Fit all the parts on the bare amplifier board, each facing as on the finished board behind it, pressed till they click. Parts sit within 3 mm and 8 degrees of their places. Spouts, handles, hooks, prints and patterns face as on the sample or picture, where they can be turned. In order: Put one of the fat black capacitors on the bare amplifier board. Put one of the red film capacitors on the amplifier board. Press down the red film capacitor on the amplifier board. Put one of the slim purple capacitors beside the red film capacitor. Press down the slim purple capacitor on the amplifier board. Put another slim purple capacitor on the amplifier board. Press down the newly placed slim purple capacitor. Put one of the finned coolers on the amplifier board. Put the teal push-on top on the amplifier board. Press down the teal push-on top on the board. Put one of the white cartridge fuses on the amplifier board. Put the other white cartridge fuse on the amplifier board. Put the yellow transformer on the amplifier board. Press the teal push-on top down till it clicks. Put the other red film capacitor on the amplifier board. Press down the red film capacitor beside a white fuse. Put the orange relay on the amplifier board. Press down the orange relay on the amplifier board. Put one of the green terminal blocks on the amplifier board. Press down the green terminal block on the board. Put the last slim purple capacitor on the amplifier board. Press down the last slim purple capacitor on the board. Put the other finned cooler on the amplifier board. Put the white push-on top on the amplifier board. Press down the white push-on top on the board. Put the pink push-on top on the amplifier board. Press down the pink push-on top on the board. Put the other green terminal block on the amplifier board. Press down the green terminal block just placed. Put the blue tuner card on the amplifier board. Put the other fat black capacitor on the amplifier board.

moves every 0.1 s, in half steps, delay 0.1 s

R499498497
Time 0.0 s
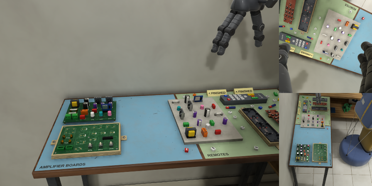C530 R580557429500600499408500461152t500408677i515590678m485590678e683449393

B501505500
B505517500
B510532500
B513542500
B514545500
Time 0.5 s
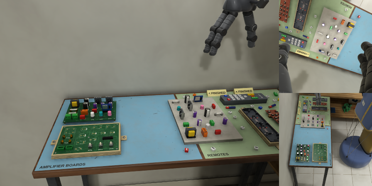C530 R567557428500600499408500461152t500408677i515590678m485590678e669449392

B512541500
B509529500
B504513500
hold
hold
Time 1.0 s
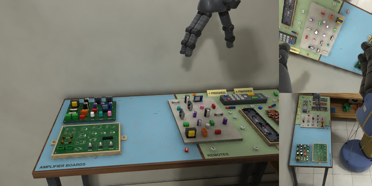C530 R554557427500600499408500461152t500408677i515590678m485590678e658450390

hold
hold
hold
R497496496
hold
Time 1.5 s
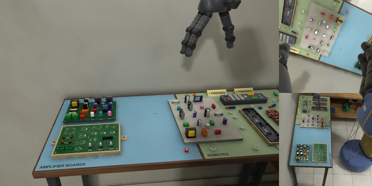C530 R554557427500600499408500461152t500408677i515590678m485590678e657449390

hold
hold
R499498497t500503500i500497500m500497500
R503498499t500512500i500489500m500489500
R506502501i500489500m500489500
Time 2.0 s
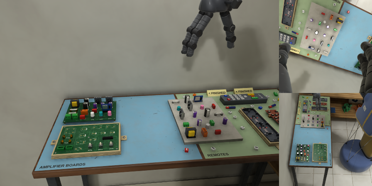C530 R555557427500600499408500461152t500411677i515588678m485588678e657449390

R508508502t500510499i500490499m500490499
R510512503500502500500t500508499i500490499m500490499
R512514504t500507500i500489500m500489500
R512516504t500506500i500488500m500488500
R512518504t500506500i500488500m500488500
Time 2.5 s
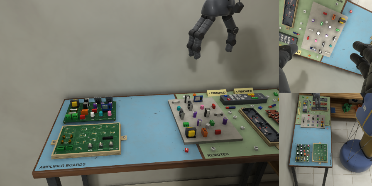C530 R558561429500600499408500462117t500428677i515567678m485567678e660452391

R513520502t500507500i500488500m500488500
R513520502502502501500t500508500i500488500m500488500
R510520503t500508500i500488500m500488500
R510520503t500509500i500488500m500488500e507510504
R509520505501502498500t500509500i500488500m500488500e504508505
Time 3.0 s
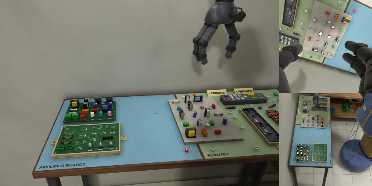C530 R561567430500600500407499462090t500438677i515550678m485550678e663456392

R508518502t500510500i500488500m500488500
R508520502t500509500i500488500m500488500
R508520502t500511500i500488500m500488500
R508522502t500512500i500488500m500488500
R508522502t500512500i500489500m500489500
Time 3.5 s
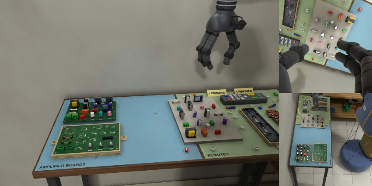C530 R564574432500600500407500463053t500455677i515531678m485531678e664459394

R508520502500502500500t500512500i500495500m500495500
R506520501t500512500i500496500m500496500
R506522501t500512500e506514505
R506522501t500508498i500492498m500492498e506514505
R504522500t500503500i500499500m500499500e508516506
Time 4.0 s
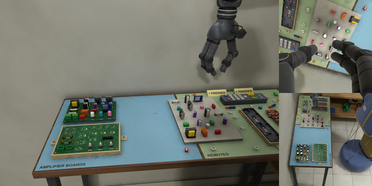C530 R567581433500600500407500464027t500473676i515522678m485522678e665463396

R504522500t500509497i500494498m500494498e507516508
R504522500t500501501i500503501m500503501e507516508
R504522500
R504522500502502501500
R503522499e513534514
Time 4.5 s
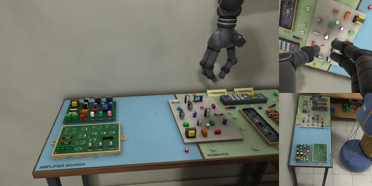C530 R568588434500600500406500465024t500476677i515523678m485523678e666467398

R504522497e513542518
R504522500e512538515
R503524499e507530513
R501524498
R501522498
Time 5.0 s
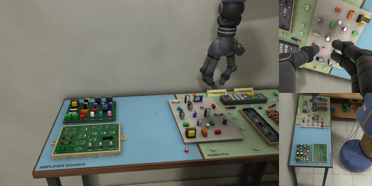C530 R569595434500600500406500465025t500475677i515523678m485523678e668474401

R503522499
R503524499
R501524498
R499522497
R499520497e503530511
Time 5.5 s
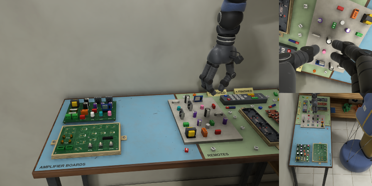C530 R570602434500600500406500465025t500475677i515523678m485523678e668478403

R499518497e507538513
R501516498e508534511
R499512497e503524508
R499508497
R499504497
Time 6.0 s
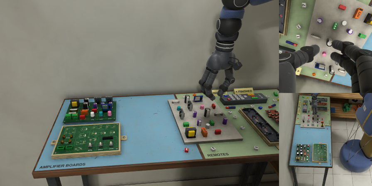C530 R570608434500600500406500465025t500475677i515523678m485523678e669485406

hold
R496498498
R496498498
R499498497
hold
hold
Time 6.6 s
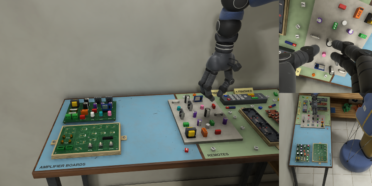C530 R570608435500600500406500465025t500475677i515523678m485523678e669485406

hold
R497496496
R497494496
R497494496
hold
hold
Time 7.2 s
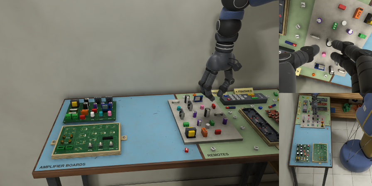C530 R570608434500600500406500465025t500475677i515523678m485523678e669485406

R496516500
R493534501
R492540503500498500500
R492542503
R492544503501498498500
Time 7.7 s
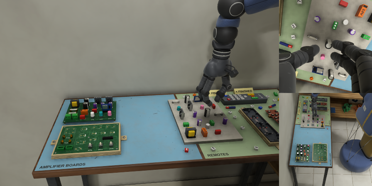C530 R568617435500600500407500464025t500475677i515523678m485523678e666490409

R493546501e496550521
R496540500
R501530498
R499512497
hold
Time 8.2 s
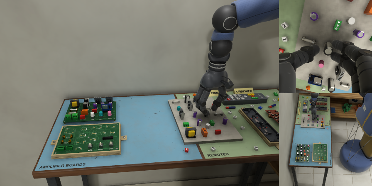C530 R567627436501600500407501464025t500475677i515523678m485523678e665497413

hold
hold
Rt500505500i500496500m500496500
Ri500495500m500495500
Rt500505500i500495500m500495500
Rt500505500i500495500m500495500
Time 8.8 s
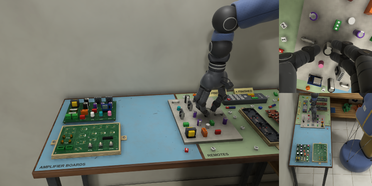C530 R567627436500600500407500463018t500480677i515519678m485520678e665497413

Rt500505500i500495500m500495500
Rt500501500i500495500m500494500
Rt500503499i500498499m500498499
Rt500506497i500497498m500497498
hold
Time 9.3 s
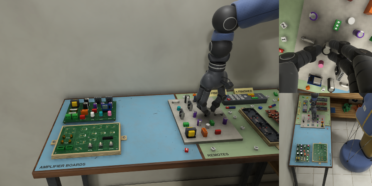C530 R567627436500600500407500463012t500481677i515516679m485516679e665497413

R499494497t500507498i500495499m500495499
R499488497m500495498
R499480497i500495498
R499476497
R499476497
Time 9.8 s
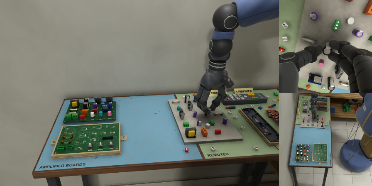C530 R567624436500600500407500463011t500483677i515516678m485517678e665496412

R499478497
R499484497
hold
hold
hold
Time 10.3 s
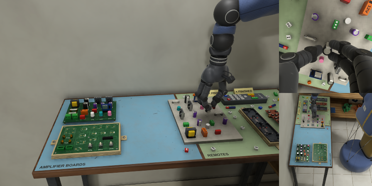C530 R567621436500600500407500463011t500483677i515516678m485517678e666495412

R495486497
R488474496500498500500
R474466494500494500500
R458464490500490500500e470476507
R439464487501482498500e445470515
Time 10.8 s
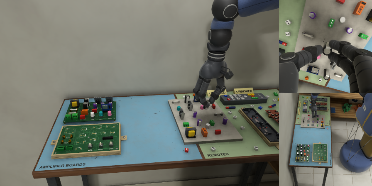C530 R562615435500600500409500459011t500483677i515516678m485517678e662491412

R423466483499474497500e429472520
R412472482499470497500e421474523
R408476482500468500500e416476520
R404480482500466500500e411478520
R406484481501464498500e408484518
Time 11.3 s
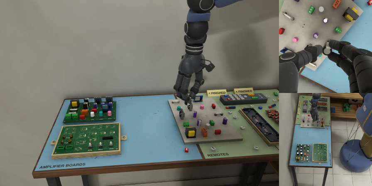C530 R538608431502600500424502435011t500483677i515516678m485517678e638482418

R409486481501466498500e410488515
R408488482500466500500e410488510
R408492482500466500500e413488507
R409494481502466501500e412492505
R407494480503466499500
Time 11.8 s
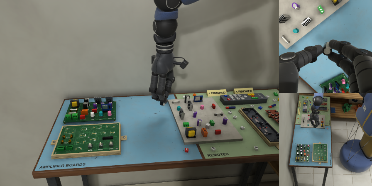C530 R515606426503600501447502415011t500483677i515516678m485517678e617478420

R408494482503466499500
R408496482500466500500
R411498481500466500500e414496492
R411500481502466501500e410496488
R406502481503466499500e410502488
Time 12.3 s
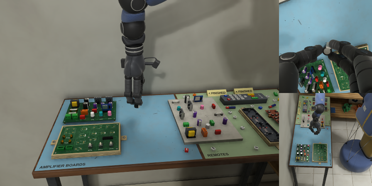C530 R487606421503600503481504402011t500483677i515516678m485517678e585475418

R406504481503468499500e412502484
R406506481502466501500
R408508482502466501500
R408510482502466501500
R408514482502468501500e413512473
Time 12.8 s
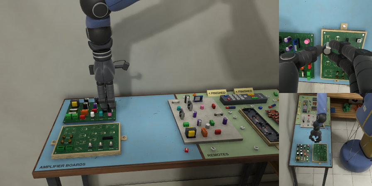C530 R463608417503600505511504401011t500483677i515516678m485517678e565476413

R411518481504470502500
R423522483504474502500
R437526486502482501500
R462530492502490501500
R480532494
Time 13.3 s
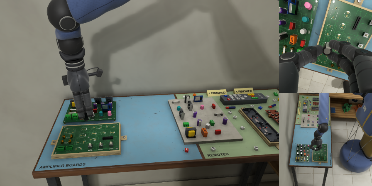C530 R442616413502600507534506406011t500483677i515516678m485517678e541482406

R493524496
R499516497
hold
hold
hold
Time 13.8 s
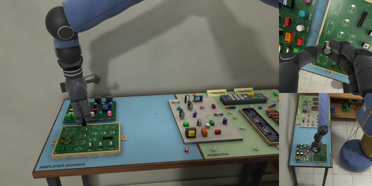C530 R441620412501600507534506406011t500483677i515516678m485517678e540485407

hold
R493506501500498500500
R487512503501496503500
R491514500
R498514499
R501512498e489512499
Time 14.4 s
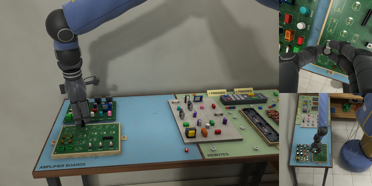C530 R439623413500600507536507407011t500483677i515516678m485517678e539487407

R499510497e490508497
hold
hold
hold
R499504497t500508496i500494498m500494498
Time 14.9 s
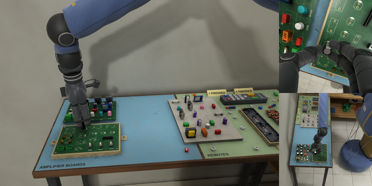C530 R439625413500600507536507407011t500483677i515516678m485517678e538487407

R499508497t500517493i500487496m500487496
R501514498t500526487i500480492m500480492
R500520500t500527486i500478491m500477491
R498526499
R498528499
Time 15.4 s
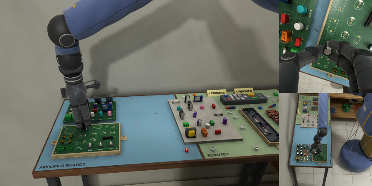C530 R439627413500600507536507407007t500486675i515515677m485516678e538489407

R500526500i500479491m500478491
R501530498
hold
R501528498
R501520498
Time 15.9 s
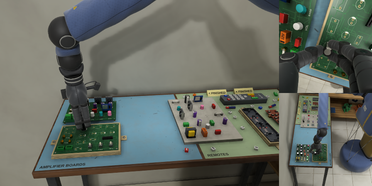C530 R439627413499600507536507407007t500486675i515514677m485516677e538490408

R501514498
R502506496
R502502496
R500500496
hold
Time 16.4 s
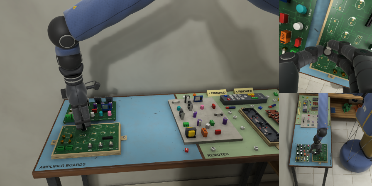C530 R439627413500600507536506407007t500485675i515515677m485516677e538489407

hold
Rt500514494i500489496m500489496
Rt500500499i500499500m500499500
Rt500499500i500501500m500501500
Rt500498500i500503500m500503500
Rt500497500i500504500m500504500
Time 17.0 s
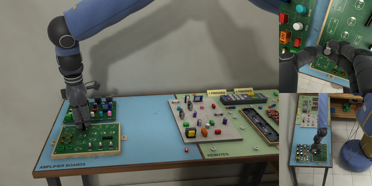C530 R439627413500600507536507407011t500483676i515516677m485517677e538489407

hold
Ri500503500m500503500
hold
Rm500501500
Rt500498500i500501500
Rt500498501
R499496497t500498501i500501501
R501488498t500498501
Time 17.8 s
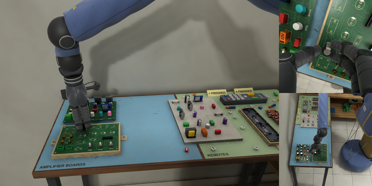C530 R439627413500600507536507407020t500478676i515520677m485521678e538489407

R504478500
R514470503
R531464505501498498500
R553460511500494500500e546466510
R572462517498490499500
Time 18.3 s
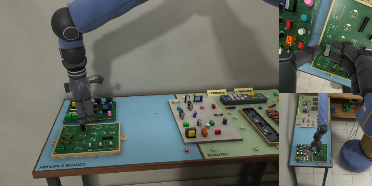C530 R444620414500600508537507407022t500477677i515521678m485522678e542485408

R587466519498488499500
R592472522498486499500
R597478525498484499500e589474519
R598482523496484498500e588476516
R599486521496484498500e589482514
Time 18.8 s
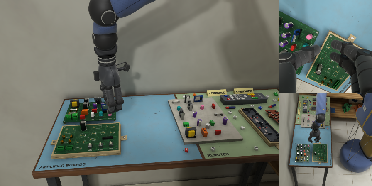C530 R469613421499600506549506413022t500477677i515521678m485522678e566474413

R598488523498484499500e588484511
R600490524499484497500e589488510
R600490524499484497500
R600494524496484498500e604522520
R598494523496484498500e605528518
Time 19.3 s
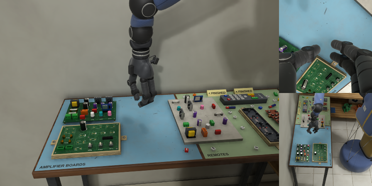C530 R500610430498600504563504423022t500477677i515521678m485522678e600471417

R600498524499484497500e605532513
R600498524499484497500e607534510
R600498524499484497500e601534504
R598498523499484497500e602542503
R598502523499484497500e600540497
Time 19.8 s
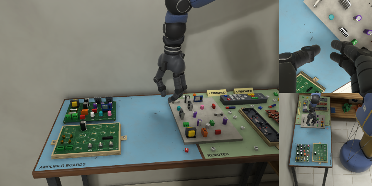C530 R529610437498600503575503434022t500477677i515521678m485522678e630480419

R599502526499484497500e592522486
R598504523499486497500e582512479
R596504522499486497500e581512478
R596506522499484497500e581522478
R596508524498484499500e586546481
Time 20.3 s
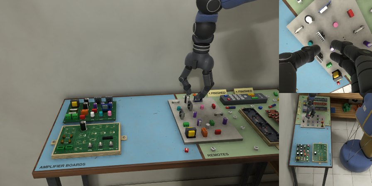C530 R554612444499600501583502444022t500477677i515521678m485522678e650483414

R589512523499488497500e578550484
R576514518499490497500e556532483
R557518511499492497500e539518486
R537520507e526518493
R520520506501498498500
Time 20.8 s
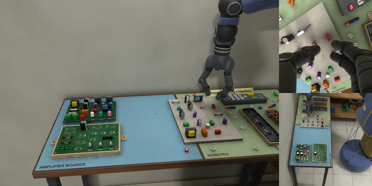C530 R576617450500600500588500453022t500477677i515521678m485522678e670493408

R508518502
R501510498
hold
hold
R499496497
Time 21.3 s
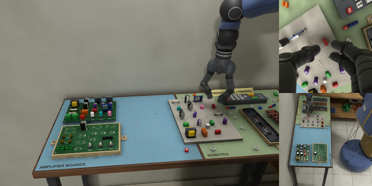C530 R577620450500600500589500454022t500477677i515521678m485522678e671494409

hold
R498504499t500503499i500498499
R495518497t500509497i500493498m500494499
R493530496t500503499i500497499m500499500
R494536499t500508497i500493498m500493498
R496532498t500496502i500503501m500501501e504536509
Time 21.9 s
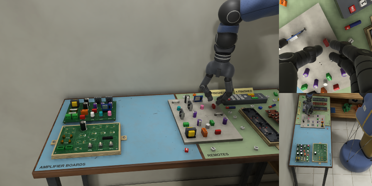C530 R576625450500600500589500454013t500483675i515517677m485519677e669497411

R497524496i500503501e510542507
R499514497e509532505
Re504514502
hold
hold
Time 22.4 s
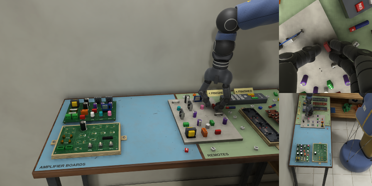C530 R576630450500600500589500454017t500479677i515519678m485519678e670503412

hold
Rt500506500i500496500m500495500
hold
Rt500506500i500496500m500495500
Rt500506500i500496500m500495500
Rt500506500i500496500m500495500
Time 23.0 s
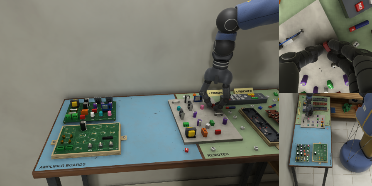C530 R576631450500600500589500454007t500485677i515515678m485514678e670503412

Rt500506500i500496500m500495500
Rt500501500i500499500m500498500
R499498497t500503498i500497499m500498499
Rt500505497i500495498m500498498
hold
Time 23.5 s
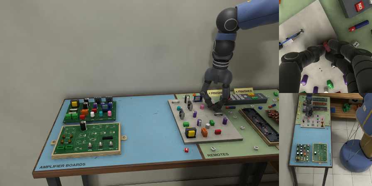C530 R576630450500600500589500454000t500489677i515514679m485509678e670503412

R499496497t500506498i500494498m500498499
R499492497
R499484497t500505498
R499478497i500493498
R499474497
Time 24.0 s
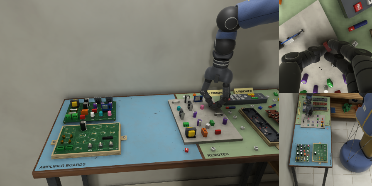C530 R576629450500600500589500454000t500490677i515514679m485508677e670503412

R498474499
R498480499
hold
hold
hold
R494486495500502500500
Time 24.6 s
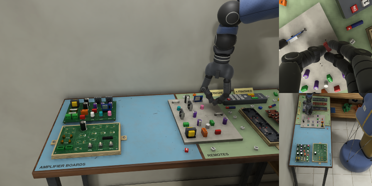C530 R576625451500600500589500454000t500490677i515514679m485508677e671501411

R488474492
R473466486500506500500
R455464482500512500500e470480510
R437464474501520498500e451474517
R420468468501528498500e438480525
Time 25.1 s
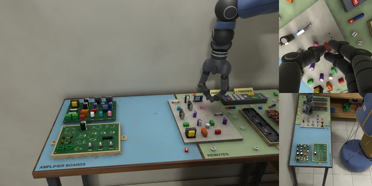C530 R570619448500600500586500449000t500490677i515514679m485508677e667497411

R411474463501532498500e427486528
R408478460501536498500i500492497m500500501e420490529
R407480462501536498500e417490527
R407484462501536498500e411486524
R405488461499536497500e400466516
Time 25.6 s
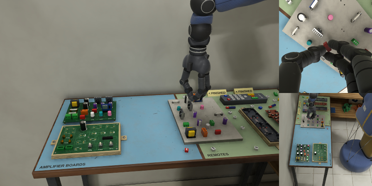C530 R546612439502600501566499425000t500490677i515514679m485508677e646491419

R407490462499536497500e400466512
R407490462501536498500e410486513
R409492463500536500500e417504514
R411496464498536499500e415508513
R409498463499536497500e406492504
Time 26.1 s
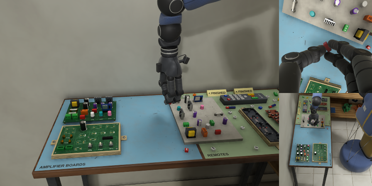C530 R521610428505600499536498407000t500490677i515514679m485508678e619485422

R409498463501536498500e402480495
R409498463501536498500e408492496
R411500464498536499500e415512499
R411504464498534499500
R409504463498534499500
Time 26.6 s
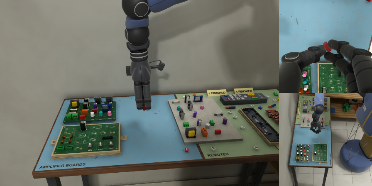C530 R493611417507600496498496400000t500490677i515514679m485508678e587484422

R407508462500536500500e415524495
R407510462500536500500e409500481
R405512461498536499500e408504478
R407514462498534499500e418526485
R413522464498532499500e424542490
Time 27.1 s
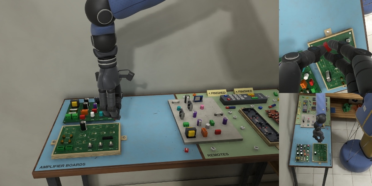C530 R469614408507599492468495405000t500490677i515514679m485508678e566486418

R423528470500526500500e435544491
R438532475499520502500e447544493
R462534483501512503500
R480534490
R493526496t500504499
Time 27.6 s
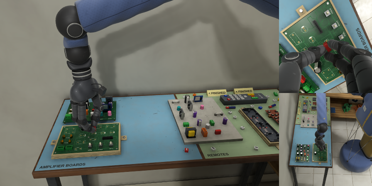C530 R451622400506599490447494415000t500490677i515514679m485508678e549496415

R497516496500500500500
hold
R499500497
hold
hold
hold
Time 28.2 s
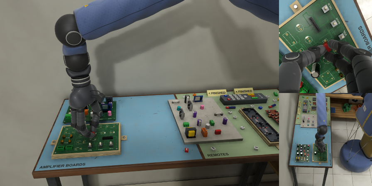C530 R450627400506599490447494415000t500490677i515514679m485508678e548500416

R502502496504502502500
R504504493506502501500
R504504493504502500500
R499504497
R499506497
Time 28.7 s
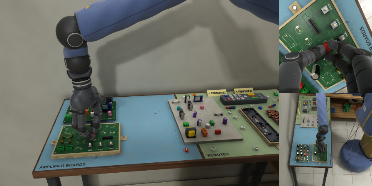C530 R450628399505600493446497416000t500490677i515514679m485508678e548500416

R499504497
hold
R499500497
hold
hold
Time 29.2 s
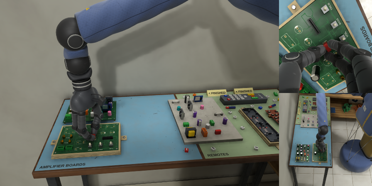C530 R450629399505600492446496416000t500490677i515514679m485508678e548500416

R500502500t500506497i500490496m500498499
R500504500t500515493i500484493m500492496
R501508498t500524487i500477489m500485492
R501512498t500525486i500475488m500483491
R500512500i500474487
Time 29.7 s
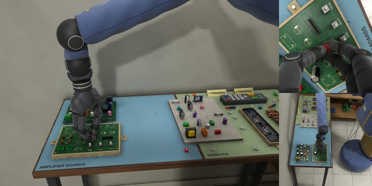C530 R451630399505600492446496416000t500492676i515514678m485502675e548501416

hold
R499502497
R499496497
R499494497
hold
hold
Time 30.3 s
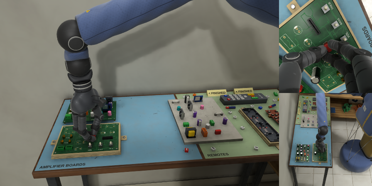C530 R451630399505600492446496416000t500492676i515514678m485502675e548502416

hold
Rt500512494i500486494m500493497
Rt500501500i500499500m500499500
Rt500499500i500501500m500501500
Rt500498500i500502500m500503500
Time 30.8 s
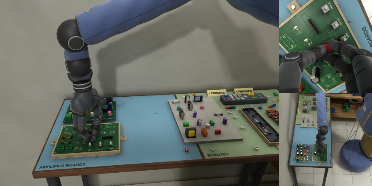C530 R451630399505600492446496416000t500491676i515515679m485502675e548501416

Rt500497499i500503499m500504499
Rt500493500i500505500m500508501
Rt500492500i500504499m500509502
Rt500495501i500502500m500509503
Ri500498500m500507502
Ri500496500
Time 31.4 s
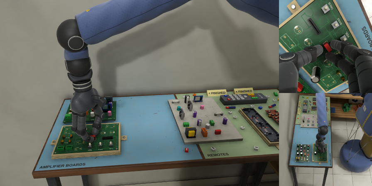C530 R451630399505600492446496416012t500482677i515520678m485514677e548501416

hold
hold
hold
hold
R498494499503502499500
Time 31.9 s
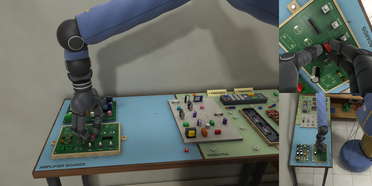C530 R451630399505600492446496416012t500482677i515517678m485516678e548501416

R496488498505508498500
R496484495509518496500
R493482492513526491500e461480476
R488482487518534487500e436456454
R485486481523542485500e420456441
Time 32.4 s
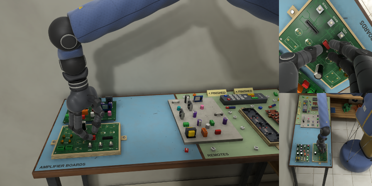C530 R449626398511599501431508428012t500482677i515517678m485516678e540495410

R484494478523542485500e415464434
R487500482522540487500e417482438
R490504488517530489500e439502457
R496506494507514495500
R499508497503504499500
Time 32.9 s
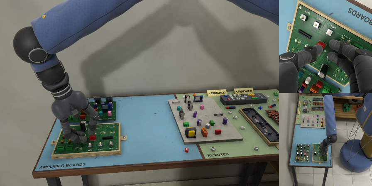C530 R447627395524596512415526455012t500482677i515517678m485516678e524490398

R499512497
R498514495
R498520495
R498526495t500501500
R497530496
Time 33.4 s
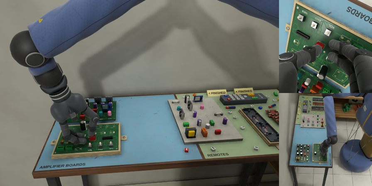C530 R446628395524596513414528456014t500480677i515517678m485516678e521492397

R499530497t500503500
Rt500505500
R504524497
R505516498t500506500
R505508498t500507500
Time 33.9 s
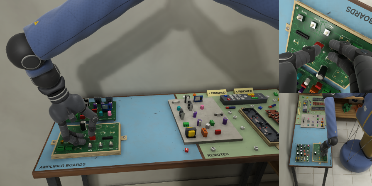C530 R446628395526596514415529457015t500479676i515517678m485516678e519493396

R505502498
R504496497t500506500
R504490497
R502488496
Rt500498499
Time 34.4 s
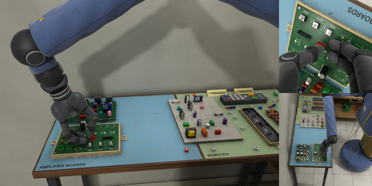C530 R447627395524596513414527456008t500486677i515517678m485516678e523491398

Rt500496500
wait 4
R501498498
hold
hold
R503488499t500496500i500503500m500504500e499486493
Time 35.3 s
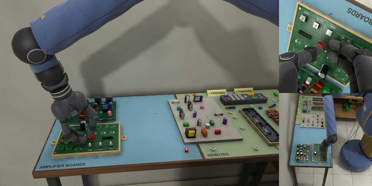C530 R447626395523596512414527456012t500482677i515517678m485516678e523491398

R508476502e503464486
R520462506i500503500e514452489
R534456508499502502500e535458507
R554458517498506504500e562466527
R572462526497508505500e581472539
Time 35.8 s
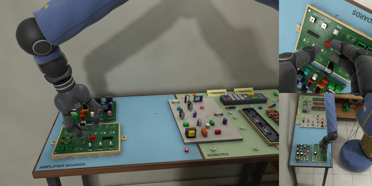C530 R451619396523597512414526456019t500479677i515520678m485520678e527481397

R586468530495508504500e596476545
R590472530495508504500e603482545
R593478529497510505500e608486544
R594484532497510505500e610490540
R592488531497510505500e610496536
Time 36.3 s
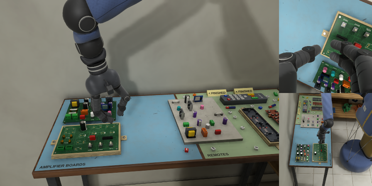C530 R474611405518598508409520463019t500479677i515520678m485520678e555473408

R592488531497510505500e612498532
R594492532497510505500e613502529
R592496531497510505500
R590498530497510505500e617524526
R587496528497510505500
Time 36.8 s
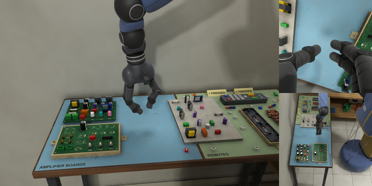C530 R503609416512599504405512472019t500479677i515520678m485520678e594474418

R587500528497510505500
R590500530499510506500e613514504
R592502531499510506500e614514497
R592504531499508506500e613520495
R592508531499508506500e613524490
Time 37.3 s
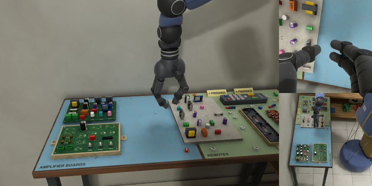C530 R526610424506600501402506480019t500479677i515520678m485520678e620477419

R590510530499510506500e608526486
R579512525500508504500
R565514522501506503500
R548520516499504502500
R531522509
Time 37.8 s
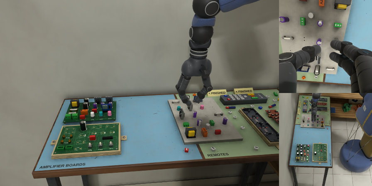C530 R550614433500600500401500488019t500479677i515520678m485520678e650485415

R513520505
R503514499
R499506497e499502502
hold
hold
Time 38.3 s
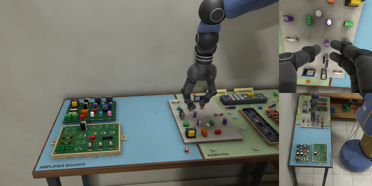C530 R553619435500600500401500488019t500479677i515520678m485520678e651487415

hold
hold
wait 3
R496496498
hold
hold
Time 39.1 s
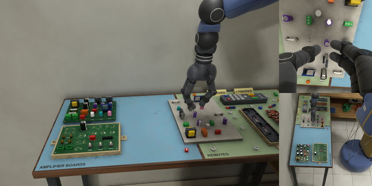C530 R553619435500600500401500488019t500479677i515520678m485520678e651486415

hold
R502512496500502500500e510530507
R505526496500504500500e516554513
R506536496e512550513
R504536497502502501500
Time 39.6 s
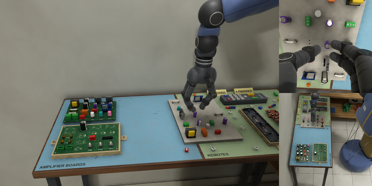C530 R554624434500600499400500490019t500479677i515520678m485520678e653494417

R499528497
R497520496
R497508496
R499500497
hold
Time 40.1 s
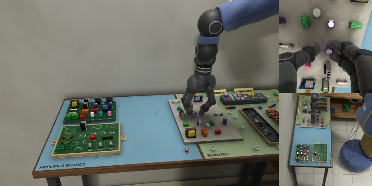C530 R554629434500600500400500491019t500479677i515520678m485520678e653497418

hold
Rt500505500i500496500m500497500
Ri500495500m500496500
Rt500505500i500495500m500496500
Rt500505500i500495500m500496500
Rt500505500i500495500m500496500
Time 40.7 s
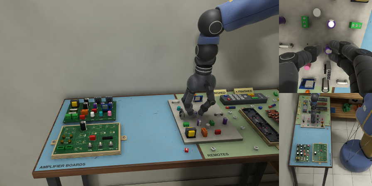C530 R554629434500600500400500491010t500484677i515515678m485517678e653497418

Rt500505500i500495500m500496500
Rt500500499i500499500m500499500
Rt500503498i500498498m500498499
Rt500505497i500496498m500497498
R499494497
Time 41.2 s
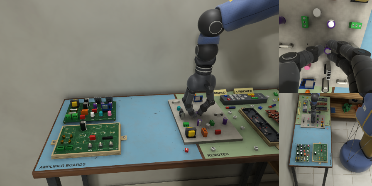C530 R554629434499600500400500491005t500486677i515512678m485515678e653497418

R499488497i500497499m500497499
R499482497t500504499
R499476497
R498474499
R499476497
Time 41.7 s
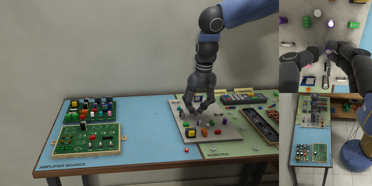C530 R554625434499600500400499491003t500488676i515512678m485515678e654495417

R499486497
hold
hold
hold
R497486496
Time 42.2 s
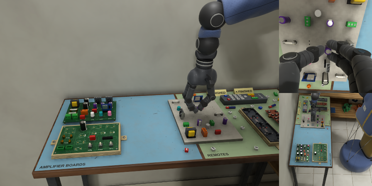C530 R554623434499600500400500491003t500488676i515512678m485515678e654495417

R491474495501498498500e492484498
R475466492501486498500e479476501
R460462486500472500500e467476503
R446466482500460500500e456476507
R436470481500448500500e444476509
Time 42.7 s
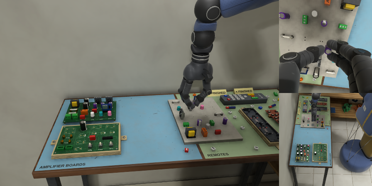C530 R546615432500600501404500471003t500488676i515512678m485515678e646488417

R431474481500442500500e439476509
R429478480500440500500e437478508
R429482480500438500500e436480508
R430486478500436500500
R432488479500438500500
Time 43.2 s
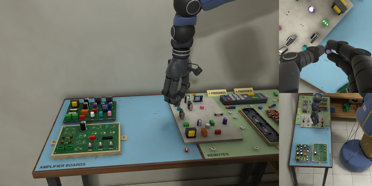C530 R528611427500600500432500427003t500488676i515512678m485515678e631482419

R432490479500438500500
R431492481502438501500e435484500
R431494481502438501500e434482498
R432494479499438502500e436488499
R432494479499438502500
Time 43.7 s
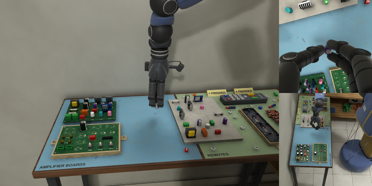C530 R508609421500600500492500400003t500488676i515512678m485515678e608475419

R431496481502438501500m500496498
R433498482502438501500
R432498479500436500500e430492491
R432500479500436500500e428488488
R432502479500438500500e430490487
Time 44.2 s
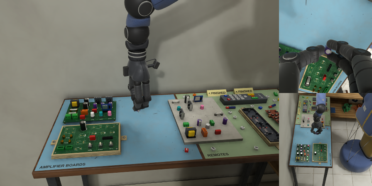C530 R491609417500600499545500411003t500488676i515512678m485514677e592473417

R431502481499438502500e429494484
R431504481499438502500
R431506481501438503500
R431508481502438501500
R429510480500438500500e419498474
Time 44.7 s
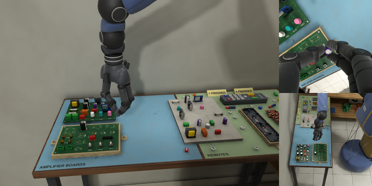C530 R470612411500600499591500458003t500488676i515512678m485514677e567470411

R429516480500438500500
R430520478502440501500
R436526481502448501500
R447530484500460500500
R465536489499478502500
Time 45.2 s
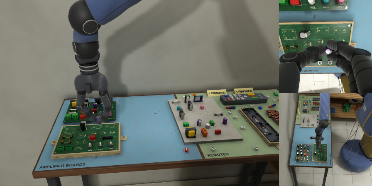C530 R452619406501600498600499508003t500488676i515512678m485514677e546472404

R483536494501492503500t500503499i500498499
R496526498m500496499
R499514497t500502499i500499499m500497499
R500506496i500499500
hold
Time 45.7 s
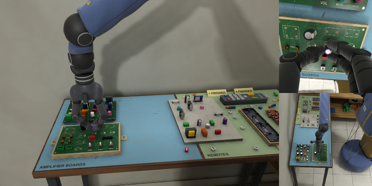C530 R450625406500600499599500512003t500488676i515512677m485514677e544476404

hold
hold
R497502501499498502500
R496506500500498504500e503506504
R496506498
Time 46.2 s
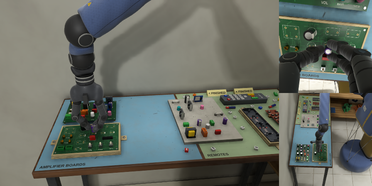C530 R449627406498600498599502513003t500487676i515512678m485514677e544477405

R497504496
R497506496
R499506497
hold
Ri500498499
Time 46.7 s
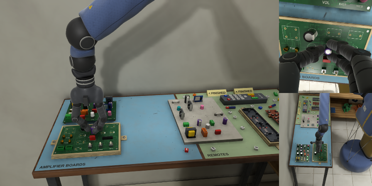C530 R449628406498600499599502513003t500488676i515512678m485514677e544477405

Rt500503499m500496499
hold
Rt500505499i500497499m500495499
R499502497t500509497i500494498m500492497
R499506497t500512495i500492497m500490496
R499510497i500492497
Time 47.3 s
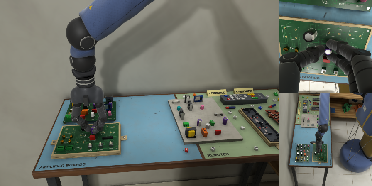C530 R449628406498600499599502513001t500488676i515511677m485514677e544477405

R498512499m500489496
R498512499
R499508497
R499504497t500511495i500492497m500491497
R499498497
hold
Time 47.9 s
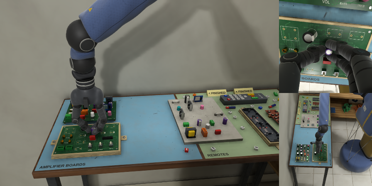C530 R449629406498600498599502513000t500490675i515509677m485514677e543479405

R501498498
hold
R499498497t500509496i500494497m500492497
Rt500505498i500497499m500495499
Rt500502499i500499499m500498499
Rt500499500i500501500m500501500
Rt500498500i500502500m500502500
Rt500497500i500503500m500503500
hold
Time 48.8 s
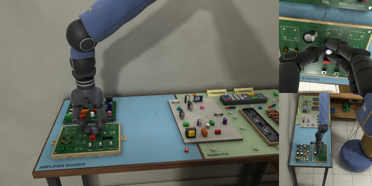C530 R449629406498600498599502513003t500488676i515511677m485515677e543478405

hold
Ri500502500m500502500
Ri500502500
Ri500503500
R501496498
R501488498501498503500
R501478498501498507500i500502501
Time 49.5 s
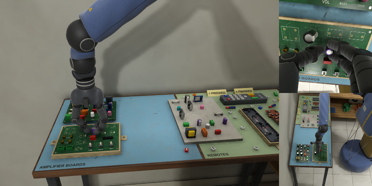C530 R449629406498600499599502513008t500486676i515514677m485518677e544478406

R505476498499500511500
R512480499497500514500i500499500
R520486501497500519500t500498500i500501500m500499500
R526492502498500521500t500497501m500498501
R527498500498500521500
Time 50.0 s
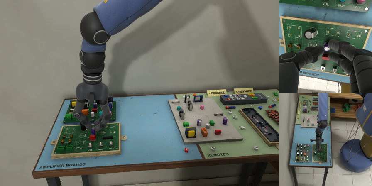C530 R452624407484599497598516513009t500485676i515515677m485518677e561477412

R523502498497500519500t500498501i500501501
R513504500499500511500
R504506497500500504500t500499500
R499510497
R501514498
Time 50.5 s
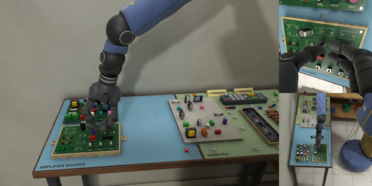C530 R456625407473596497595527513012t500482677i515517678m485517678e571480417

R504518500
R505524498
R504530500e485518503
R504532500
hold
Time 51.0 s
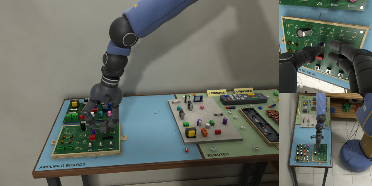C530 R456626407470595496595530513015t500480676i515517678m485517678e573481418

R503530499t500504501
R501522498
R501514498t500505501
R499506497t500506501
R497500496
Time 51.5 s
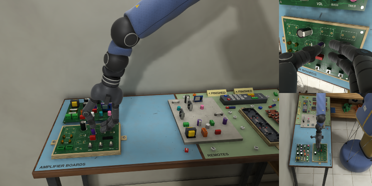C530 R456626407470595496594530513015t500479677i515517678m485517678e574481418

R499496497t500505500
R499492497t500504499
R499492497
Rt500499499
Rt500497500
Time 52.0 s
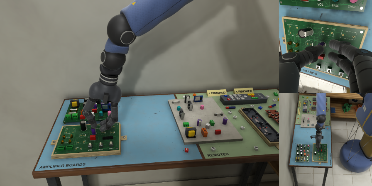C530 R456625407473596496595528513009t500485677i515517678m485517678e572479417

Rt500497500
R499496497t500495500i500503500m500503500
R504486497
R508476497t500497500m500503500
R521466499501504498500
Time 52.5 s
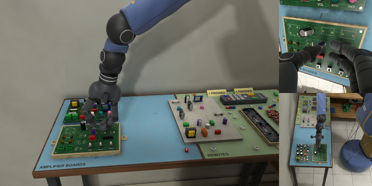C530 R457623407473596496595527513017t500479677i515519678m485519678e573477416

R537460503501508498500e539470495
R558460505499512497500e552468495
R575464507500518496500
R588470509499522493500
R594476510499524493500
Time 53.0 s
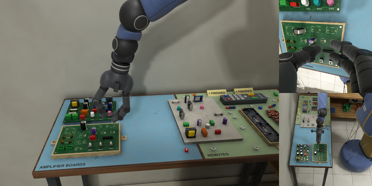C530 R469614409475597499597525504018t500479677i515520678m485520678e585470415

R597480509499526493500e572480494
R598482510499526493500e580500502
R596486511498524490500e588522513
R597492511498526490500e580518507
R598494510497526492500e574504495
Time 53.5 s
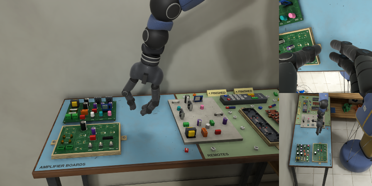C530 R499609413482598504596519478019t500479677i515520678m485520678e613468415

R598494510497526492500e585518501
R596494511497526492500e591536506
R597498511497526492500
R597500511497526492500
R597500509497526492500e589542494
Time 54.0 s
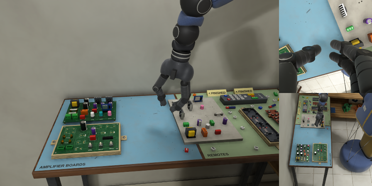C530 R524608416488599505589513456019t500479677i515520678m485520678e633473415

R597502509497526492500e591550493
R599506512496526491500e584532485
R596504513495526493500e579522477
R596506511495526493500e578522475
R597512509496526494500e576526474
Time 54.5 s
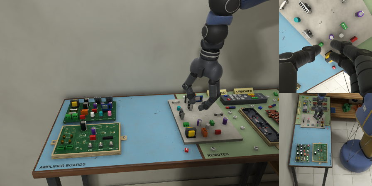C530 R555609421495600503574506433019t500479677i515520678m485520678e662482408

R591514511496524494500e572528474
R579516509496518495500e562528475
R566518507497514496500
R545520505499510497500
R526524502499506497500
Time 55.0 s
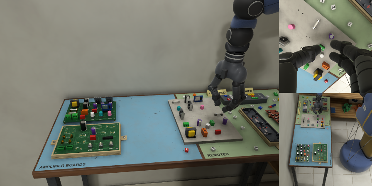C530 R578614424499600500561501420019t500479677i515520678m485520678e679489402

R512522499
R503514499
hold
R499498497
hold
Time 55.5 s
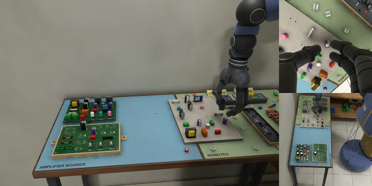C530 R580619424500600500559500419019t500479677i515520678m485520678e679492402

R499498497
R499500497
R496510498e502522505
R496524498e503542511
R498534499e498540513
R496534498e495526511
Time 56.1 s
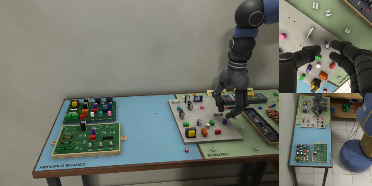C530 R580622424500600500559500419019t500479677i515520678m485520678e679496404

R497528496500498500500e495522509
R499520497
R499508497
R499500497
hold
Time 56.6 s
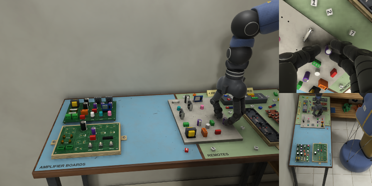C530 R580629424500600500560500420019t500479677i515520678m485520678e678500406

hold
Rt500506500i500494500m500495500
hold
Rt500506500i500494500m500495500
Rt500506500i500494500m500494500
Rt500506500i500494500m500494500
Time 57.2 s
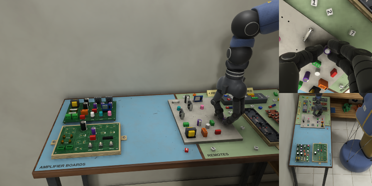C530 R580629424500600500560500420006t500486677i515513679m485515679e678500406

Rt500501500i500494500m500499500
R499498497t500503498i500498499m500497498
Rt500506497i500497498m500494497
R499496497t500505498i500499498m500496498
R499492497
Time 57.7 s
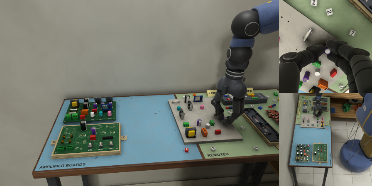C530 R580629424500600500560500420003t500487677i515511678m485514678e678500406

R499484497
R499478497
R499476497
R498476499
R498480499
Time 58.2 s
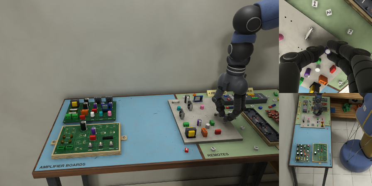C530 R580624424500600500560500420003t500487677i515511678m485514678e679498405

hold
hold
hold
R495486497
R488474496
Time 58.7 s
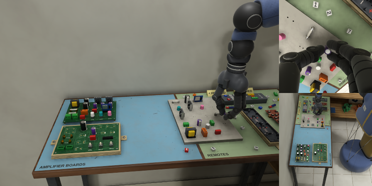C530 R579622424500600500560500420003t500487677i515511678m485514678e679497405

R474466494
R457464492e465472511
R437464491e444466521
R420466489501498498500e431470530
R411474486e423474532
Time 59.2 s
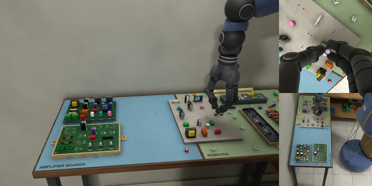C530 R568614423500600500560500420003t500487677i515511678m485514678e671491407

R404478485502498501500e419478531
R404482485501496503500e417482527
R403484484m500495498e415486526
R402488486502498501500t500504498e410490526
R400490485502498501500e409492523
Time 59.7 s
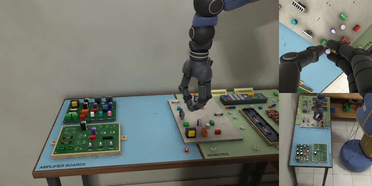C530 R541610419500600501562500422003t500487677i515511678m485514678e646484416

R400492485501496503500e410494519
R400494485e413496516
R402496486i500497499e410500515
R403498484502498501500t500505498m500495498e407504511
R400500485502496501500e406506508
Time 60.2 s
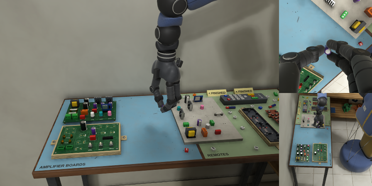C530 R511609415500600501564501423003t500487676i515511678m485514678e612481421

R402502486e410508506
R402502486501498503500e411510502
R400506485503496504500m500494498e411512499
R403510484e410516497
R404512485502498501500e411520495
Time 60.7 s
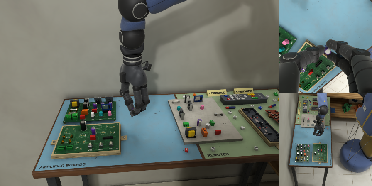C530 R483611411499600502566502425002t500488676i515511678m485514678e585482421

R406518486502498501500e412524493
R410522488501498503500e417526491
R422528490501498503500
R442532491
R463534493
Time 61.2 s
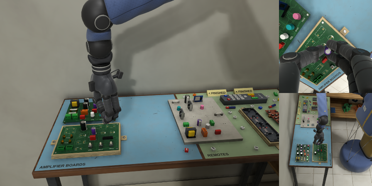C530 R461619408499600502568502426002t500488676i515511678m485514678e563489418

R482532495
R495526497
R499516497
hold
R499500497502500501500
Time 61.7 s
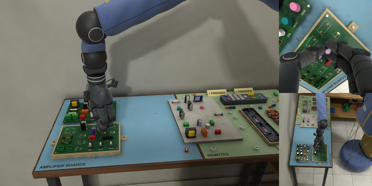C530 R458625407498600502568503426002t500488676i515511678m485514678e560494419

hold
hold
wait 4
R501498498
hold
hold
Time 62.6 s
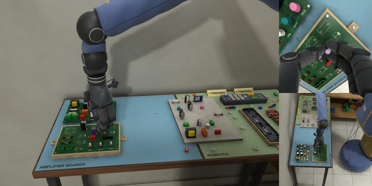C530 R458625408498600503567504426002t500488676i515511678m485514678e560494419

hold
R499502497499498497500
R498504499498498495500
R498506499
R498506499
R501506498
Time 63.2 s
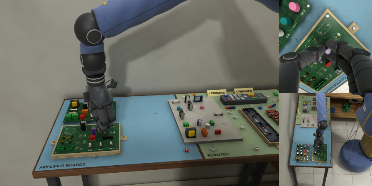C530 R458627408500600502568501427002t500488676i515511678m485514678e558494418

R501504498
hold
hold
R499504497t500506498i500496499m500493498
R498506499t500510496i500493497m500490496
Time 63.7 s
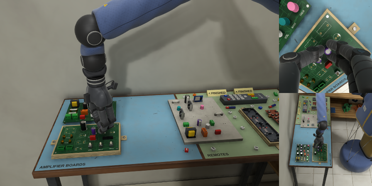C530 R459628408500600502568501427002t500488676i515511678m485514678e558495419

R498510499t500513495i500491497m500488495
R498514499i500492497m500487495
R498514499t500512495i500492497m500489496
R501512498
R501502498
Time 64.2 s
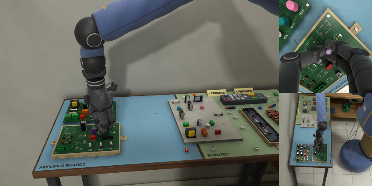C530 R458629408500600502568501427000t500490675i515507677m485513678e558496419

R500498496
R500498496
hold
R501498498
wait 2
Rt500506497i500497498m500492497
Rt500498499i500504500m500499499
Rt500493501i500509501m500503500
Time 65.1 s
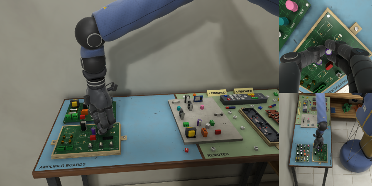C530 R458629408500600502568501427000t500489675i515508677m485514678e558496419

Rt500492501i500510501m500503500
Ri500510502m500503500
Ri500509502m500503501
Ri500504501
R499496497i500499500
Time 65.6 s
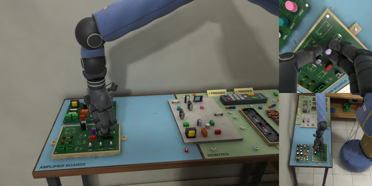C530 R459629408500600502568501427014t500481676i515519678m485517678e558496419

R497486496504500502500t500501500m500499500
R500478496504500505500e510484498
R504476493507500508500
R507480490511500510500
R511484483513500514500
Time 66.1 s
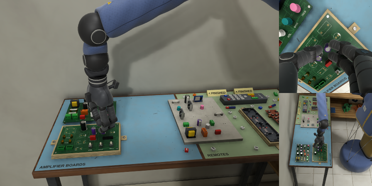C530 R459625407494600508568509427012t500482676i515517678m485517678e562492419

R516490477515500514500
R519498476515500514500
R515502479513498514500
R509506487507498508500
R501508494
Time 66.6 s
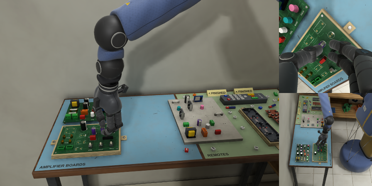C530 R463625403482596519566526430012t500482676i515517678m485517678e569491421

R499512497
R502514496
R503518495
R503524495t500500501
R503528495
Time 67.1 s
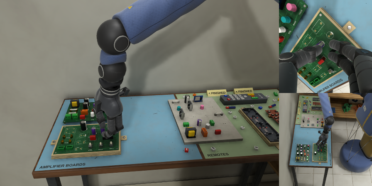C530 R463626402481596520566528430014t500480676i515517678m485517678e569492421

R504532497
Rt500502501
R501530498496500495500t500503501
R500522500
R500514500t500504501e492504498
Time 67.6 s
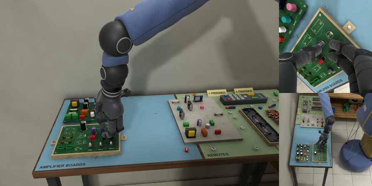C530 R463626402479595522565530430014t500480676i515517678m485517678e570493422

R499506502e492502498
R499500502e496504500
R500494500
R501490498
R499490497
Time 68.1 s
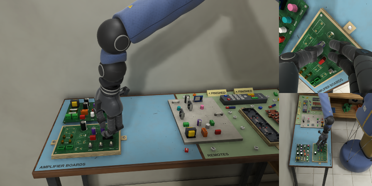C530 R463625403481596520566527430011t500483677i515517678m485517678e570491421

Rt500499500
hold
Rt500498499
R501496498t500496499i500503500m500503500
R501486498t500495500i500504500m500504500
R504474500m500504500
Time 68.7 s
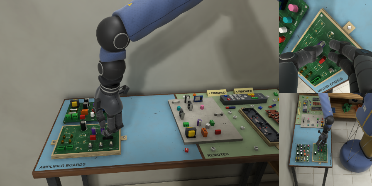C530 R463624403482596519566527430015t500480676i515518678m485518678e570490421

R516460504499496497500t500498500
R531452509499490497500
R551450519497484496500e574468504
R571456527494476495500e594472505
R584462534493470492500e607478505
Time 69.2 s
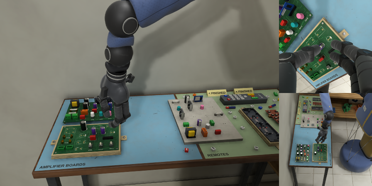C530 R471614406482597517571525434021t500478677i515521678m485521678e580483421

R592472536494466490500e606484503
R592480536494464490500e598492501
R590486535496464491500e587496497
R590492535497466489500e579496495
R590496535497466489500e572494492
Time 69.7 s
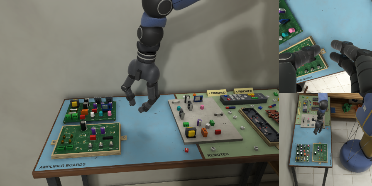C530 R496607416485599506590516460021t500477677i515521678m485521678e609478420

R589498537497464489500e565494491
R590502535497464487500e558496492
R590506535499466488500e553494489
R588510534501468489500e549502491
R578512528501472489500e550530503
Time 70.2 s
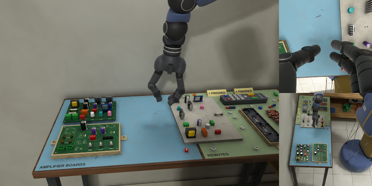C530 R522608427494600500599506492021t500477677i515521678m485521678e627476417

R564516524500476491500e546540508
R547522517501486494500
R529524510502492496500
R510520503
R501514498501500498500
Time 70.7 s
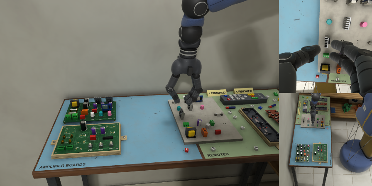C530 R538614433499600500599501511021t500477677i515521678m485521678e638483418

R499506497
hold
hold
R497512496
R495528497
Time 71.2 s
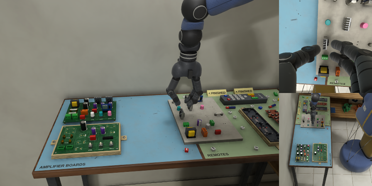C530 R538616433500600500599500511021t500477677i515521678m485521678e637484418

R494536499
R496538500
R499532497
R500520496500500500500
R499508497
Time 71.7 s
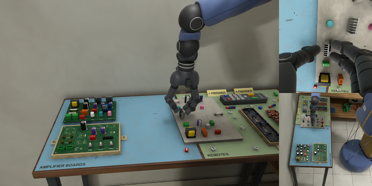C530 R537626433500600500599500511021t500477677i515521678m485521678e635490422

hold
hold
hold
hold
Rt500504500i500496500m500495500
Rt500505500i500495500m500494500
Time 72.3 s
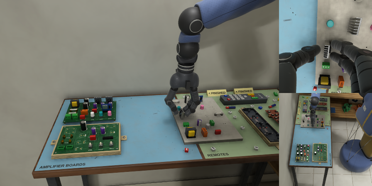C530 R537627433500600500599500511020t500478676i515520678m485520678e634490422

Rt500505500i500495500
Rt500505500i500495500m500494500
Rt500502500i500495500m500499500
Rt500499500i500495500
Rt500503499i500499499m500496498
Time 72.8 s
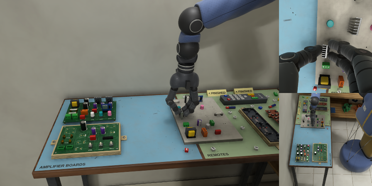C530 R537627433500600500599500511010t500483677i515514679m485516679e634490422

Rt500506498i500498499m500494498
Rt500506498i500500499m500496499
R499494497i500498499
R499488497t500504499
R499482497
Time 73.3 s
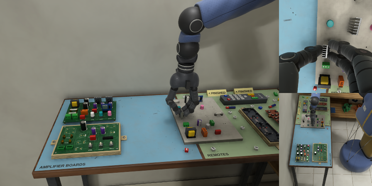C530 R537626433500600500599500511009t500484677i515515678m485515679e635490421

R499478497e503486495
R499474497
R499474497m500495498
R499484497
hold
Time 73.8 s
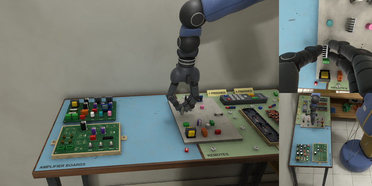C530 R537621433500600500599500511009t500484677i515515678m485515679e635486420

Ri500497499
hold
R499496497
R497486496t500504498
R491474495500502500500
R477464493500508500500
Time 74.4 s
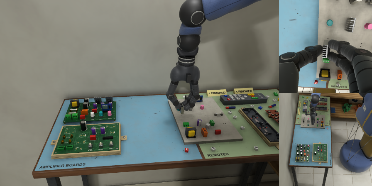C530 R537619433500600500599500511008t500484677i515515678m485515678e635486420

R461460489500516500500
R442460486500528500500
R425464484500538500500e443490507
R412470482499546502500i500496499e433494508
R405476479501552503500i500496498e429502511
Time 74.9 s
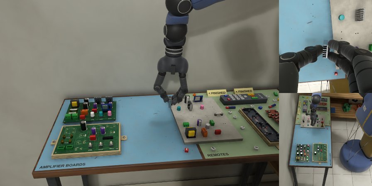C530 R519609429499600499598501480008t500484676i515514678m485515678e622481420

R404482478501554503500e424510513
R402488477501554503500e420514511
R401492479501556503500e419516508
R404496478501556503500e416520507
R402498477503554504500e417522505
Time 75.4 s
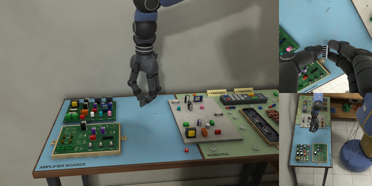C530 R492607424498600501574502433008t500484676i515514678m485515678e598484423

R402502477503554504500e413526503
R404508478503556504500e411528499
R403512480503554504500
R405518479504552502500
R412524480504548502500e405520483
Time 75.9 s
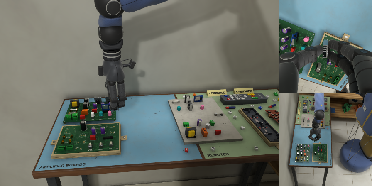C530 R465610418498600504531504405008t500484676i515514678m485515678e572491421

R426532482502538501500e417504478
R444534487501526503500e437512483
R466536492501514503500
R487536495
R496526498i500497499
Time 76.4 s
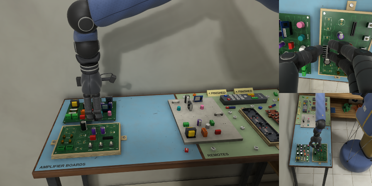C530 R452620415498600505509505401008t500484676i515514678m485515678e557493418

R499516497502500501500t500503499i500498499m500496499
hold
hold
hold
hold
R502502501499502502500
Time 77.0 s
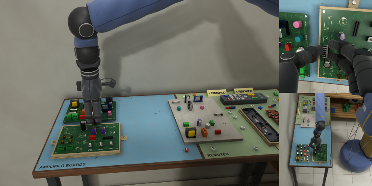C530 R452623415498600505509505401008t500484676i515514678m485515679e556496418

R505506503496502503500
R504508500
R501506498499500502500
R497506496
R499504497
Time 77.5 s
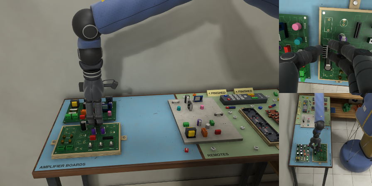C530 R453625416496600504508504400008t500484676i515514678m485515679e559499420

R499502497
hold
hold
R499502497t500505498i500496499m500495498
R499506497t500513495i500490497m500489496
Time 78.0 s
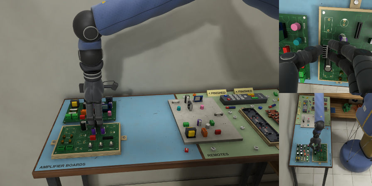C530 R453626416496600503508504400008t500484676i515514678m485515679e559499420

R498510499t500521490i500484493m500482492
R498514499t500526487i500480491m500479490
R501522498t500528485i500478490m500476489
R501528498t500530483i500476489m500474488
R501530498t500532482i500475488m500473487
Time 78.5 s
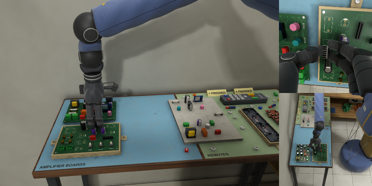C530 R452627416495600504508504400004t500486675i515513677m485513677e558501420

R501530498
R501532498
R501530498
R501522498
R501516498
R499508497
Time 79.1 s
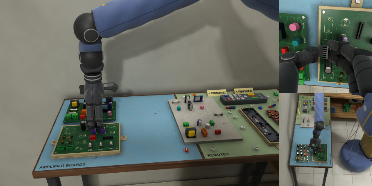C530 R452627416496600503508504400004t500487675i515513676m485513677e558501420

R500504496
R500502496
hold
hold
Rt500517492i500487495m500486494
Rt500501500i500499500m500499500
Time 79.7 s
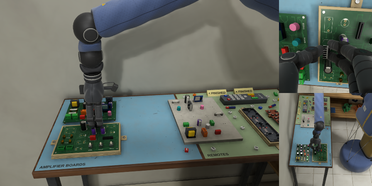C530 R452627416496600503508504400005t500486675i515513677m485514677e558501420

R499502497t500499500i500501500m500501500
Rt500498500i500503500m500502500
Rm500502500
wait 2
Rt500500499m500502500
R501498498
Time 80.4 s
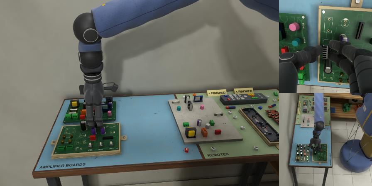C530 R452627416496600503508504400010t500483675i515516677m485515677e558501420

R501496498
R501490498
R504480497
R511466501e510480498
R521458506e522472500
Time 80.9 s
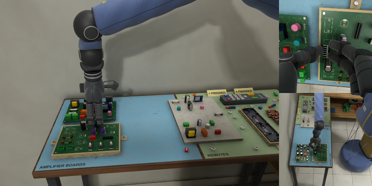C530 R454624416496600504508504400012t500483675i515516677m485518677e560498420

R541456512t500499501i500501500m500501500e542474506
R562456520t500498502i500502501e563474509
R576462527498500499500t500497502m500501501e572480512
R585470532497500496500t500498501i500502501e580480511
R591478533
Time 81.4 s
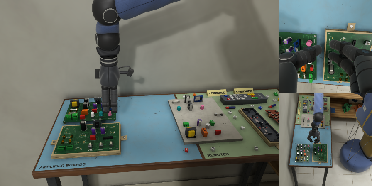C530 R472613423496600503508503400016t500480677i515518678m485519678e579490423

R592482531499498497500
R593486534499498497500
R591492533e580496505
R591496533497500496500e580496502
R593496534e580500501
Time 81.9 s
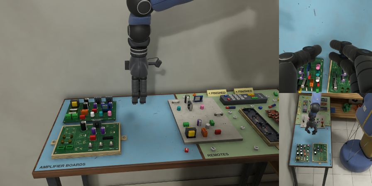C530 R498610433498600502509502400016t500480677i515519678m485519678e603487424

R594500532499498497500e581506499
R592504531499498497500e578508497
R591508533e574510495
R589510532499500497500e572512494
R581514530e564514494
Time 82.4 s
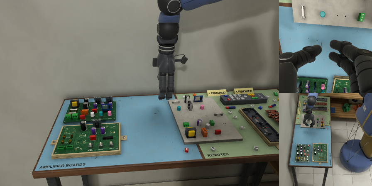C530 R524613443499600501511501401016t500480677i515519678m485519678e626488423

R568516526499500497500
R552520517
R533526510
R518524505
R504518500
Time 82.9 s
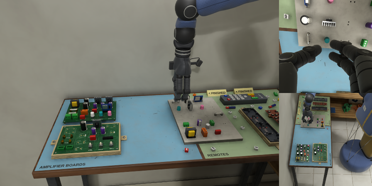C530 R537619449500600500511500401016t500480677i515519678m485519678e636493422

R499510497
hold
hold
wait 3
R496496498
hold
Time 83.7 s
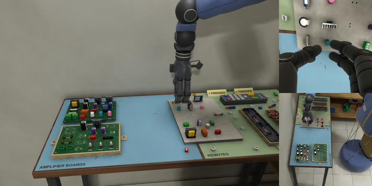C530 R537621449500600500511500401016t500480677i515519678m485519678e636494422

hold
hold
R501512498500498500500t500499500i500501500m500501500
R504526500
R504534502t500499500i500501500
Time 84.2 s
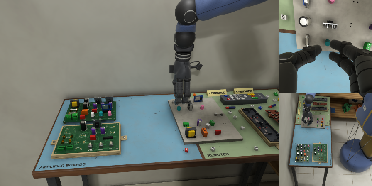C530 R537623449500600500511500401017t500480677i515519678m485519678e635494423

R503534499e499520506
R502528496e497516505
R499518497e500516504
R498508499e501510503
hold
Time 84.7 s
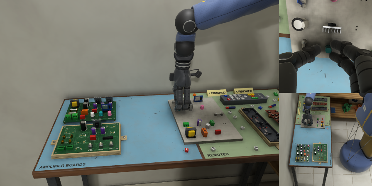C530 R538631449500600500511500401018t500479677i515520678m485520678e635499424

R499496497
R499496497500500500500
Rt500504500i500496500m500495500
Rt500505500i500495500m500494500
Rt500505500i500495500m500494500
Rt500505500i500495500m500494500
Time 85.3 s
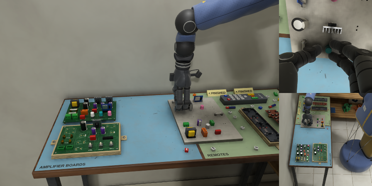C530 R538631449500600500511500401011t500483677i515516678m485515678e635499424

Rt500505500i500495500m500494500
Rt500505500i500495500m500494500
Rt500499500i500495500m500498499
R499498497t500502499i500499499m500497499
Rt500505498i500497498m500495498
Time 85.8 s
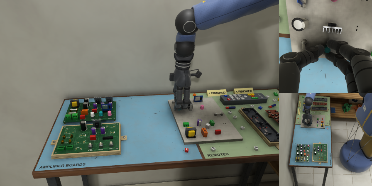C530 R538631449500600500511500401003t500485677i515511679m485510679e635499424

Rt500507497i500497498m500495498
hold
R499494497
R499488497
R499482497
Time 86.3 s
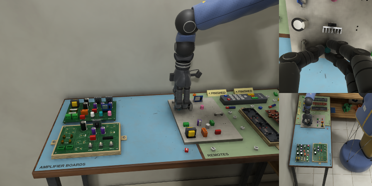C530 R538631449500600500511500401000t500487676i515511678m485509678e635499424

R499476497
R499474497
R499476497
R499486497
hold
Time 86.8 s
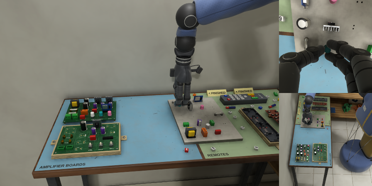C530 R538625449500600500511500401000t500487676i515511678m485509678e636496423

hold
hold
R497486496
R493472492
R483462485500498500500
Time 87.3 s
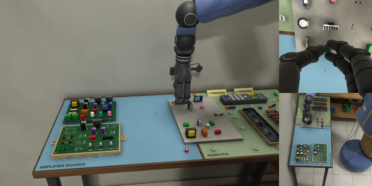C530 R537623449500600500511500401000t500487676i515511678m485509678e636496423

R470458476500494500500e481478497
R453458465498492499500e464474500
R439464453498490499500e452478502
R429470446498488499500e444482505
R427474440498486499500e436488506
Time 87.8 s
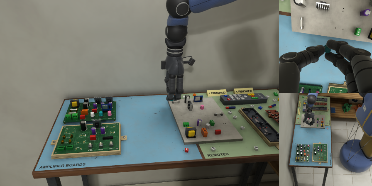C530 R523613438500600499520499402000t500487676i515511678m485509678e625488423

R424478439498484499500e435488505
R424486441498486499500e428492504
R421488439498486499500e427494503
R422492438498484499500e425498502
R422496438498484499500e424498499
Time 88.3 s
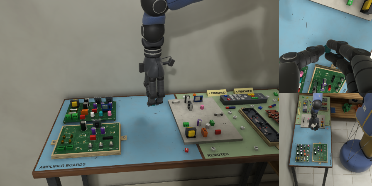C530 R504610423501600498532497405000t500487676i515511678m485509678e608485423

R421498439498484499500e420500498
R423500440498486499500e421502496
R422502438499486502500e420504493
R422506438499484502500
R422510438498484499500
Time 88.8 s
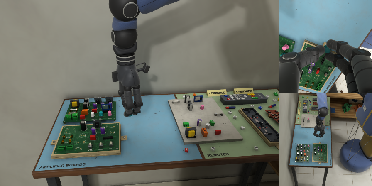C530 R480611405502600497547496412000t500487676i515511678m485509678e580484421

R424514441498486499500
R427518445500488500500e421516484
R438524450500490500500e429520486
R453526460500492500500e445522490
R470530476499494502500e464522495
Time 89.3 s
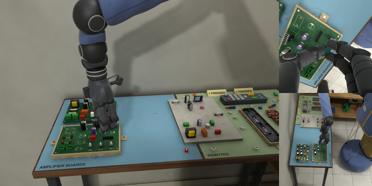C530 R464616391504600496556495417000t500487676i515511678m485509678e561487417

R484532487e481524502
R494524495e491522504
R497514496e495518504
R499506497
hold
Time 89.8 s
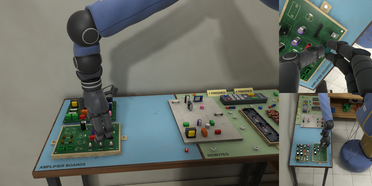C530 R460623389504600496558495419000t500487676i515511678m485509678e555491416

hold
R497502496
R495506497499500502500
R496508498
R499506497
R499506497
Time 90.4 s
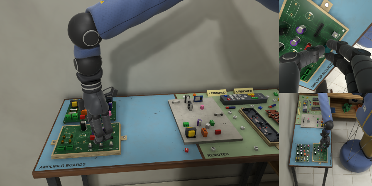C530 R460625389503600495558495419000t500487676i515511678m485509678e556493417

R499506497
R499506497
R499506497
hold
hold
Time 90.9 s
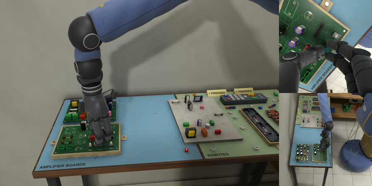C530 R460627389502600495558495419000t500487676i515511678m485509678e555495417

hold
Rt500504499i500497499m500497499
Rt500500499i500500499m500501499
Rt500496500i500504500m500506500
Rt500495500i500505500m500507500
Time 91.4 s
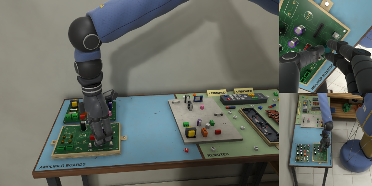C530 R460627389502600495558495419002t500487676i515512678m485510678e555495417

Rt500495500i500505500m500507500
Rt500497500i500504500m500506500
R499496497502500501500t500499500i500501500m500502500
R499492497504500505500
R501488494510500507500m500499500
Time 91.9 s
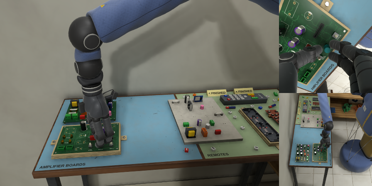C530 R460626389502600496558496418014t500481676i515517678m485518678e555495417

R505484489513500509500
R508484484519500512500
R513486480522500514500
R514494476522500514500
R514500478521500515500
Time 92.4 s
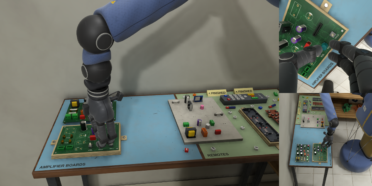C530 R462623385490598514557518420013t500481676i515517678m485517678e558489417

R511504483516500513500
R505506491
R500510496503500499500e490502497
R502514496
R503518495
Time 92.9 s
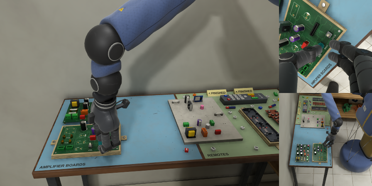C530 R464625384484596522555528421014t500480676i515517678m485517678e557488416

R503524495
R503528495t500503500
R502532496
R502532496t500505500
Rt500506501
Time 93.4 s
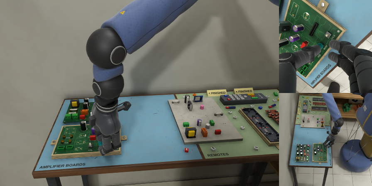C530 R464626383482595525555530422017t500478676i515517678m485517678e556489416

R501528498t500507501
R500520500t500508501
R500512500t500508500
R500506500t500508500
R500500500
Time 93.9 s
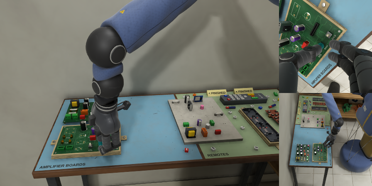C530 R464625384483595524555530422014t500481677i515517678m485517678e557489416

R501494498t500506499
R501494498
R499496497
Rt500500499
Rt500496499
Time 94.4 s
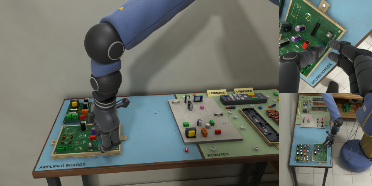C530 R464624384484596522556527421007t500487676i515517678m485517678e557488416

Rt500495500
R499494497496500498500
R498486499490500493500
R497474501484500487500
R497464501477500484500e511492501
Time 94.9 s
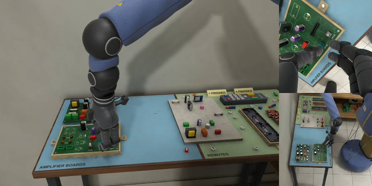C530 R464622384488598517557521420012t500482676i515517678m485517678e558488416

R497464501477500484500e507490499
R497470501480500486500
R498482499487500491500
R499492497
hold
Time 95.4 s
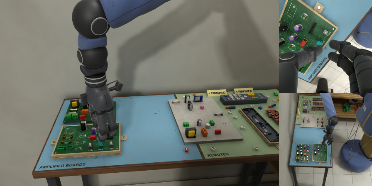C530 R464615384500600500558500419012t500482676i515517678m485517678e560485416

hold
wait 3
R499500497
hold
hold
hold
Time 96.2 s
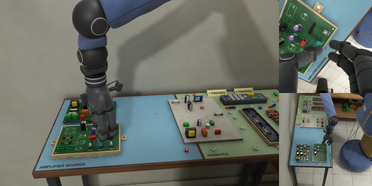C530 R464615384500600500558500419012t500482676i515517678m485517678e560486416

Rt500496502i500503502m500503502
Rt500478507i500521506m500521506
Rt500454507i500542506m500542506
Rt500443501i500560500m500560500
Rt500451494i500548495m500548495
Rt500470493i500533493m500533493
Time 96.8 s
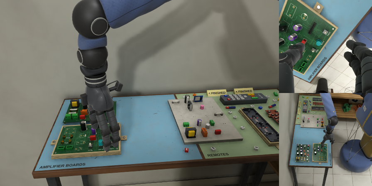C530 R464615384500600500558500419115t500430683i515568684m485568684e560486416

Rt500484494
hold
Rt500497499
R501494498t500508500i500492500m500492500
R503490499t500513501i500488500m500488500
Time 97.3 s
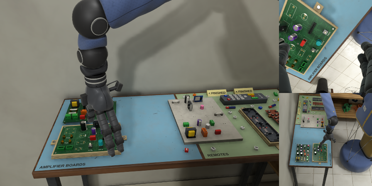C530 R464615384500600500558500419152t500408676i515590678m485590678e560486416

R508484502500502500500t500512500i500489500m500489500
R517482506t500509499i500490499m500490499
R529480510499502497500t500506499i500490499m500489499
R539480516497504496500t500506500i500489500m500489500
R545482518496506498500t500506500i500488500m500488500
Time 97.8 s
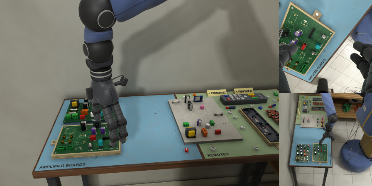C530 R470611387501600499556499417120t500426677i515569678m485568678e568483417

R547486522496506498500t500507500i500488500m500487500e553494511
R551488524497506496500t500508500i500488500m500488500
R552488522497506496500t500508500i500488500m500488500
R550490521495508497500t500509500i500488498m500488497
R550492521495508497500t500509500i500488493m500488492
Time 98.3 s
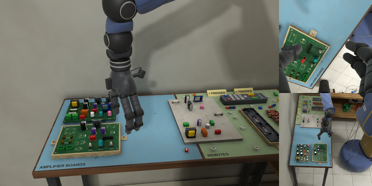C530 R484608394502600495551495414089t500438677i515550678m485549677e583482420

R552492522497506496500t500510500i500488487m500487486
R552492522497506496500t500510500i500487485m500488486e547498504
R550494521496506495500t500510498i500489489m500489490e552496504
R552494522495508497500t500512490i500490495m500490496
R552494522496508498500t500512485i500491498m500491498
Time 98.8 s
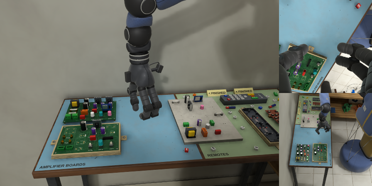C530 R498606400504600492546491411057t500452675i515531661m485531661e595481422

R552496522497506496500t500512485i500488500m500489500
R550496521496506495500t500510491i500495500m500495500
R551496524495508497500t500508496i500495500m500495500
R552496522496508498500t500506499i500497500e555504499
R552498522496506498500t500505500e549500496
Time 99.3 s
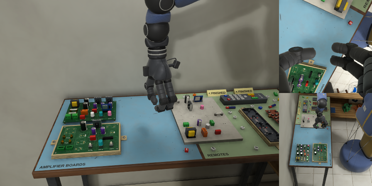C530 R512606407505599487539486409028t500470658i515521660m485520660e611483422

R552498522496506498500t500507500
R552498522495508497500t500506500
R549498523496508495500t500505500
R549500523497506496500t500501499i500498499m500498499
R552500522496506498500t500505497i500495497m500494497
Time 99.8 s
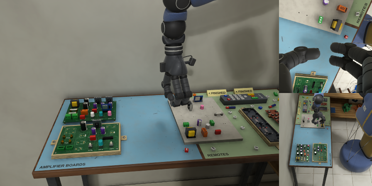C530 R527606414506598483532482407018t500478658i515519660m485519660e625484421

R552500522496508498500t500501500i500499500m500499500e548508493
R552500522496508498500t500505499i500497499m500497499e545506491
R552502522496506498500t500500502i500503502m500503502e542508492
R552504522495506497500i500503501
R552504522495506497500
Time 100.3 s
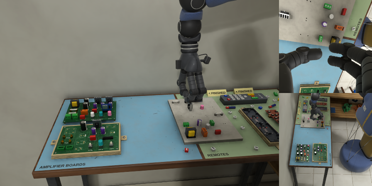C530 R542607421506597478526477406013t500481658i515516660m485516659e639486419

R550504521496506498500
R550504521496508498500
R552506522496508498500
R551508524496506498500e534510490
R549508523496506498500e530508490
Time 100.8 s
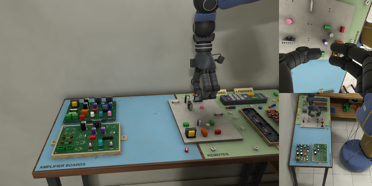C530 R558609429505596473519472406015t500481659i515519660m485518660e653490416

R550510521496506498500e529512492
R548512520496506498500
R550516521496506498500
R546520519498506499500
R544522520498506499500
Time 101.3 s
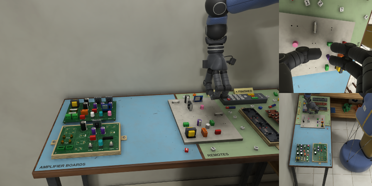C530 R571613434504595469513469406015t500481659i515519660m485518660e660493414

R535526515
R526530511498502499500
R515528505e500514504
R504524500
R499518497
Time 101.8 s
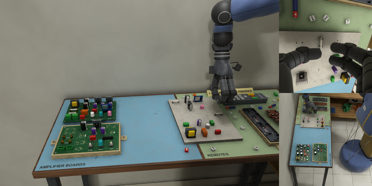C530 R579622438503594467511467406015t500481659i515519660m485518660e664498413

R499512497
R499504497
hold
hold
hold
hold
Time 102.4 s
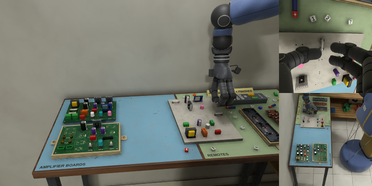C530 R579624438503594467511467406015t500481659i515519660m485518660e664500414

hold
R499496497
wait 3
R499510497
R500524496
R500534496
R500536496
R500530496
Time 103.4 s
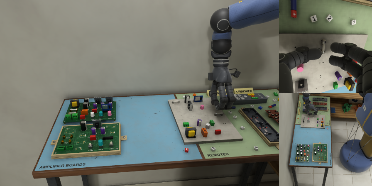C530 R579629438503594467511467406015t500481659i515519660m485518660e663502415

R499518497
R499508497
hold
Rt500498501
hold
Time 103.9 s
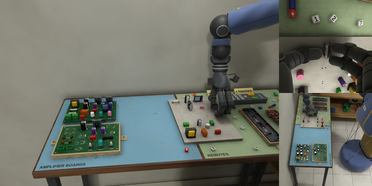C530 R579634438503595468511468406014t500482658i515519660m485518660e663505416

Rt500497501
Rt500499502i500499500m500499500
Rt500504501i500495500m500495500
hold
Rt500504501i500495500m500495500
Rt500503500i500500499m500500499
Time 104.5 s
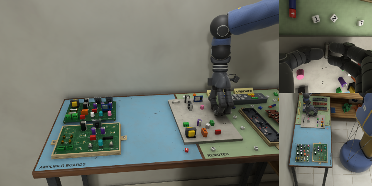C530 R579634438503595468511468406007t500486658i515516661m485515661e663505416

Rt500503500
Rt500503500
Rt500503501
Rt500503501
Rt500499500i500499500m500499500
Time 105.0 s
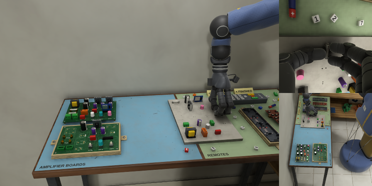C530 R579634438503595468511468406003t500490658i515517660m485516660e663505416

Rt500499499i500498499m500497499
Rt500499499i500497499
Rt500501500
R501496498t500501500
R501494498
R499494497i500498499m500498499
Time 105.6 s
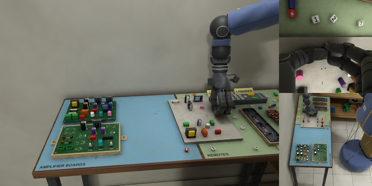C530 R579634438503595468511467406001t500491657i515515660m485514660e663505416

R499492497m500498499
R499490497
R499488497e493492501
R499486497i500499500
R497484496
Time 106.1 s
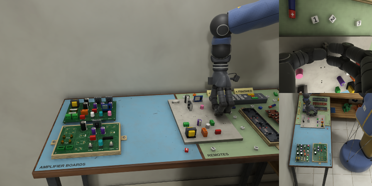C530 R579632438503594467511467406000t500491657i515513659m485513659e663503415

R499482497m500499500
R498482499t500501500
R498486499t500501501i500497501m500496501
R499492497
Ri500496501m500496501
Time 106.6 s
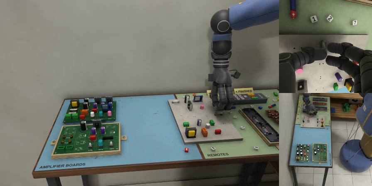C530 R579629438503595468511467406000t500491658i515512660m485511660e664502415

Rt500499500i500499500m500500501
Rt500501499i500499499m500499499
Rt500503499i500498499m500498499
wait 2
Rt500499500i500501500m500501500
Rt500493500i500505500m500505500
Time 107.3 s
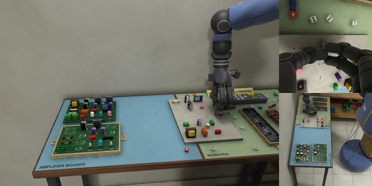C530 R579629438503594467511467406000t500493658i515508659m485508660e664502415

Rt500488501i500509500m500510500
Rt500489501i500509501m500510500
Rt500493501
hold
hold
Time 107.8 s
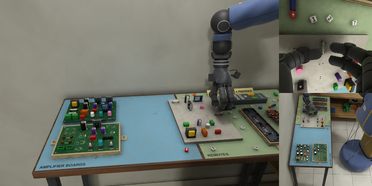C530 R579629438503594467511467406015t500481659i515518660m485519660e664502415

hold
R499494497
R499492497
R499488497
R499484497
R499482497
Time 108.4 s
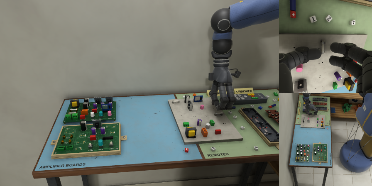C530 R579627438503595468511467406016t500480659i515518660m485519660e664501414

R499482497
R499488497
hold
R499496497
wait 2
R499506497
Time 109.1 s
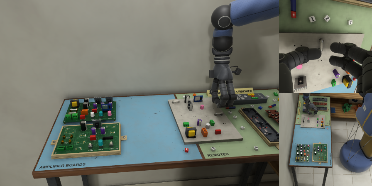C530 R579625438503594467511467406016t500480659i515518660m485519660e664500414

R498518499500498500500
R498528499500496500500
R499534497500496500500
R499530497
R501520498
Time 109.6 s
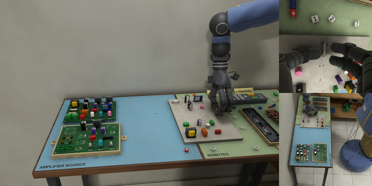C530 R579633437504594467513467407016t500480659i515518660m485519660e663503416

R499510497
hold
hold
Rt500505501i500495500m500495500
hold
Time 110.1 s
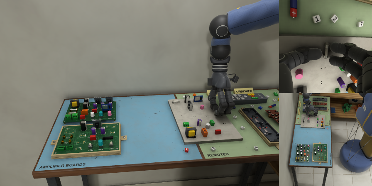C530 R579634438504595468513468406013t500482658i515517660m485518660e663505416

R500502496t500505501i500495500
Rt500504500i500500499m500495500
Rm500501500
Rt500503500m500501500
Rt500503501
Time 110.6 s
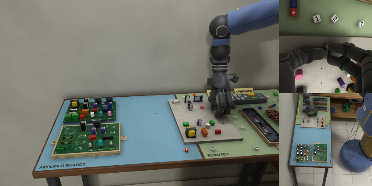C530 R579634438504595468513468406004t500489658i515516660m485515660e663505416

Rt500498501m500499500
Rt500499499i500498499m500497499
Rt500500499i500497499
Ri500497499m500497498
R501498498m500497499
R501496498
hold
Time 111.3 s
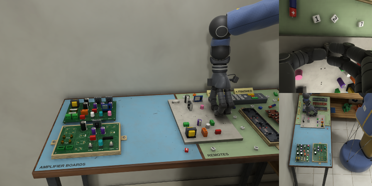C530 R579635438504595468513467406002t500490657i515515660m485514660e663505416

hold
R499496497
Rt500501500
hold
hold
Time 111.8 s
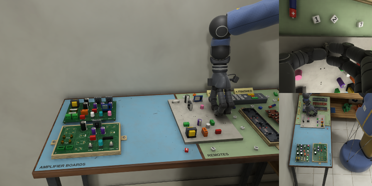C530 R579634438504594467513467406001t500490658i515514659m485513660e663505416

Ri500498500m500498499
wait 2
R499496497t500502499
hold
R499494497
Re495496502
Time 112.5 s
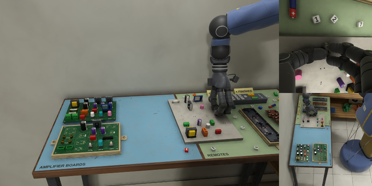C530 R579634438504594467513467406001t500490658i515514660m485513660e663505416

R499494497i500498499
R499494497
R499494497
R499494497
R499492497
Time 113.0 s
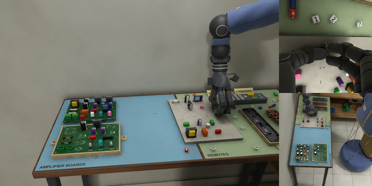C530 R579633438504594467513467406000t500490658i515513660m485512659e662504416

R498490499
R498488499
R499486497
R499484497
R499482497
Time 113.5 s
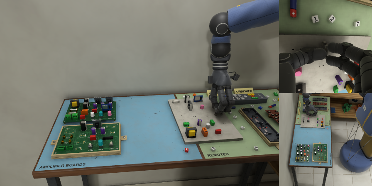C530 R579631438504594467513467406000t500490658i515513660m485512659e663502415

hold
R499494497
hold
hold
R495486497
R487474495
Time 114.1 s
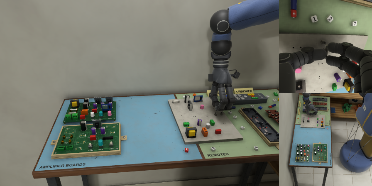C530 R579629438504594467513467406000t500490658i515513660m485512659e663502415

R470468489503500499500
R453466483
R433466477504500502500t500502498e463482510
R417470473505500503500m500499500
R407472471506500501500
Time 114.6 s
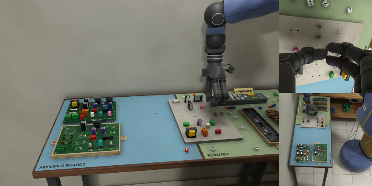C530 R566621434504595470513470406000t500490658i515513659m485512659e655497417

R399476469506500501500
R397480468505500503500e434492520
R398484466505500503500e430490518
R397486468507502504500e428494517
R399490469507502504500e427498516
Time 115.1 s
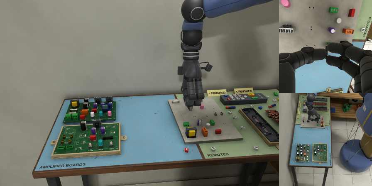C530 R538616425503597476513475404000t500490658i515513659m485512660e635493422

R399490469507500504500e423500515
R397492468507500504500e419502513
R397494468507502504500e416502511
R396494467507502504500e415502508
R396496467507500504500e410504506
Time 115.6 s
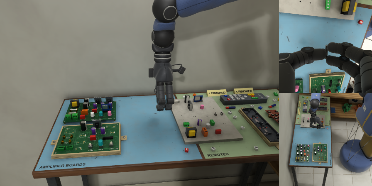C530 R510615417501598482513482402000t500490658i515513659m485512660e610492426

R397498468508500502500e407504502
R397498468508500502500e407504497
R397500468507500504500e404508494
R397500468507502504500e408508491
R396502467507502504500t500503498i500500501e405508488
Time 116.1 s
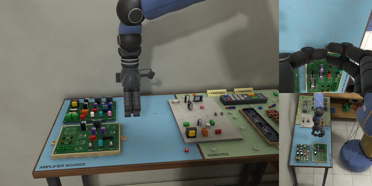C530 R484615409499599488513488402000t500490658i515513659m485512660e588492425

R398506466507500504500
R397506468508500502500
R397508468508500502500
R399512469507500504500e405514472
R402516468507500504500e408516469
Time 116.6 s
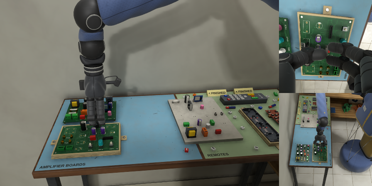C530 R452618400498600495512495401000t500491658i515513661m485513660e555495417

R405518470507500504500e410518465
R417524473507500504500e422526469
R434528480i500498499m500498500e436532476
R457532487504502502500e456530484
R477534493
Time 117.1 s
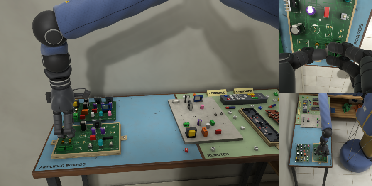C530 R431624394496600499512499401000t500491658i515513661m485513660e537499410

R491526495
R501516498
hold
R501500498
hold
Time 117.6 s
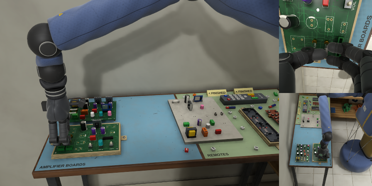C530 R428630393496600500512501401000t500491658i515513660m485513660e533504409

hold
hold
hold
R501500498
R503500499
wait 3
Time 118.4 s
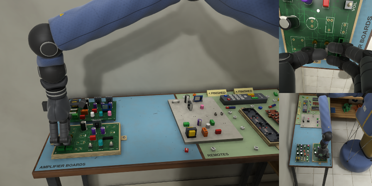C530 R428630393496600500512501401000t500491658i515513660m485513660e533504409

R499500497501498494500
R500504500501498489500
R498506499
R499506497
R501504498
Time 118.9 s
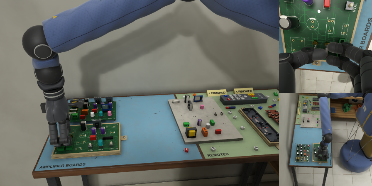C530 R428632393500600500513500401000t500491658i515513660m485513660e530504407

R501502498
hold
hold
Rt500501499i500499499
Rt500501500i500499500m500500501
Rt500498500i500502500m500502500
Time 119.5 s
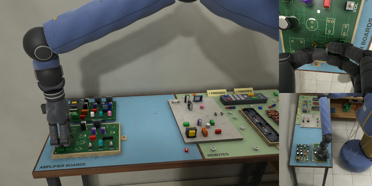C530 R428633393500600500512500401000t500490658i515513660m485512660e529505407

Rt500497500i500503500m500504500
Rt500496500i500504500
Ri500501500
Rt500499500
Rt500498500m500499500
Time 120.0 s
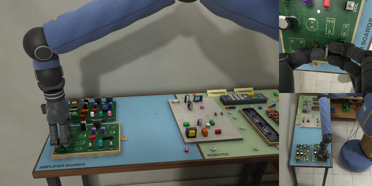C530 R428633393500600500513500401007t500486658i515516660m485516660e529505407

R499496497m500499500
R499492497t500498501
R500488500t500498501
R500486504
R500488509
R500494513
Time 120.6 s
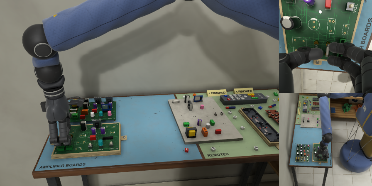C530 R428631394500600500513500401009t500484659i515515660m485515660e530503407

R499500511
R498506504
R499510497
R499512497
R501514498
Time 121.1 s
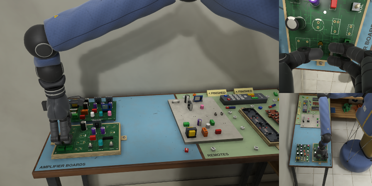C530 R428632396500600500513500401008t500484659i515515659m485514659e530504407

R501520498501500498500m500501501
R500522500i500501502m500502502
R500522500
R502526501i500503504m500504504
R501528503
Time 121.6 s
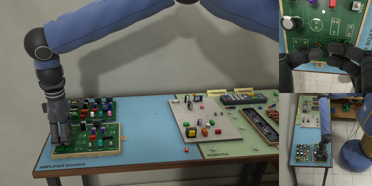C530 R428633396501600500513500401006t500483659i515513657m485512656e529506407

Ri500504506m500505506
Ri500505507m500506507
R501522503i500506508m500507508
R501512503m500507509
R502502501i500506509m500508509e499494497
R503492499i500506508
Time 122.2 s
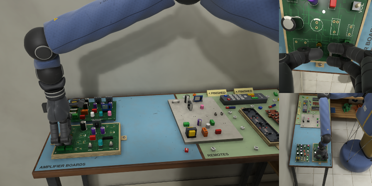C530 R428633396501600499513499401008t500483659i515514658m485513658e529506407

R502482496m500507506
R502472496i500505503
R502470496i500499498m500499499
Ri500496495m500496495
Ri500496495m500495495
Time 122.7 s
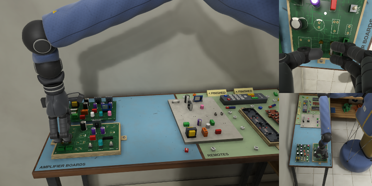C530 R428628396501600500513500401014t500483659i515519665m485520665e530501407

hold
hold
hold
R503486499t500497500i500503500m500503500
R507474504500502500500
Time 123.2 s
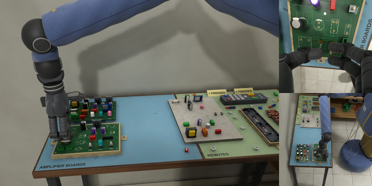C530 R428627396501600501513500401011t500483659i515516660m485516660e530501407

R520466510499510502500i500503500
R534464517497522501500
R553464529496536500500
R564468537494550499500e570494535
R572474543493558501500e578476531
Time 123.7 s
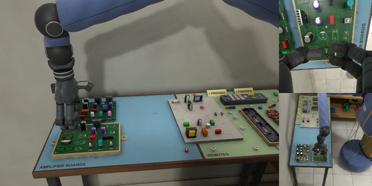C530 R440617403500600497485497401016t500480659i515518660m485518661e545497413

R573478542495560502500e585484532
R571480541494562504500e593508538
R571486541492562503500
R573490542494562504500
R571492541495562504500
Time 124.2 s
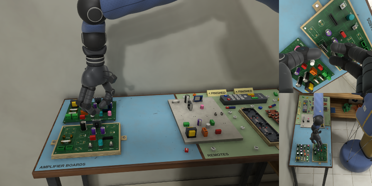C530 R460613416494600493432491427016t500480659i515519660m485518661e572498424

R570492538495562504500
R569492537495562504500e597524520
R569494540497562505500e602520516
R570496538499562506500e599524512
R570498538499562506500e597526509
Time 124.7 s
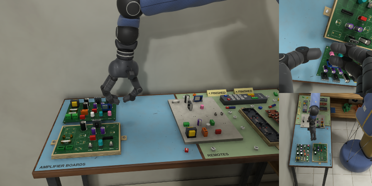C530 R480612428485599497403484479016t500480659i515519660m485518661e600504429

R569500537499562506500e592526504
R569498537501562507500e588524500
R568498539501562507500e581518496
R568500539502562505500
R569502537504562505500
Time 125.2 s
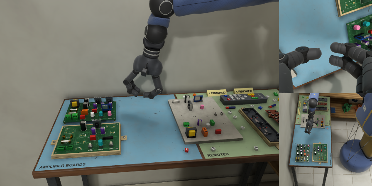C530 R497612439479598506408478533016t500480659i515519660m485518661e620508429

R570504538504562505500
R570506538504562505500
R569508540504564505500e549514491
R570508538507562504500e539502490
R569510537508560502500e526476489
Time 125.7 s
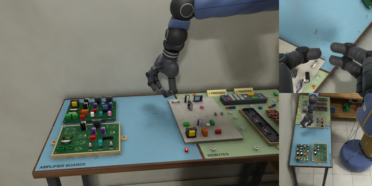C530 R519615452484596523449472581016t500480659i515519660m485518661e639512426

R568514539505560503500e521478490
R561516535506552501500e518500496
R553520529504540500500e514512498
R537526521503526499500
R520528513503514499500
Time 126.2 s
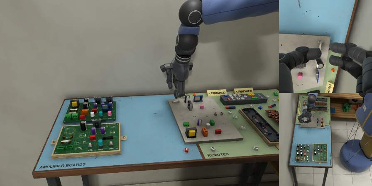C530 R534620461494595531486468594016t500480659i515519660m485518661e643510424

R508522502
R501512498
R499504497
hold
hold
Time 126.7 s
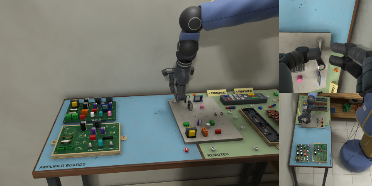C530 R536625462496595532490467594016t500480659i515519660m485518661e644513425

hold
hold
hold
R497496496
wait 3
R497508496
R497518496
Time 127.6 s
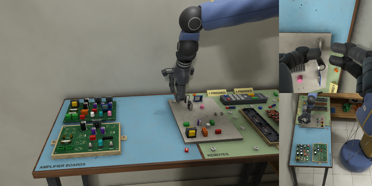C530 R536625462496595532489467594016t500480659i515519660m485518661e643513425

R498522495
R500522496
R499524497501498498500
R499524497e494514504
R498522495e499510502
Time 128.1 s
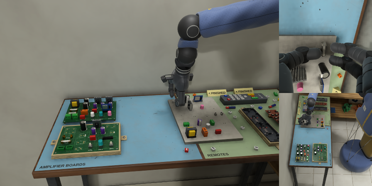C530 R536633462497595532488467594016t500480659i515519660m485518661e642517426

R499514497
R499506497
hold
Rt500498501
hold
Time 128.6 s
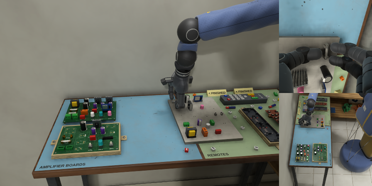C530 R536634461496595532488468594014t500482658i515519660m485518661e642517426

Rt500504502i500495500m500495500
Rt500504502m500494500
Rt500504501i500495500
R500502500t500504500i500499499m500494499
Ri500500499m500500499
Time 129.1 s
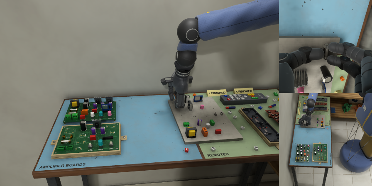C530 R536635461496595531488468594005t500487658i515515661m485514661e642518426

Rt500503500m500500499
Rt500503500
Rt500499500m500499499
Rt500499500i500498500m500497499
Rt500500499i500497499
Ri500498499m500497499
Ri500498499
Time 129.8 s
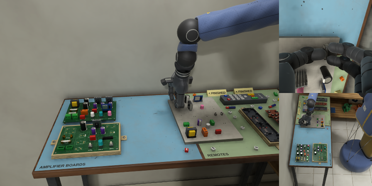C530 R536635462496595532488468594001t500490657i515514660m485513660e642518426

R499498497t500501500m500497499
hold
hold
hold
Ri500498499
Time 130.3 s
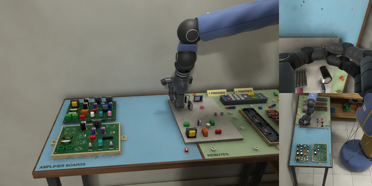C530 R536635462496595532488468594001t500490657i515513660m485513660e642518426

R499496497
hold
hold
hold
R499494497
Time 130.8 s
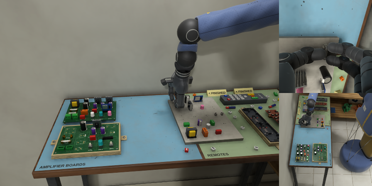C530 R536635462496595532488467594000t500490658i515513660m485512660e642518426

Rt500502499
R499492497
hold
R498492499
R499492497
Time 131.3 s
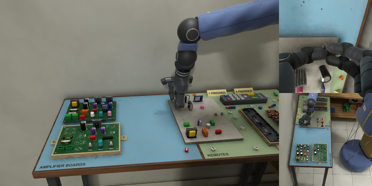C530 R536634462496595532488467594000t500490658i515512659m485512660e642517426

R499488497
R499484497
R499482497
R499480497
hold
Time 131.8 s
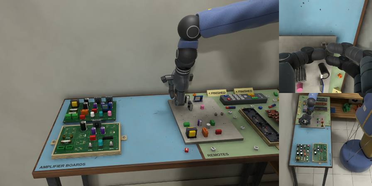C530 R536631462496595532488467594000t500490658i515512659m485512660e642516426

Ri500499500
hold
hold
R496484495
R490472493500498500500
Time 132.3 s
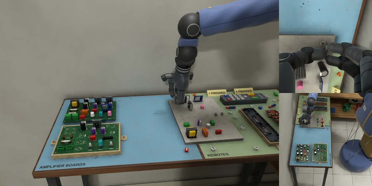C530 R536630462496595532488467594000t500490658i515512659m485512660e642515426

R478466486498488499500
R464466477496476498500e491484500
R447466468496462500500e487482500
R434468462494450499500
R431474460495442497500
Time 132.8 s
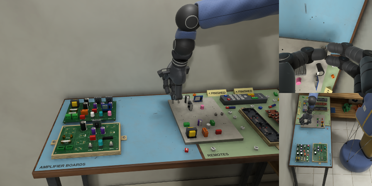C530 R528622457491595529471470591000t500490658i515512659m485512660e640511425

R427478458495438497500
R427482458493438496500e465492507
R427484458493438496500e456486507
R429488459496438495500
R429490459496436495500
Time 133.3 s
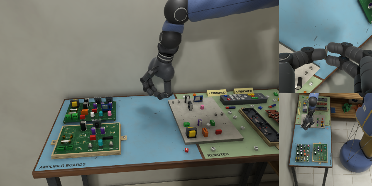C530 R506616444481597514421476557000t500490658i515512659m485512660e626506428

R431492460496438495500
R427492458496438494500e426486505
R427494458496438494500e416480502
R426492460499438493500t500502498
R428494461501438494500
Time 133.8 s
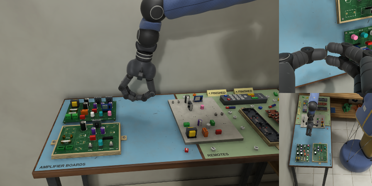C530 R486615433483598499402483502000t500490658i515512659m485512660e604502428

R429498459501438494500
R429500459501438494500m500499500e399480487
R427500458501438494500e394476480
R427500458504438493500
R427502458505438494500
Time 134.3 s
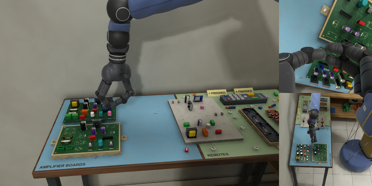C530 R468615423491599492414488450000t500490657i515512659m485512660e581497425

R425504457505438496500
R428506457505438496500e397480461
R426508456506438496500
R426510456508438497500
R426516456508440497500
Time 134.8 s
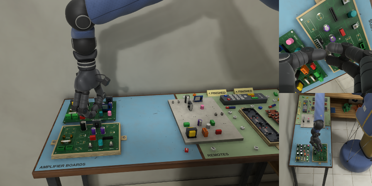C530 R446618410501600494463495407000t500490657i515512659m485512660e546490412

R427520458507442499500e404496446
R434526462505450498500
R448528469504462500500
R466532478504478502500
R484534487
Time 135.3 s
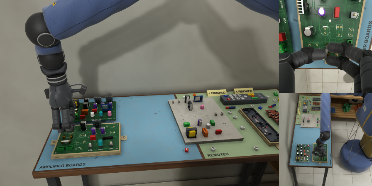C530 R429625400504600500509500400000t500490657i515512659m485512660e526491401

R496526495
R499516497
hold
R501500498
hold
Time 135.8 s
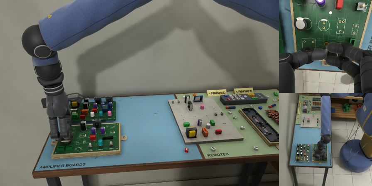C530 R427631400503600501510500400000t500490657i515512659m485512660e525495401

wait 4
R501498498
hold
hold
R503500499500498500500
R504504500501496498500
R503506499
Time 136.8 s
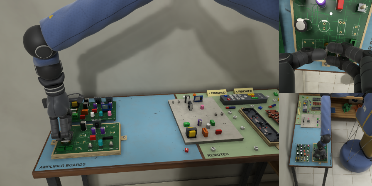C530 R428631400503600501511500401000t500490657i515512659m485512660e525495401

R501504498
R501504498
R501504498
hold
hold
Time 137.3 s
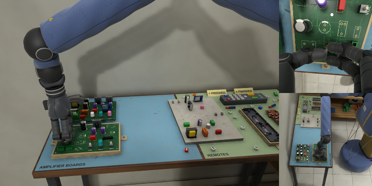C530 R428633400503600501512501401000t500490657i515512659m485511659e525495401

R499500497
R496500498
hold
hold
R502500496500500500500
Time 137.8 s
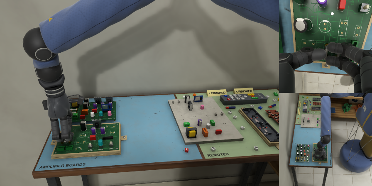C530 R428633400503600501512501401000t500490657i515512659m485511659e525496401

hold
hold
hold
R501498498
R501500498
hold
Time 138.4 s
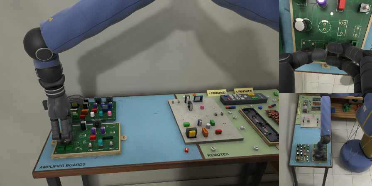C530 R428633400503600501512501401000t500490657i515512659m485511659e525496401

hold
Rm500500501
Rt500501500
Rt500499500i500501500m500501500
Rt500498500i500502500m500502500
Rt500497500i500503500m500503500
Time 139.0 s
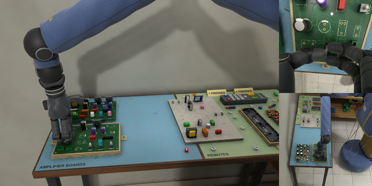C530 R428633400503600501512501401001t500489657i515513659m485511659e525496401

R501500498
Ri500502500m500503501
Ri500502501m500503501
Ri500502501
R499494497i500500501m500503502
R499490497i500499500
R499486502t500498500m500501501
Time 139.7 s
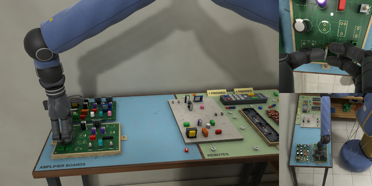C530 R428633400503600501512500401006t500487657i515516660m485515659e525495401

R500486509t500498501
R498488513t500498501
R498494513
R498502508t500499500
R499508502t500499500e492510498
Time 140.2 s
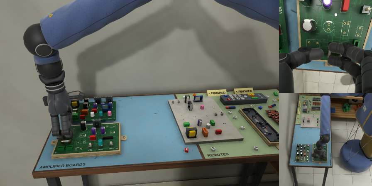C530 R428631403503600501512500401008t500485658i515515660m485515660e525495401

R499510497e492510498
R501512498e494510499
R500518500i500501501
R500520500m500501502
R500524500i500502503m500501503
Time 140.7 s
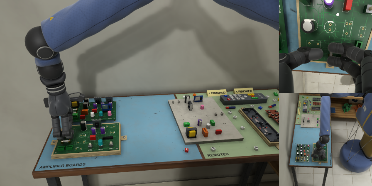C530 R428633403503600501512500401008t500484658i515514658m485514657e524496401

R500526500
R499528502i500503504m500502505
R501530503i500504505m500503506
R501530503m500503507
R501528503i500505506m500504508
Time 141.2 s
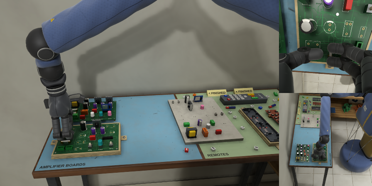C530 R427633403503600500512500401007t500484658i515513657m485513656e524497401

R501520503i500506507m500504509
R501510503m500505509
R502500501i500506507m500505509
R502490496
R503476495
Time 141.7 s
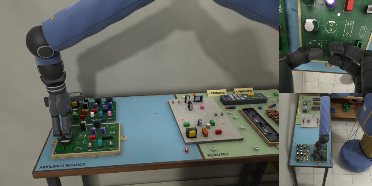C530 R427632403503600500512500401010t500484658i515517663m485516662e525496401

R503460495i500501500
R500444496i500497496m500499497
R499440497i500496496m500497495
R501450498i500497497m500497495e503472490
R501462498e502478492
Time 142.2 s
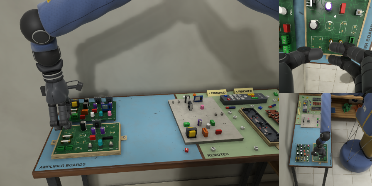C530 R428620403503600501512501401010t500483658i515516661m485516662e527488400

R501478498e500492496
Re496502498
hold
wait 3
R499498497t500497503i500503502m500503502
Rt500482514i500518513m500519513
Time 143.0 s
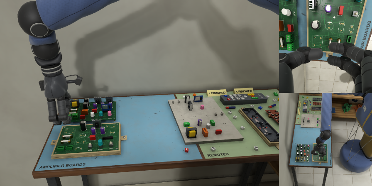C530 R428616403503600501512501401009t500483658i515515661m485515660e528485399

Rt500456522i500546521m500546521
Rt500438515i500561515m500561515
Rt500447503i500554503m500554503
Rt500468497m500531497
Rt500486497i500514497m500514497
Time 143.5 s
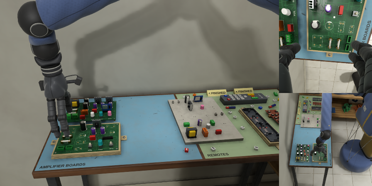C530 R428616403503600501512501401143t500417679i515582680m485582680e528485399

hold
hold
R501490498t500508500i500491500m500492500
R505482498t500512500i500488500m500489500
R514476498t500510499i500489499m500490499
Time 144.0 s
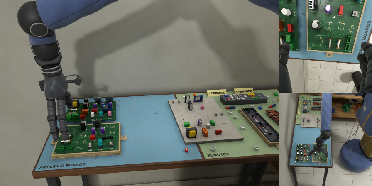C530 R428615403503600501512501401148t500414678i515584679m485584679e529484399

R524472497t500508499i500490499m500490499
R538470497t500506499i500489499m500489499
R550470499t500506500i500488500m500488500
R557474498t500506500i500487500m500488500
R562480498497500501500t500507500i500487500m500487500e556480522
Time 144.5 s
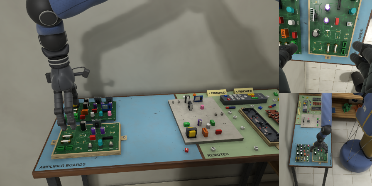C530 R438608403503600501512501401117t500427677i515566678m485567678e540477403

R564482497t500508500i500487500m500488500
R564484497t500509500i500487500m500488500
R564488497t500509500i500488500m500488500
R564490499t500509500i500488500m500488500
R564490499500500500500t500510500i500488500m500488500
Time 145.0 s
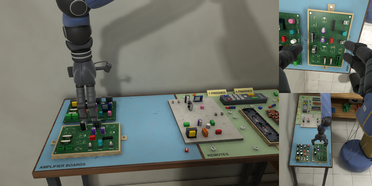C530 R454604403502600501512500401089t500438677i515548678m485550678e554472408

R564490497t500510500i500488500m500488500e558488514
R565492495t500510500i500489500m500488500e556488513
R564494497t500512500i500495500m500495500e558494514
R565496500t500512500i500496500m500495500e560496515
R564496497498502499500t500512500e559498512
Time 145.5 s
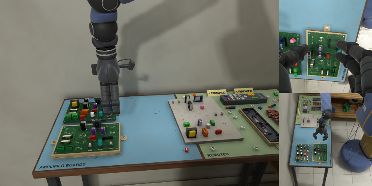C530 R472602403502600501512501401057t500454677i515532678m485533678e572469412

R564496497t500501500i500499500m500499500e562498511
R564498497500500500500t500509497i500491498m500491498e560500510
R564500497t500504500i500499500m500499500e563500509
R566500498t500504500e561500509
R566500498t500503500i500499500m500499500e563502508
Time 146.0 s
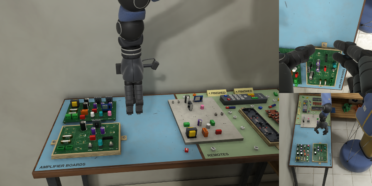C530 R493602403501600500511500401038t500467676i515527677m485528677e593467415

R564500497t500515496i500489497m500489497e560504506
R564504497500500500500t500501500i500502500m500501500e563506505
R564504497i500505501m500505501e565506504
R564506497e564508501
R564506497498500499500e564510501
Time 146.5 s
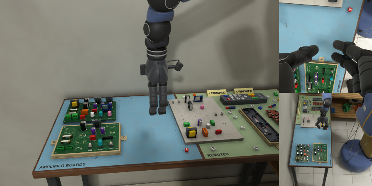C530 R511604404500600501511501401036t500470676i515528677m485528677e611468415

R564508497e564510501
R563510496e561512500
R562512498500500500500e562516498
R562514498e564518497
R560518497e562518498
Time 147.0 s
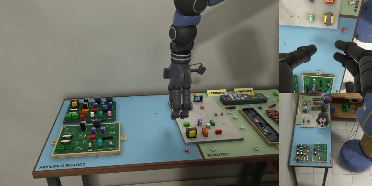C530 R530607404500600500511500401039t500469676i515529678m485530678e629471414

R556524495
R545528496
R530530498e538544513
R516528499e527554518
R507524499e514546516
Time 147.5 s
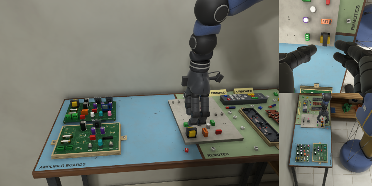C530 R542614404500600500511500401039t500469676i515529678m485530678e638477415

R501516498
R499510497
hold
hold
hold
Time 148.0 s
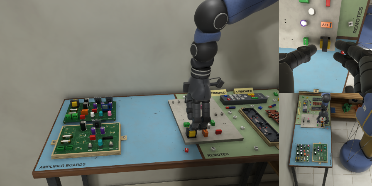C530 R543619404500600500511500401039t500469676i515529678m485530678e639483418

R498510499
R497524501
R498532504
R498534504
R498528499
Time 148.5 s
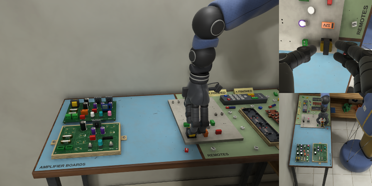C530 R542626405500600500511500401039t500469676i515530678m485530678e638488420

R499518497
R499506497
R500500496
hold
hold
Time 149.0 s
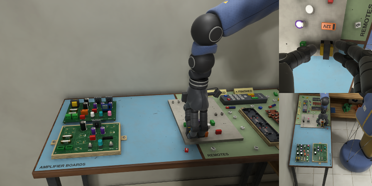C530 R543628405500600500511500401039t500469676i515530678m485530678e637490421

hold
hold
R496498498
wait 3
Rt500504500i500496500m500496500
hold
Ri500496500m500496500
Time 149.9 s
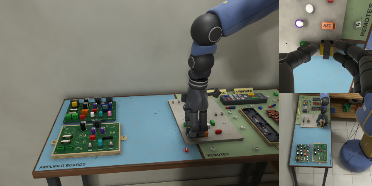C530 R542628405500600500511500401035t500470676i515528678m485528678e637490421

Rt500504500i500496500m500496500
Ri500496500m500496500
Rt500504500i500501500m500501500
Rt500504500m500501500
Rt500501500i500498500m500498500
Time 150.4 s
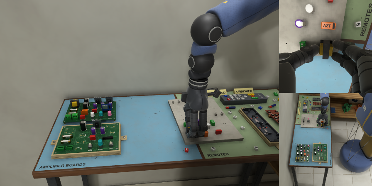C530 R542628405500600500511500401028t500475676i515526678m485526678e637490421

Rt500502499i500494499m500495499
Rt500502499m500494499
R499494497t500504499
R499492497
R499486497i500497499e509492496
R499478497e510486494
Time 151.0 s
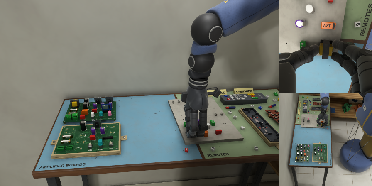C530 R542628405500600500511500401026t500476676i515524678m485524678e637490421

R499474497e510488494
R499474497e514488494
R499480497e513494496
R498490499500500500500e510498498
R498496499
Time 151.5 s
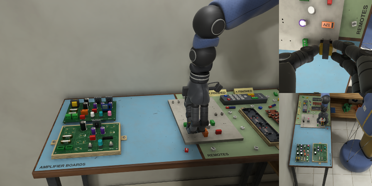C530 R542622404500600500511500401026t500476676i515524678m485524678e638486419

hold
hold
R495484497
R490472497
R474464498
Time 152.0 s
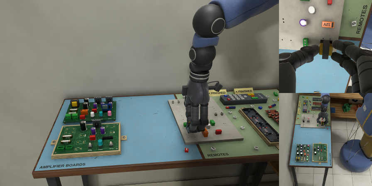C530 R542621405500600500511500401026t500476676i515524678m485524678e638484419

R455462500
R434462502
R418466503e430476505
R404472503e414478506
R398476502e410488506
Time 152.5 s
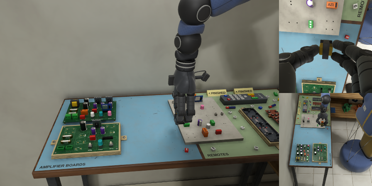C530 R528612405500600500511500401026t500476676i515524678m485524678e626479419

R395480503502500501500e410494506
R397484504e411498504
R397486504e410502501
R395490503e410504497
R397492504e409506494
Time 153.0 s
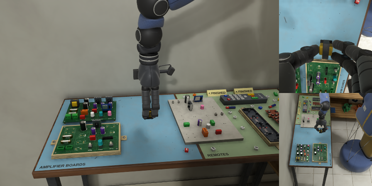C530 R496608407500600500511500401026t500476676i515524678m485524678e593476419

R395494503e409510494
R395498503e408516491
R397500504502502501500e408516487
R394502505e408516482
R395504503e409520481
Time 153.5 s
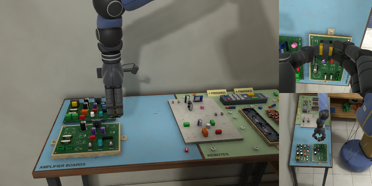C530 R467608408500600500510500401026t500476676i515524678m485524678e566479415

R398508502e410524479
R397510504e409528476
R399516505e409532472
R406524504e413538472
R420528502e425540475
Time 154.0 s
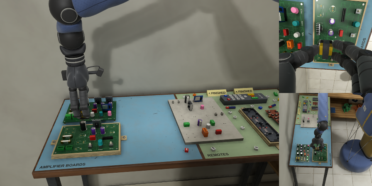C530 R441611409500600500510500401026t500476676i515524678m485524678e545484409

R438532502e440540481
R463538502e461536489
R487536500
R498528499
R501516498
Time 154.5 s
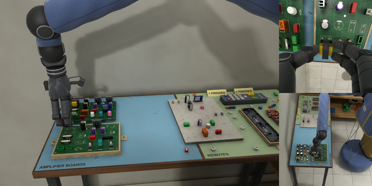C530 R426621410500600500510500401026t500476676i515524678m485524678e530493404

R501504498
hold
R501498498502500501500
hold
hold
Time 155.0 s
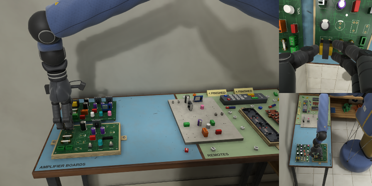C530 R426624410499600501510501401026t500476676i515524678m485524678e530495405

hold
R499496497
R499498497
R500502500498500499500
R500506500
R500508500
R501508498
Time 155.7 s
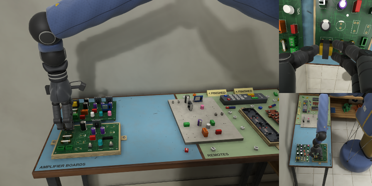C530 R426625410500600500510500401026t500476676i515524678m485524678e530495405

R499506497
R499502497
hold
hold
R501500498t500513495i500491497m500491497
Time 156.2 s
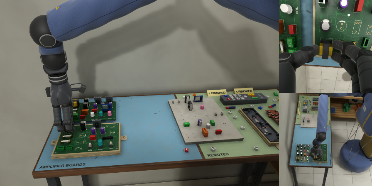C530 R426627410500600500510500401026t500476676i515524678m485524678e530497405

R501504498t500524489i500482494m500481493
R501510498t500534483i500473490m500473489
R498514499i500473489
R498520499m500473489
R500528500
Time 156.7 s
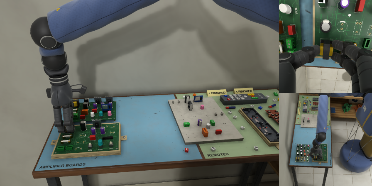C530 R426628410500600500510500401022t500478675i515523677m485523677e529498405

R500530500t500531484i500473489
R500532500
hold
hold
R499522497
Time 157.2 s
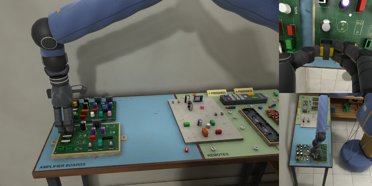C530 R426629410499600499510499401022t500479674i515523677m485523677e529499405

R499516497
R499508497
R500502496
hold
hold
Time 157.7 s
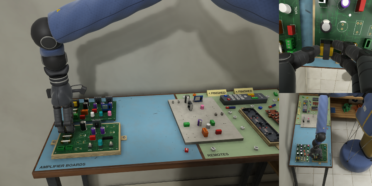C530 R426628410500600499510499401022t500479674i515523677m485523677e530499405

R499502497t500524490i500479493m500479493
R499500497t500508497i500493498m500493498
Rt500499500i500501500m500501500
R499500497t500498500i500502500m500502500
R499498497t500498500i500502500m500502500
R499496497
R499484497
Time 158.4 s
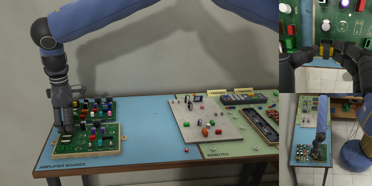C530 R426628410500600500510500401029t500475675i515526677m485526677e530498405

R503472495
R513460488503500499500e509470496
R525452477504500500500t500499500
R543456459509500500500t500497500i500501500m500501500
R559466445513500500500t500496501m500502500
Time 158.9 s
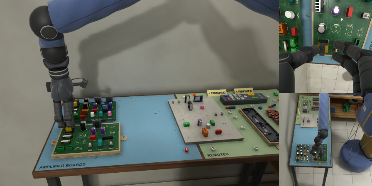C530 R430619407499600503510503401029t500474675i515526677m485526677e533491405

R571476435515500501500i500502501m500502501
R577488429517500502500e535462502
R578500430518500500500t500499501e523468498
R573508432516498499500t500499501e511480497
R561514441513498500500e502490496
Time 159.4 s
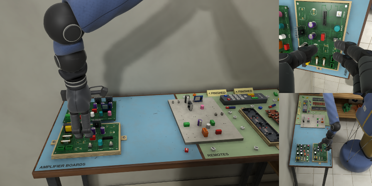C530 R453616388497598521511521403035t500470676i515528678m485528678e544478406

R551522452510500498500e493500496
R535530466505500498500e487510498
R520532479503500499500e487520503
R507526490
R502518496
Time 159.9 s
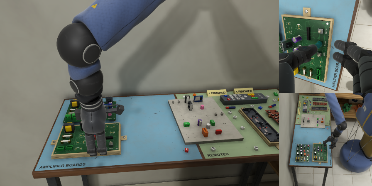C530 R462623380497596526511527404036t500470677i515528678m485528678e542480406

hold
R499500497
hold
hold
R496502494
R494506490501502498500
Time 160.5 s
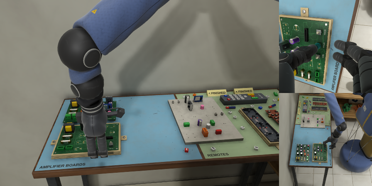C530 R462625380497596526511526404036t500470677i515528678m485528678e541481406

R496510491
R496514494
R500518496
R500524496
R500528496
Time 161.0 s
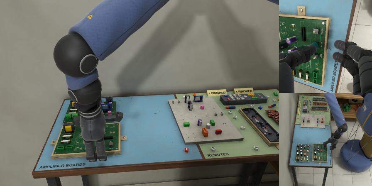C530 R461627379497596528510529405039t500467676i515528678m485528678e538483405

R500532496
Rt500505500
hold
R499520502t500508501
R501510503t500508501
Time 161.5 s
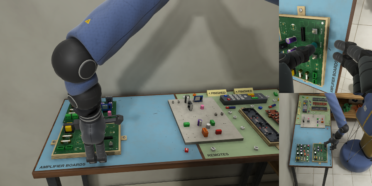C530 R461627378497595531510531405040t500466676i515528678m485528678e536483404

R500502504t500509501
R499496502
R501492498t500506500
R501490498
R499490497t500502499e512496506
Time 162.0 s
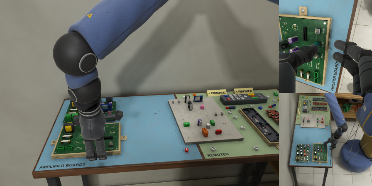C530 R461625379498596527510528404031t500475677i515528678m485528678e539482405

Rt500497500e507496504
Rt500495500
Rt500496500
hold
R502502501
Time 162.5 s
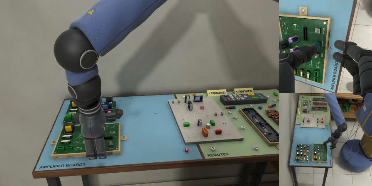C530 R461625379498596526510526404036t500470677i515528678m485528678e540481405

R501504503
R500508500
R499514497
R500518496
R499522493
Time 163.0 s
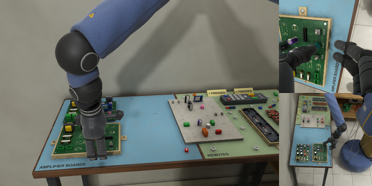C530 R461626380498596527510527404038t500468677i515528678m485528678e540482406

R501526494
R500530496t500504500
R499530497t500506500
R499530497t500507500
R501530498490498497500t500508500
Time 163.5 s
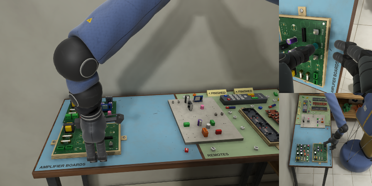C530 R461627379497595531509531405041t500465676i515528678m485528678e537483404

Rt500509500
Rt500510500
Rt500511501
R499528497t500512501
Rt500512500
R500530496t500513499
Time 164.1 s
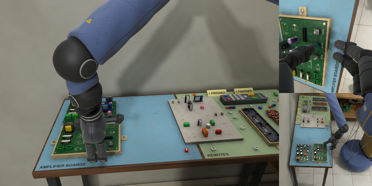C530 R461627379497595532510532406040t500466677i515528678m485528678e536483404

R501530494t500513499
R500530491t500514499
R500530491
R500530491t500516498
Rt500517497
Rt500518497
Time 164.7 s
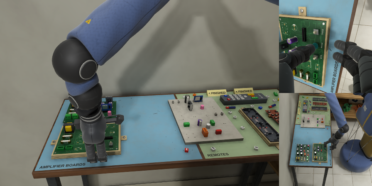C530 R461627379497595532510532406040t500466678i515528678m485528678e536483403

Rt500519497
Rt500520496
Rt500521496
hold
R501532489t500521495
Rt500522495
R501532489t500523495
R502532487t500524494
R500532487
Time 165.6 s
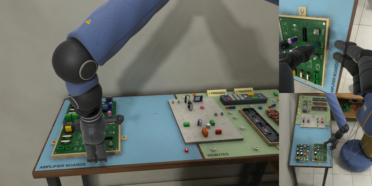C530 R461627379497595532510533406040t500466678i515528678m485528678e535483403

Rt500525494
Rt500526493
Rt500527493
hold
R501530489t500528492
R501522494t500529492
R500512500t500529491
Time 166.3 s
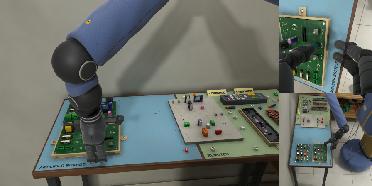C530 R461627379497595532510533406039t500467677i515528678m485528678e536483403

R500504500t500528491e529510522
R501498498e525506517
R501494498t500516494e520502513
R500488500t500492503
R499488497t500479507
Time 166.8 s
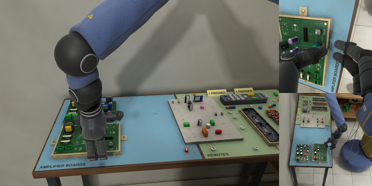C530 R461626380498596528511528404012t500494669i515528678m485528678e539482405

R499494497t500479507
Rt500487503
Rt500494501
hold
hold
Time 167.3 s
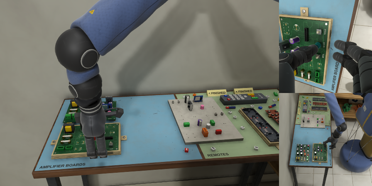C530 R461625380498596526511526404035t500471676i515528678m485528678e541481405

R499500497
R499502497
hold
hold
hold
R503486499t500505500i500495500m500494500
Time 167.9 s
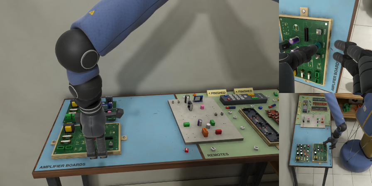C530 R461625380498596526511526404036t500470676i515528678m485528678e541481405

R507474499500498500500
R523464503500490500500t500505500i500495500m500494500
R541460507498478499500t500505500i500495500m500495500
R563460512496464500500t500503499i500497499m500497499
R581464517494450499500t500515495i500488496m500488496e624470534
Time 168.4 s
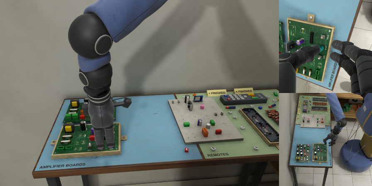C530 R470616382494597524527525407021t500478676i515521678m485521678e556474409

R591470519493440496500t500505499i500495499m500495499e640476533
R595476521494434495500t500513495i500489496m500489496e647488532
R595482521494434495500t500493503i500504502m500505502e649498529
R593486520494434495500e645504520
R593490520495432493500i500507503e638508512
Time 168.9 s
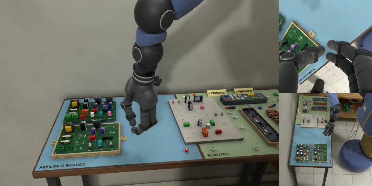C530 R496610389486598512577519438012t500482675i515516677m485516677e595470416

R590492521496432494500e629506503
R590496521497434492500e617508499
R589496519497434492500e608510495
R591498520498432490500e601508491
R588500520500434491500e586506485
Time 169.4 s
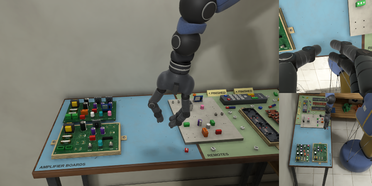C530 R522609395488599500599512497018t500479677i515519678m485519678e627471415

R588500520502434492500e592526491
R589502519502434492500e594544496
R591506519503432490500e584540493
R591510519505434491500e583548491
R591512519506434492500e583544486
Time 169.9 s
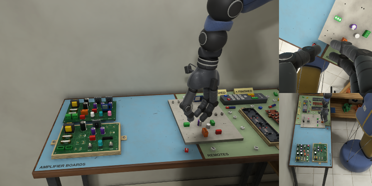C530 R546610401494600497585507552018t500479677i515519678m485519678e647477413

R589514519505436494500e576528478
R579516518505446494500
R565520513505458494500
R546526508505472496500
R527528505502486496500
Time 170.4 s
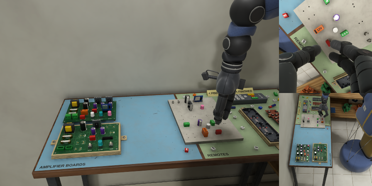C530 R568616406499600499549501587018t500479677i515519678m485519678e668486407

R513524502501494498500
R503514499e512526504
R499506497e512522504
R499500497
hold
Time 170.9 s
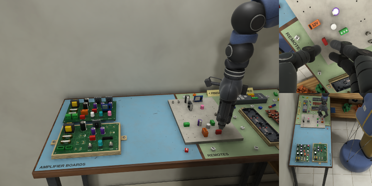C530 R571621407500600500545500589018t500479677i515519678m485519678e671492408

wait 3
R498496499
hold
R497496496
hold
hold
R498510495
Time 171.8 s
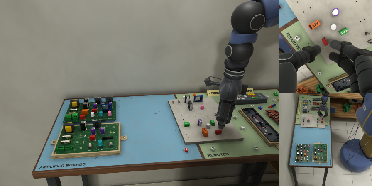C530 R570621407500600500546500589018t500479677i515519678m485519678e670491408

R497524492
R497532489
R497534492
R498528495
R500520496e504526505
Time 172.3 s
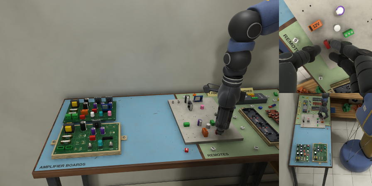C530 R570629405500600500546500589018t500479677i515519678m485519678e668496411

R499506497500500500500e508524502
R499500497
hold
hold
Rt500504500i500496500m500496500
Rt500505500i500495500m500495500
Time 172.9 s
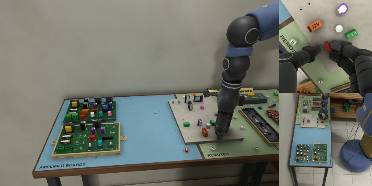C530 R570631405500600500546500589018t500479677i515519678m485519678e668499412

Rt500505500i500495500m500495500
Rt500505500i500495500m500495500
Rt500505500i500495500m500495500
Rt500505500i500495500m500495500
Rt500500499i500499500m500495500
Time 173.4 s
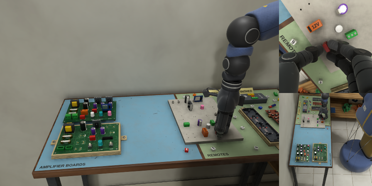C530 R570630405500600500546500589003t500486677i515513679m485511678e668499412

Rt500502499i500497499m500499500
Rt500505498i500494498m500498499
hold
Rt500505498i500494497
R499494497i500493497
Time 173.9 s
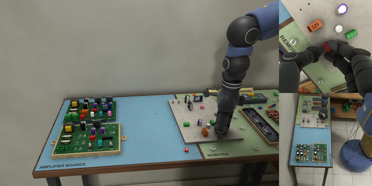C530 R570630405500600500546500589000t500488676i515513679m485508678e668499412

R499488497m500498499
R499482497
R499478497t500503499i500494498m500499499
R499476497m500501500
R497476496
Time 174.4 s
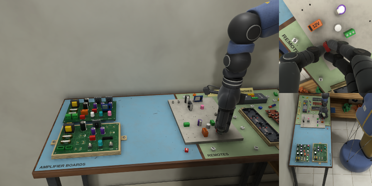C530 R570627405500600500546500589000t500488676i515513679m485507677e670497410

R497484496
hold
hold
R496486498
R488474496
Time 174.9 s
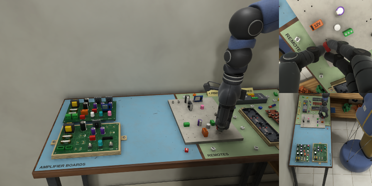C530 R570624405500600499546500589000t500488676i515513679m485508677e670496410

R472468493e476476503
R454464490
R432464488
R417468487500502500500
R406472486502502501500e409472525
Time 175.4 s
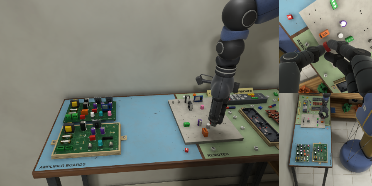C530 R560616403500600500545500589000t500488676i515513679m485508677e660489413

R401476483502502501500e402472524
R397480481e401480523
R397486481501502503500e402488520
R397490481e402492515
R397490481i500493497m500499500e402494513
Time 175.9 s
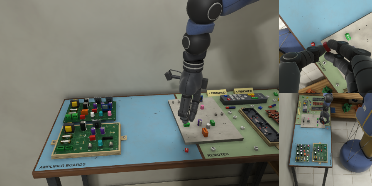C530 R529611399500600501547499588000t500488676i515513679m485508677e624480420

R397490481502502501500t500502499e399496509
R395492482e400500507
R396498483501502503500i500494498m500501500e404504503
R396498483t500503499m500501500
R397498481503502504500
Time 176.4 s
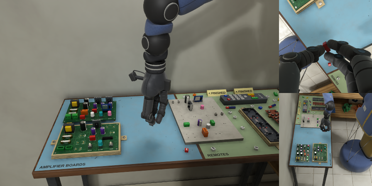C530 R503610394500600501549499587000t500488676i515512678m485507677e600479421

R397502481m500499500
R396506483t500504499i500493498e405508488
R396506483e405510483
R397508481504502502500i500493497
R399512482
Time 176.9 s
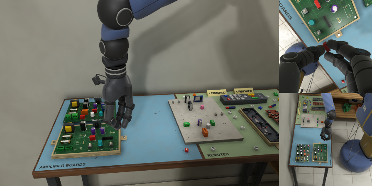C530 R471612389499600502550499587000t500488676i515512679m485508677e566482416

R403516484
R405522483
R418528485503502504500
R437532488
R459534493
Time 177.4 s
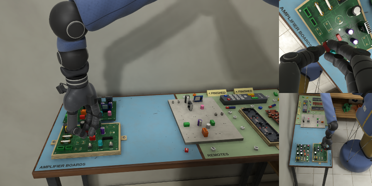C530 R446618385498600503551498586000t500488677i515512679m485507677e544489410

R479534496
R495528497t500503499
R498516499i500494498
R499506497
hold
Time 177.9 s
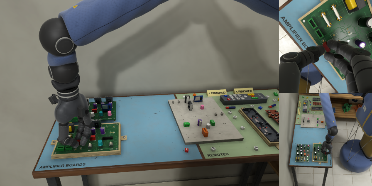C530 R442626385497600504551498586000t500488677i515512679m485507677e540494410

hold
hold
R500502496499498502500
R499506493496494503500
R498508495
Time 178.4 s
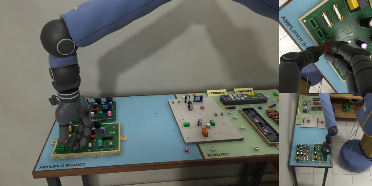C530 R442627384496600503550499587000t500488677i515512679m485507677e541494411

R499508497
R499506497
R499504497
hold
hold
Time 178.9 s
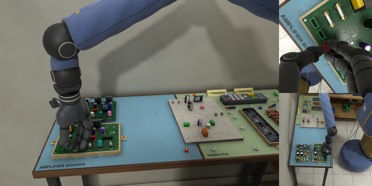C530 R442629384496600502549500587000t500488677i515512679m485507677e541496412

hold
R498502499t500507497i500490495m500497498
R499504497t500514494i500485493m500492496
R499508497t500520490i500480491m500487494
R499512497t500522489i500478490m500488495
R499514497t500523488i500476488m500487494
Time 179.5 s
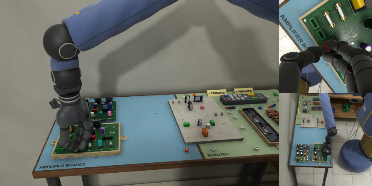C530 R442629384496600502549500587000t500490676i515512678m485503675e541497412

Rt500523487i500474487m500488493e494506499
R499502497m500488493
R501496498
hold
R499496497
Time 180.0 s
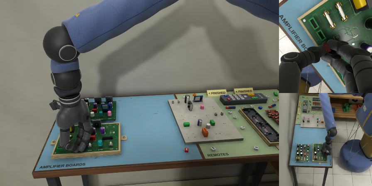C530 R442630384496600502549500587000t500491675i515512678m485500674e541497411

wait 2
Rt500518492i500480491m500491496
Rt500506498i500493498m500497499
Rt500499500i500501500m500501500
Rt500498500i500502500m500502500
Rt500497499i500502499m500503499
Rt500496499i500503499m500504499
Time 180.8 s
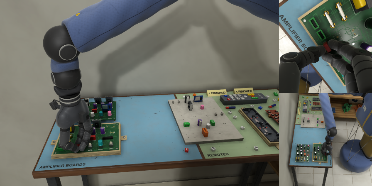C530 R442630384496600502549500587000t500489676i515515679m485502674e540497411

Rt500496500i500503499m500510502
Rt500496501m500513504
Rt500497501i500499500m500514505
Ri500499500m500508503
Rm500503501
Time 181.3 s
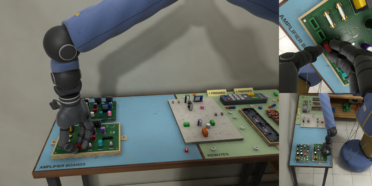C530 R442630384496600502549500587011t500483676i515517678m485516678e540497411

hold
R501496498
R501490498497500501500
R501486498494500504500
R501482503489500503500
R503480508484500505500
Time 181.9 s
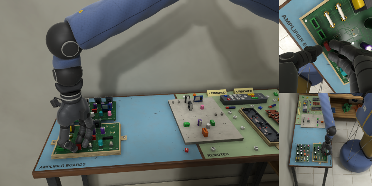C530 R442628384494600499549504587012t500483676i515517678m485517678e543496413

R503486515480500508500m500499500
R506492523478500509500
R506498523476500508500
R503502520478498507500
R502506510488498505500
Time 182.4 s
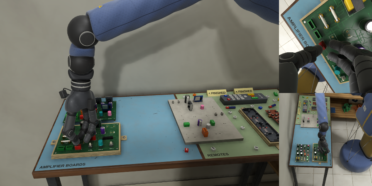C530 R443626389488597479548524585011t500483676i515517678m485516678e556502420

R500508500
R499510497
R500514500
R502518501
R502524501t500500501
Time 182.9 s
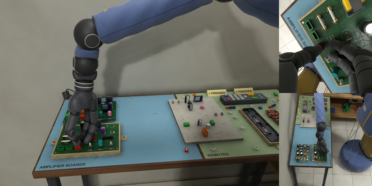C530 R443628390486596475546528584012t500482676i515517678m485516678e559506422

R501528503m500501500
R502532501
R502532501t500503501m500503501
R501530498m500505502
R502522496
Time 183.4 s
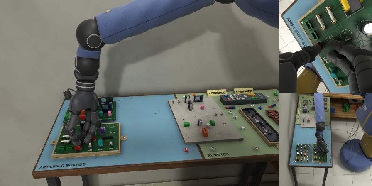C530 R443628391485595474546530584013t500479677i515517678m485513677e560508423

R500516496t500505500m500506502
R498508495t500505500m500507502
R499500493
R501494494t500504500m500506502
R502490496
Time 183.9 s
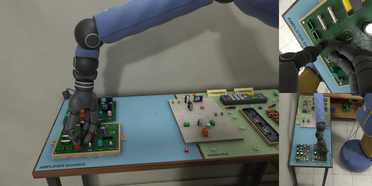C530 R443627390486596475547529584012t500484677i515517678m485519679e560506422

Rt500501500m500502501
R499494497t500498499m500498499
Rt500497500m500496499
R499498497
hold
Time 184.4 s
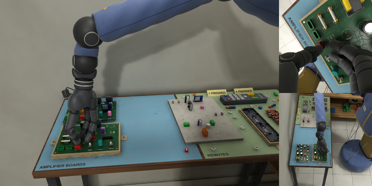C530 R443626390486596476547528584012t500483677i515517678m485517679e559505422

hold
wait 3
R502488496t500495500i500504500m500504500
R508474497500502500500
R521464499501506498500
R538458501501510498500
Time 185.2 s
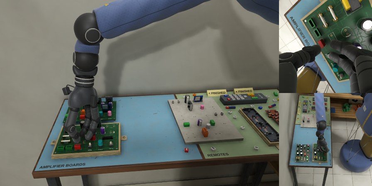C530 R446622390486596476549527583020t500478677i515520678m485520678e562502422

R556458504504518497500
R573462506504526497500
R582468506505532496500e583480513
R587476506505534496500e579484509
R586480503503534495500e581488508
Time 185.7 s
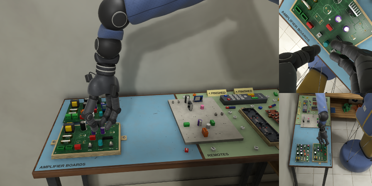C530 R466613393483597484569523569021t500477677i515521678m485521679e584496426

R585484505503534495500
R584488507504534493500
R584492507504534493500
R582492506504534493500
R582494506502534492500e564492497
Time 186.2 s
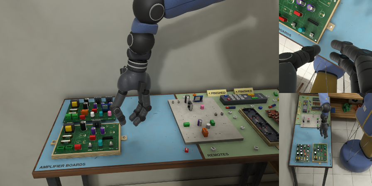C530 R490610395484599493589517543021t500477677i515521678m485521679e605494426

R583496504502534492500
R582496506502532492500
R582498506502532492500
R582500506502534492500e563498492
R582502506500534491500e564498490
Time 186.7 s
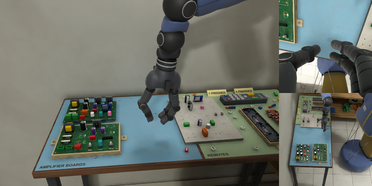C530 R514610398489599499599511512021t500477677i515521678m485521679e624493424

R584502507499534493500e569504488
R584504507499534493500e572508487
R584504507499534493500e563486478
R582508506500532491500e557474475
R580508505499532493500e561492477
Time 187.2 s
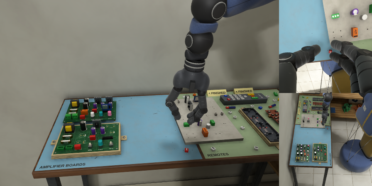C530 R536611401495600501598505482021t500477677i515521678m485521679e640492421

R573512506497528492500e562512484
R564516506498522495500e552520486
R547522504500516496500
R529522501499508497500
R512520499
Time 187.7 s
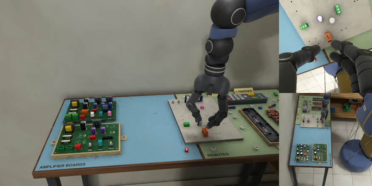C530 R554617403499600500592501461021t500477677i515521678m485521679e655494416

R501514498
R499506497501500498500
hold
hold
hold
hold
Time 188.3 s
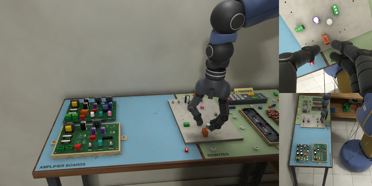C530 R554619403500600500592500461021t500477677i515521678m485521679e655495417

R497510501
R496524503
R498532504
R498534504e501522507
R500528500e500518504
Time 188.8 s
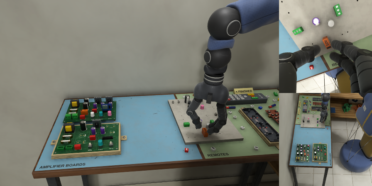C530 R554626404500600499592500461021t500477677i515521678m485521679e653499419

R498518499e503516504
R499508497e506512501
Re507506499
R499498497
hold
Rt500505500i500496500m500495500
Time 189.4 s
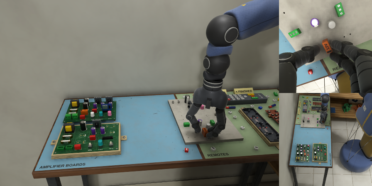C530 R554629404500600500592500461021t500477677i515521678m485521679e653501419

Rt500506500i500495500m500494500
Rt500506500i500495500m500494500
Rt500506500i500495500m500494500
Rt500506500i500495500m500494500
Rt500501500i500499500m500494500
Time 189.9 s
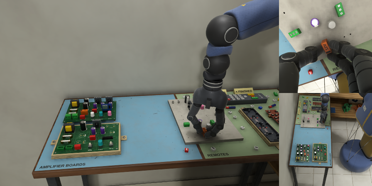C530 R554629404500600500592500461006t500485677i515515679m485513679e653501419

Rt500502499i500498499m500497499
Rt500505498i500496498m500496498
Rt500506497
R499494497t500506498
R499488497t500505498i500496499
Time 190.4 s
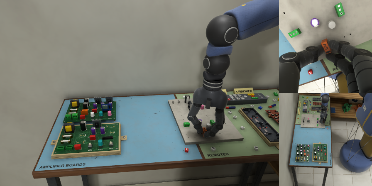C530 R554629404500600500592500461004t500486677i515515678m485511679e653501419

R499482497
R499478497
R499474497i500495498
R496476498
R496484498
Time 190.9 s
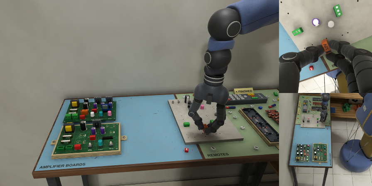C530 R554624404500600500592500461004t500486677i515515678m485511679e654498418

R499494497
hold
hold
R495486497
R488474496500502500500t500505498
R473466495500508500500
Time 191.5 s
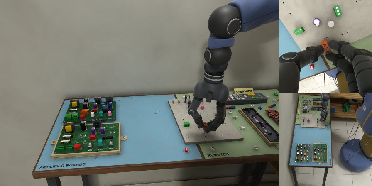C530 R553622404500600500592500461004t500486677i515515678m485511679e654496418

R455462495500514500500i500495498e466472505
R434462493500522500500
R419466492500530500500
R411474490498534499500m500496498
R411480490499536502500e418488515
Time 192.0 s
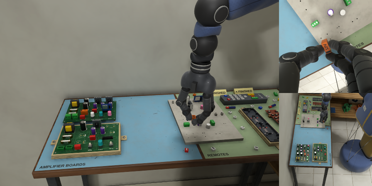C530 R537613403500600499582500443004t500486677i515515678m485511679e635490421

R409482489499536502500e418490512
R411484490500536500500e419496513
R411488490499536502500e420504511
R411492490501536503500e422504507
R412494491501536503500e421506505
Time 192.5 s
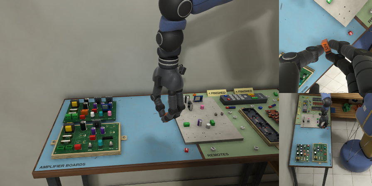C530 R512609400500600498557499418004t500486677i515515678m485511678e610487424

R412494491499536502500
R411496490499536502500
R411498490501536503500e417492491
R411500490502536501500e412474482
R412500489501536503500e418490485
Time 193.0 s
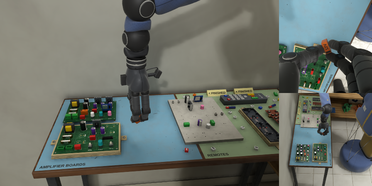C530 R487609398499600498525499403004t500486677i515515678m485511678e586485422

R412502489501536503500
R412504491501536503500
R410510492499536502500
R408512491501536503500
R409516489502536501500e419528483
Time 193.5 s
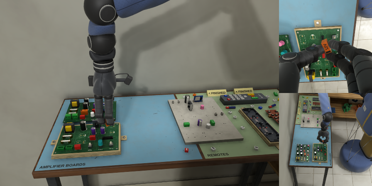C530 R464611396498600498494498400004t500486677i515515678m485511678e568489420

R412520489502534501500e418530481
R421526491501528503500e429538484
R435534491501522503500e442538486
R458536494501514503500
R479534496t500506498i500494498m500498499
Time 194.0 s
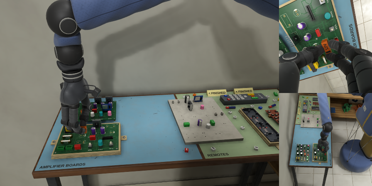C530 R442618394498600499465498406004t500486677i515515678m485511678e547498415

R494528499
R499518497
hold
R501500498
hold
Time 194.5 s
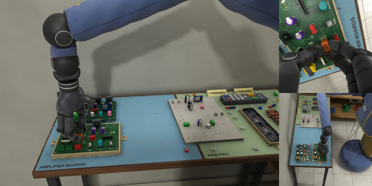C530 R439625394497600499463498407004t500487677i515515678m485512678e544503415

hold
R502502501504502497500
R504506505507506495500
R502508501
R499508497
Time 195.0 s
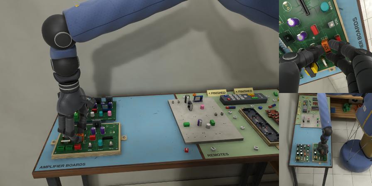C530 R440626395499600502460502408004t500487677i515515678m485512678e542503414

R499506497501500498500
R499504497
hold
R501502498
hold
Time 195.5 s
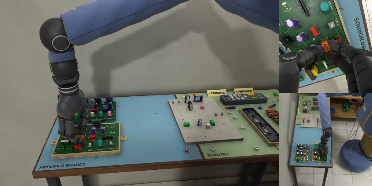C530 R440627395500600503460502408004t500487677i515515678m485511678e541503414

hold
R500504500t500508497i500491497m500494498
R500506500t500518491i500483493m500486494
R501512498t500529483i500474487m500477489
R500516500t500533480i500470485m500475487
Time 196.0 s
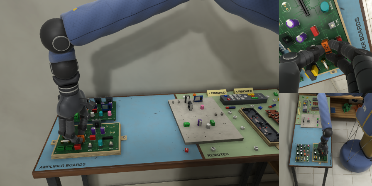C530 R440628395499600502460502408001t500488676i515514678m485510677e541504414

R502518501m500477488
R502520501t500531482
R502512501t500531481i500472487m500476487
R501504498
R501502498
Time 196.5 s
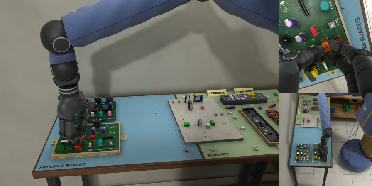C530 R440629395500600502461502408000t500489675i515514677m485508677e541505414

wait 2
R500506500
R500508500
R500510500
R500514500
R502522501
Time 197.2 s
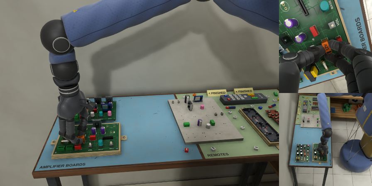C530 R440629395500600502461502408000t500490675i515514677m485508677e541505414

R502528501
R502518501
R501506498
R501504498
Re498498499
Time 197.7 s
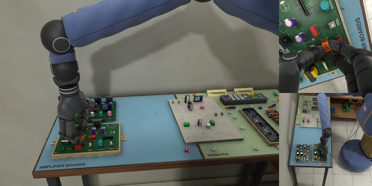C530 R440629395500600501461501408000t500490675i515514677m485508677e541505414

hold
hold
R501502498t500524487i500479491m500482491
Rt500509496i500492497m500493497
R500500500t500499500i500501500m500501500
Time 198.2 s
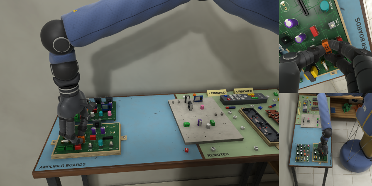C530 R440629395500600502461502408000t500489675i515515677m485509677e541504414

Rt500498500i500502500m500502500
R501500498t500498500i500503500m500502500
R499498497i500502500
R499492497503506499500m500502500e490490493
R497486496506512496500e479470480
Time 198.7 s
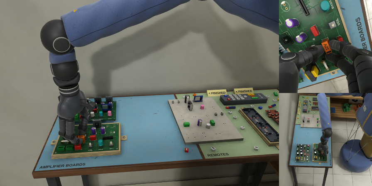C530 R440628395500600503460502408005t500486675i515517677m485511677e541504414

R494480495508522493500t500500499i500501500e461460467
R491478491512532490500e445456454
R489484486515540488500e431458442
R488490480516544486500t500498501i500498501m500503501e420466432
R488496480516544486500t500497502m500504501e418478431
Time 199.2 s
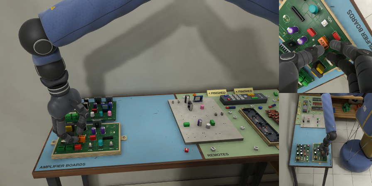C530 R438624392512598512434517427007t500486675i515518677m485513677e525491400

R490502484515540488500t500497502m500504501e430500444
R495506488508522493500t500497501
R499508493502506496500i500501500
R501512498i500501500
R501518498
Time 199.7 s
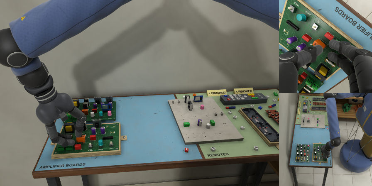C530 R437626390521596516423527443012t500482676i515517678m485516678e515491392

R500524496
R500530496t500499501
R500530496
R502530496t500499502
Rm500502501
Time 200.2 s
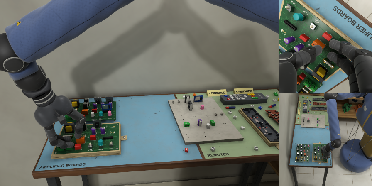C530 R436627390523596517423528443013t500481675i515517678m485515677e513493390

hold
R505520498m500503501
R507512499
R509506500t500501502m500503501
R509498500t500500503m500503501
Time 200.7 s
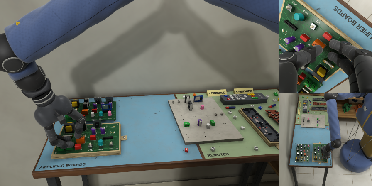C530 R436627390523596517423528443012t500483676i515517678m485517678e513492391

R507492499498500504500
R505488498m500499500
R503490499t500498500
R501494498t500500499
Rt500500498
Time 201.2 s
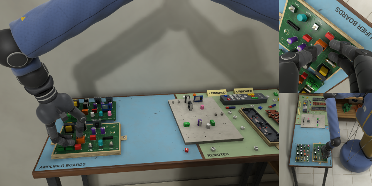C530 R437625390521596516423527443013t500481678i515517678m485517678e516491392

hold
R501496498t500497499i500502500m500503500
R503486499t500496500i500503500m500504500
R509474500m500503500e508478497
R522464505499498502500e518448491
R538458508499496502500e536440500
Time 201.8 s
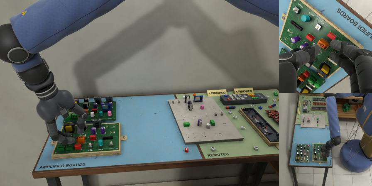C530 R439621391521597516423526442020t500478677i515520678m485520678e518484391

R561458513496492503500e562448523
R579462518495490504500
R590468526495488506500
R599476526493486505500
R597482525494486504500
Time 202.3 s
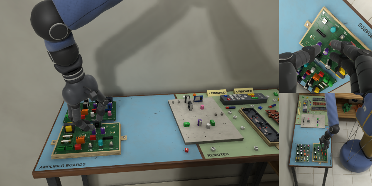C530 R461611397514598515428520433020t500478677i515520678m485520678e543472402

R594486523494488504500
R594490523494488504500
R597492525494486504500
R599494526494484504500
R599496526494486504500
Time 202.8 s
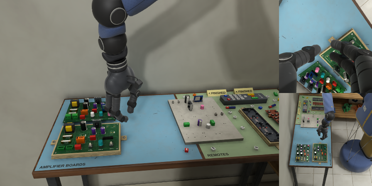C530 R485609404508599511436514424020t500478677i515520678m485520678e569469411

R597498525494486504500e619504522
R597502525494486504500e618504515
R597506525492486503500e615510512
R597508525492486503500e619516509
R597510525494486504500e617518504
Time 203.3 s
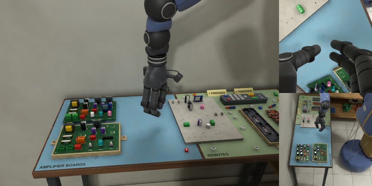C530 R513610412503600505447506415020t500478677i515520678m485520678e603470417

R596512524494486504500
R584516520495488502500e604540503
R568522517496490500500e580544505
R547526513
R529528508498498499500e534540508
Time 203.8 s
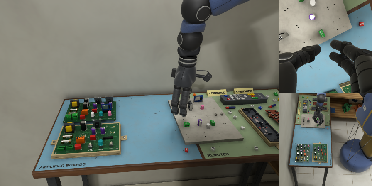C530 R537616419500600500457500410020t500478677i515520678m485520678e634479417

R513524500e522546514
R504516497e513542514
R499508497e504526509
hold
hold
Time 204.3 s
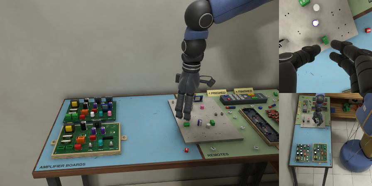C530 R539621419500600499457499410020t500478677i515520678m485520678e638487420

hold
hold
R500510500
R504524502502498501500
R504534500
R503534499
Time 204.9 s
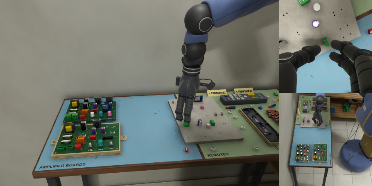C530 R539626420499600500458500409020t500478677i515520678m485520678e638490421

R501528498
R500520500
R498508499
hold
hold
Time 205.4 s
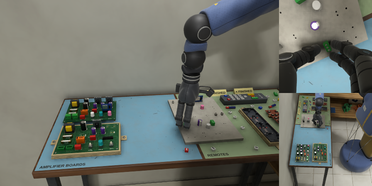C530 R540631420499600500458500409020t500478677i515520678m485520678e637493422

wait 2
Rt500505500i500495500m500495500
Rt500506500
Rt500506500i500494500m500495500
Rt500506500i500494500m500494500
Rt500506500i500494500m500494500
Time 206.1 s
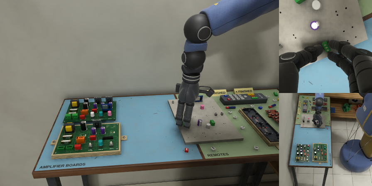C530 R540631420499600500458500409007t500485677i515515679m485514678e637493422

Rt500501500i500499500m500494500
Rm500494500
R499498497t500504498i500495498m500498499
Rt500507497i500493497m500498498
R499494497
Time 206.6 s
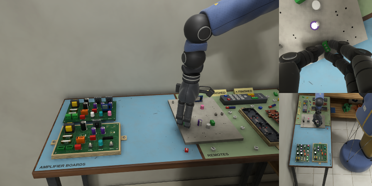C530 R540631420499600500458500409002t500487677i515514679m485508678e637493422

R499488497
R499482497i500493498e500488496
R499478497
R499474497t500504499
R499476497t500503499m500501500
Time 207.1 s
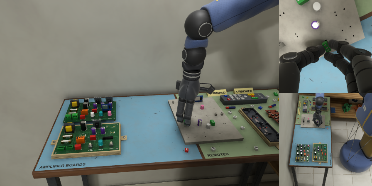C530 R540627420499600500458500409000t500488676i515514679m485507677e637491421

R499484497
Rt500503499i500494498
hold
hold
R496486498
R491474495
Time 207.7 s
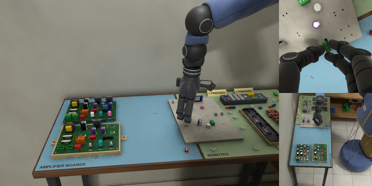C530 R540625420499600500458500409001t500487677i515514679m485508677e638489420

R478466491
R460462486
R440462481e443478502
R425466475499502497500e428478506
R413470472e420482507
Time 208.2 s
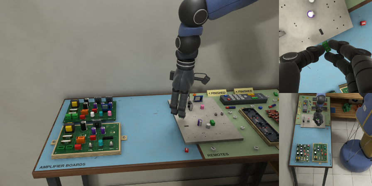C530 R529616417500600500458500409001t500487677i515514679m485508677e626482420

R407476471500502500500e416488506
R405482470e414492506
R405484470499502502500e415498504
R405488470e414500501
R404490469e411502498
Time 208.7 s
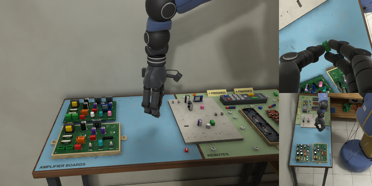C530 R503610409500600499456499410001t500487677i515514679m485508677e600479421

R404492469499502502500e411506495
R404494469e413508494
R404498469e412510491
R404502469500502500500e413514489
R403502471e411518486
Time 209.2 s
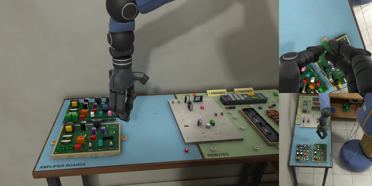C530 R476610400500600498455499411001t500487677i515514679m485508677e574480418

R403504471499502502500e412518482
R404508469e413520481
R406510468e413520476
R408514469502502501500i500493497
R411518472t500504499
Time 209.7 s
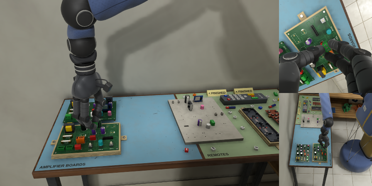C530 R449613392500600497454498411001t500487677i515514679m485508677e548485411

R424524477i500492497m500499500
R440530481499500502500t500505498
R463532488
R481534493
R494526495e489516499
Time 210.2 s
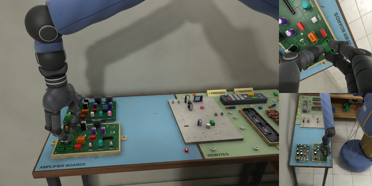C530 R433621387500600497453497412000t500488677i515514679m485508677e534494407

R499514497e497508501
R501504498t500503499i500494497m500501500
R501502498t500502499
hold
Ri500493498
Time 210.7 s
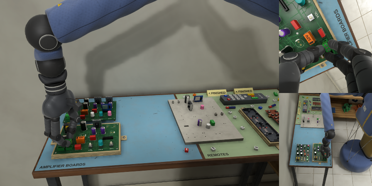C530 R432624387500600497453497412001t500487677i515514679m485508677e534494407

R501498498502502501500i500494498
R499502497
R499506497504500502500
R499508497
R499508497
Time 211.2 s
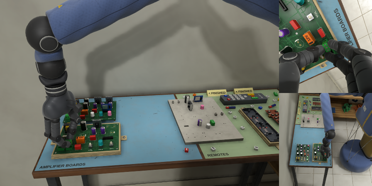C530 R432625387498600499453498412002t500487677i515514679m485509677e534495407

R498506499
R500504500
R501502498
hold
hold
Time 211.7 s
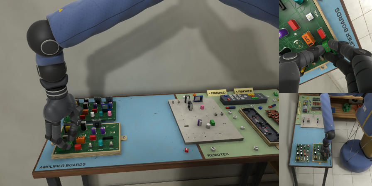C530 R432627387498600499453498412002t500487677i515514679m485509677e533496407

R499500497t500504499i500493498m500499500
R500504500t500509497i500490496m500496499
R500508500t500514494i500485494m500492497
R500510500t500516493i500483493m500491496
R501512498t500517491i500480491m500491495
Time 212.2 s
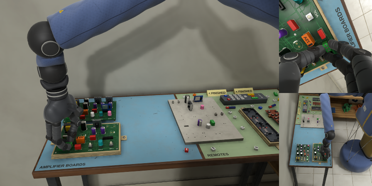C530 R432628387498600499453498412000t500490676i515514679m485504675e533497407

R501512498t500519490i500477490m500492496
R499506497t500521489i500476489m500489495
R499500497t500523488i500473488m500488494
hold
Ri500473487
hold
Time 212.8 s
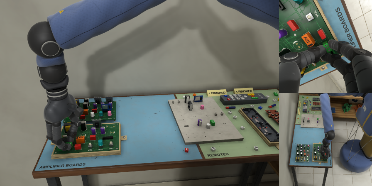C530 R432628387498600499453498412000t500491675i515514678m485501674e533497407

hold
R499500497t500512494i500486494m500495497
Rt500499500i500499500m500499500
Rt500499500i500501500m500501500
Rt500498500i500502500m500503500
Rt500497500i500503500m500504500
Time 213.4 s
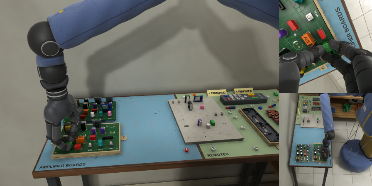C530 R432628387498600499453498412000t500488676i515516679m485501674e533497407

Rt500496500i500503500m500505500
Ri500503500
Rt500499500m500503501
Ri500499500m500503501
hold
hold
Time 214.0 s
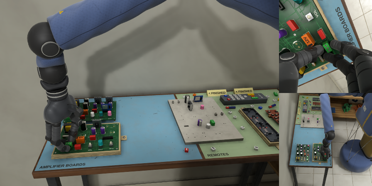C530 R432629387498600499453498412006t500485676i515520679m485507674e533497407

Rm500499500
R501496498
R501494498
R499492497
R499488497504500497500
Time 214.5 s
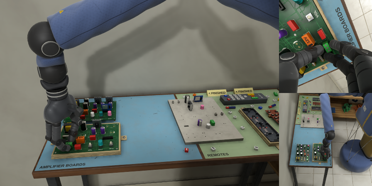C530 R432628387498600499453498412005t500485676i515518679m485507675e533497407

R498484495509500496500
R497482489513500493500m500501500
R496484482517500489500t500498501m500506502
R494488477522500487500i500499500m500508503
R491494473522500487500t500498501m500508503
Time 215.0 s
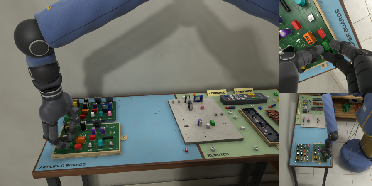C530 R432625386504600508453509412006t500484676i515518679m485508675e526492401

R493500474522500489500t500498500e433488439
R496504482516500490500m500503501e448492451
R498506490t500499500
R500508496
R501512498m500501500
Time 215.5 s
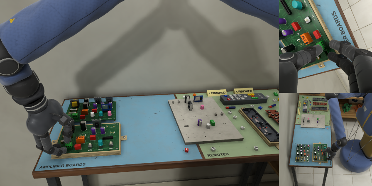C530 R431625381513596523454526415012t500482676i515517679m485516678e513489388

R500514496
R499520493
R498524495
R500528496
R502528496t500503500
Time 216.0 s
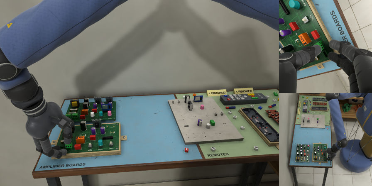C530 R431627380513596525454528416016t500479676i515517679m485517678e511490387

R501528498t500504501
R503524499t500505501
R503516499t500506501
R504508502494500504500t500506501
R504500502t500506500
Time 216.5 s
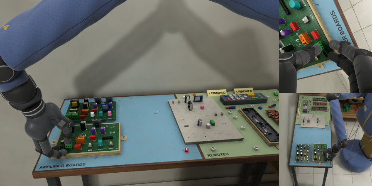C530 R431627380514596526454529416015t500480677i515517679m485517678e510490387

R504496500
R503490499
R502488496
Rt500498500
Rt500497500
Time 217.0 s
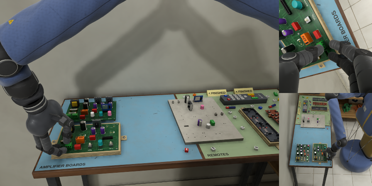C530 R431625381513596524454527415010t500485677i515517679m485517678e513489388

hold
hold
R504486500t500496500i500503500m500503500
R511472501
R524464506500502500500
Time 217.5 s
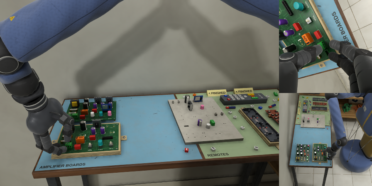C530 R431623381513596523454526415016t500480677i515518679m485518678e513488389

R541460512497504501500e541470521
R560462519496504503500e558450523
R578464524496506503500e570440522
R590470526495510502500e585454536
R596474527494510504500e595474551
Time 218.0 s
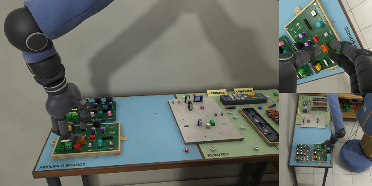C530 R450613387512597520449523417019t500478677i515520679m485520678e532473396

R601480531494510504500e602486554
R601484531493510501500e604492551
R598488528493512501500e603496546
R597490529494512504500e606498543
R599492530494510504500e611500538
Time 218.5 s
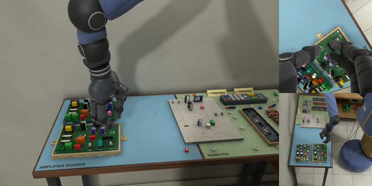C530 R475609395510599514441517421019t500478677i515520679m485520678e556470407

R597494529495510502500e609504533
R594496528495510502500e612520537
R590498526496510503500e612528535
R594500528496510503500e613522524
R597502529495510502500e617518517
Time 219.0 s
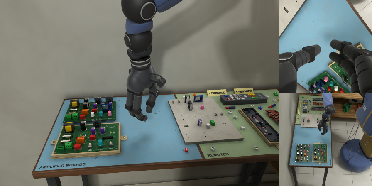C530 R505608405507599508432511427019t500478677i515520679m485520678e595473418

R595500528494510504500e619516509
R598502528495512504500e623518505
R600506528496512503500e622522499
R597506529496510503500e623522493
R595510528495510504500e616528487
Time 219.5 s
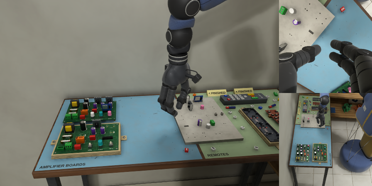C530 R530610413503600503425505434019t500478677i515520679m485520678e622477419

R592512527496510503500e613532486
R582516524496508503500e599532483
R569516519499506502500e582528484
R551520515500504500500e556526491
R531524509500502500500e533526497
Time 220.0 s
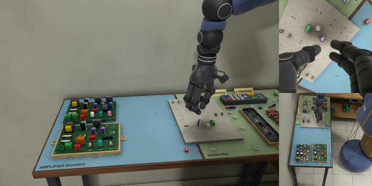C530 R553615420499600500420500440019t500478677i515520679m485520678e654485414

R514522503e515520501
R503516499
R499508497
hold
hold
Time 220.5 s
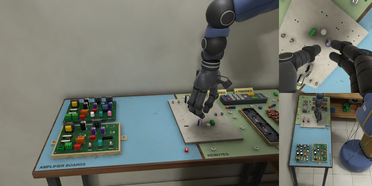C530 R556619421500600500420500440019t500478677i515520679m485520678e655488414

hold
hold
R498496499
hold
R496496498
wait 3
R500510496
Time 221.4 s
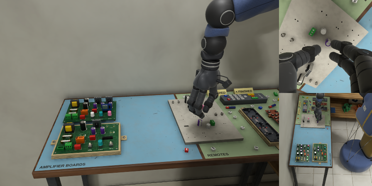C530 R555619421500600500420500440019t500478677i515520679m485520678e655488414

R501524494
R501532494
R500536496e503538513
R501528498e508542511
R502520496e507540508
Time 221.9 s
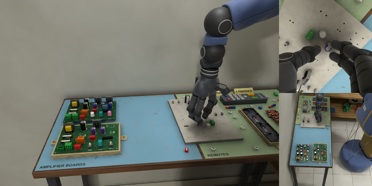C530 R556628421500600500420500440019t500478677i515520679m485520678e654495417

R500508496500500500500e509526505
hold
hold
R499498497
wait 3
R501498498
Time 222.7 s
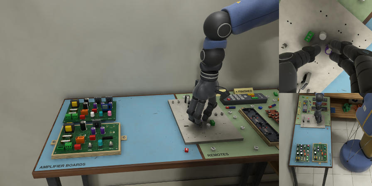C530 R556629421500600500420500440019t500478677i515520679m485520678e655498417

hold
R499498497
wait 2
Rt500506500i500494500m500495500
hold
Rt500506499i500494499m500495500
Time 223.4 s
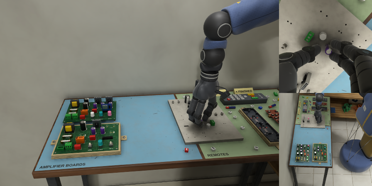C530 R556629421500600500420500440014t500481677i515518679m485518678e655498417

Rt500506500i500493500m500495500
Rt500506500i500494500m500495500
Rt500500499i500494500m500499500
Rt500502499i500498499m500497499
Rt500506498i500497498m500495498
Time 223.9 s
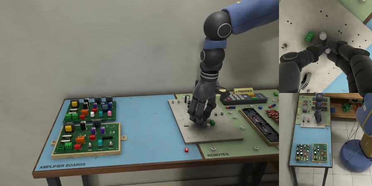C530 R556629421500600500420500440004t500486677i515510679m485514679e655498417

R499496497t500506498i500499498m500496498
R499492497i500498498
R499486497i500497499
R499478497
R499474497
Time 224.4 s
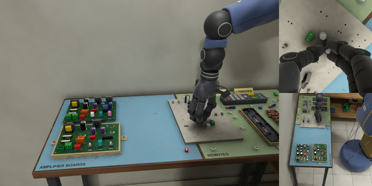C530 R556628420500600500420500440003t500487676i515511678m485514678e656497417

R498474499m500495499
R498480499
hold
Rm500495498
hold
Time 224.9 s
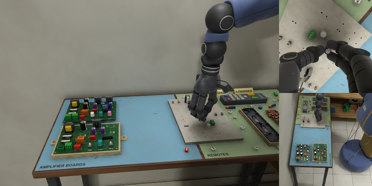C530 R556623421500600500420500440003t500487677i515511678m485514679e657495416

hold
R496484495
R491472495500498500500
R478464495500492500500
R461460493501482498500m500495498e464470504
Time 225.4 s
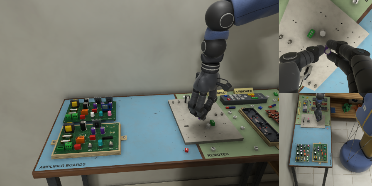C530 R554620420500600500421499439003t500487677i515511678m485514679e655493416

R437460491501470498500e441464510
R420464489499460497500i500496499e425470515
R410470488499452497500e413472516
R402476486500446500500e405474514
R400482485500444500500t500505498e402478513
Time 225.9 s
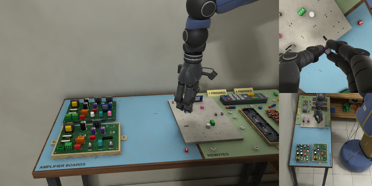C530 R534611418501600500448500415002t500487677i515510679m485514679e632483419

R401486483500444500500e402484511
R400490485502444501500i500497498m500494498e402488506
R400494485502444501500e402488502
R400498485502444501500
R398502484502442501500
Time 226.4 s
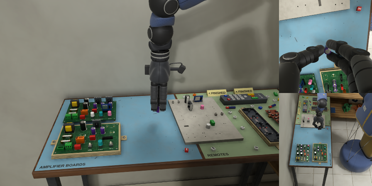C530 R506609414502600501500501400002t500487677i515510678m485514678e602478420

R400506485503444499500e398498493
R400512485503444499500e396498488
R403516484500446500500e403506489
R411522486502452501500e412514489
R425530489502462501500e424518490
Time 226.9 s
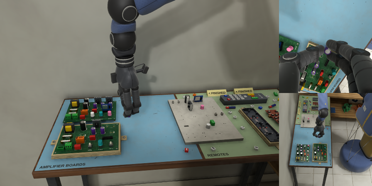C530 R479613410502600502551501414002t500487677i515510678m485513678e574478417

R440536490501472503500
R462538494501484503500
R484536496502494501500
R495526497
R499516497
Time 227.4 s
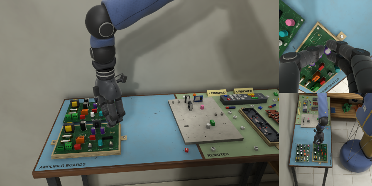C530 R467623409501600503566501425002t500487677i515510678m485513678e563484416

hold
hold
hold
R499504497501498503500
R499508497502498505500
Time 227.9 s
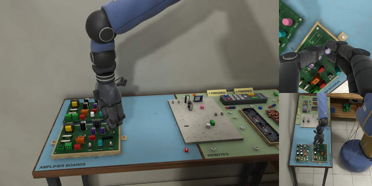C530 R467625408500600503566502425002t500487677i515510678m485513678e563485417

R501510498
R499510497
R497510496
R499508497
hold
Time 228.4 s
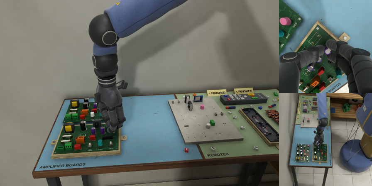C530 R467627409498600504567504426002t500487676i515510678m485513678e564487418

hold
hold
R499504497t500508497i500494498m500493497
R499506497t500513494i500490496m500489495
R498510499
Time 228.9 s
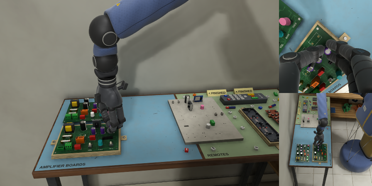C530 R467628409498600504567504426002t500488676i515510678m485513678e564487418

R498512499
R501512498t500512495
R501510498
R501500498
R502496496
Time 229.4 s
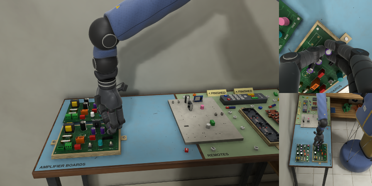C530 R467629409498600503567504426000t500490675i515507677m485513678e564488418

R501496498
R499496497
hold
hold
R499496497
hold
R499494497
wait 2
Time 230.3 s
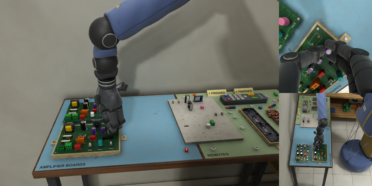C530 R467629409498600504567504426000t500490675i515507677m485513678e564488418

hold
Rt500510496i500494498m500490497
Rt500503498i500500499m500495498
Rt500495501i500507501m500501500
Rt500492501i500509501m500503500
Rt500492501i500510501m500503500
Rt500496501i500510502
Rt500499500i500509502
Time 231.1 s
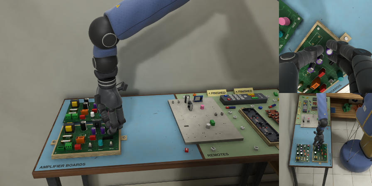C530 R467629409498600504567504426009t500483676i515512677m485517678e564488418

hold
Ri500500501
Ri500497500
R499492497502500501500e501494498
R499482497503500504500e506486496
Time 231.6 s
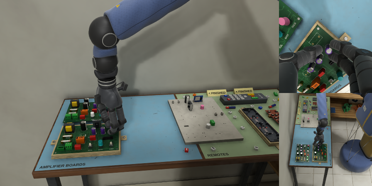C530 R467628409498600504567504426013t500482676i515518679m485517678e564487418

R503476495506500505500i500499499m500499500e516486499
R506476492510500507500
R509480487511500510500
R513486480513500514500
R515494479513500514500
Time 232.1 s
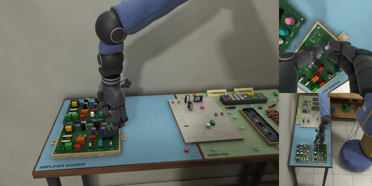C530 R468624407491599512566515426013t500482676i515517678m485517678e568483418

R515500479513498514500
R513504484511498510500
R507506490
R501510494
R500512496
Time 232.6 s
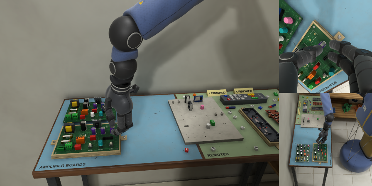C530 R472625403482596520565527429013t500482676i515517678m485517678e573483419

R500514496
R503516495
R503522495e494514504
R502524496
R502526496t500503501
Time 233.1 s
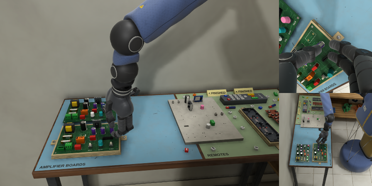C530 R472626403481596521564529429015t500480676i515517678m485517678e573484419

hold
R501520498t500504501
R500512500
R500504500t500505500
R500498500
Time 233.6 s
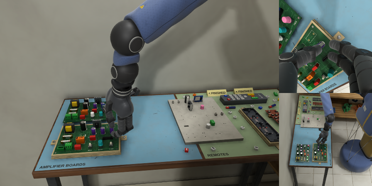C530 R472626403481596521564529429013t500481677i515517678m485517678e573483419

R500492500
R498486499
R499486497t500499500
Rt500498500
R499496497
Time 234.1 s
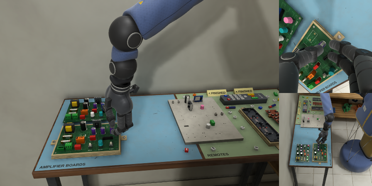C530 R472624403482596520565527429011t500483677i515517678m485517678e574482419

hold
hold
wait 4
R501488498t500495500i500504500m500504500
R504474500
R514462507500496500500m500504500
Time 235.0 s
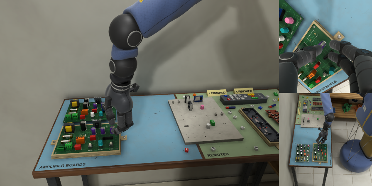C530 R472622404482596520565526429016t500480677i515519678m485518678e574482418

R529456515498492499500e550472499
R550456525496486495500
R563458534496478495500
R575466543494474495500
R584472547495470493500e599490499
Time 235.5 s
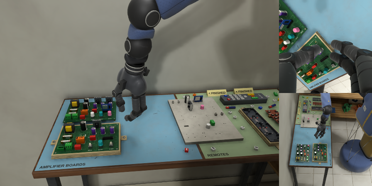C530 R484611411482597515575523438021t500477677i515521678m485521678e591474418

R584480547496470491500e592488495
R584484547496468491500e586494494
R584490547496468491500e578496493
R585492548496468491500e580518501
R585494548498468490500e580534505
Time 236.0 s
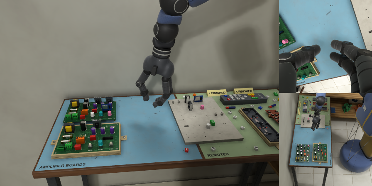C530 R509607425486599505592515463021t500477677i515521678m485521678e617471417

R587500549498468490500e567528501
R585502548498468490500e563536503
R584504547499468488500e557532502
R584508547501470489500e551536501
R580510545501470489500e548540502
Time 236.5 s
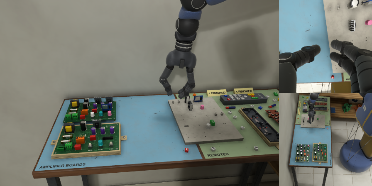C530 R536608441494600500600506495021t500477677i515521678m485521678e640481417

R570514538500474491500e536528500
R558518532502480492500e523514498
R540522523503488495500e513512500
R523524512502494496500
R510520503
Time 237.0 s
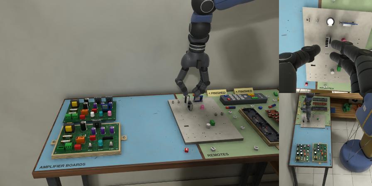C530 R550614449499600500599501511021t500477677i515521678m485521678e647485416

R503514499
R499506497
hold
hold
hold
R497510496
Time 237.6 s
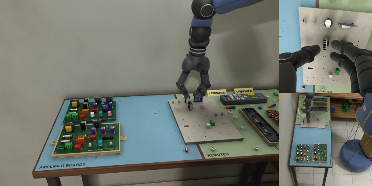C530 R551617449500600500599500512021t500477677i515521678m485521678e647487417

R495524497
R495534497500498500500e495538515
R495532497e503552517
R497528496500500500500e503542513
R499520497e501526507
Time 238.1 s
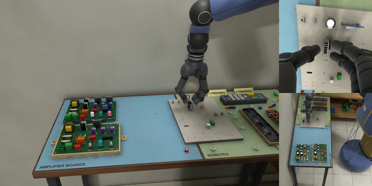C530 R549624449500600500599500513021t500477677i515521678m485521678e646494420

R499506497
hold
hold
R499498497
Rt500505500i500496500m500495500
Rt500506500i500495500
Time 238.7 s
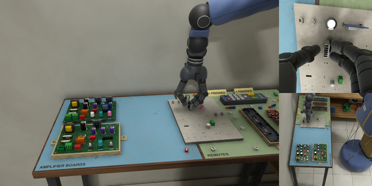C530 R549627449500600500599500512021t500477677i515521678m485521678e646497420

Rt500506500m500494500
Rt500506500i500495500m500494500
Rt500506500i500495500m500498500
Rt500501499i500499500m500498499
Rt500503498i500498499m500496498
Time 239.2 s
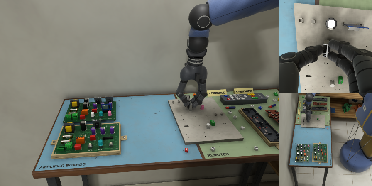C530 R550627449500600500599500512009t500485678i515516679m485516679e646497420

Rt500504498i500497498m500494498
Rm500496499
R499492497
R499488497
R499482497
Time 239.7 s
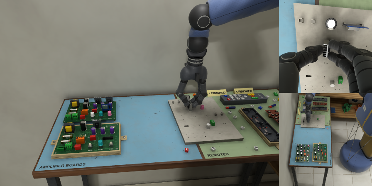C530 R550626449500600500599500512008t500485677i515515678m485515679e646496420

R499478497
R499474497
R499476497
R498484499
R498492499
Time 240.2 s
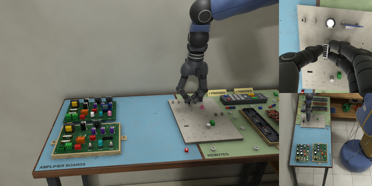C530 R550621449500600500599500512008t500485677i515515678m485515679e647494419

hold
hold
R496486495
R492472494500502500500
R479462489500508500500
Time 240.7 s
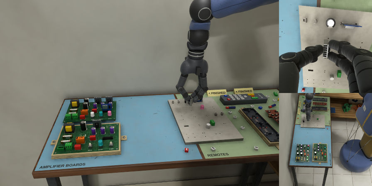C530 R549618449500600500599500512008t500485677i515515678m485515679e647493419

R462460483500516500500
R440460476498528499500e453480508
R424464473498540499500
R412468466500548500500m500496498
R408476464500552500500t500504498i500497499m500495498
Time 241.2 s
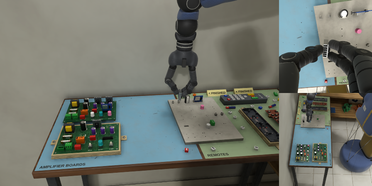C530 R531609442500600499598500481008t500485677i515515678m485515679e634488421

R406482463500554500500t500505498i500496499
R403488462499554502500e418498512
R403490462499554502500e411476502
R403492462499556502500e410482501
R404498464500556500500e416506507
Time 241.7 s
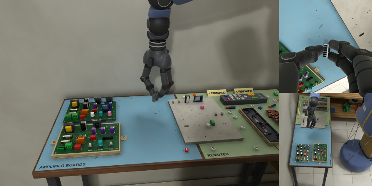C530 R505606432499600499575500434007t500485676i515515678m485515678e609484423

R405504463501556503500e418522507
R404506464501556503500
R406510464501554503500
R406516464501552503500e408516496
R413524464500548500500e408500487
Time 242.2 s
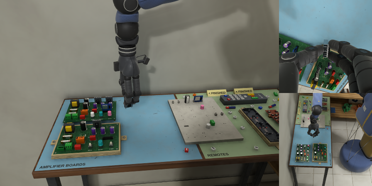C530 R481609423498600499537500407007t500485676i515515678m485515678e590489424

R423526470500538500500e422510490
R442534477501528503500
R466536487501516503500
R484538492
R494526495502502501500t500503499m500496499
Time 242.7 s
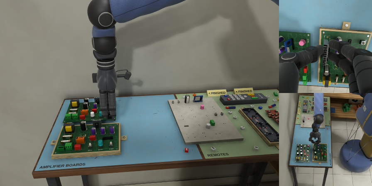C530 R465619417498600500510500400007t500485676i515515678m485515678e570495422

R497516496i500497499
hold
R499500497
hold
hold
R503502499496498500500
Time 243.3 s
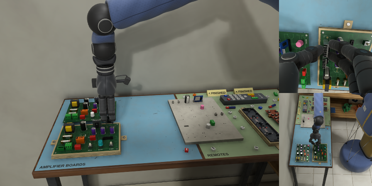C530 R464622417498600500509501400008t500485677i515515678m485515679e569497423

R504506500492496498500
R504510500
R501510498
R500508496
R500506496
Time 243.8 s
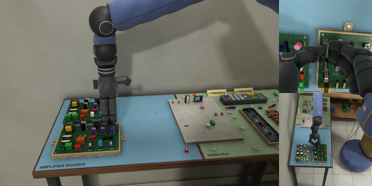C530 R465624417499600497511497401008t500485677i515515678m485515679e570499423

R499504497
hold
hold
hold
R499500497t500508497i500493497m500492497
R499504497t500517492i500486494m500486494
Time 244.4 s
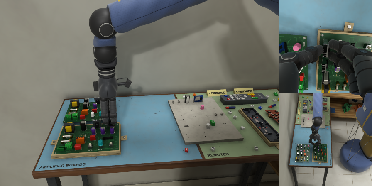C530 R465625417499600497511497401008t500485677i515515678m485515679e570500424

R499510497t500524488i500481491m500480491
R498514499
R501520498t500526487i500479491m500478490
R501526498t500529484i500477490m500476489
R501530498t500532481i500475488m500473487
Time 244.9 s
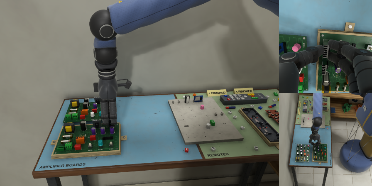C530 R465627417498600497511497401004t500487675i515514677m485513677e569501424

R501530498e488518501
R501530498e493512501
R501528498i500475489e495514502
R501520498e496516503
R501514498e495514502
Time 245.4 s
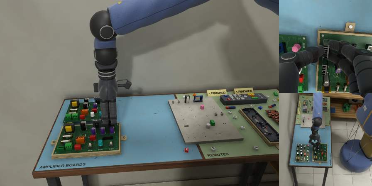C530 R465627417498600496511497401004t500488675i515514676m485514677e569501424

R499506497e497506501
R500502496
R500500496
hold
hold
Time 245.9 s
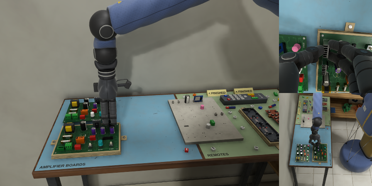C530 R465627417498600496511497401004t500487675i515514677m485514677e569500424

Rt500517492i500487495m500486494
R499500497t500501500i500499500m500499500
Rt500499500i500501500m500501500
Rt500498500i500503500m500502500
Rm500502500
Rt500499499
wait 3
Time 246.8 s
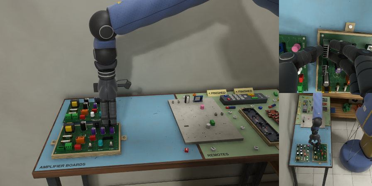C530 R465627417499600497511497401011t500483675i515518677m485517678e569500424

Rm500500499
R501496498
hold
R501488498
R502478496i500499500
R511468497500504500500m500501500
R524462497500512500500t500498501m500501501
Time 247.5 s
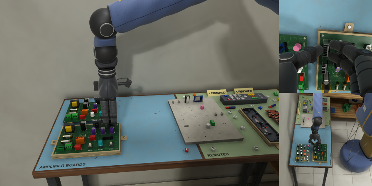C530 R466624417498600497510497401011t500484675i515517677m485517677e571498423

R544458498500524500500t500497502i500501501
R564458497500536500500i500502501m500501501
R579464495501548498500t500498501e580488510
R588470495501556498500e584472502
R592478495498558499500t500499500e585466496
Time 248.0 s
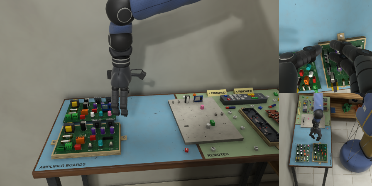C530 R480614417497600498483498402015t500481677i515518678m485519678e587494425

R593482494498562499500e590482499
R595486494499562497500e591502502
R594490496499562497500e594510501
R591494497499562497500e589508496
R592496495499562497500e584482485
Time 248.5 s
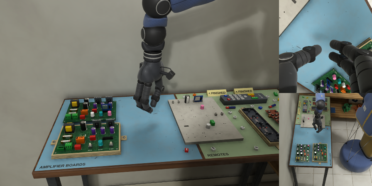C530 R509610417497600499427498432016t500480677i515518678m485519678e618490424

R593498494499562497500e586478481
R593498494499560497500e589502485
R594504496499562497500e594520487
R593508498498562499500e594524483
R592508495498560499500e594524478
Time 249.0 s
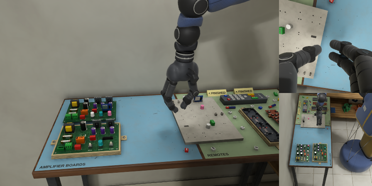C530 R536611416498600500401498486016t500480677i515518678m485519678e643490419

R592510495499558497500e591528477
R583514495499552497500e582528476
R570518495499544497500e571528480
R554522496499532497500e555528485
R535526498501516498500e531522491
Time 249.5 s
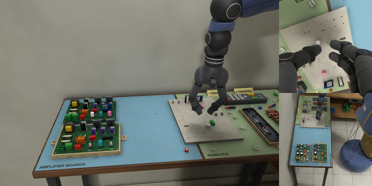C530 R557614416499600500405499532016t500480677i515518678m485519678e662495414

R517524497501506498500e514520498
R505516498e508518502
R501510498e506510501
R499502497500500500500
hold
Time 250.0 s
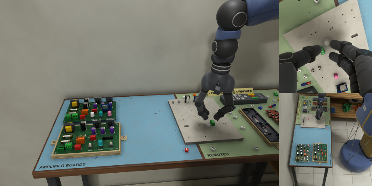C530 R563621416500600500408500539016t500480677i515518678m485519678e666499413

hold
hold
R499510497t500499500i500502500m500501500
R499524493
R499532493i500501500
R499534493
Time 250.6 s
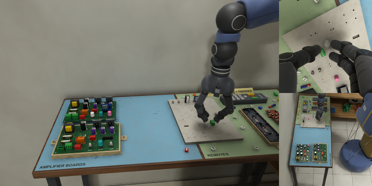C530 R563623416500600500408500539018t500479677i515520678m485519678e665501414

R500528496
R499518497
R499510497
hold
hold
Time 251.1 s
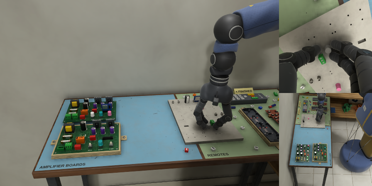C530 R563631415500600500408500539018t500479677i515520678m485520678e664506415

R499496497
Rt500504500i500496500m500496500
Rt500505500m500495500
Rt500505500i500495500m500495500
Rt500505500i500495500m500495500
Rt500505500i500495500m500495500
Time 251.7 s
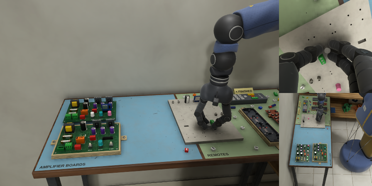C530 R563631415500600500408500539007t500485677i515515678m485514678e664505415

Rt500505500i500495500m500494500
Rt500499500i500495500m500500499
Ri500495500m500500499
Rt500504498i500499499m500496498
Rt500508498m500494499
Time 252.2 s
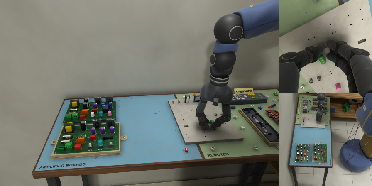C530 R563631415500600500408500539004t500485677i515509678m485513678e664505415

Rt500507498
R499494497
R499488497i500498499
R499482497t500504499
R499478497e503486495
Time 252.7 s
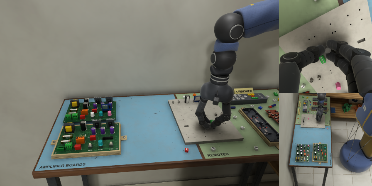C530 R563629415500600500408500539001t500488677i515511678m485512679e665505415

R499474497
R498476499t500504498
R498486499
Rm500494498
R499496497i500497499
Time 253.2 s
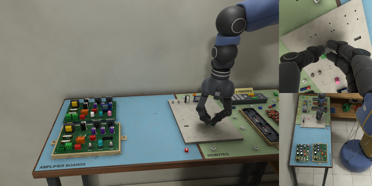C530 R563625415500600500408500539001t500488677i515511678m485512679e665502414

hold
hold
Rt500505498
R497492496
R493480496
R483468494501496498500
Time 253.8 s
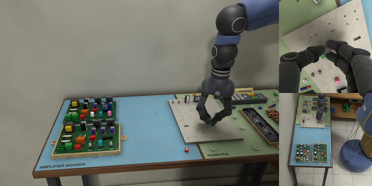C530 R562623415500600500408500539001t500488677i515510677m485512679e665501414

R467462490501490498500
R446460486502482501500
R429464482502474501500e444470517
R417468478502468501500e425470520
R413474478500464500500e422474521
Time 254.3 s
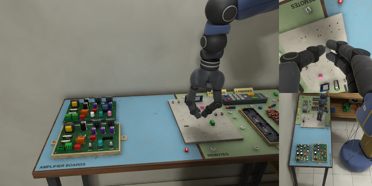C530 R547613411499600501402499520001t500488677i515510677m485512679e649492418

R413480478499464502500e423482519
R414484479501464503500e427486516
R417486478501464503500e427490515
R415488477501464503500e427492512
R415492477501464503500e425494511
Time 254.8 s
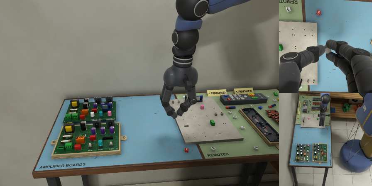C530 R522610405498600501401498485001t500488677i515510677m485512679e626487422

R414494479501464503500e426496509
R414494479499464502500e425496507
R415496477499464502500e428496504
R415496477500462504500e428500501
R414498479501462503500e424502499
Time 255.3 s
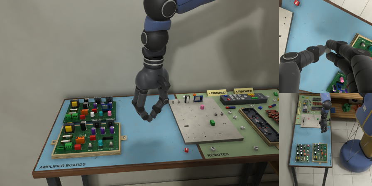C530 R499609399496600499413496451001t500488677i515510677m485512679e602485423

R414502479501464503500e422504499
R413504478499464502500e423506497
R413504478498464504500i500498500m500493497e425506493
R414508479500464504500e424508490
R415510477501464503500e420510489
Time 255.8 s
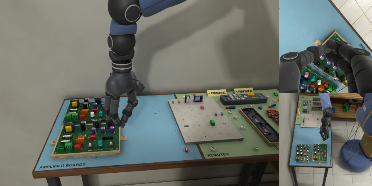C530 R475611394495600496435494424001t500488677i515510678m485512679e579485421

R413514476499464502500e415516486
R416518480499468502500e422516485
R429524482501474503500e431518485
R445528485501482503500e446524491
R469532491501490503500e468526497
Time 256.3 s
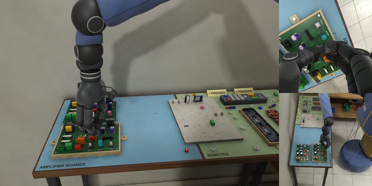C530 R454617389495600494459493409001t500488677i515510678m485512679e558489416

R487530495
R496522495
R497512496
hold
R499498497500500500500
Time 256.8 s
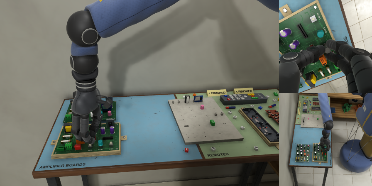C530 R452623388494600494461492408001t500488677i515510678m485512679e555492417

hold
hold
R498502499499500497500
R498506499500500496500
R498508499500500496500
R501506498
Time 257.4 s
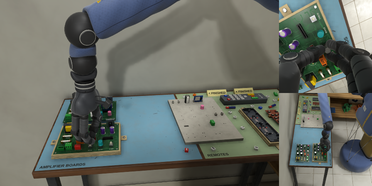C530 R452624388496600494461493408001t500488677i515510678m485512679e554493416

R501506498
R501508498
R499506497
R499504497
R499502497
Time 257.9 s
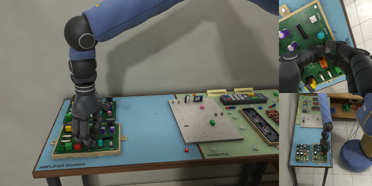C530 R452626388497600494460493408000t500488677i515510678m485512679e553494416

hold
hold
Rt500504499i500498499m500496499
Rt500501500i500499500m500499500
Rt500499500i500501500m500501500
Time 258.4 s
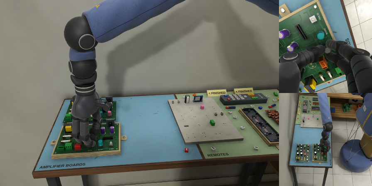C530 R452627388497600494460493408001t500487677i515510678m485512679e553495416

Rt500498500i500503500m500502500
Rt500497499i500504500m500503499
Rt500496499i500505500m500504499
Rt500496500i500505500
hold
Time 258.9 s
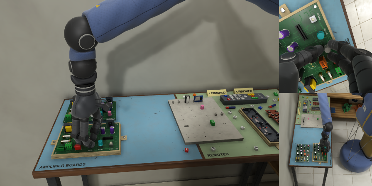C530 R452627388497600494460493408011t500483676i515515678m485516678e553495416

Rt500499500
R499492497504500497500
R499488497509500496500
R496484491514500494500
R494482486518500491500
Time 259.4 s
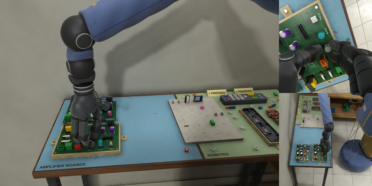C530 R452625388500600499460499408013t500482676i515517678m485517678e549491414

R492484480523500489500
R489490474526500489500m500499500
R487498473526500489500e413474438
R489504474524500488500e418484440
R492504485515500492500
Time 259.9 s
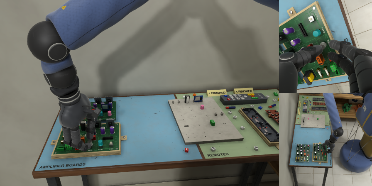C530 R450623383510597522462524411013t500482676i515517678m485517678e529484399

R497508492
R501512498
R502516496
R499518493
R499524493
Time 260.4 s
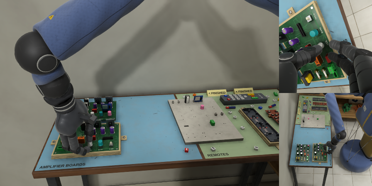C530 R449626382511596525462527412015t500480676i515517678m485516678e525485397

R498530495
R498532495t500504500
R498532495t500505501
Rt500507501
R499532497t500508501
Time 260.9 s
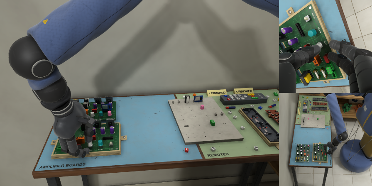C530 R449626381512595527462530412018t500477677i515517678m485516678e523486396

Rt500509500
Rt500510500
Rt500511499
Rt500512499
R502534496t500512498
Rt500512498
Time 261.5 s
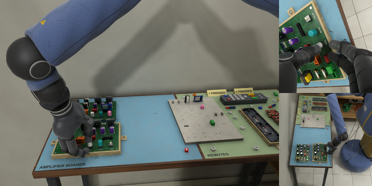C530 R449626381513595528462531413016t500478678i515517678m485516678e522486395

R501534494t500513498
R500534491
Rt500514497
R502534492t500515496
Rt500517496
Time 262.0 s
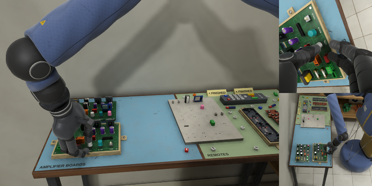C530 R449626381513595529462531413017t500477678i515517678m485516678e521486395

Rt500517495
Rt500518495
hold
R502524496t500519495
R503514499t500520494
R504506502
R503502499
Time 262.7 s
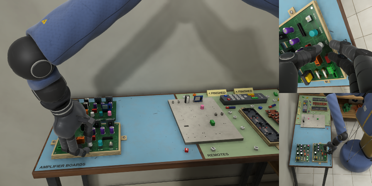C530 R449626382512595528462530413012t500482677i515517678m485516678e523485395

R502496496
R500490496t500508497e515496510
R499490497t500495501e509494505
Rt500487504
Rt500487504
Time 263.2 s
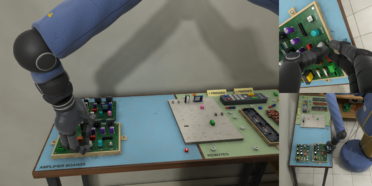C530 R449624382511596524462527411000t500496673i515517678m485516678e526484397

Rt500491502
hold
hold
R504488500t500496500i500503500m500504500
R510476503
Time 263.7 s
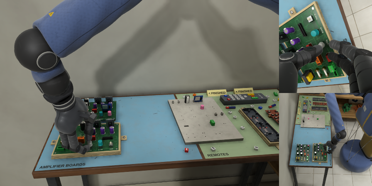C530 R449624382511597524462526411012t500482676i515517678m485516678e527484397

R521466511m500503500
R535464520499500502500
R553464529496500503500
R569468537e580476536
R578472544496500500500e591476537
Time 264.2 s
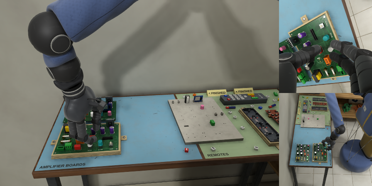C530 R459615388510597522462524411019t500479676i515520678m485520678e542476404

R584476547495500502500e601484540
R585482548495500502500e605490540
R587486549495500502500e605494536
R585488548495500502500e605498531
R584490547495502502500e605502527
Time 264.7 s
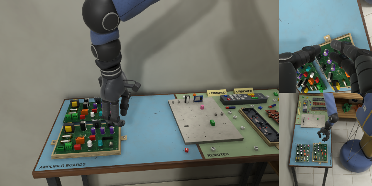C530 R480610400507598518461520410019t500479676i515520678m485520678e566472412

R586492546493502501500e607504523
R585492548493500501500e607506519
R585494548495500502500e607506514
R585498548496500500500
R585498548496500500500
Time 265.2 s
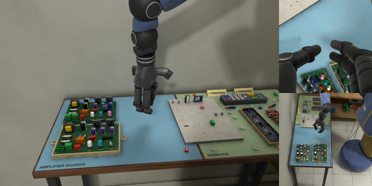C530 R507608416505599512460513409019t500479676i515520678m485520678e602473418

R585500548495500502500
R585500548495500502500e602514498
R585500548495500502500e598512494
R585502548496500503500e594520492
R585506548496500503500e593522489
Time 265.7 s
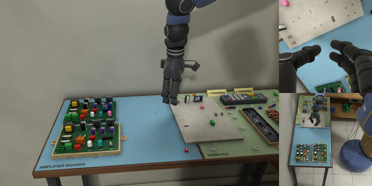C530 R531609431503600506461507408019t500479676i515520678m485520678e631477417

R584508547495500502500
R585508548496500500500
R582510546496500500500e581544492
R580514545497500501500e582558493
R571518541497500501500e564548492
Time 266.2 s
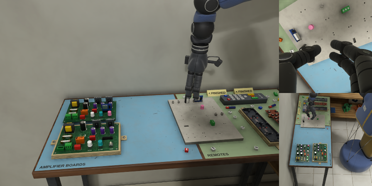C530 R555612444500600501461501408019t500479676i515520678m485520678e655487414

R556522531497500501500e542530492
R537524521
R521526511
R509520505
R503514499
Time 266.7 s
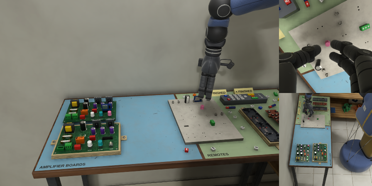C530 R567619452500600500461499408019t500479676i515520678m485520678e662492413

hold
hold
R496496498
hold
hold
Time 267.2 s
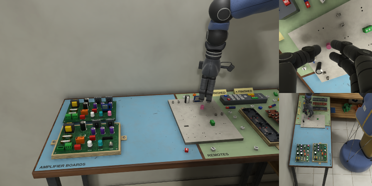C530 R567621452500600500461500408019t500479676i515520678m485520678e662493413

hold
R495510497
R490524497
R490532497
R493534496e495536513
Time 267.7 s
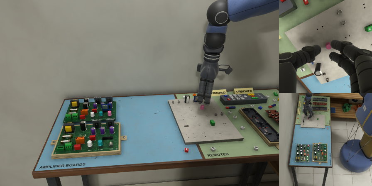C530 R566626452500600500461500408019t500479676i515520678m485520678e660496415

R496528495e503540511
R499520497e505534507
Re505522503
R499500497
hold
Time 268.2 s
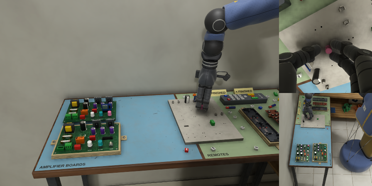C530 R565631452500600500461500408019t500479676i515520678m485520678e660502416

hold
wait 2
Rt500504500i500495500m500495500
hold
Rt500504500i500495500m500495500
Rt500504500i500495500m500495500
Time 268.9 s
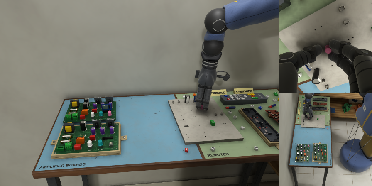C530 R565631452500600500461500408012t500482676i515516678m485516678e660502416

Rt500504500i500495500m500495500
Rt500504500i500495500m500494500
Rt500504501i500495500m500494500
Rt500501499i500499499m500498499
Rt500503498i500498498m500497498
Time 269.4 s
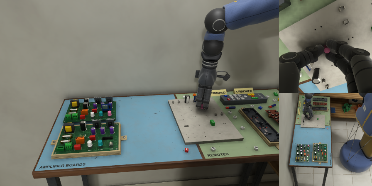C530 R565631452500600500461500408003t500486677i515511679m485511679e660502416

Rt500505497i500497498
R499496497m500496498
R499490497
R499484497
R499478497
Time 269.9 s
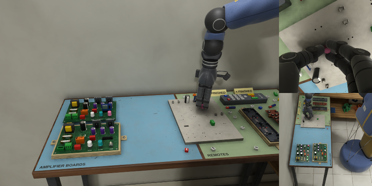C530 R565629452500600500461500408001t500487676i515510677m485511678e661501416

R499476497
R499476497
R499482497
R499490497
hold
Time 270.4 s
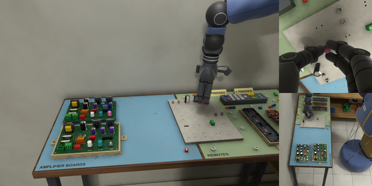C530 R565625452500600500461500408001t500487676i515510677m485511678e661500415

hold
R497484496
R492472494500498500500
R480464486500496500500e488482501
R465460476498492499500e478478504
R446460466498486499500e464476509
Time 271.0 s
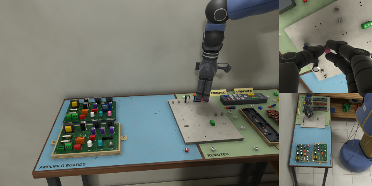C530 R563620450500600500462500408001t500487676i515510677m485511678e660497415

R432464457497480501500e456478511
R423468449499476502500e446478513
R418476445497474501500e438482516
R415480446497472501500e433486517
R414484445497472501500e428486517
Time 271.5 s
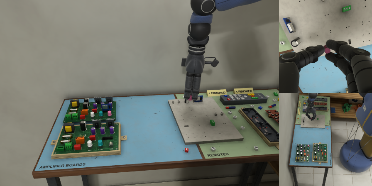C530 R545612438499600498481498402001t500487676i515510677m485511678e646489418

R413488442497472501500e425488516
R412488444497472501500e423492515
R415492446497472501500e422494512
R414494445497472501500e419494510
R415496443497472501500e419496508
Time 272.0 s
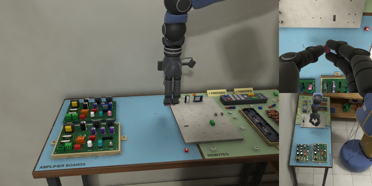C530 R521609423500600496508496400001t500487676i515510677m485511678e624485422

R413498442497472501500e414498506
R414502445497472501500e411500504
R415504446497472501500e408504500
R415506443497472501500e405506497
R414508445497474501500e407506493
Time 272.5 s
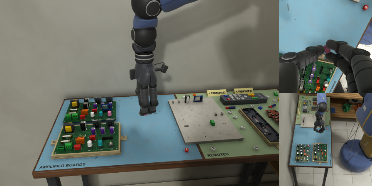C530 R494610406502600493537493407001t500487676i515510677m485511678e592483422

R415512446497474501500
R421518448500476500500
R430522453500480500500
R443524462499484502500
R465528476499490502500
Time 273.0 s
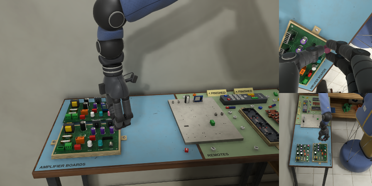C530 R474615393504600493555492417001t500487676i515510677m485510678e571485419

R482530486e473520500
R492524494
R497516496i500498500m500495498
R499508497
hold
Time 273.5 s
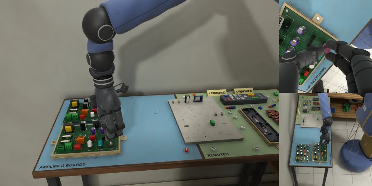C530 R469622390504600492559491420001t500487676i515510678m485510678e564490419

Ri500497499m500496499
hold
hold
R496504498497498501500
R495508497
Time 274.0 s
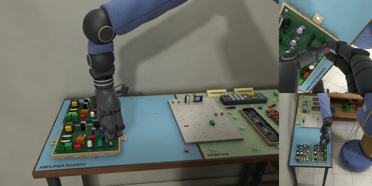C530 R469622390503600492559491420001t500487676i515510678m485510678e564490419

R495508497
R496508498
R499508497
R499508497
R499506497
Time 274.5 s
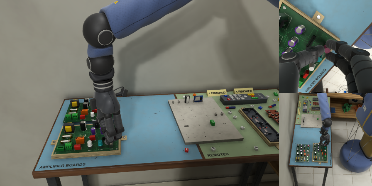C530 R468625390503600491560491420001t500487676i515510678m485510678e564492420

R498504499
R498502499
R499500497
hold
hold
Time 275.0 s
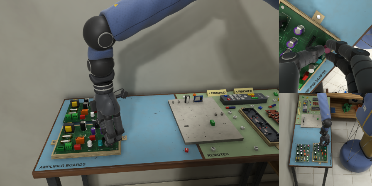C530 R468627390503600491560491420001t500487676i515510678m485510678e563493420

Rt500504499m500496498
Rt500502499i500499499m500498498
Rt500498500i500504500m500503499
Rt500495500i500507500m500506500
Rm500506500
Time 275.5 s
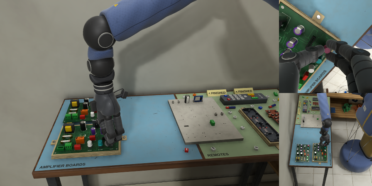C530 R468627390503600491560491420003t500486676i515511678m485511678e563493420

Rt500497501i500505501m500505501
Ri500502500m500502500
R499494497504500502500
R500488496506500505500
R504482493512500508500
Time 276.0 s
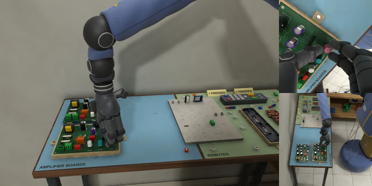C530 R468626390502600493560493420013t500482677i515517678m485517678e564493420

R506482488517500511500
R510486480522500514500
R514494476526500515500
R514500476526500515500e499482493
R513502480524500514500
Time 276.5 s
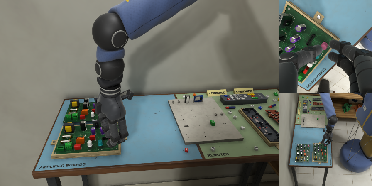C530 R471624386490599512559516421013t500482677i515517678m485517678e566487419

R507504486513500509500
R504508493
R502512496
R500516496
R501522494501500498500
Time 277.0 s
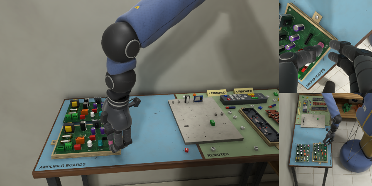C530 R472625384484597520558526423014t500481677i515517678m485517678e566487418

R504526493t500502500
R504532493
R504534493
R505536491t500506499
R505534491t500508499
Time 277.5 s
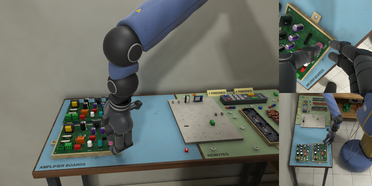C530 R473626383482595524557530423018t500477677i515517678m485517678e564488418

R504534493t500510499
Rt500511499
Rt500513499
Rt500514499
Rt500515498
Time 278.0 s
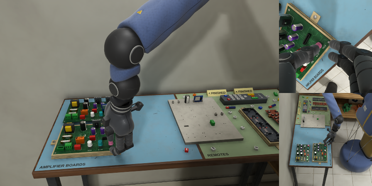C530 R473626383481595525557531424019t500476677i515517678m485517678e564488418

R503534495t500516497
R504534493t500517497
R505534491t500518496
R505536489t500519496
R505536489t500520495
Rt500521494
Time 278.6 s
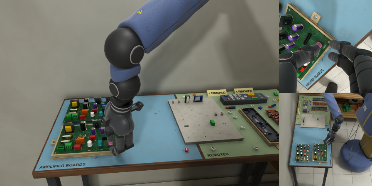C530 R473626383481595525557532424019t500476679i515517678m485517678e563487418

Rt500523493
Rt500524493
Rt500525492
Rt500526492
R506536488t500527491
Rt500527491
R507538486t500528490
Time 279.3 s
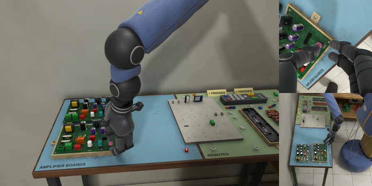C530 R473626383481595525556532424018t500476678i515517678m485517678e563487418

R508538484t500529489
Rt500530489
Rt500531488
Rt500532487
hold
R505536487
R502528492t500533486
R499518497
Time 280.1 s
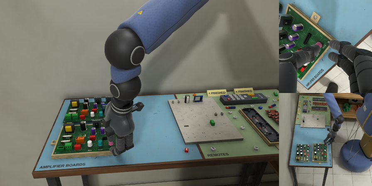C530 R473626383481595526556532424017t500477678i515517678m485517678e563487418

R497510501e510510507
R498502504e511504505
R495482506t500486506e514494503
R497480501t500476510e513492502
R498488499t500478509
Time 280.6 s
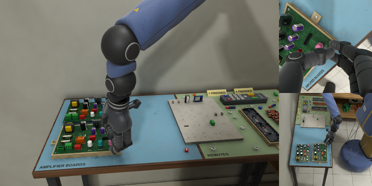C530 R472625384484596521558526423000t500505667i515517678m485517678e565487418

Rt500488504
Rt500495502
hold
hold
hold
R502488496t500496500i500503500m500503500
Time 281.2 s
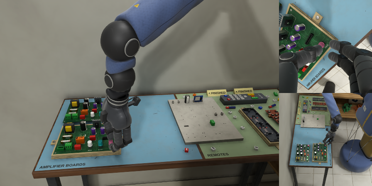C530 R472624385484597520558526423013t500482676i515517678m485517678e565486418

R507476499
R520466506498498499500
R535460511498496499500
R554460518496494498500
R570464525496490495500e596478511
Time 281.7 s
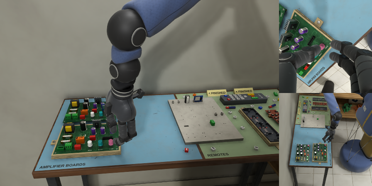C530 R477617386484597519559525423020t500478676i515520678m485520678e573481418

R582470528496488495500e605482509
R587476531494486495500e615490507
R591482533495486493500
R593486534495486493500
R592490531495486493500
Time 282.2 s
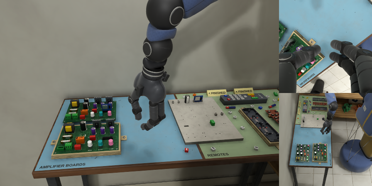C530 R500610395486598513569519430020t500478676i515520678m485520678e603477420

R591492533495486493500e607506492
R591496533495486493500e603504487
R592500531495484493500e597514486
R591500533496484491500e595516486
R591504533496486491500e590516483
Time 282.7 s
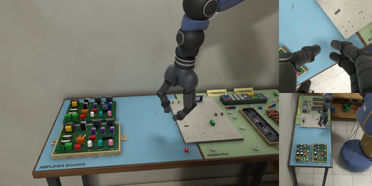C530 R529608406491599506580511441020t500478676i515520678m485520678e638479416

R589506532497486492500e584516480
R589508532497486492500e582516479
R589512532497488492500e575524480
R584516529497488492500e568524481
R575522525497488492500e556522483
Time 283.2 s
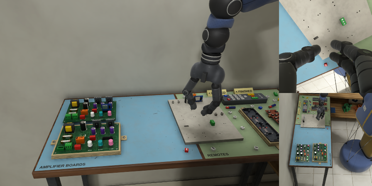C530 R555611416497600501588504452020t500478676i515520678m485520678e660484410

R559524521498492495500e542522488
R537526515500496496500
R521528506
R509524500
R501516498e510528507
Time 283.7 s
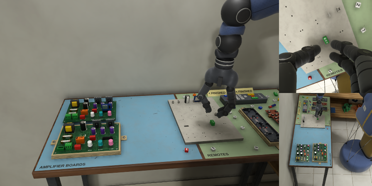C530 R567618420500600499590500457020t500478676i515520678m485520678e667489409

R499506497e509524505
hold
hold
hold
R495510497500498500500
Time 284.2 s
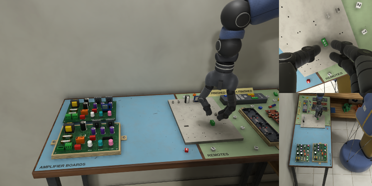C530 R568621420500600500590500457020t500478676i515520678m485520678e667492410

R490524497
R491532500
R494532499
R496526495
R497518496e508528506
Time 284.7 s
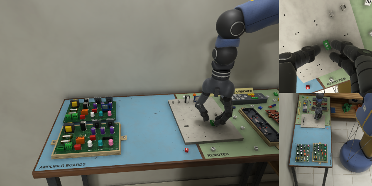C530 R566629420500600499591500458020t500478676i515520678m485520678e664496412

R499508497e510524503
hold
hold
hold
Rt500504500i500496500m500496500
Rt500505500i500495500m500495500
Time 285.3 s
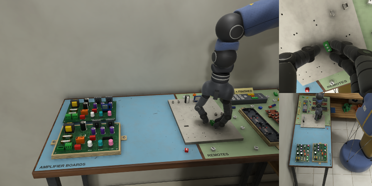C530 R566631420500600500591500458018t500479676i515520678m485520678e665499413

Rt500505500
Rt500505500i500495500m500495500
Rt500505500i500495500m500495500
Rt500505500i500495500m500495500
Rt500499500i500500499m500495500
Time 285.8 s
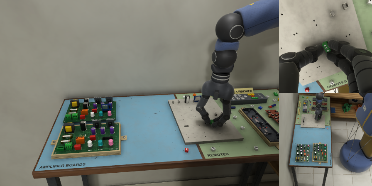C530 R566631420500600500591500458005t500486677i515514679m485512678e665499413

Rt500499500i500500499m500495500
Rt500503499i500497499m500500499
Rt500507498i500495499m500499499
Rt500506498m500500499
R499494497t500503499
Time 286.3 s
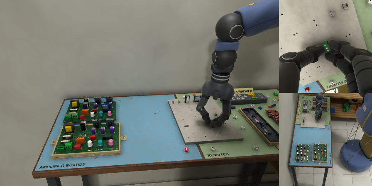C530 R566631420500600500591500458002t500487676i515515679m485509677e665499413

R499488497
R499482497
R499476497t500503499
R499474497
R498476499
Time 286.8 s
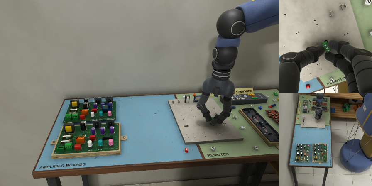C530 R566627420500600500591500458002t500487677i515514679m485509677e665498413

R498486499
hold
hold
R496486495
R488474494
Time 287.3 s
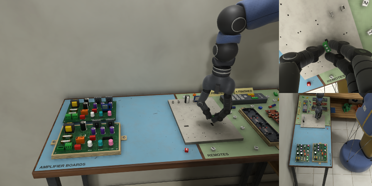C530 R565624420500600500591500458002t500487677i515514679m485509677e666496412

R471466490500506500500
R454462488500512500500e466476510
R432464483500518500500e442472517
R416468480500526500500e426476523
R406472477500530500500e415482526
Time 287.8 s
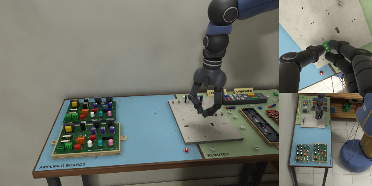C530 R550615417500600500584500445002t500487677i515514679m485509677e652489416

R401476474500532500500i500494498m500499500e410486526
R397482472499534502500t500504498m500498499e408490523
R396484471499536502500e409494521
R395486473499536502500i500494498e403498518
R396488474501536503500e405500514
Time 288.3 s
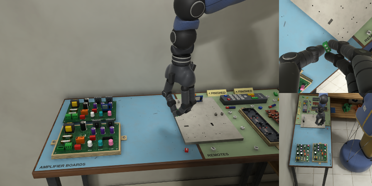C530 R522611410500600499561500421001t500487676i515514679m485509677e624484422

R397490472501536503500m500499500e409504512
R396492471501536503500e403508509
R395496473499536502500e401510506
R396496474499536502500
R396496474501536503500
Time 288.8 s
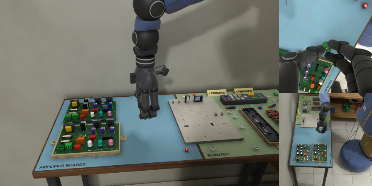C530 R496609403499600499534500406002t500487676i515514679m485509677e600484423

R396498474502536501500
R396500474502536501500e402516490
R394504471501536503500e400518485
R396504471501536503500e405520483
R397504472501534503500
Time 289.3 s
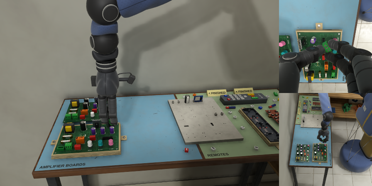C530 R464610395499600500495500400001t500487676i515514679m485509677e566489419

R396508471501534503500e402506468
R396510474502534501500e398492457
R398512475504534502500e402508459
R405518474503530504500e413530467
R419522479501524503500e427536472
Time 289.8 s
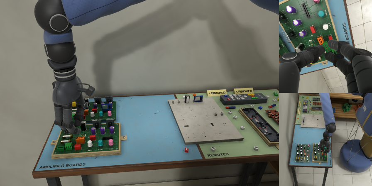C530 R438614389499600501466501406001t500487676i515514679m485509677e543490411

R434524484501520503500
R454532488501512503500
R475534492502504501500
R490524497t500503499
R499516497t500502500
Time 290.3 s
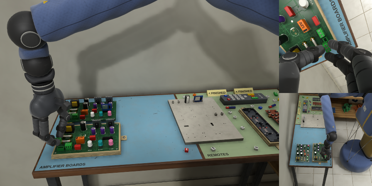C530 R424623385499600502455501411002t500487676i515514679m485509677e528500405

hold
R501500498t500503499i500495498
Rm500500499
hold
R501498498
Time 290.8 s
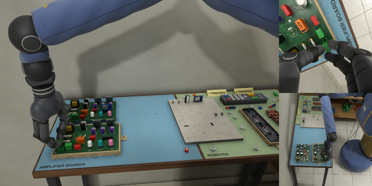C530 R424624385498600502455501411002t500487677i515514679m485509677e528500405

R504502500504502497500
R506506501505502496500
R503508499504500497500
R501508498
R501506498
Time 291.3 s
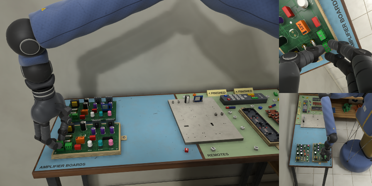C530 R425626386500600504454504411002t500487677i515514679m485509676e526501404

R501504498
hold
hold
hold
R501502498t500508497i500491497m500497500
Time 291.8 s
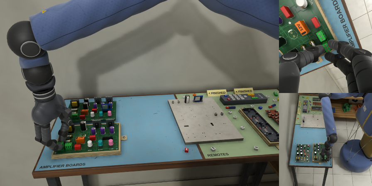C530 R425627386500600504454504411002t500487677i515514679m485509676e526502404

R501504498t500514493i500486494m500492497
R500508500t500519491i500482492m500488495
R500512500i500481492
R500512500t500518491i500480491
R501514498t500521489i500478490m500492496
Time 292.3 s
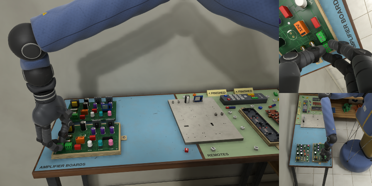C530 R425628386500600504454504411000t500490675i515513678m485503675e526503404

R501508498t500523488i500476489m500491496
R499502497t500525487i500477490m500488494
R499502497
hold
hold
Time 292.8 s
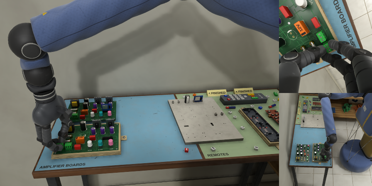C530 R425628386500600504454504411000t500491675i515514678m485501674e526503404

Rt500512494i500487495m500495497
R499502497t500499500i500499500m500499500
Rt500498500i500501500m500502500
Rt500498500i500502500m500503500
Rt500497500i500503500m500505501
Ri500503500m500505501
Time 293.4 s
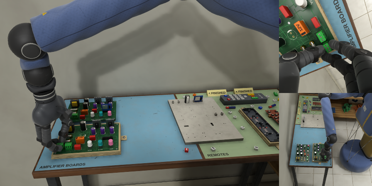C530 R425628386500600504454504411000t500488675i515517678m485502673e526503404

Rm500504501
Ri500501500
R501496498i500498500m500503500
hold
hold
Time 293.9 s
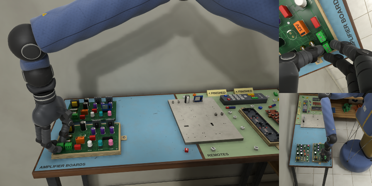C530 R425628386500600504454504411005t500486675i515519678m485506674e526503404

R501496498
R501494498501500498500
R499490497504500497500
R498486495507500495500m500499500e479484480
R497482492510500494500m500501501e470478471
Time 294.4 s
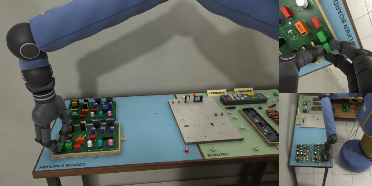C530 R425627386501600506454506411005t500485675i515517678m485508674e524500402

R495482484513500491500t500499500m500503501e458472459
R496488478516500490500t500497501m500506503e443460440
R493492474517500489500m500506503e440462433
R495498475517502489500m500505502e443482440
R496504482513502493500m500504501
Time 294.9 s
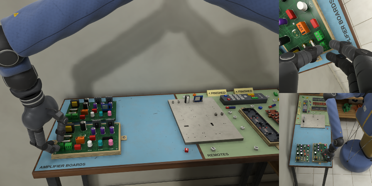C530 R425624382509598518456520413009t500483676i515517678m485513677e513492390

R500508491506500496500t500499500
R502508496
R500510496
R500514496
R498522495
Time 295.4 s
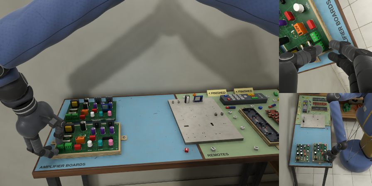C530 R424626380513596524456527415014t500481676i515517678m485517678e507492385

R498526495
R499528497t500502501
R501530498t500503501
Rt500504501
R501524498t500505501
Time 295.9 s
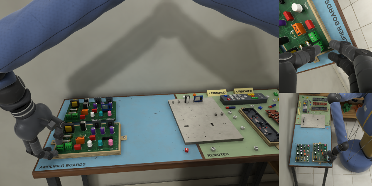C530 R424627379514596526456530415016t500479676i515517678m485517678e505493383

R502516501
R504510502t500506501
R504502502
R502496501
R503492499
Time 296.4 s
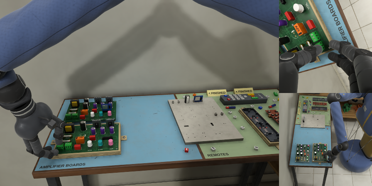C530 R424626380514596525456529415012t500482678i515517678m485517678e507493384

R501490498t500502499
Rt500500499
Rt500498499
Rt500497500
hold
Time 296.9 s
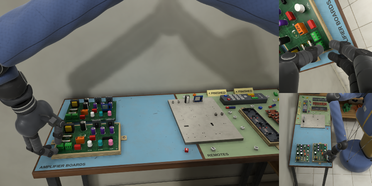C530 R424625380513596524456527414012t500483677i515517678m485517678e508492385

hold
hold
R503498499
hold
R503498499
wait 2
R504486500t500497500i500503500m500503500
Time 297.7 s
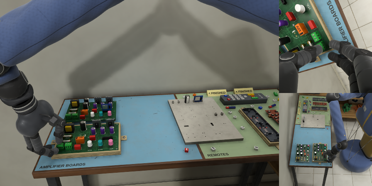C530 R424625380513596524456527414013t500482677i515517678m485517678e508492386

R510474503
R521466511500498500500t500497500e525476513
R537462519497496501500e538468522
R556462531497494501500
R569464540497494501500
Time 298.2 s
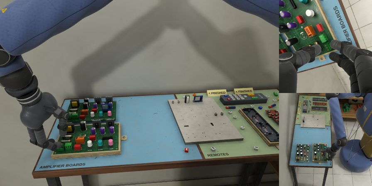C530 R430617383512597523458526413019t500478677i515520678m485520678e518484390

R580470545495492502500
R583476549495490502500e594474554
R587480549495490502500e594476548
R587482549496490500500
R587486549496488500500
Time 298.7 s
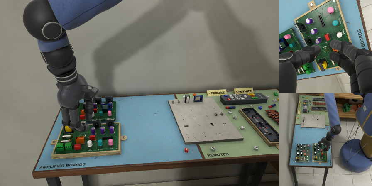C530 R453611397508598520465522409019t500478677i515520678m485520678e544476405

R586488551495488502500
R586490551495490502500e601490536
R585490550494490499500e595490528
R584492547494488499500e596496527
R587494549496488500500e602500525
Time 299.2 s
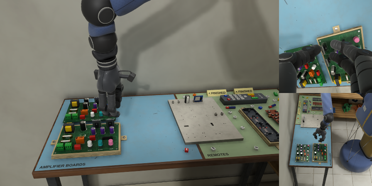C530 R474608411504599516474517405019t500478677i515520678m485520678e567473413

R586494551496490500500e601502522
R586496551496490500500e599504517
R585498550496488500500e601504513
R585498550496488500500e596510511
R585496550496490500500e594508505
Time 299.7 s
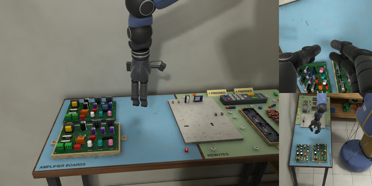C530 R501608427501599512486512402019t500478677i515520678m485520678e601473418

R587498549496490500500e591508502
R587500549494488499500e588510500
R585502550494488499500e591532506
R584502552496490500500e595550508
R586504551496490498500
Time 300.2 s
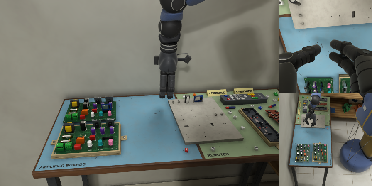C530 R525608442500600506497506400019t500478677i515520678m485520678e628479419

R585504550496488498500
R581504548496490500500
R582506546496490500500e559514490
R582508546496490498500e557528493
R570510543498492499500e552546500
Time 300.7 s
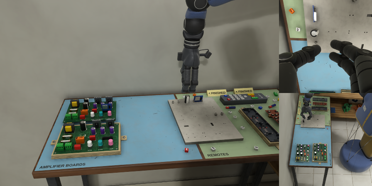C530 R549610456499600501508501400019t500478677i515520678m485520678e647485416

R559516534498494499500e540540500
R540516523
R527518514501498498500
R512516506
R502512501
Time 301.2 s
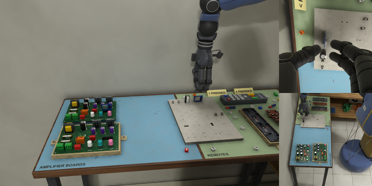C530 R562616464499600500512500401019t500478677i515520678m485520678e654491416

hold
hold
hold
hold
hold
R496496495
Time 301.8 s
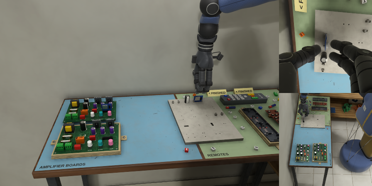C530 R562617464500600500512500401019t500478677i515520678m485520678e654492416

hold
hold
hold
R503510499
R504524502
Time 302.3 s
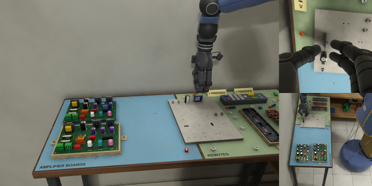C530 R562618464500600500512500401019t500478677i515520678m485520678e654492416

R504534502
R504534502500498500500
R503528499
R501520498
R499508497e502520505
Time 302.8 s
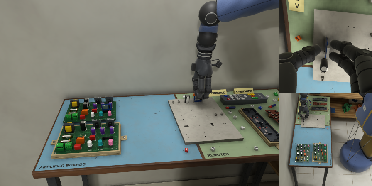C530 R563627465500600500513500401019t500478677i515520678m485520678e653497418

hold
hold
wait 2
R501496498500502500500
hold
R501496498
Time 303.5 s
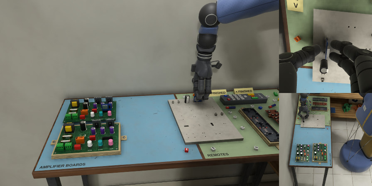C530 R563627465500600500512500401019t500478677i515520678m485520678e654498418

hold
R499496497
hold
hold
hold
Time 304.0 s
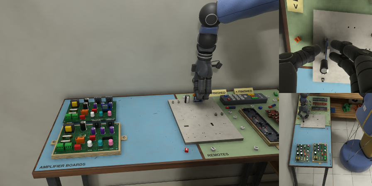C530 R563627465500600500512500401019t500478677i515520678m485520678e654498418

Rt500506500i500494500m500495500
hold
Rt500506500i500494500m500495500
Rt500506500i500494500m500499500
Rt500506500i500494500m500501500
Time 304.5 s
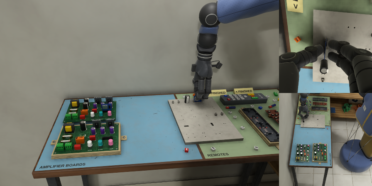C530 R563627465500600499512500401008t500485677i515514679m485516678e654498418

Rt500506500i500494500
Rt500502499i500498499m500497499
Rt500503498i500497498m500493498
R499496497t500503497
R499492497t500505497i500496498m500494498
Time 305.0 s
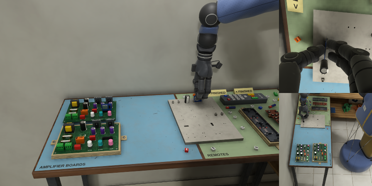C530 R563627465500600499512499401002t500488677i515510678m485515678e654498418

R499484497
R499478497
R499474497
R499474497
R499480497
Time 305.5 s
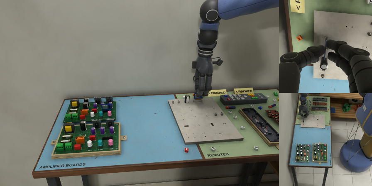C530 R563622465500600500512500401001t500489676i515509678m485515678e655496417

hold
R499496497
hold
hold
R496484495
R490472493
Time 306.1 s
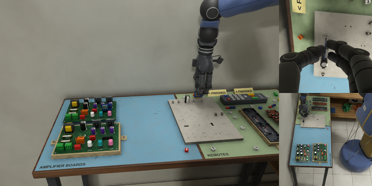C530 R563621465500600499512499401001t500489676i515509678m485515678e655496417

R479464485
R464460473
R444460460e469478504
R428464452e455476509
R420470446e449482512
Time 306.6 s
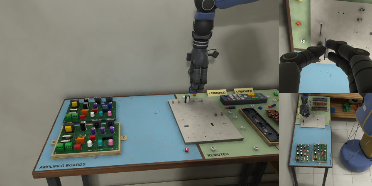C530 R553612458500600500512500401001t500489676i515509678m485515678e651491417

R415476441500500500500e444488514
R414482440e439490514
R414484440502500501500e437492513
R412488439e433494513
R414490440e431496512
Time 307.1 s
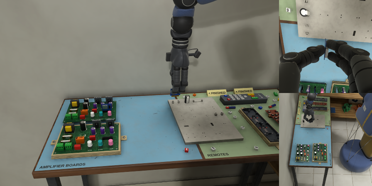C530 R527607440500600501512501401001t500489676i515509678m485515678e630485421

R412492439e427498512
R412494439e427500510
R412498439e424502508
R410500438499500502500e420504507
R412502439e419506504
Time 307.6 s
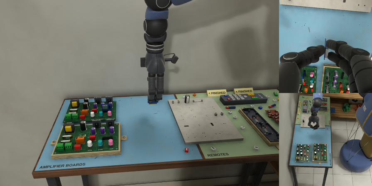C530 R503606424500600501512501401001t500489676i515509678m485515678e607484423

R412504439e416508502
R413506442e415510499
R413510442502500501500e416512498
R414516440e412520496
R419518443e416520493
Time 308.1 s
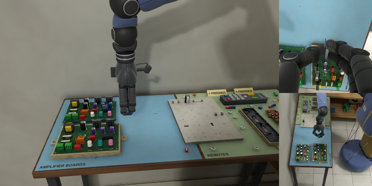C530 R478609407499600501512501401001t500489676i515509678m485515678e581486422

R430522453e429520493
R446526461e444524496
R464532473e460530500
R480532486e480526503
R490528493
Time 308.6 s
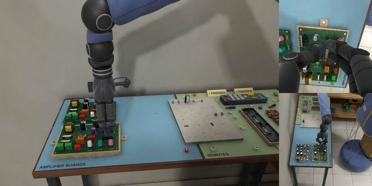C530 R465618399499600501512501401001t500489676i515509678m485515678e566491420

R497516496
R499506497
hold
hold
Rt500505499i500497499m500494498
hold
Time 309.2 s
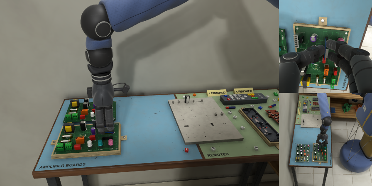C530 R465620398499600501512501401001t500489676i515509678m485515678e565493420

R501498498
hold
hold
hold
R499504497497498501500
R500508496494496499500
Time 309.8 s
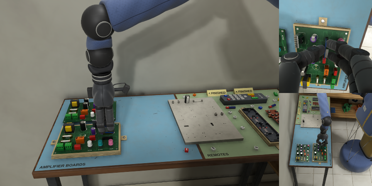C530 R465620398499600501512501401001t500489677i515510678m485515678e565493420

R499510497
R499508497
R499508497
R499506497
hold
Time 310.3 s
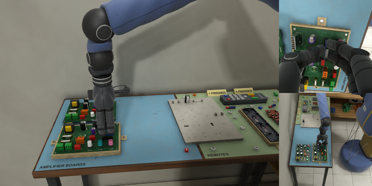C530 R465623398499600498514498401001t500489677i515510678m485515678e565496421

hold
R498504499t500512494i500490496m500488495
R500508500t500524487i500482491m500479491
R500514500t500533480i500474486m500471486
R500520500
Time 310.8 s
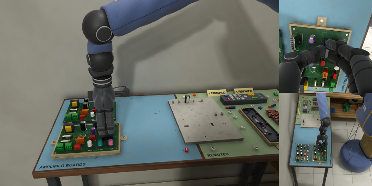C530 R465624398499600498514498401000t500490676i515509678m485514677e565496421

R500524500i500474487m500471486
R499526502t500531480i500474486m500472487
R499530502
R500532500
R500532500
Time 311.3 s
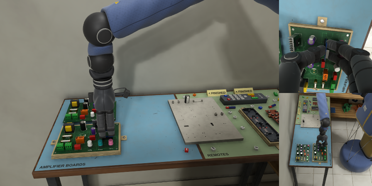C530 R465626398499600498514498401000t500492674i515509677m485514677e565498422

R500530500
R500524500
R499516497
R499508497
R499504497
R499502497
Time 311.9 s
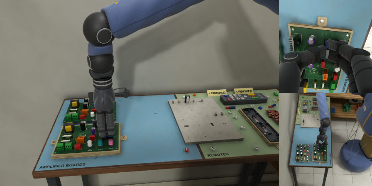C530 R465625398499600498514498401000t500492674i515509677m485514677e565498422

hold
hold
Rt500516492i500486495m500485495
Rt500501500i500499500m500499500
Rt500499500i500501500m500501500
Rt500498500i500502500m500502500
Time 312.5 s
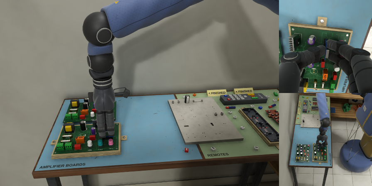C530 R465625398499600498514498401000t500490675i515510677m485515677e565498422

Rt500497499i500503499m500503499
hold
Ri500502500m500502500
Rt500497501i500503501m500501501
Rt500496502i500504501m500499501
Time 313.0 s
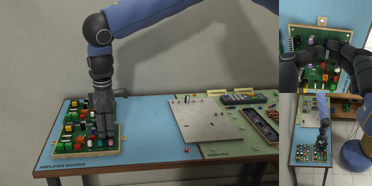C530 R465626398499600498514498401008t500486675i515514677m485519677e565498422

R499496497t500495502
hold
R499496497
R501490498i500501500e501492498
R501478498t500499500
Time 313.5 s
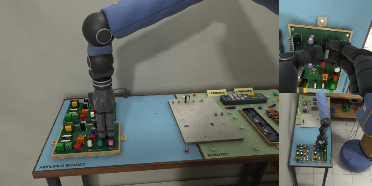C530 R465625398499600498514498401014t500482677i515517678m485518678e565497421

R504466502
R512456508
R527452518
R544454532
R560458544e571474507
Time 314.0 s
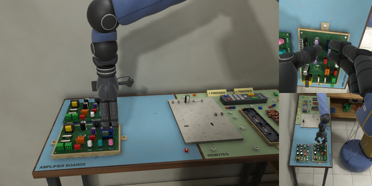C530 R471614403499600498514499401015t500481677i515518678m485518678e574490422

R568466551e575478507
R571474554e580484507
R574482553
R576484557
R575486556
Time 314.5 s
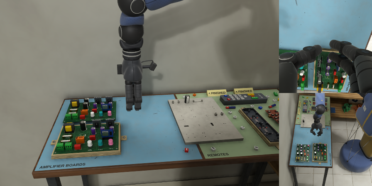C530 R492607419499600498514498401015t500481677i515518678m485518678e597485423

R576490557e570496500
R575494556
R575494556503502499500
R576496557
R575498556e561504495
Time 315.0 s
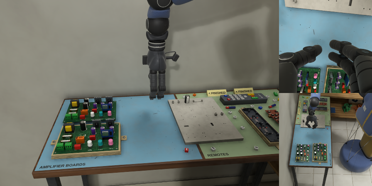C530 R511606434499600499513499401015t500481677i515518678m485518678e614485423

R575502556e557504493
R575504556e557508493
R575506556
R575506556
R575510556
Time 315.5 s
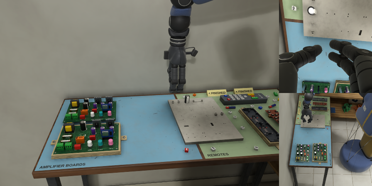C530 R533608451499600499513499401015t500481677i515518678m485518678e632486421

R567514550e539514495
R555516542
R541518530503502499500
R526524520
R513524509501500498500
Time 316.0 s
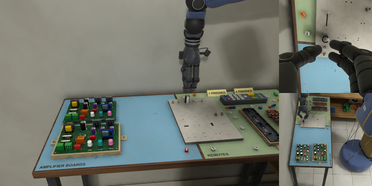C530 R548613464499600499512500401015t500481677i515518678m485518678e643490419

R504518500
R501508498
R499500497
hold
hold
hold
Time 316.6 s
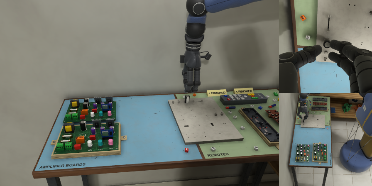C530 R550617464500600499512499401015t500481677i515518678m485518678e643493420

R499512497t500494500i500506500m500506500
R498526499502502501500
R500532500
R501534498501502498500e489516508
R499528497
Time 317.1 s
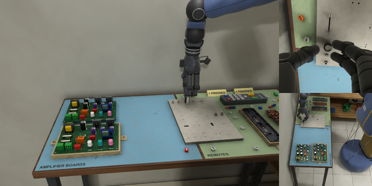C530 R550624465500600500511500401026t500475677i515524678m485523678e642496421

R496518498
R499508497
hold
hold
hold
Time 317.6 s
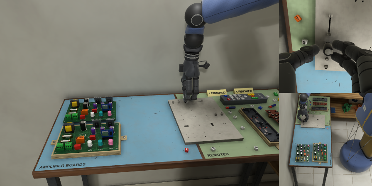C530 R550627465500600500511500401026t500475677i515524678m485524678e642497422

hold
Rt500504500i500497500m500496500
Rt500505500i500496500
Rt500505500i500496500m500495500
Rt500505500i500496500m500495500
Rt500505500i500496500m500495500
Rt500505500i500496500m500495500
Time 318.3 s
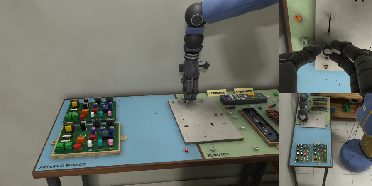C530 R550627465500600500511500401015t500481677i515519678m485518678e642497422

Rt500499500i500496500m500501500
Rt500502499i500499500m500498499
Rt500505498i500498499m500496498
Rt500505498i500499499
hold
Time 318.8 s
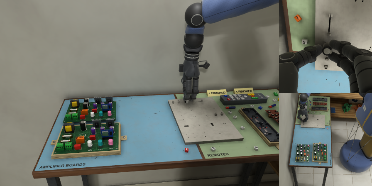C530 R550627465500600500511500401012t500483677i515517678m485517678e642497422

R499492497i500498499
R499488497t500503499
R499482497
R499476497
R499472497
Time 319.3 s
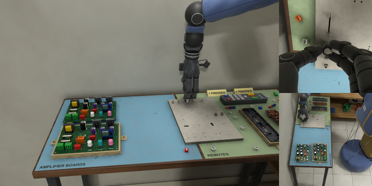C530 R550625465500600500511500401012t500483676i515518678m485517678e642496421

R499476497
R498486499
R498494499
hold
hold
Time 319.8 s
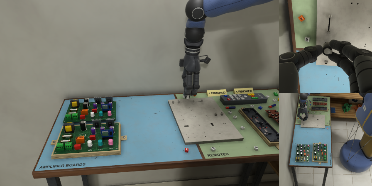C530 R550621465500600500511500401012t500483676i515518678m485517678e643495421

R496484495
R489472490
R475466483500494500500
R461464476500486500500e475480501
R443464466500478500500e459472501
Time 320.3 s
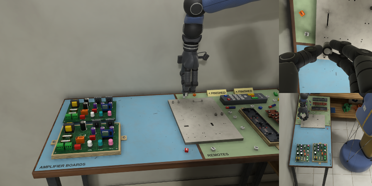C530 R546616462500600500514500401012t500483676i515518678m485517678e641492421

R429468459500470500500
R422472456501466498500
R419476452501464498500
R419482452500464500500
R421486453500464500500e436484503
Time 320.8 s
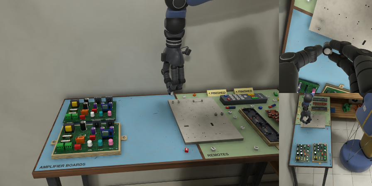C530 R526609451501600501543500410012t500483676i515518678m485517678e626485421

R420488455500464500500e430482500
R420488455500464500500e430488500
R423492454500464500500e432492501
R424494455500464500500e433492499
R422496456500464500500e430492496
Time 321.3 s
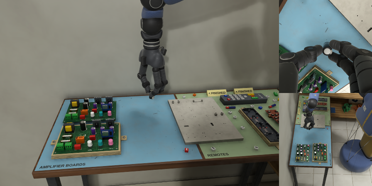C530 R502607437501600501574500433012t500483676i515518678m485517678e603479421

R422496456500464500500
R423496454502464501500
R423498454502464501500
R423500454500464500500
R422502456500464500500e424498486
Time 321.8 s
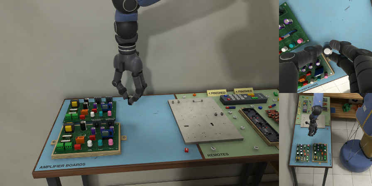C530 R482607426500600502591500459012t500483676i515518678m485517678e586477419

R420504455501464503500e426496482
R420504455501464503500
R421508453500464500500t500504499i500497499
R421512453500464500500
R420516455502466501500
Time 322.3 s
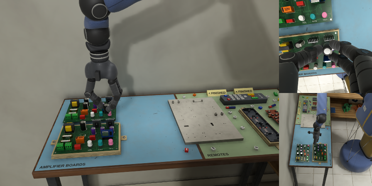C530 R460609414500600502600500493012t500483677i515517678m485517678e564476413

R421520453502466501500
R430524457502472501500
R443530466501480503500i500496499m500496499e442520482
R463534479499488502500e460524491
R483534489499494502500
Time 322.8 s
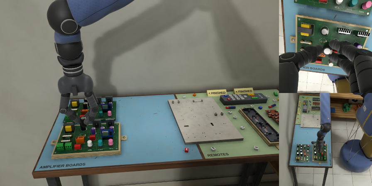C530 R441618403499600502598501520011t500483677i515517678m485517678e542481406

R494526495
R499516497502500501500t500503499i500498499m500497499
R499506497
hold
hold
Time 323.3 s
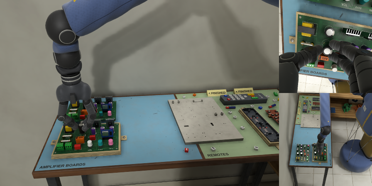C530 R440622402498600502598501521012t500483677i515517678m485517678e540484407

hold
R496502498499502502500
R495506497
R496508498
R497508496
R499508497
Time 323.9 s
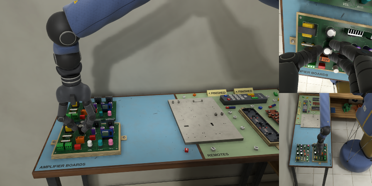C530 R439624403498600502598502520012t500483677i515517678m485517678e540486407

R499506497
hold
Rt500504498
Ri500497499
Rt500505498m500496499
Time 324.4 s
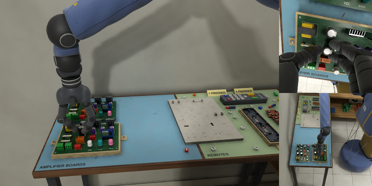C530 R439625402498600502598502520011t500483677i515517678m485517678e540487407

Rt500507497i500495498m500494498
R499504497t500515494i500488496m500487496
R499508497t500524488i500481492m500480492
R499512497t500526487i500479491m500478491
R498518499
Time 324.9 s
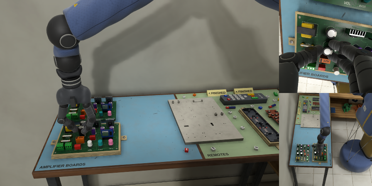C530 R439626402498600502598502520008t500485676i515516677m485516678e539487407

R498524499
R499528497t500525487i500481492
R501528498
R501528498
hold
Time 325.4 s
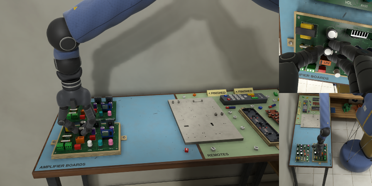C530 R439628402498600502598502520007t500486675i515516676m485515677e538489408

hold
R501520498
R501512498
R501506498
R502500496
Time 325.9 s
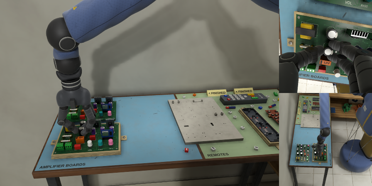C530 R439627402498600502598502520007t500486674i515516676m485515677e538489407

R502500496
hold
R501500498
hold
Rt500519491i500485494m500484493
Rt500507497i500495498m500495498
Rt500499500i500501500m500501500
Rt500498500i500502500m500502500
Rt500497500i500503500m500503500
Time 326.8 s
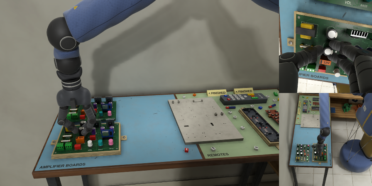C530 R439627402498600502598502520010t500484675i515517677m485516678e539488408

hold
Ri500502500m500503500
Rm500502500
R499498497
Ri500499500
Rt500499500m500501500
R499496497t500498500
R499494497
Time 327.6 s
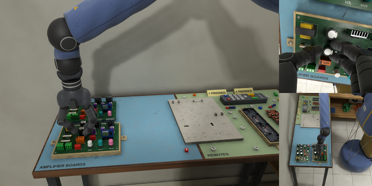C530 R439628402498600502598502520016t500482675i515520677m485520677e539488408

R499490497
R499486497
R499478497
R499468497
R499460497
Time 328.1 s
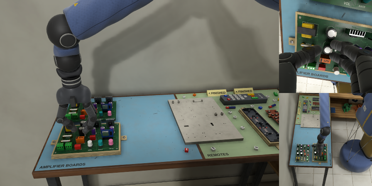C530 R439624402497600502598502520018t500480675i515520677m485520677e540485407

R502454496t500499501i500501501
R507452499t500498501m500501500
R517450502t500498501i500501501
R532450503498500499500e534466499
R545452505i500501500
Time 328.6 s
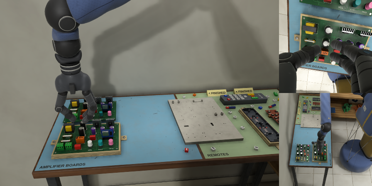C530 R442611403497600502598502520020t500478676i515521678m485521677e547476406

R556456508t500499500
R563462512499500497500
R568470512
R569480510
R569490510497500496500
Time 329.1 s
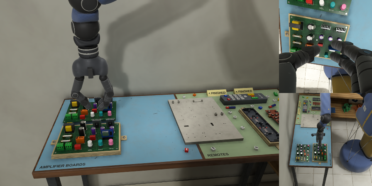C530 R457602406498600502598502520022t500477676i515522678m485521678e561470409

R566496511
R558498509e548494511
R550498508e541494507
R534498504e529498506
R521498502
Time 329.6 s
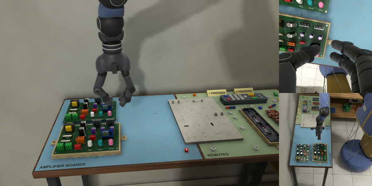C530 R474600410499600500598501520022t500477676i515522678m485521678e576467412

R510498498
hold
hold
hold
hold
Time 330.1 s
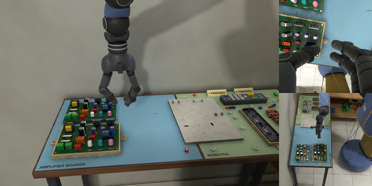C530 R478601410499600500598500520022t500477676i515522678m485521678e579467412

hold
hold
hold
hold
hold
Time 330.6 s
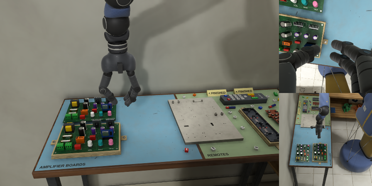C530 R478600410500600500598500520022t500477676i515522678m485521678e579466412

done
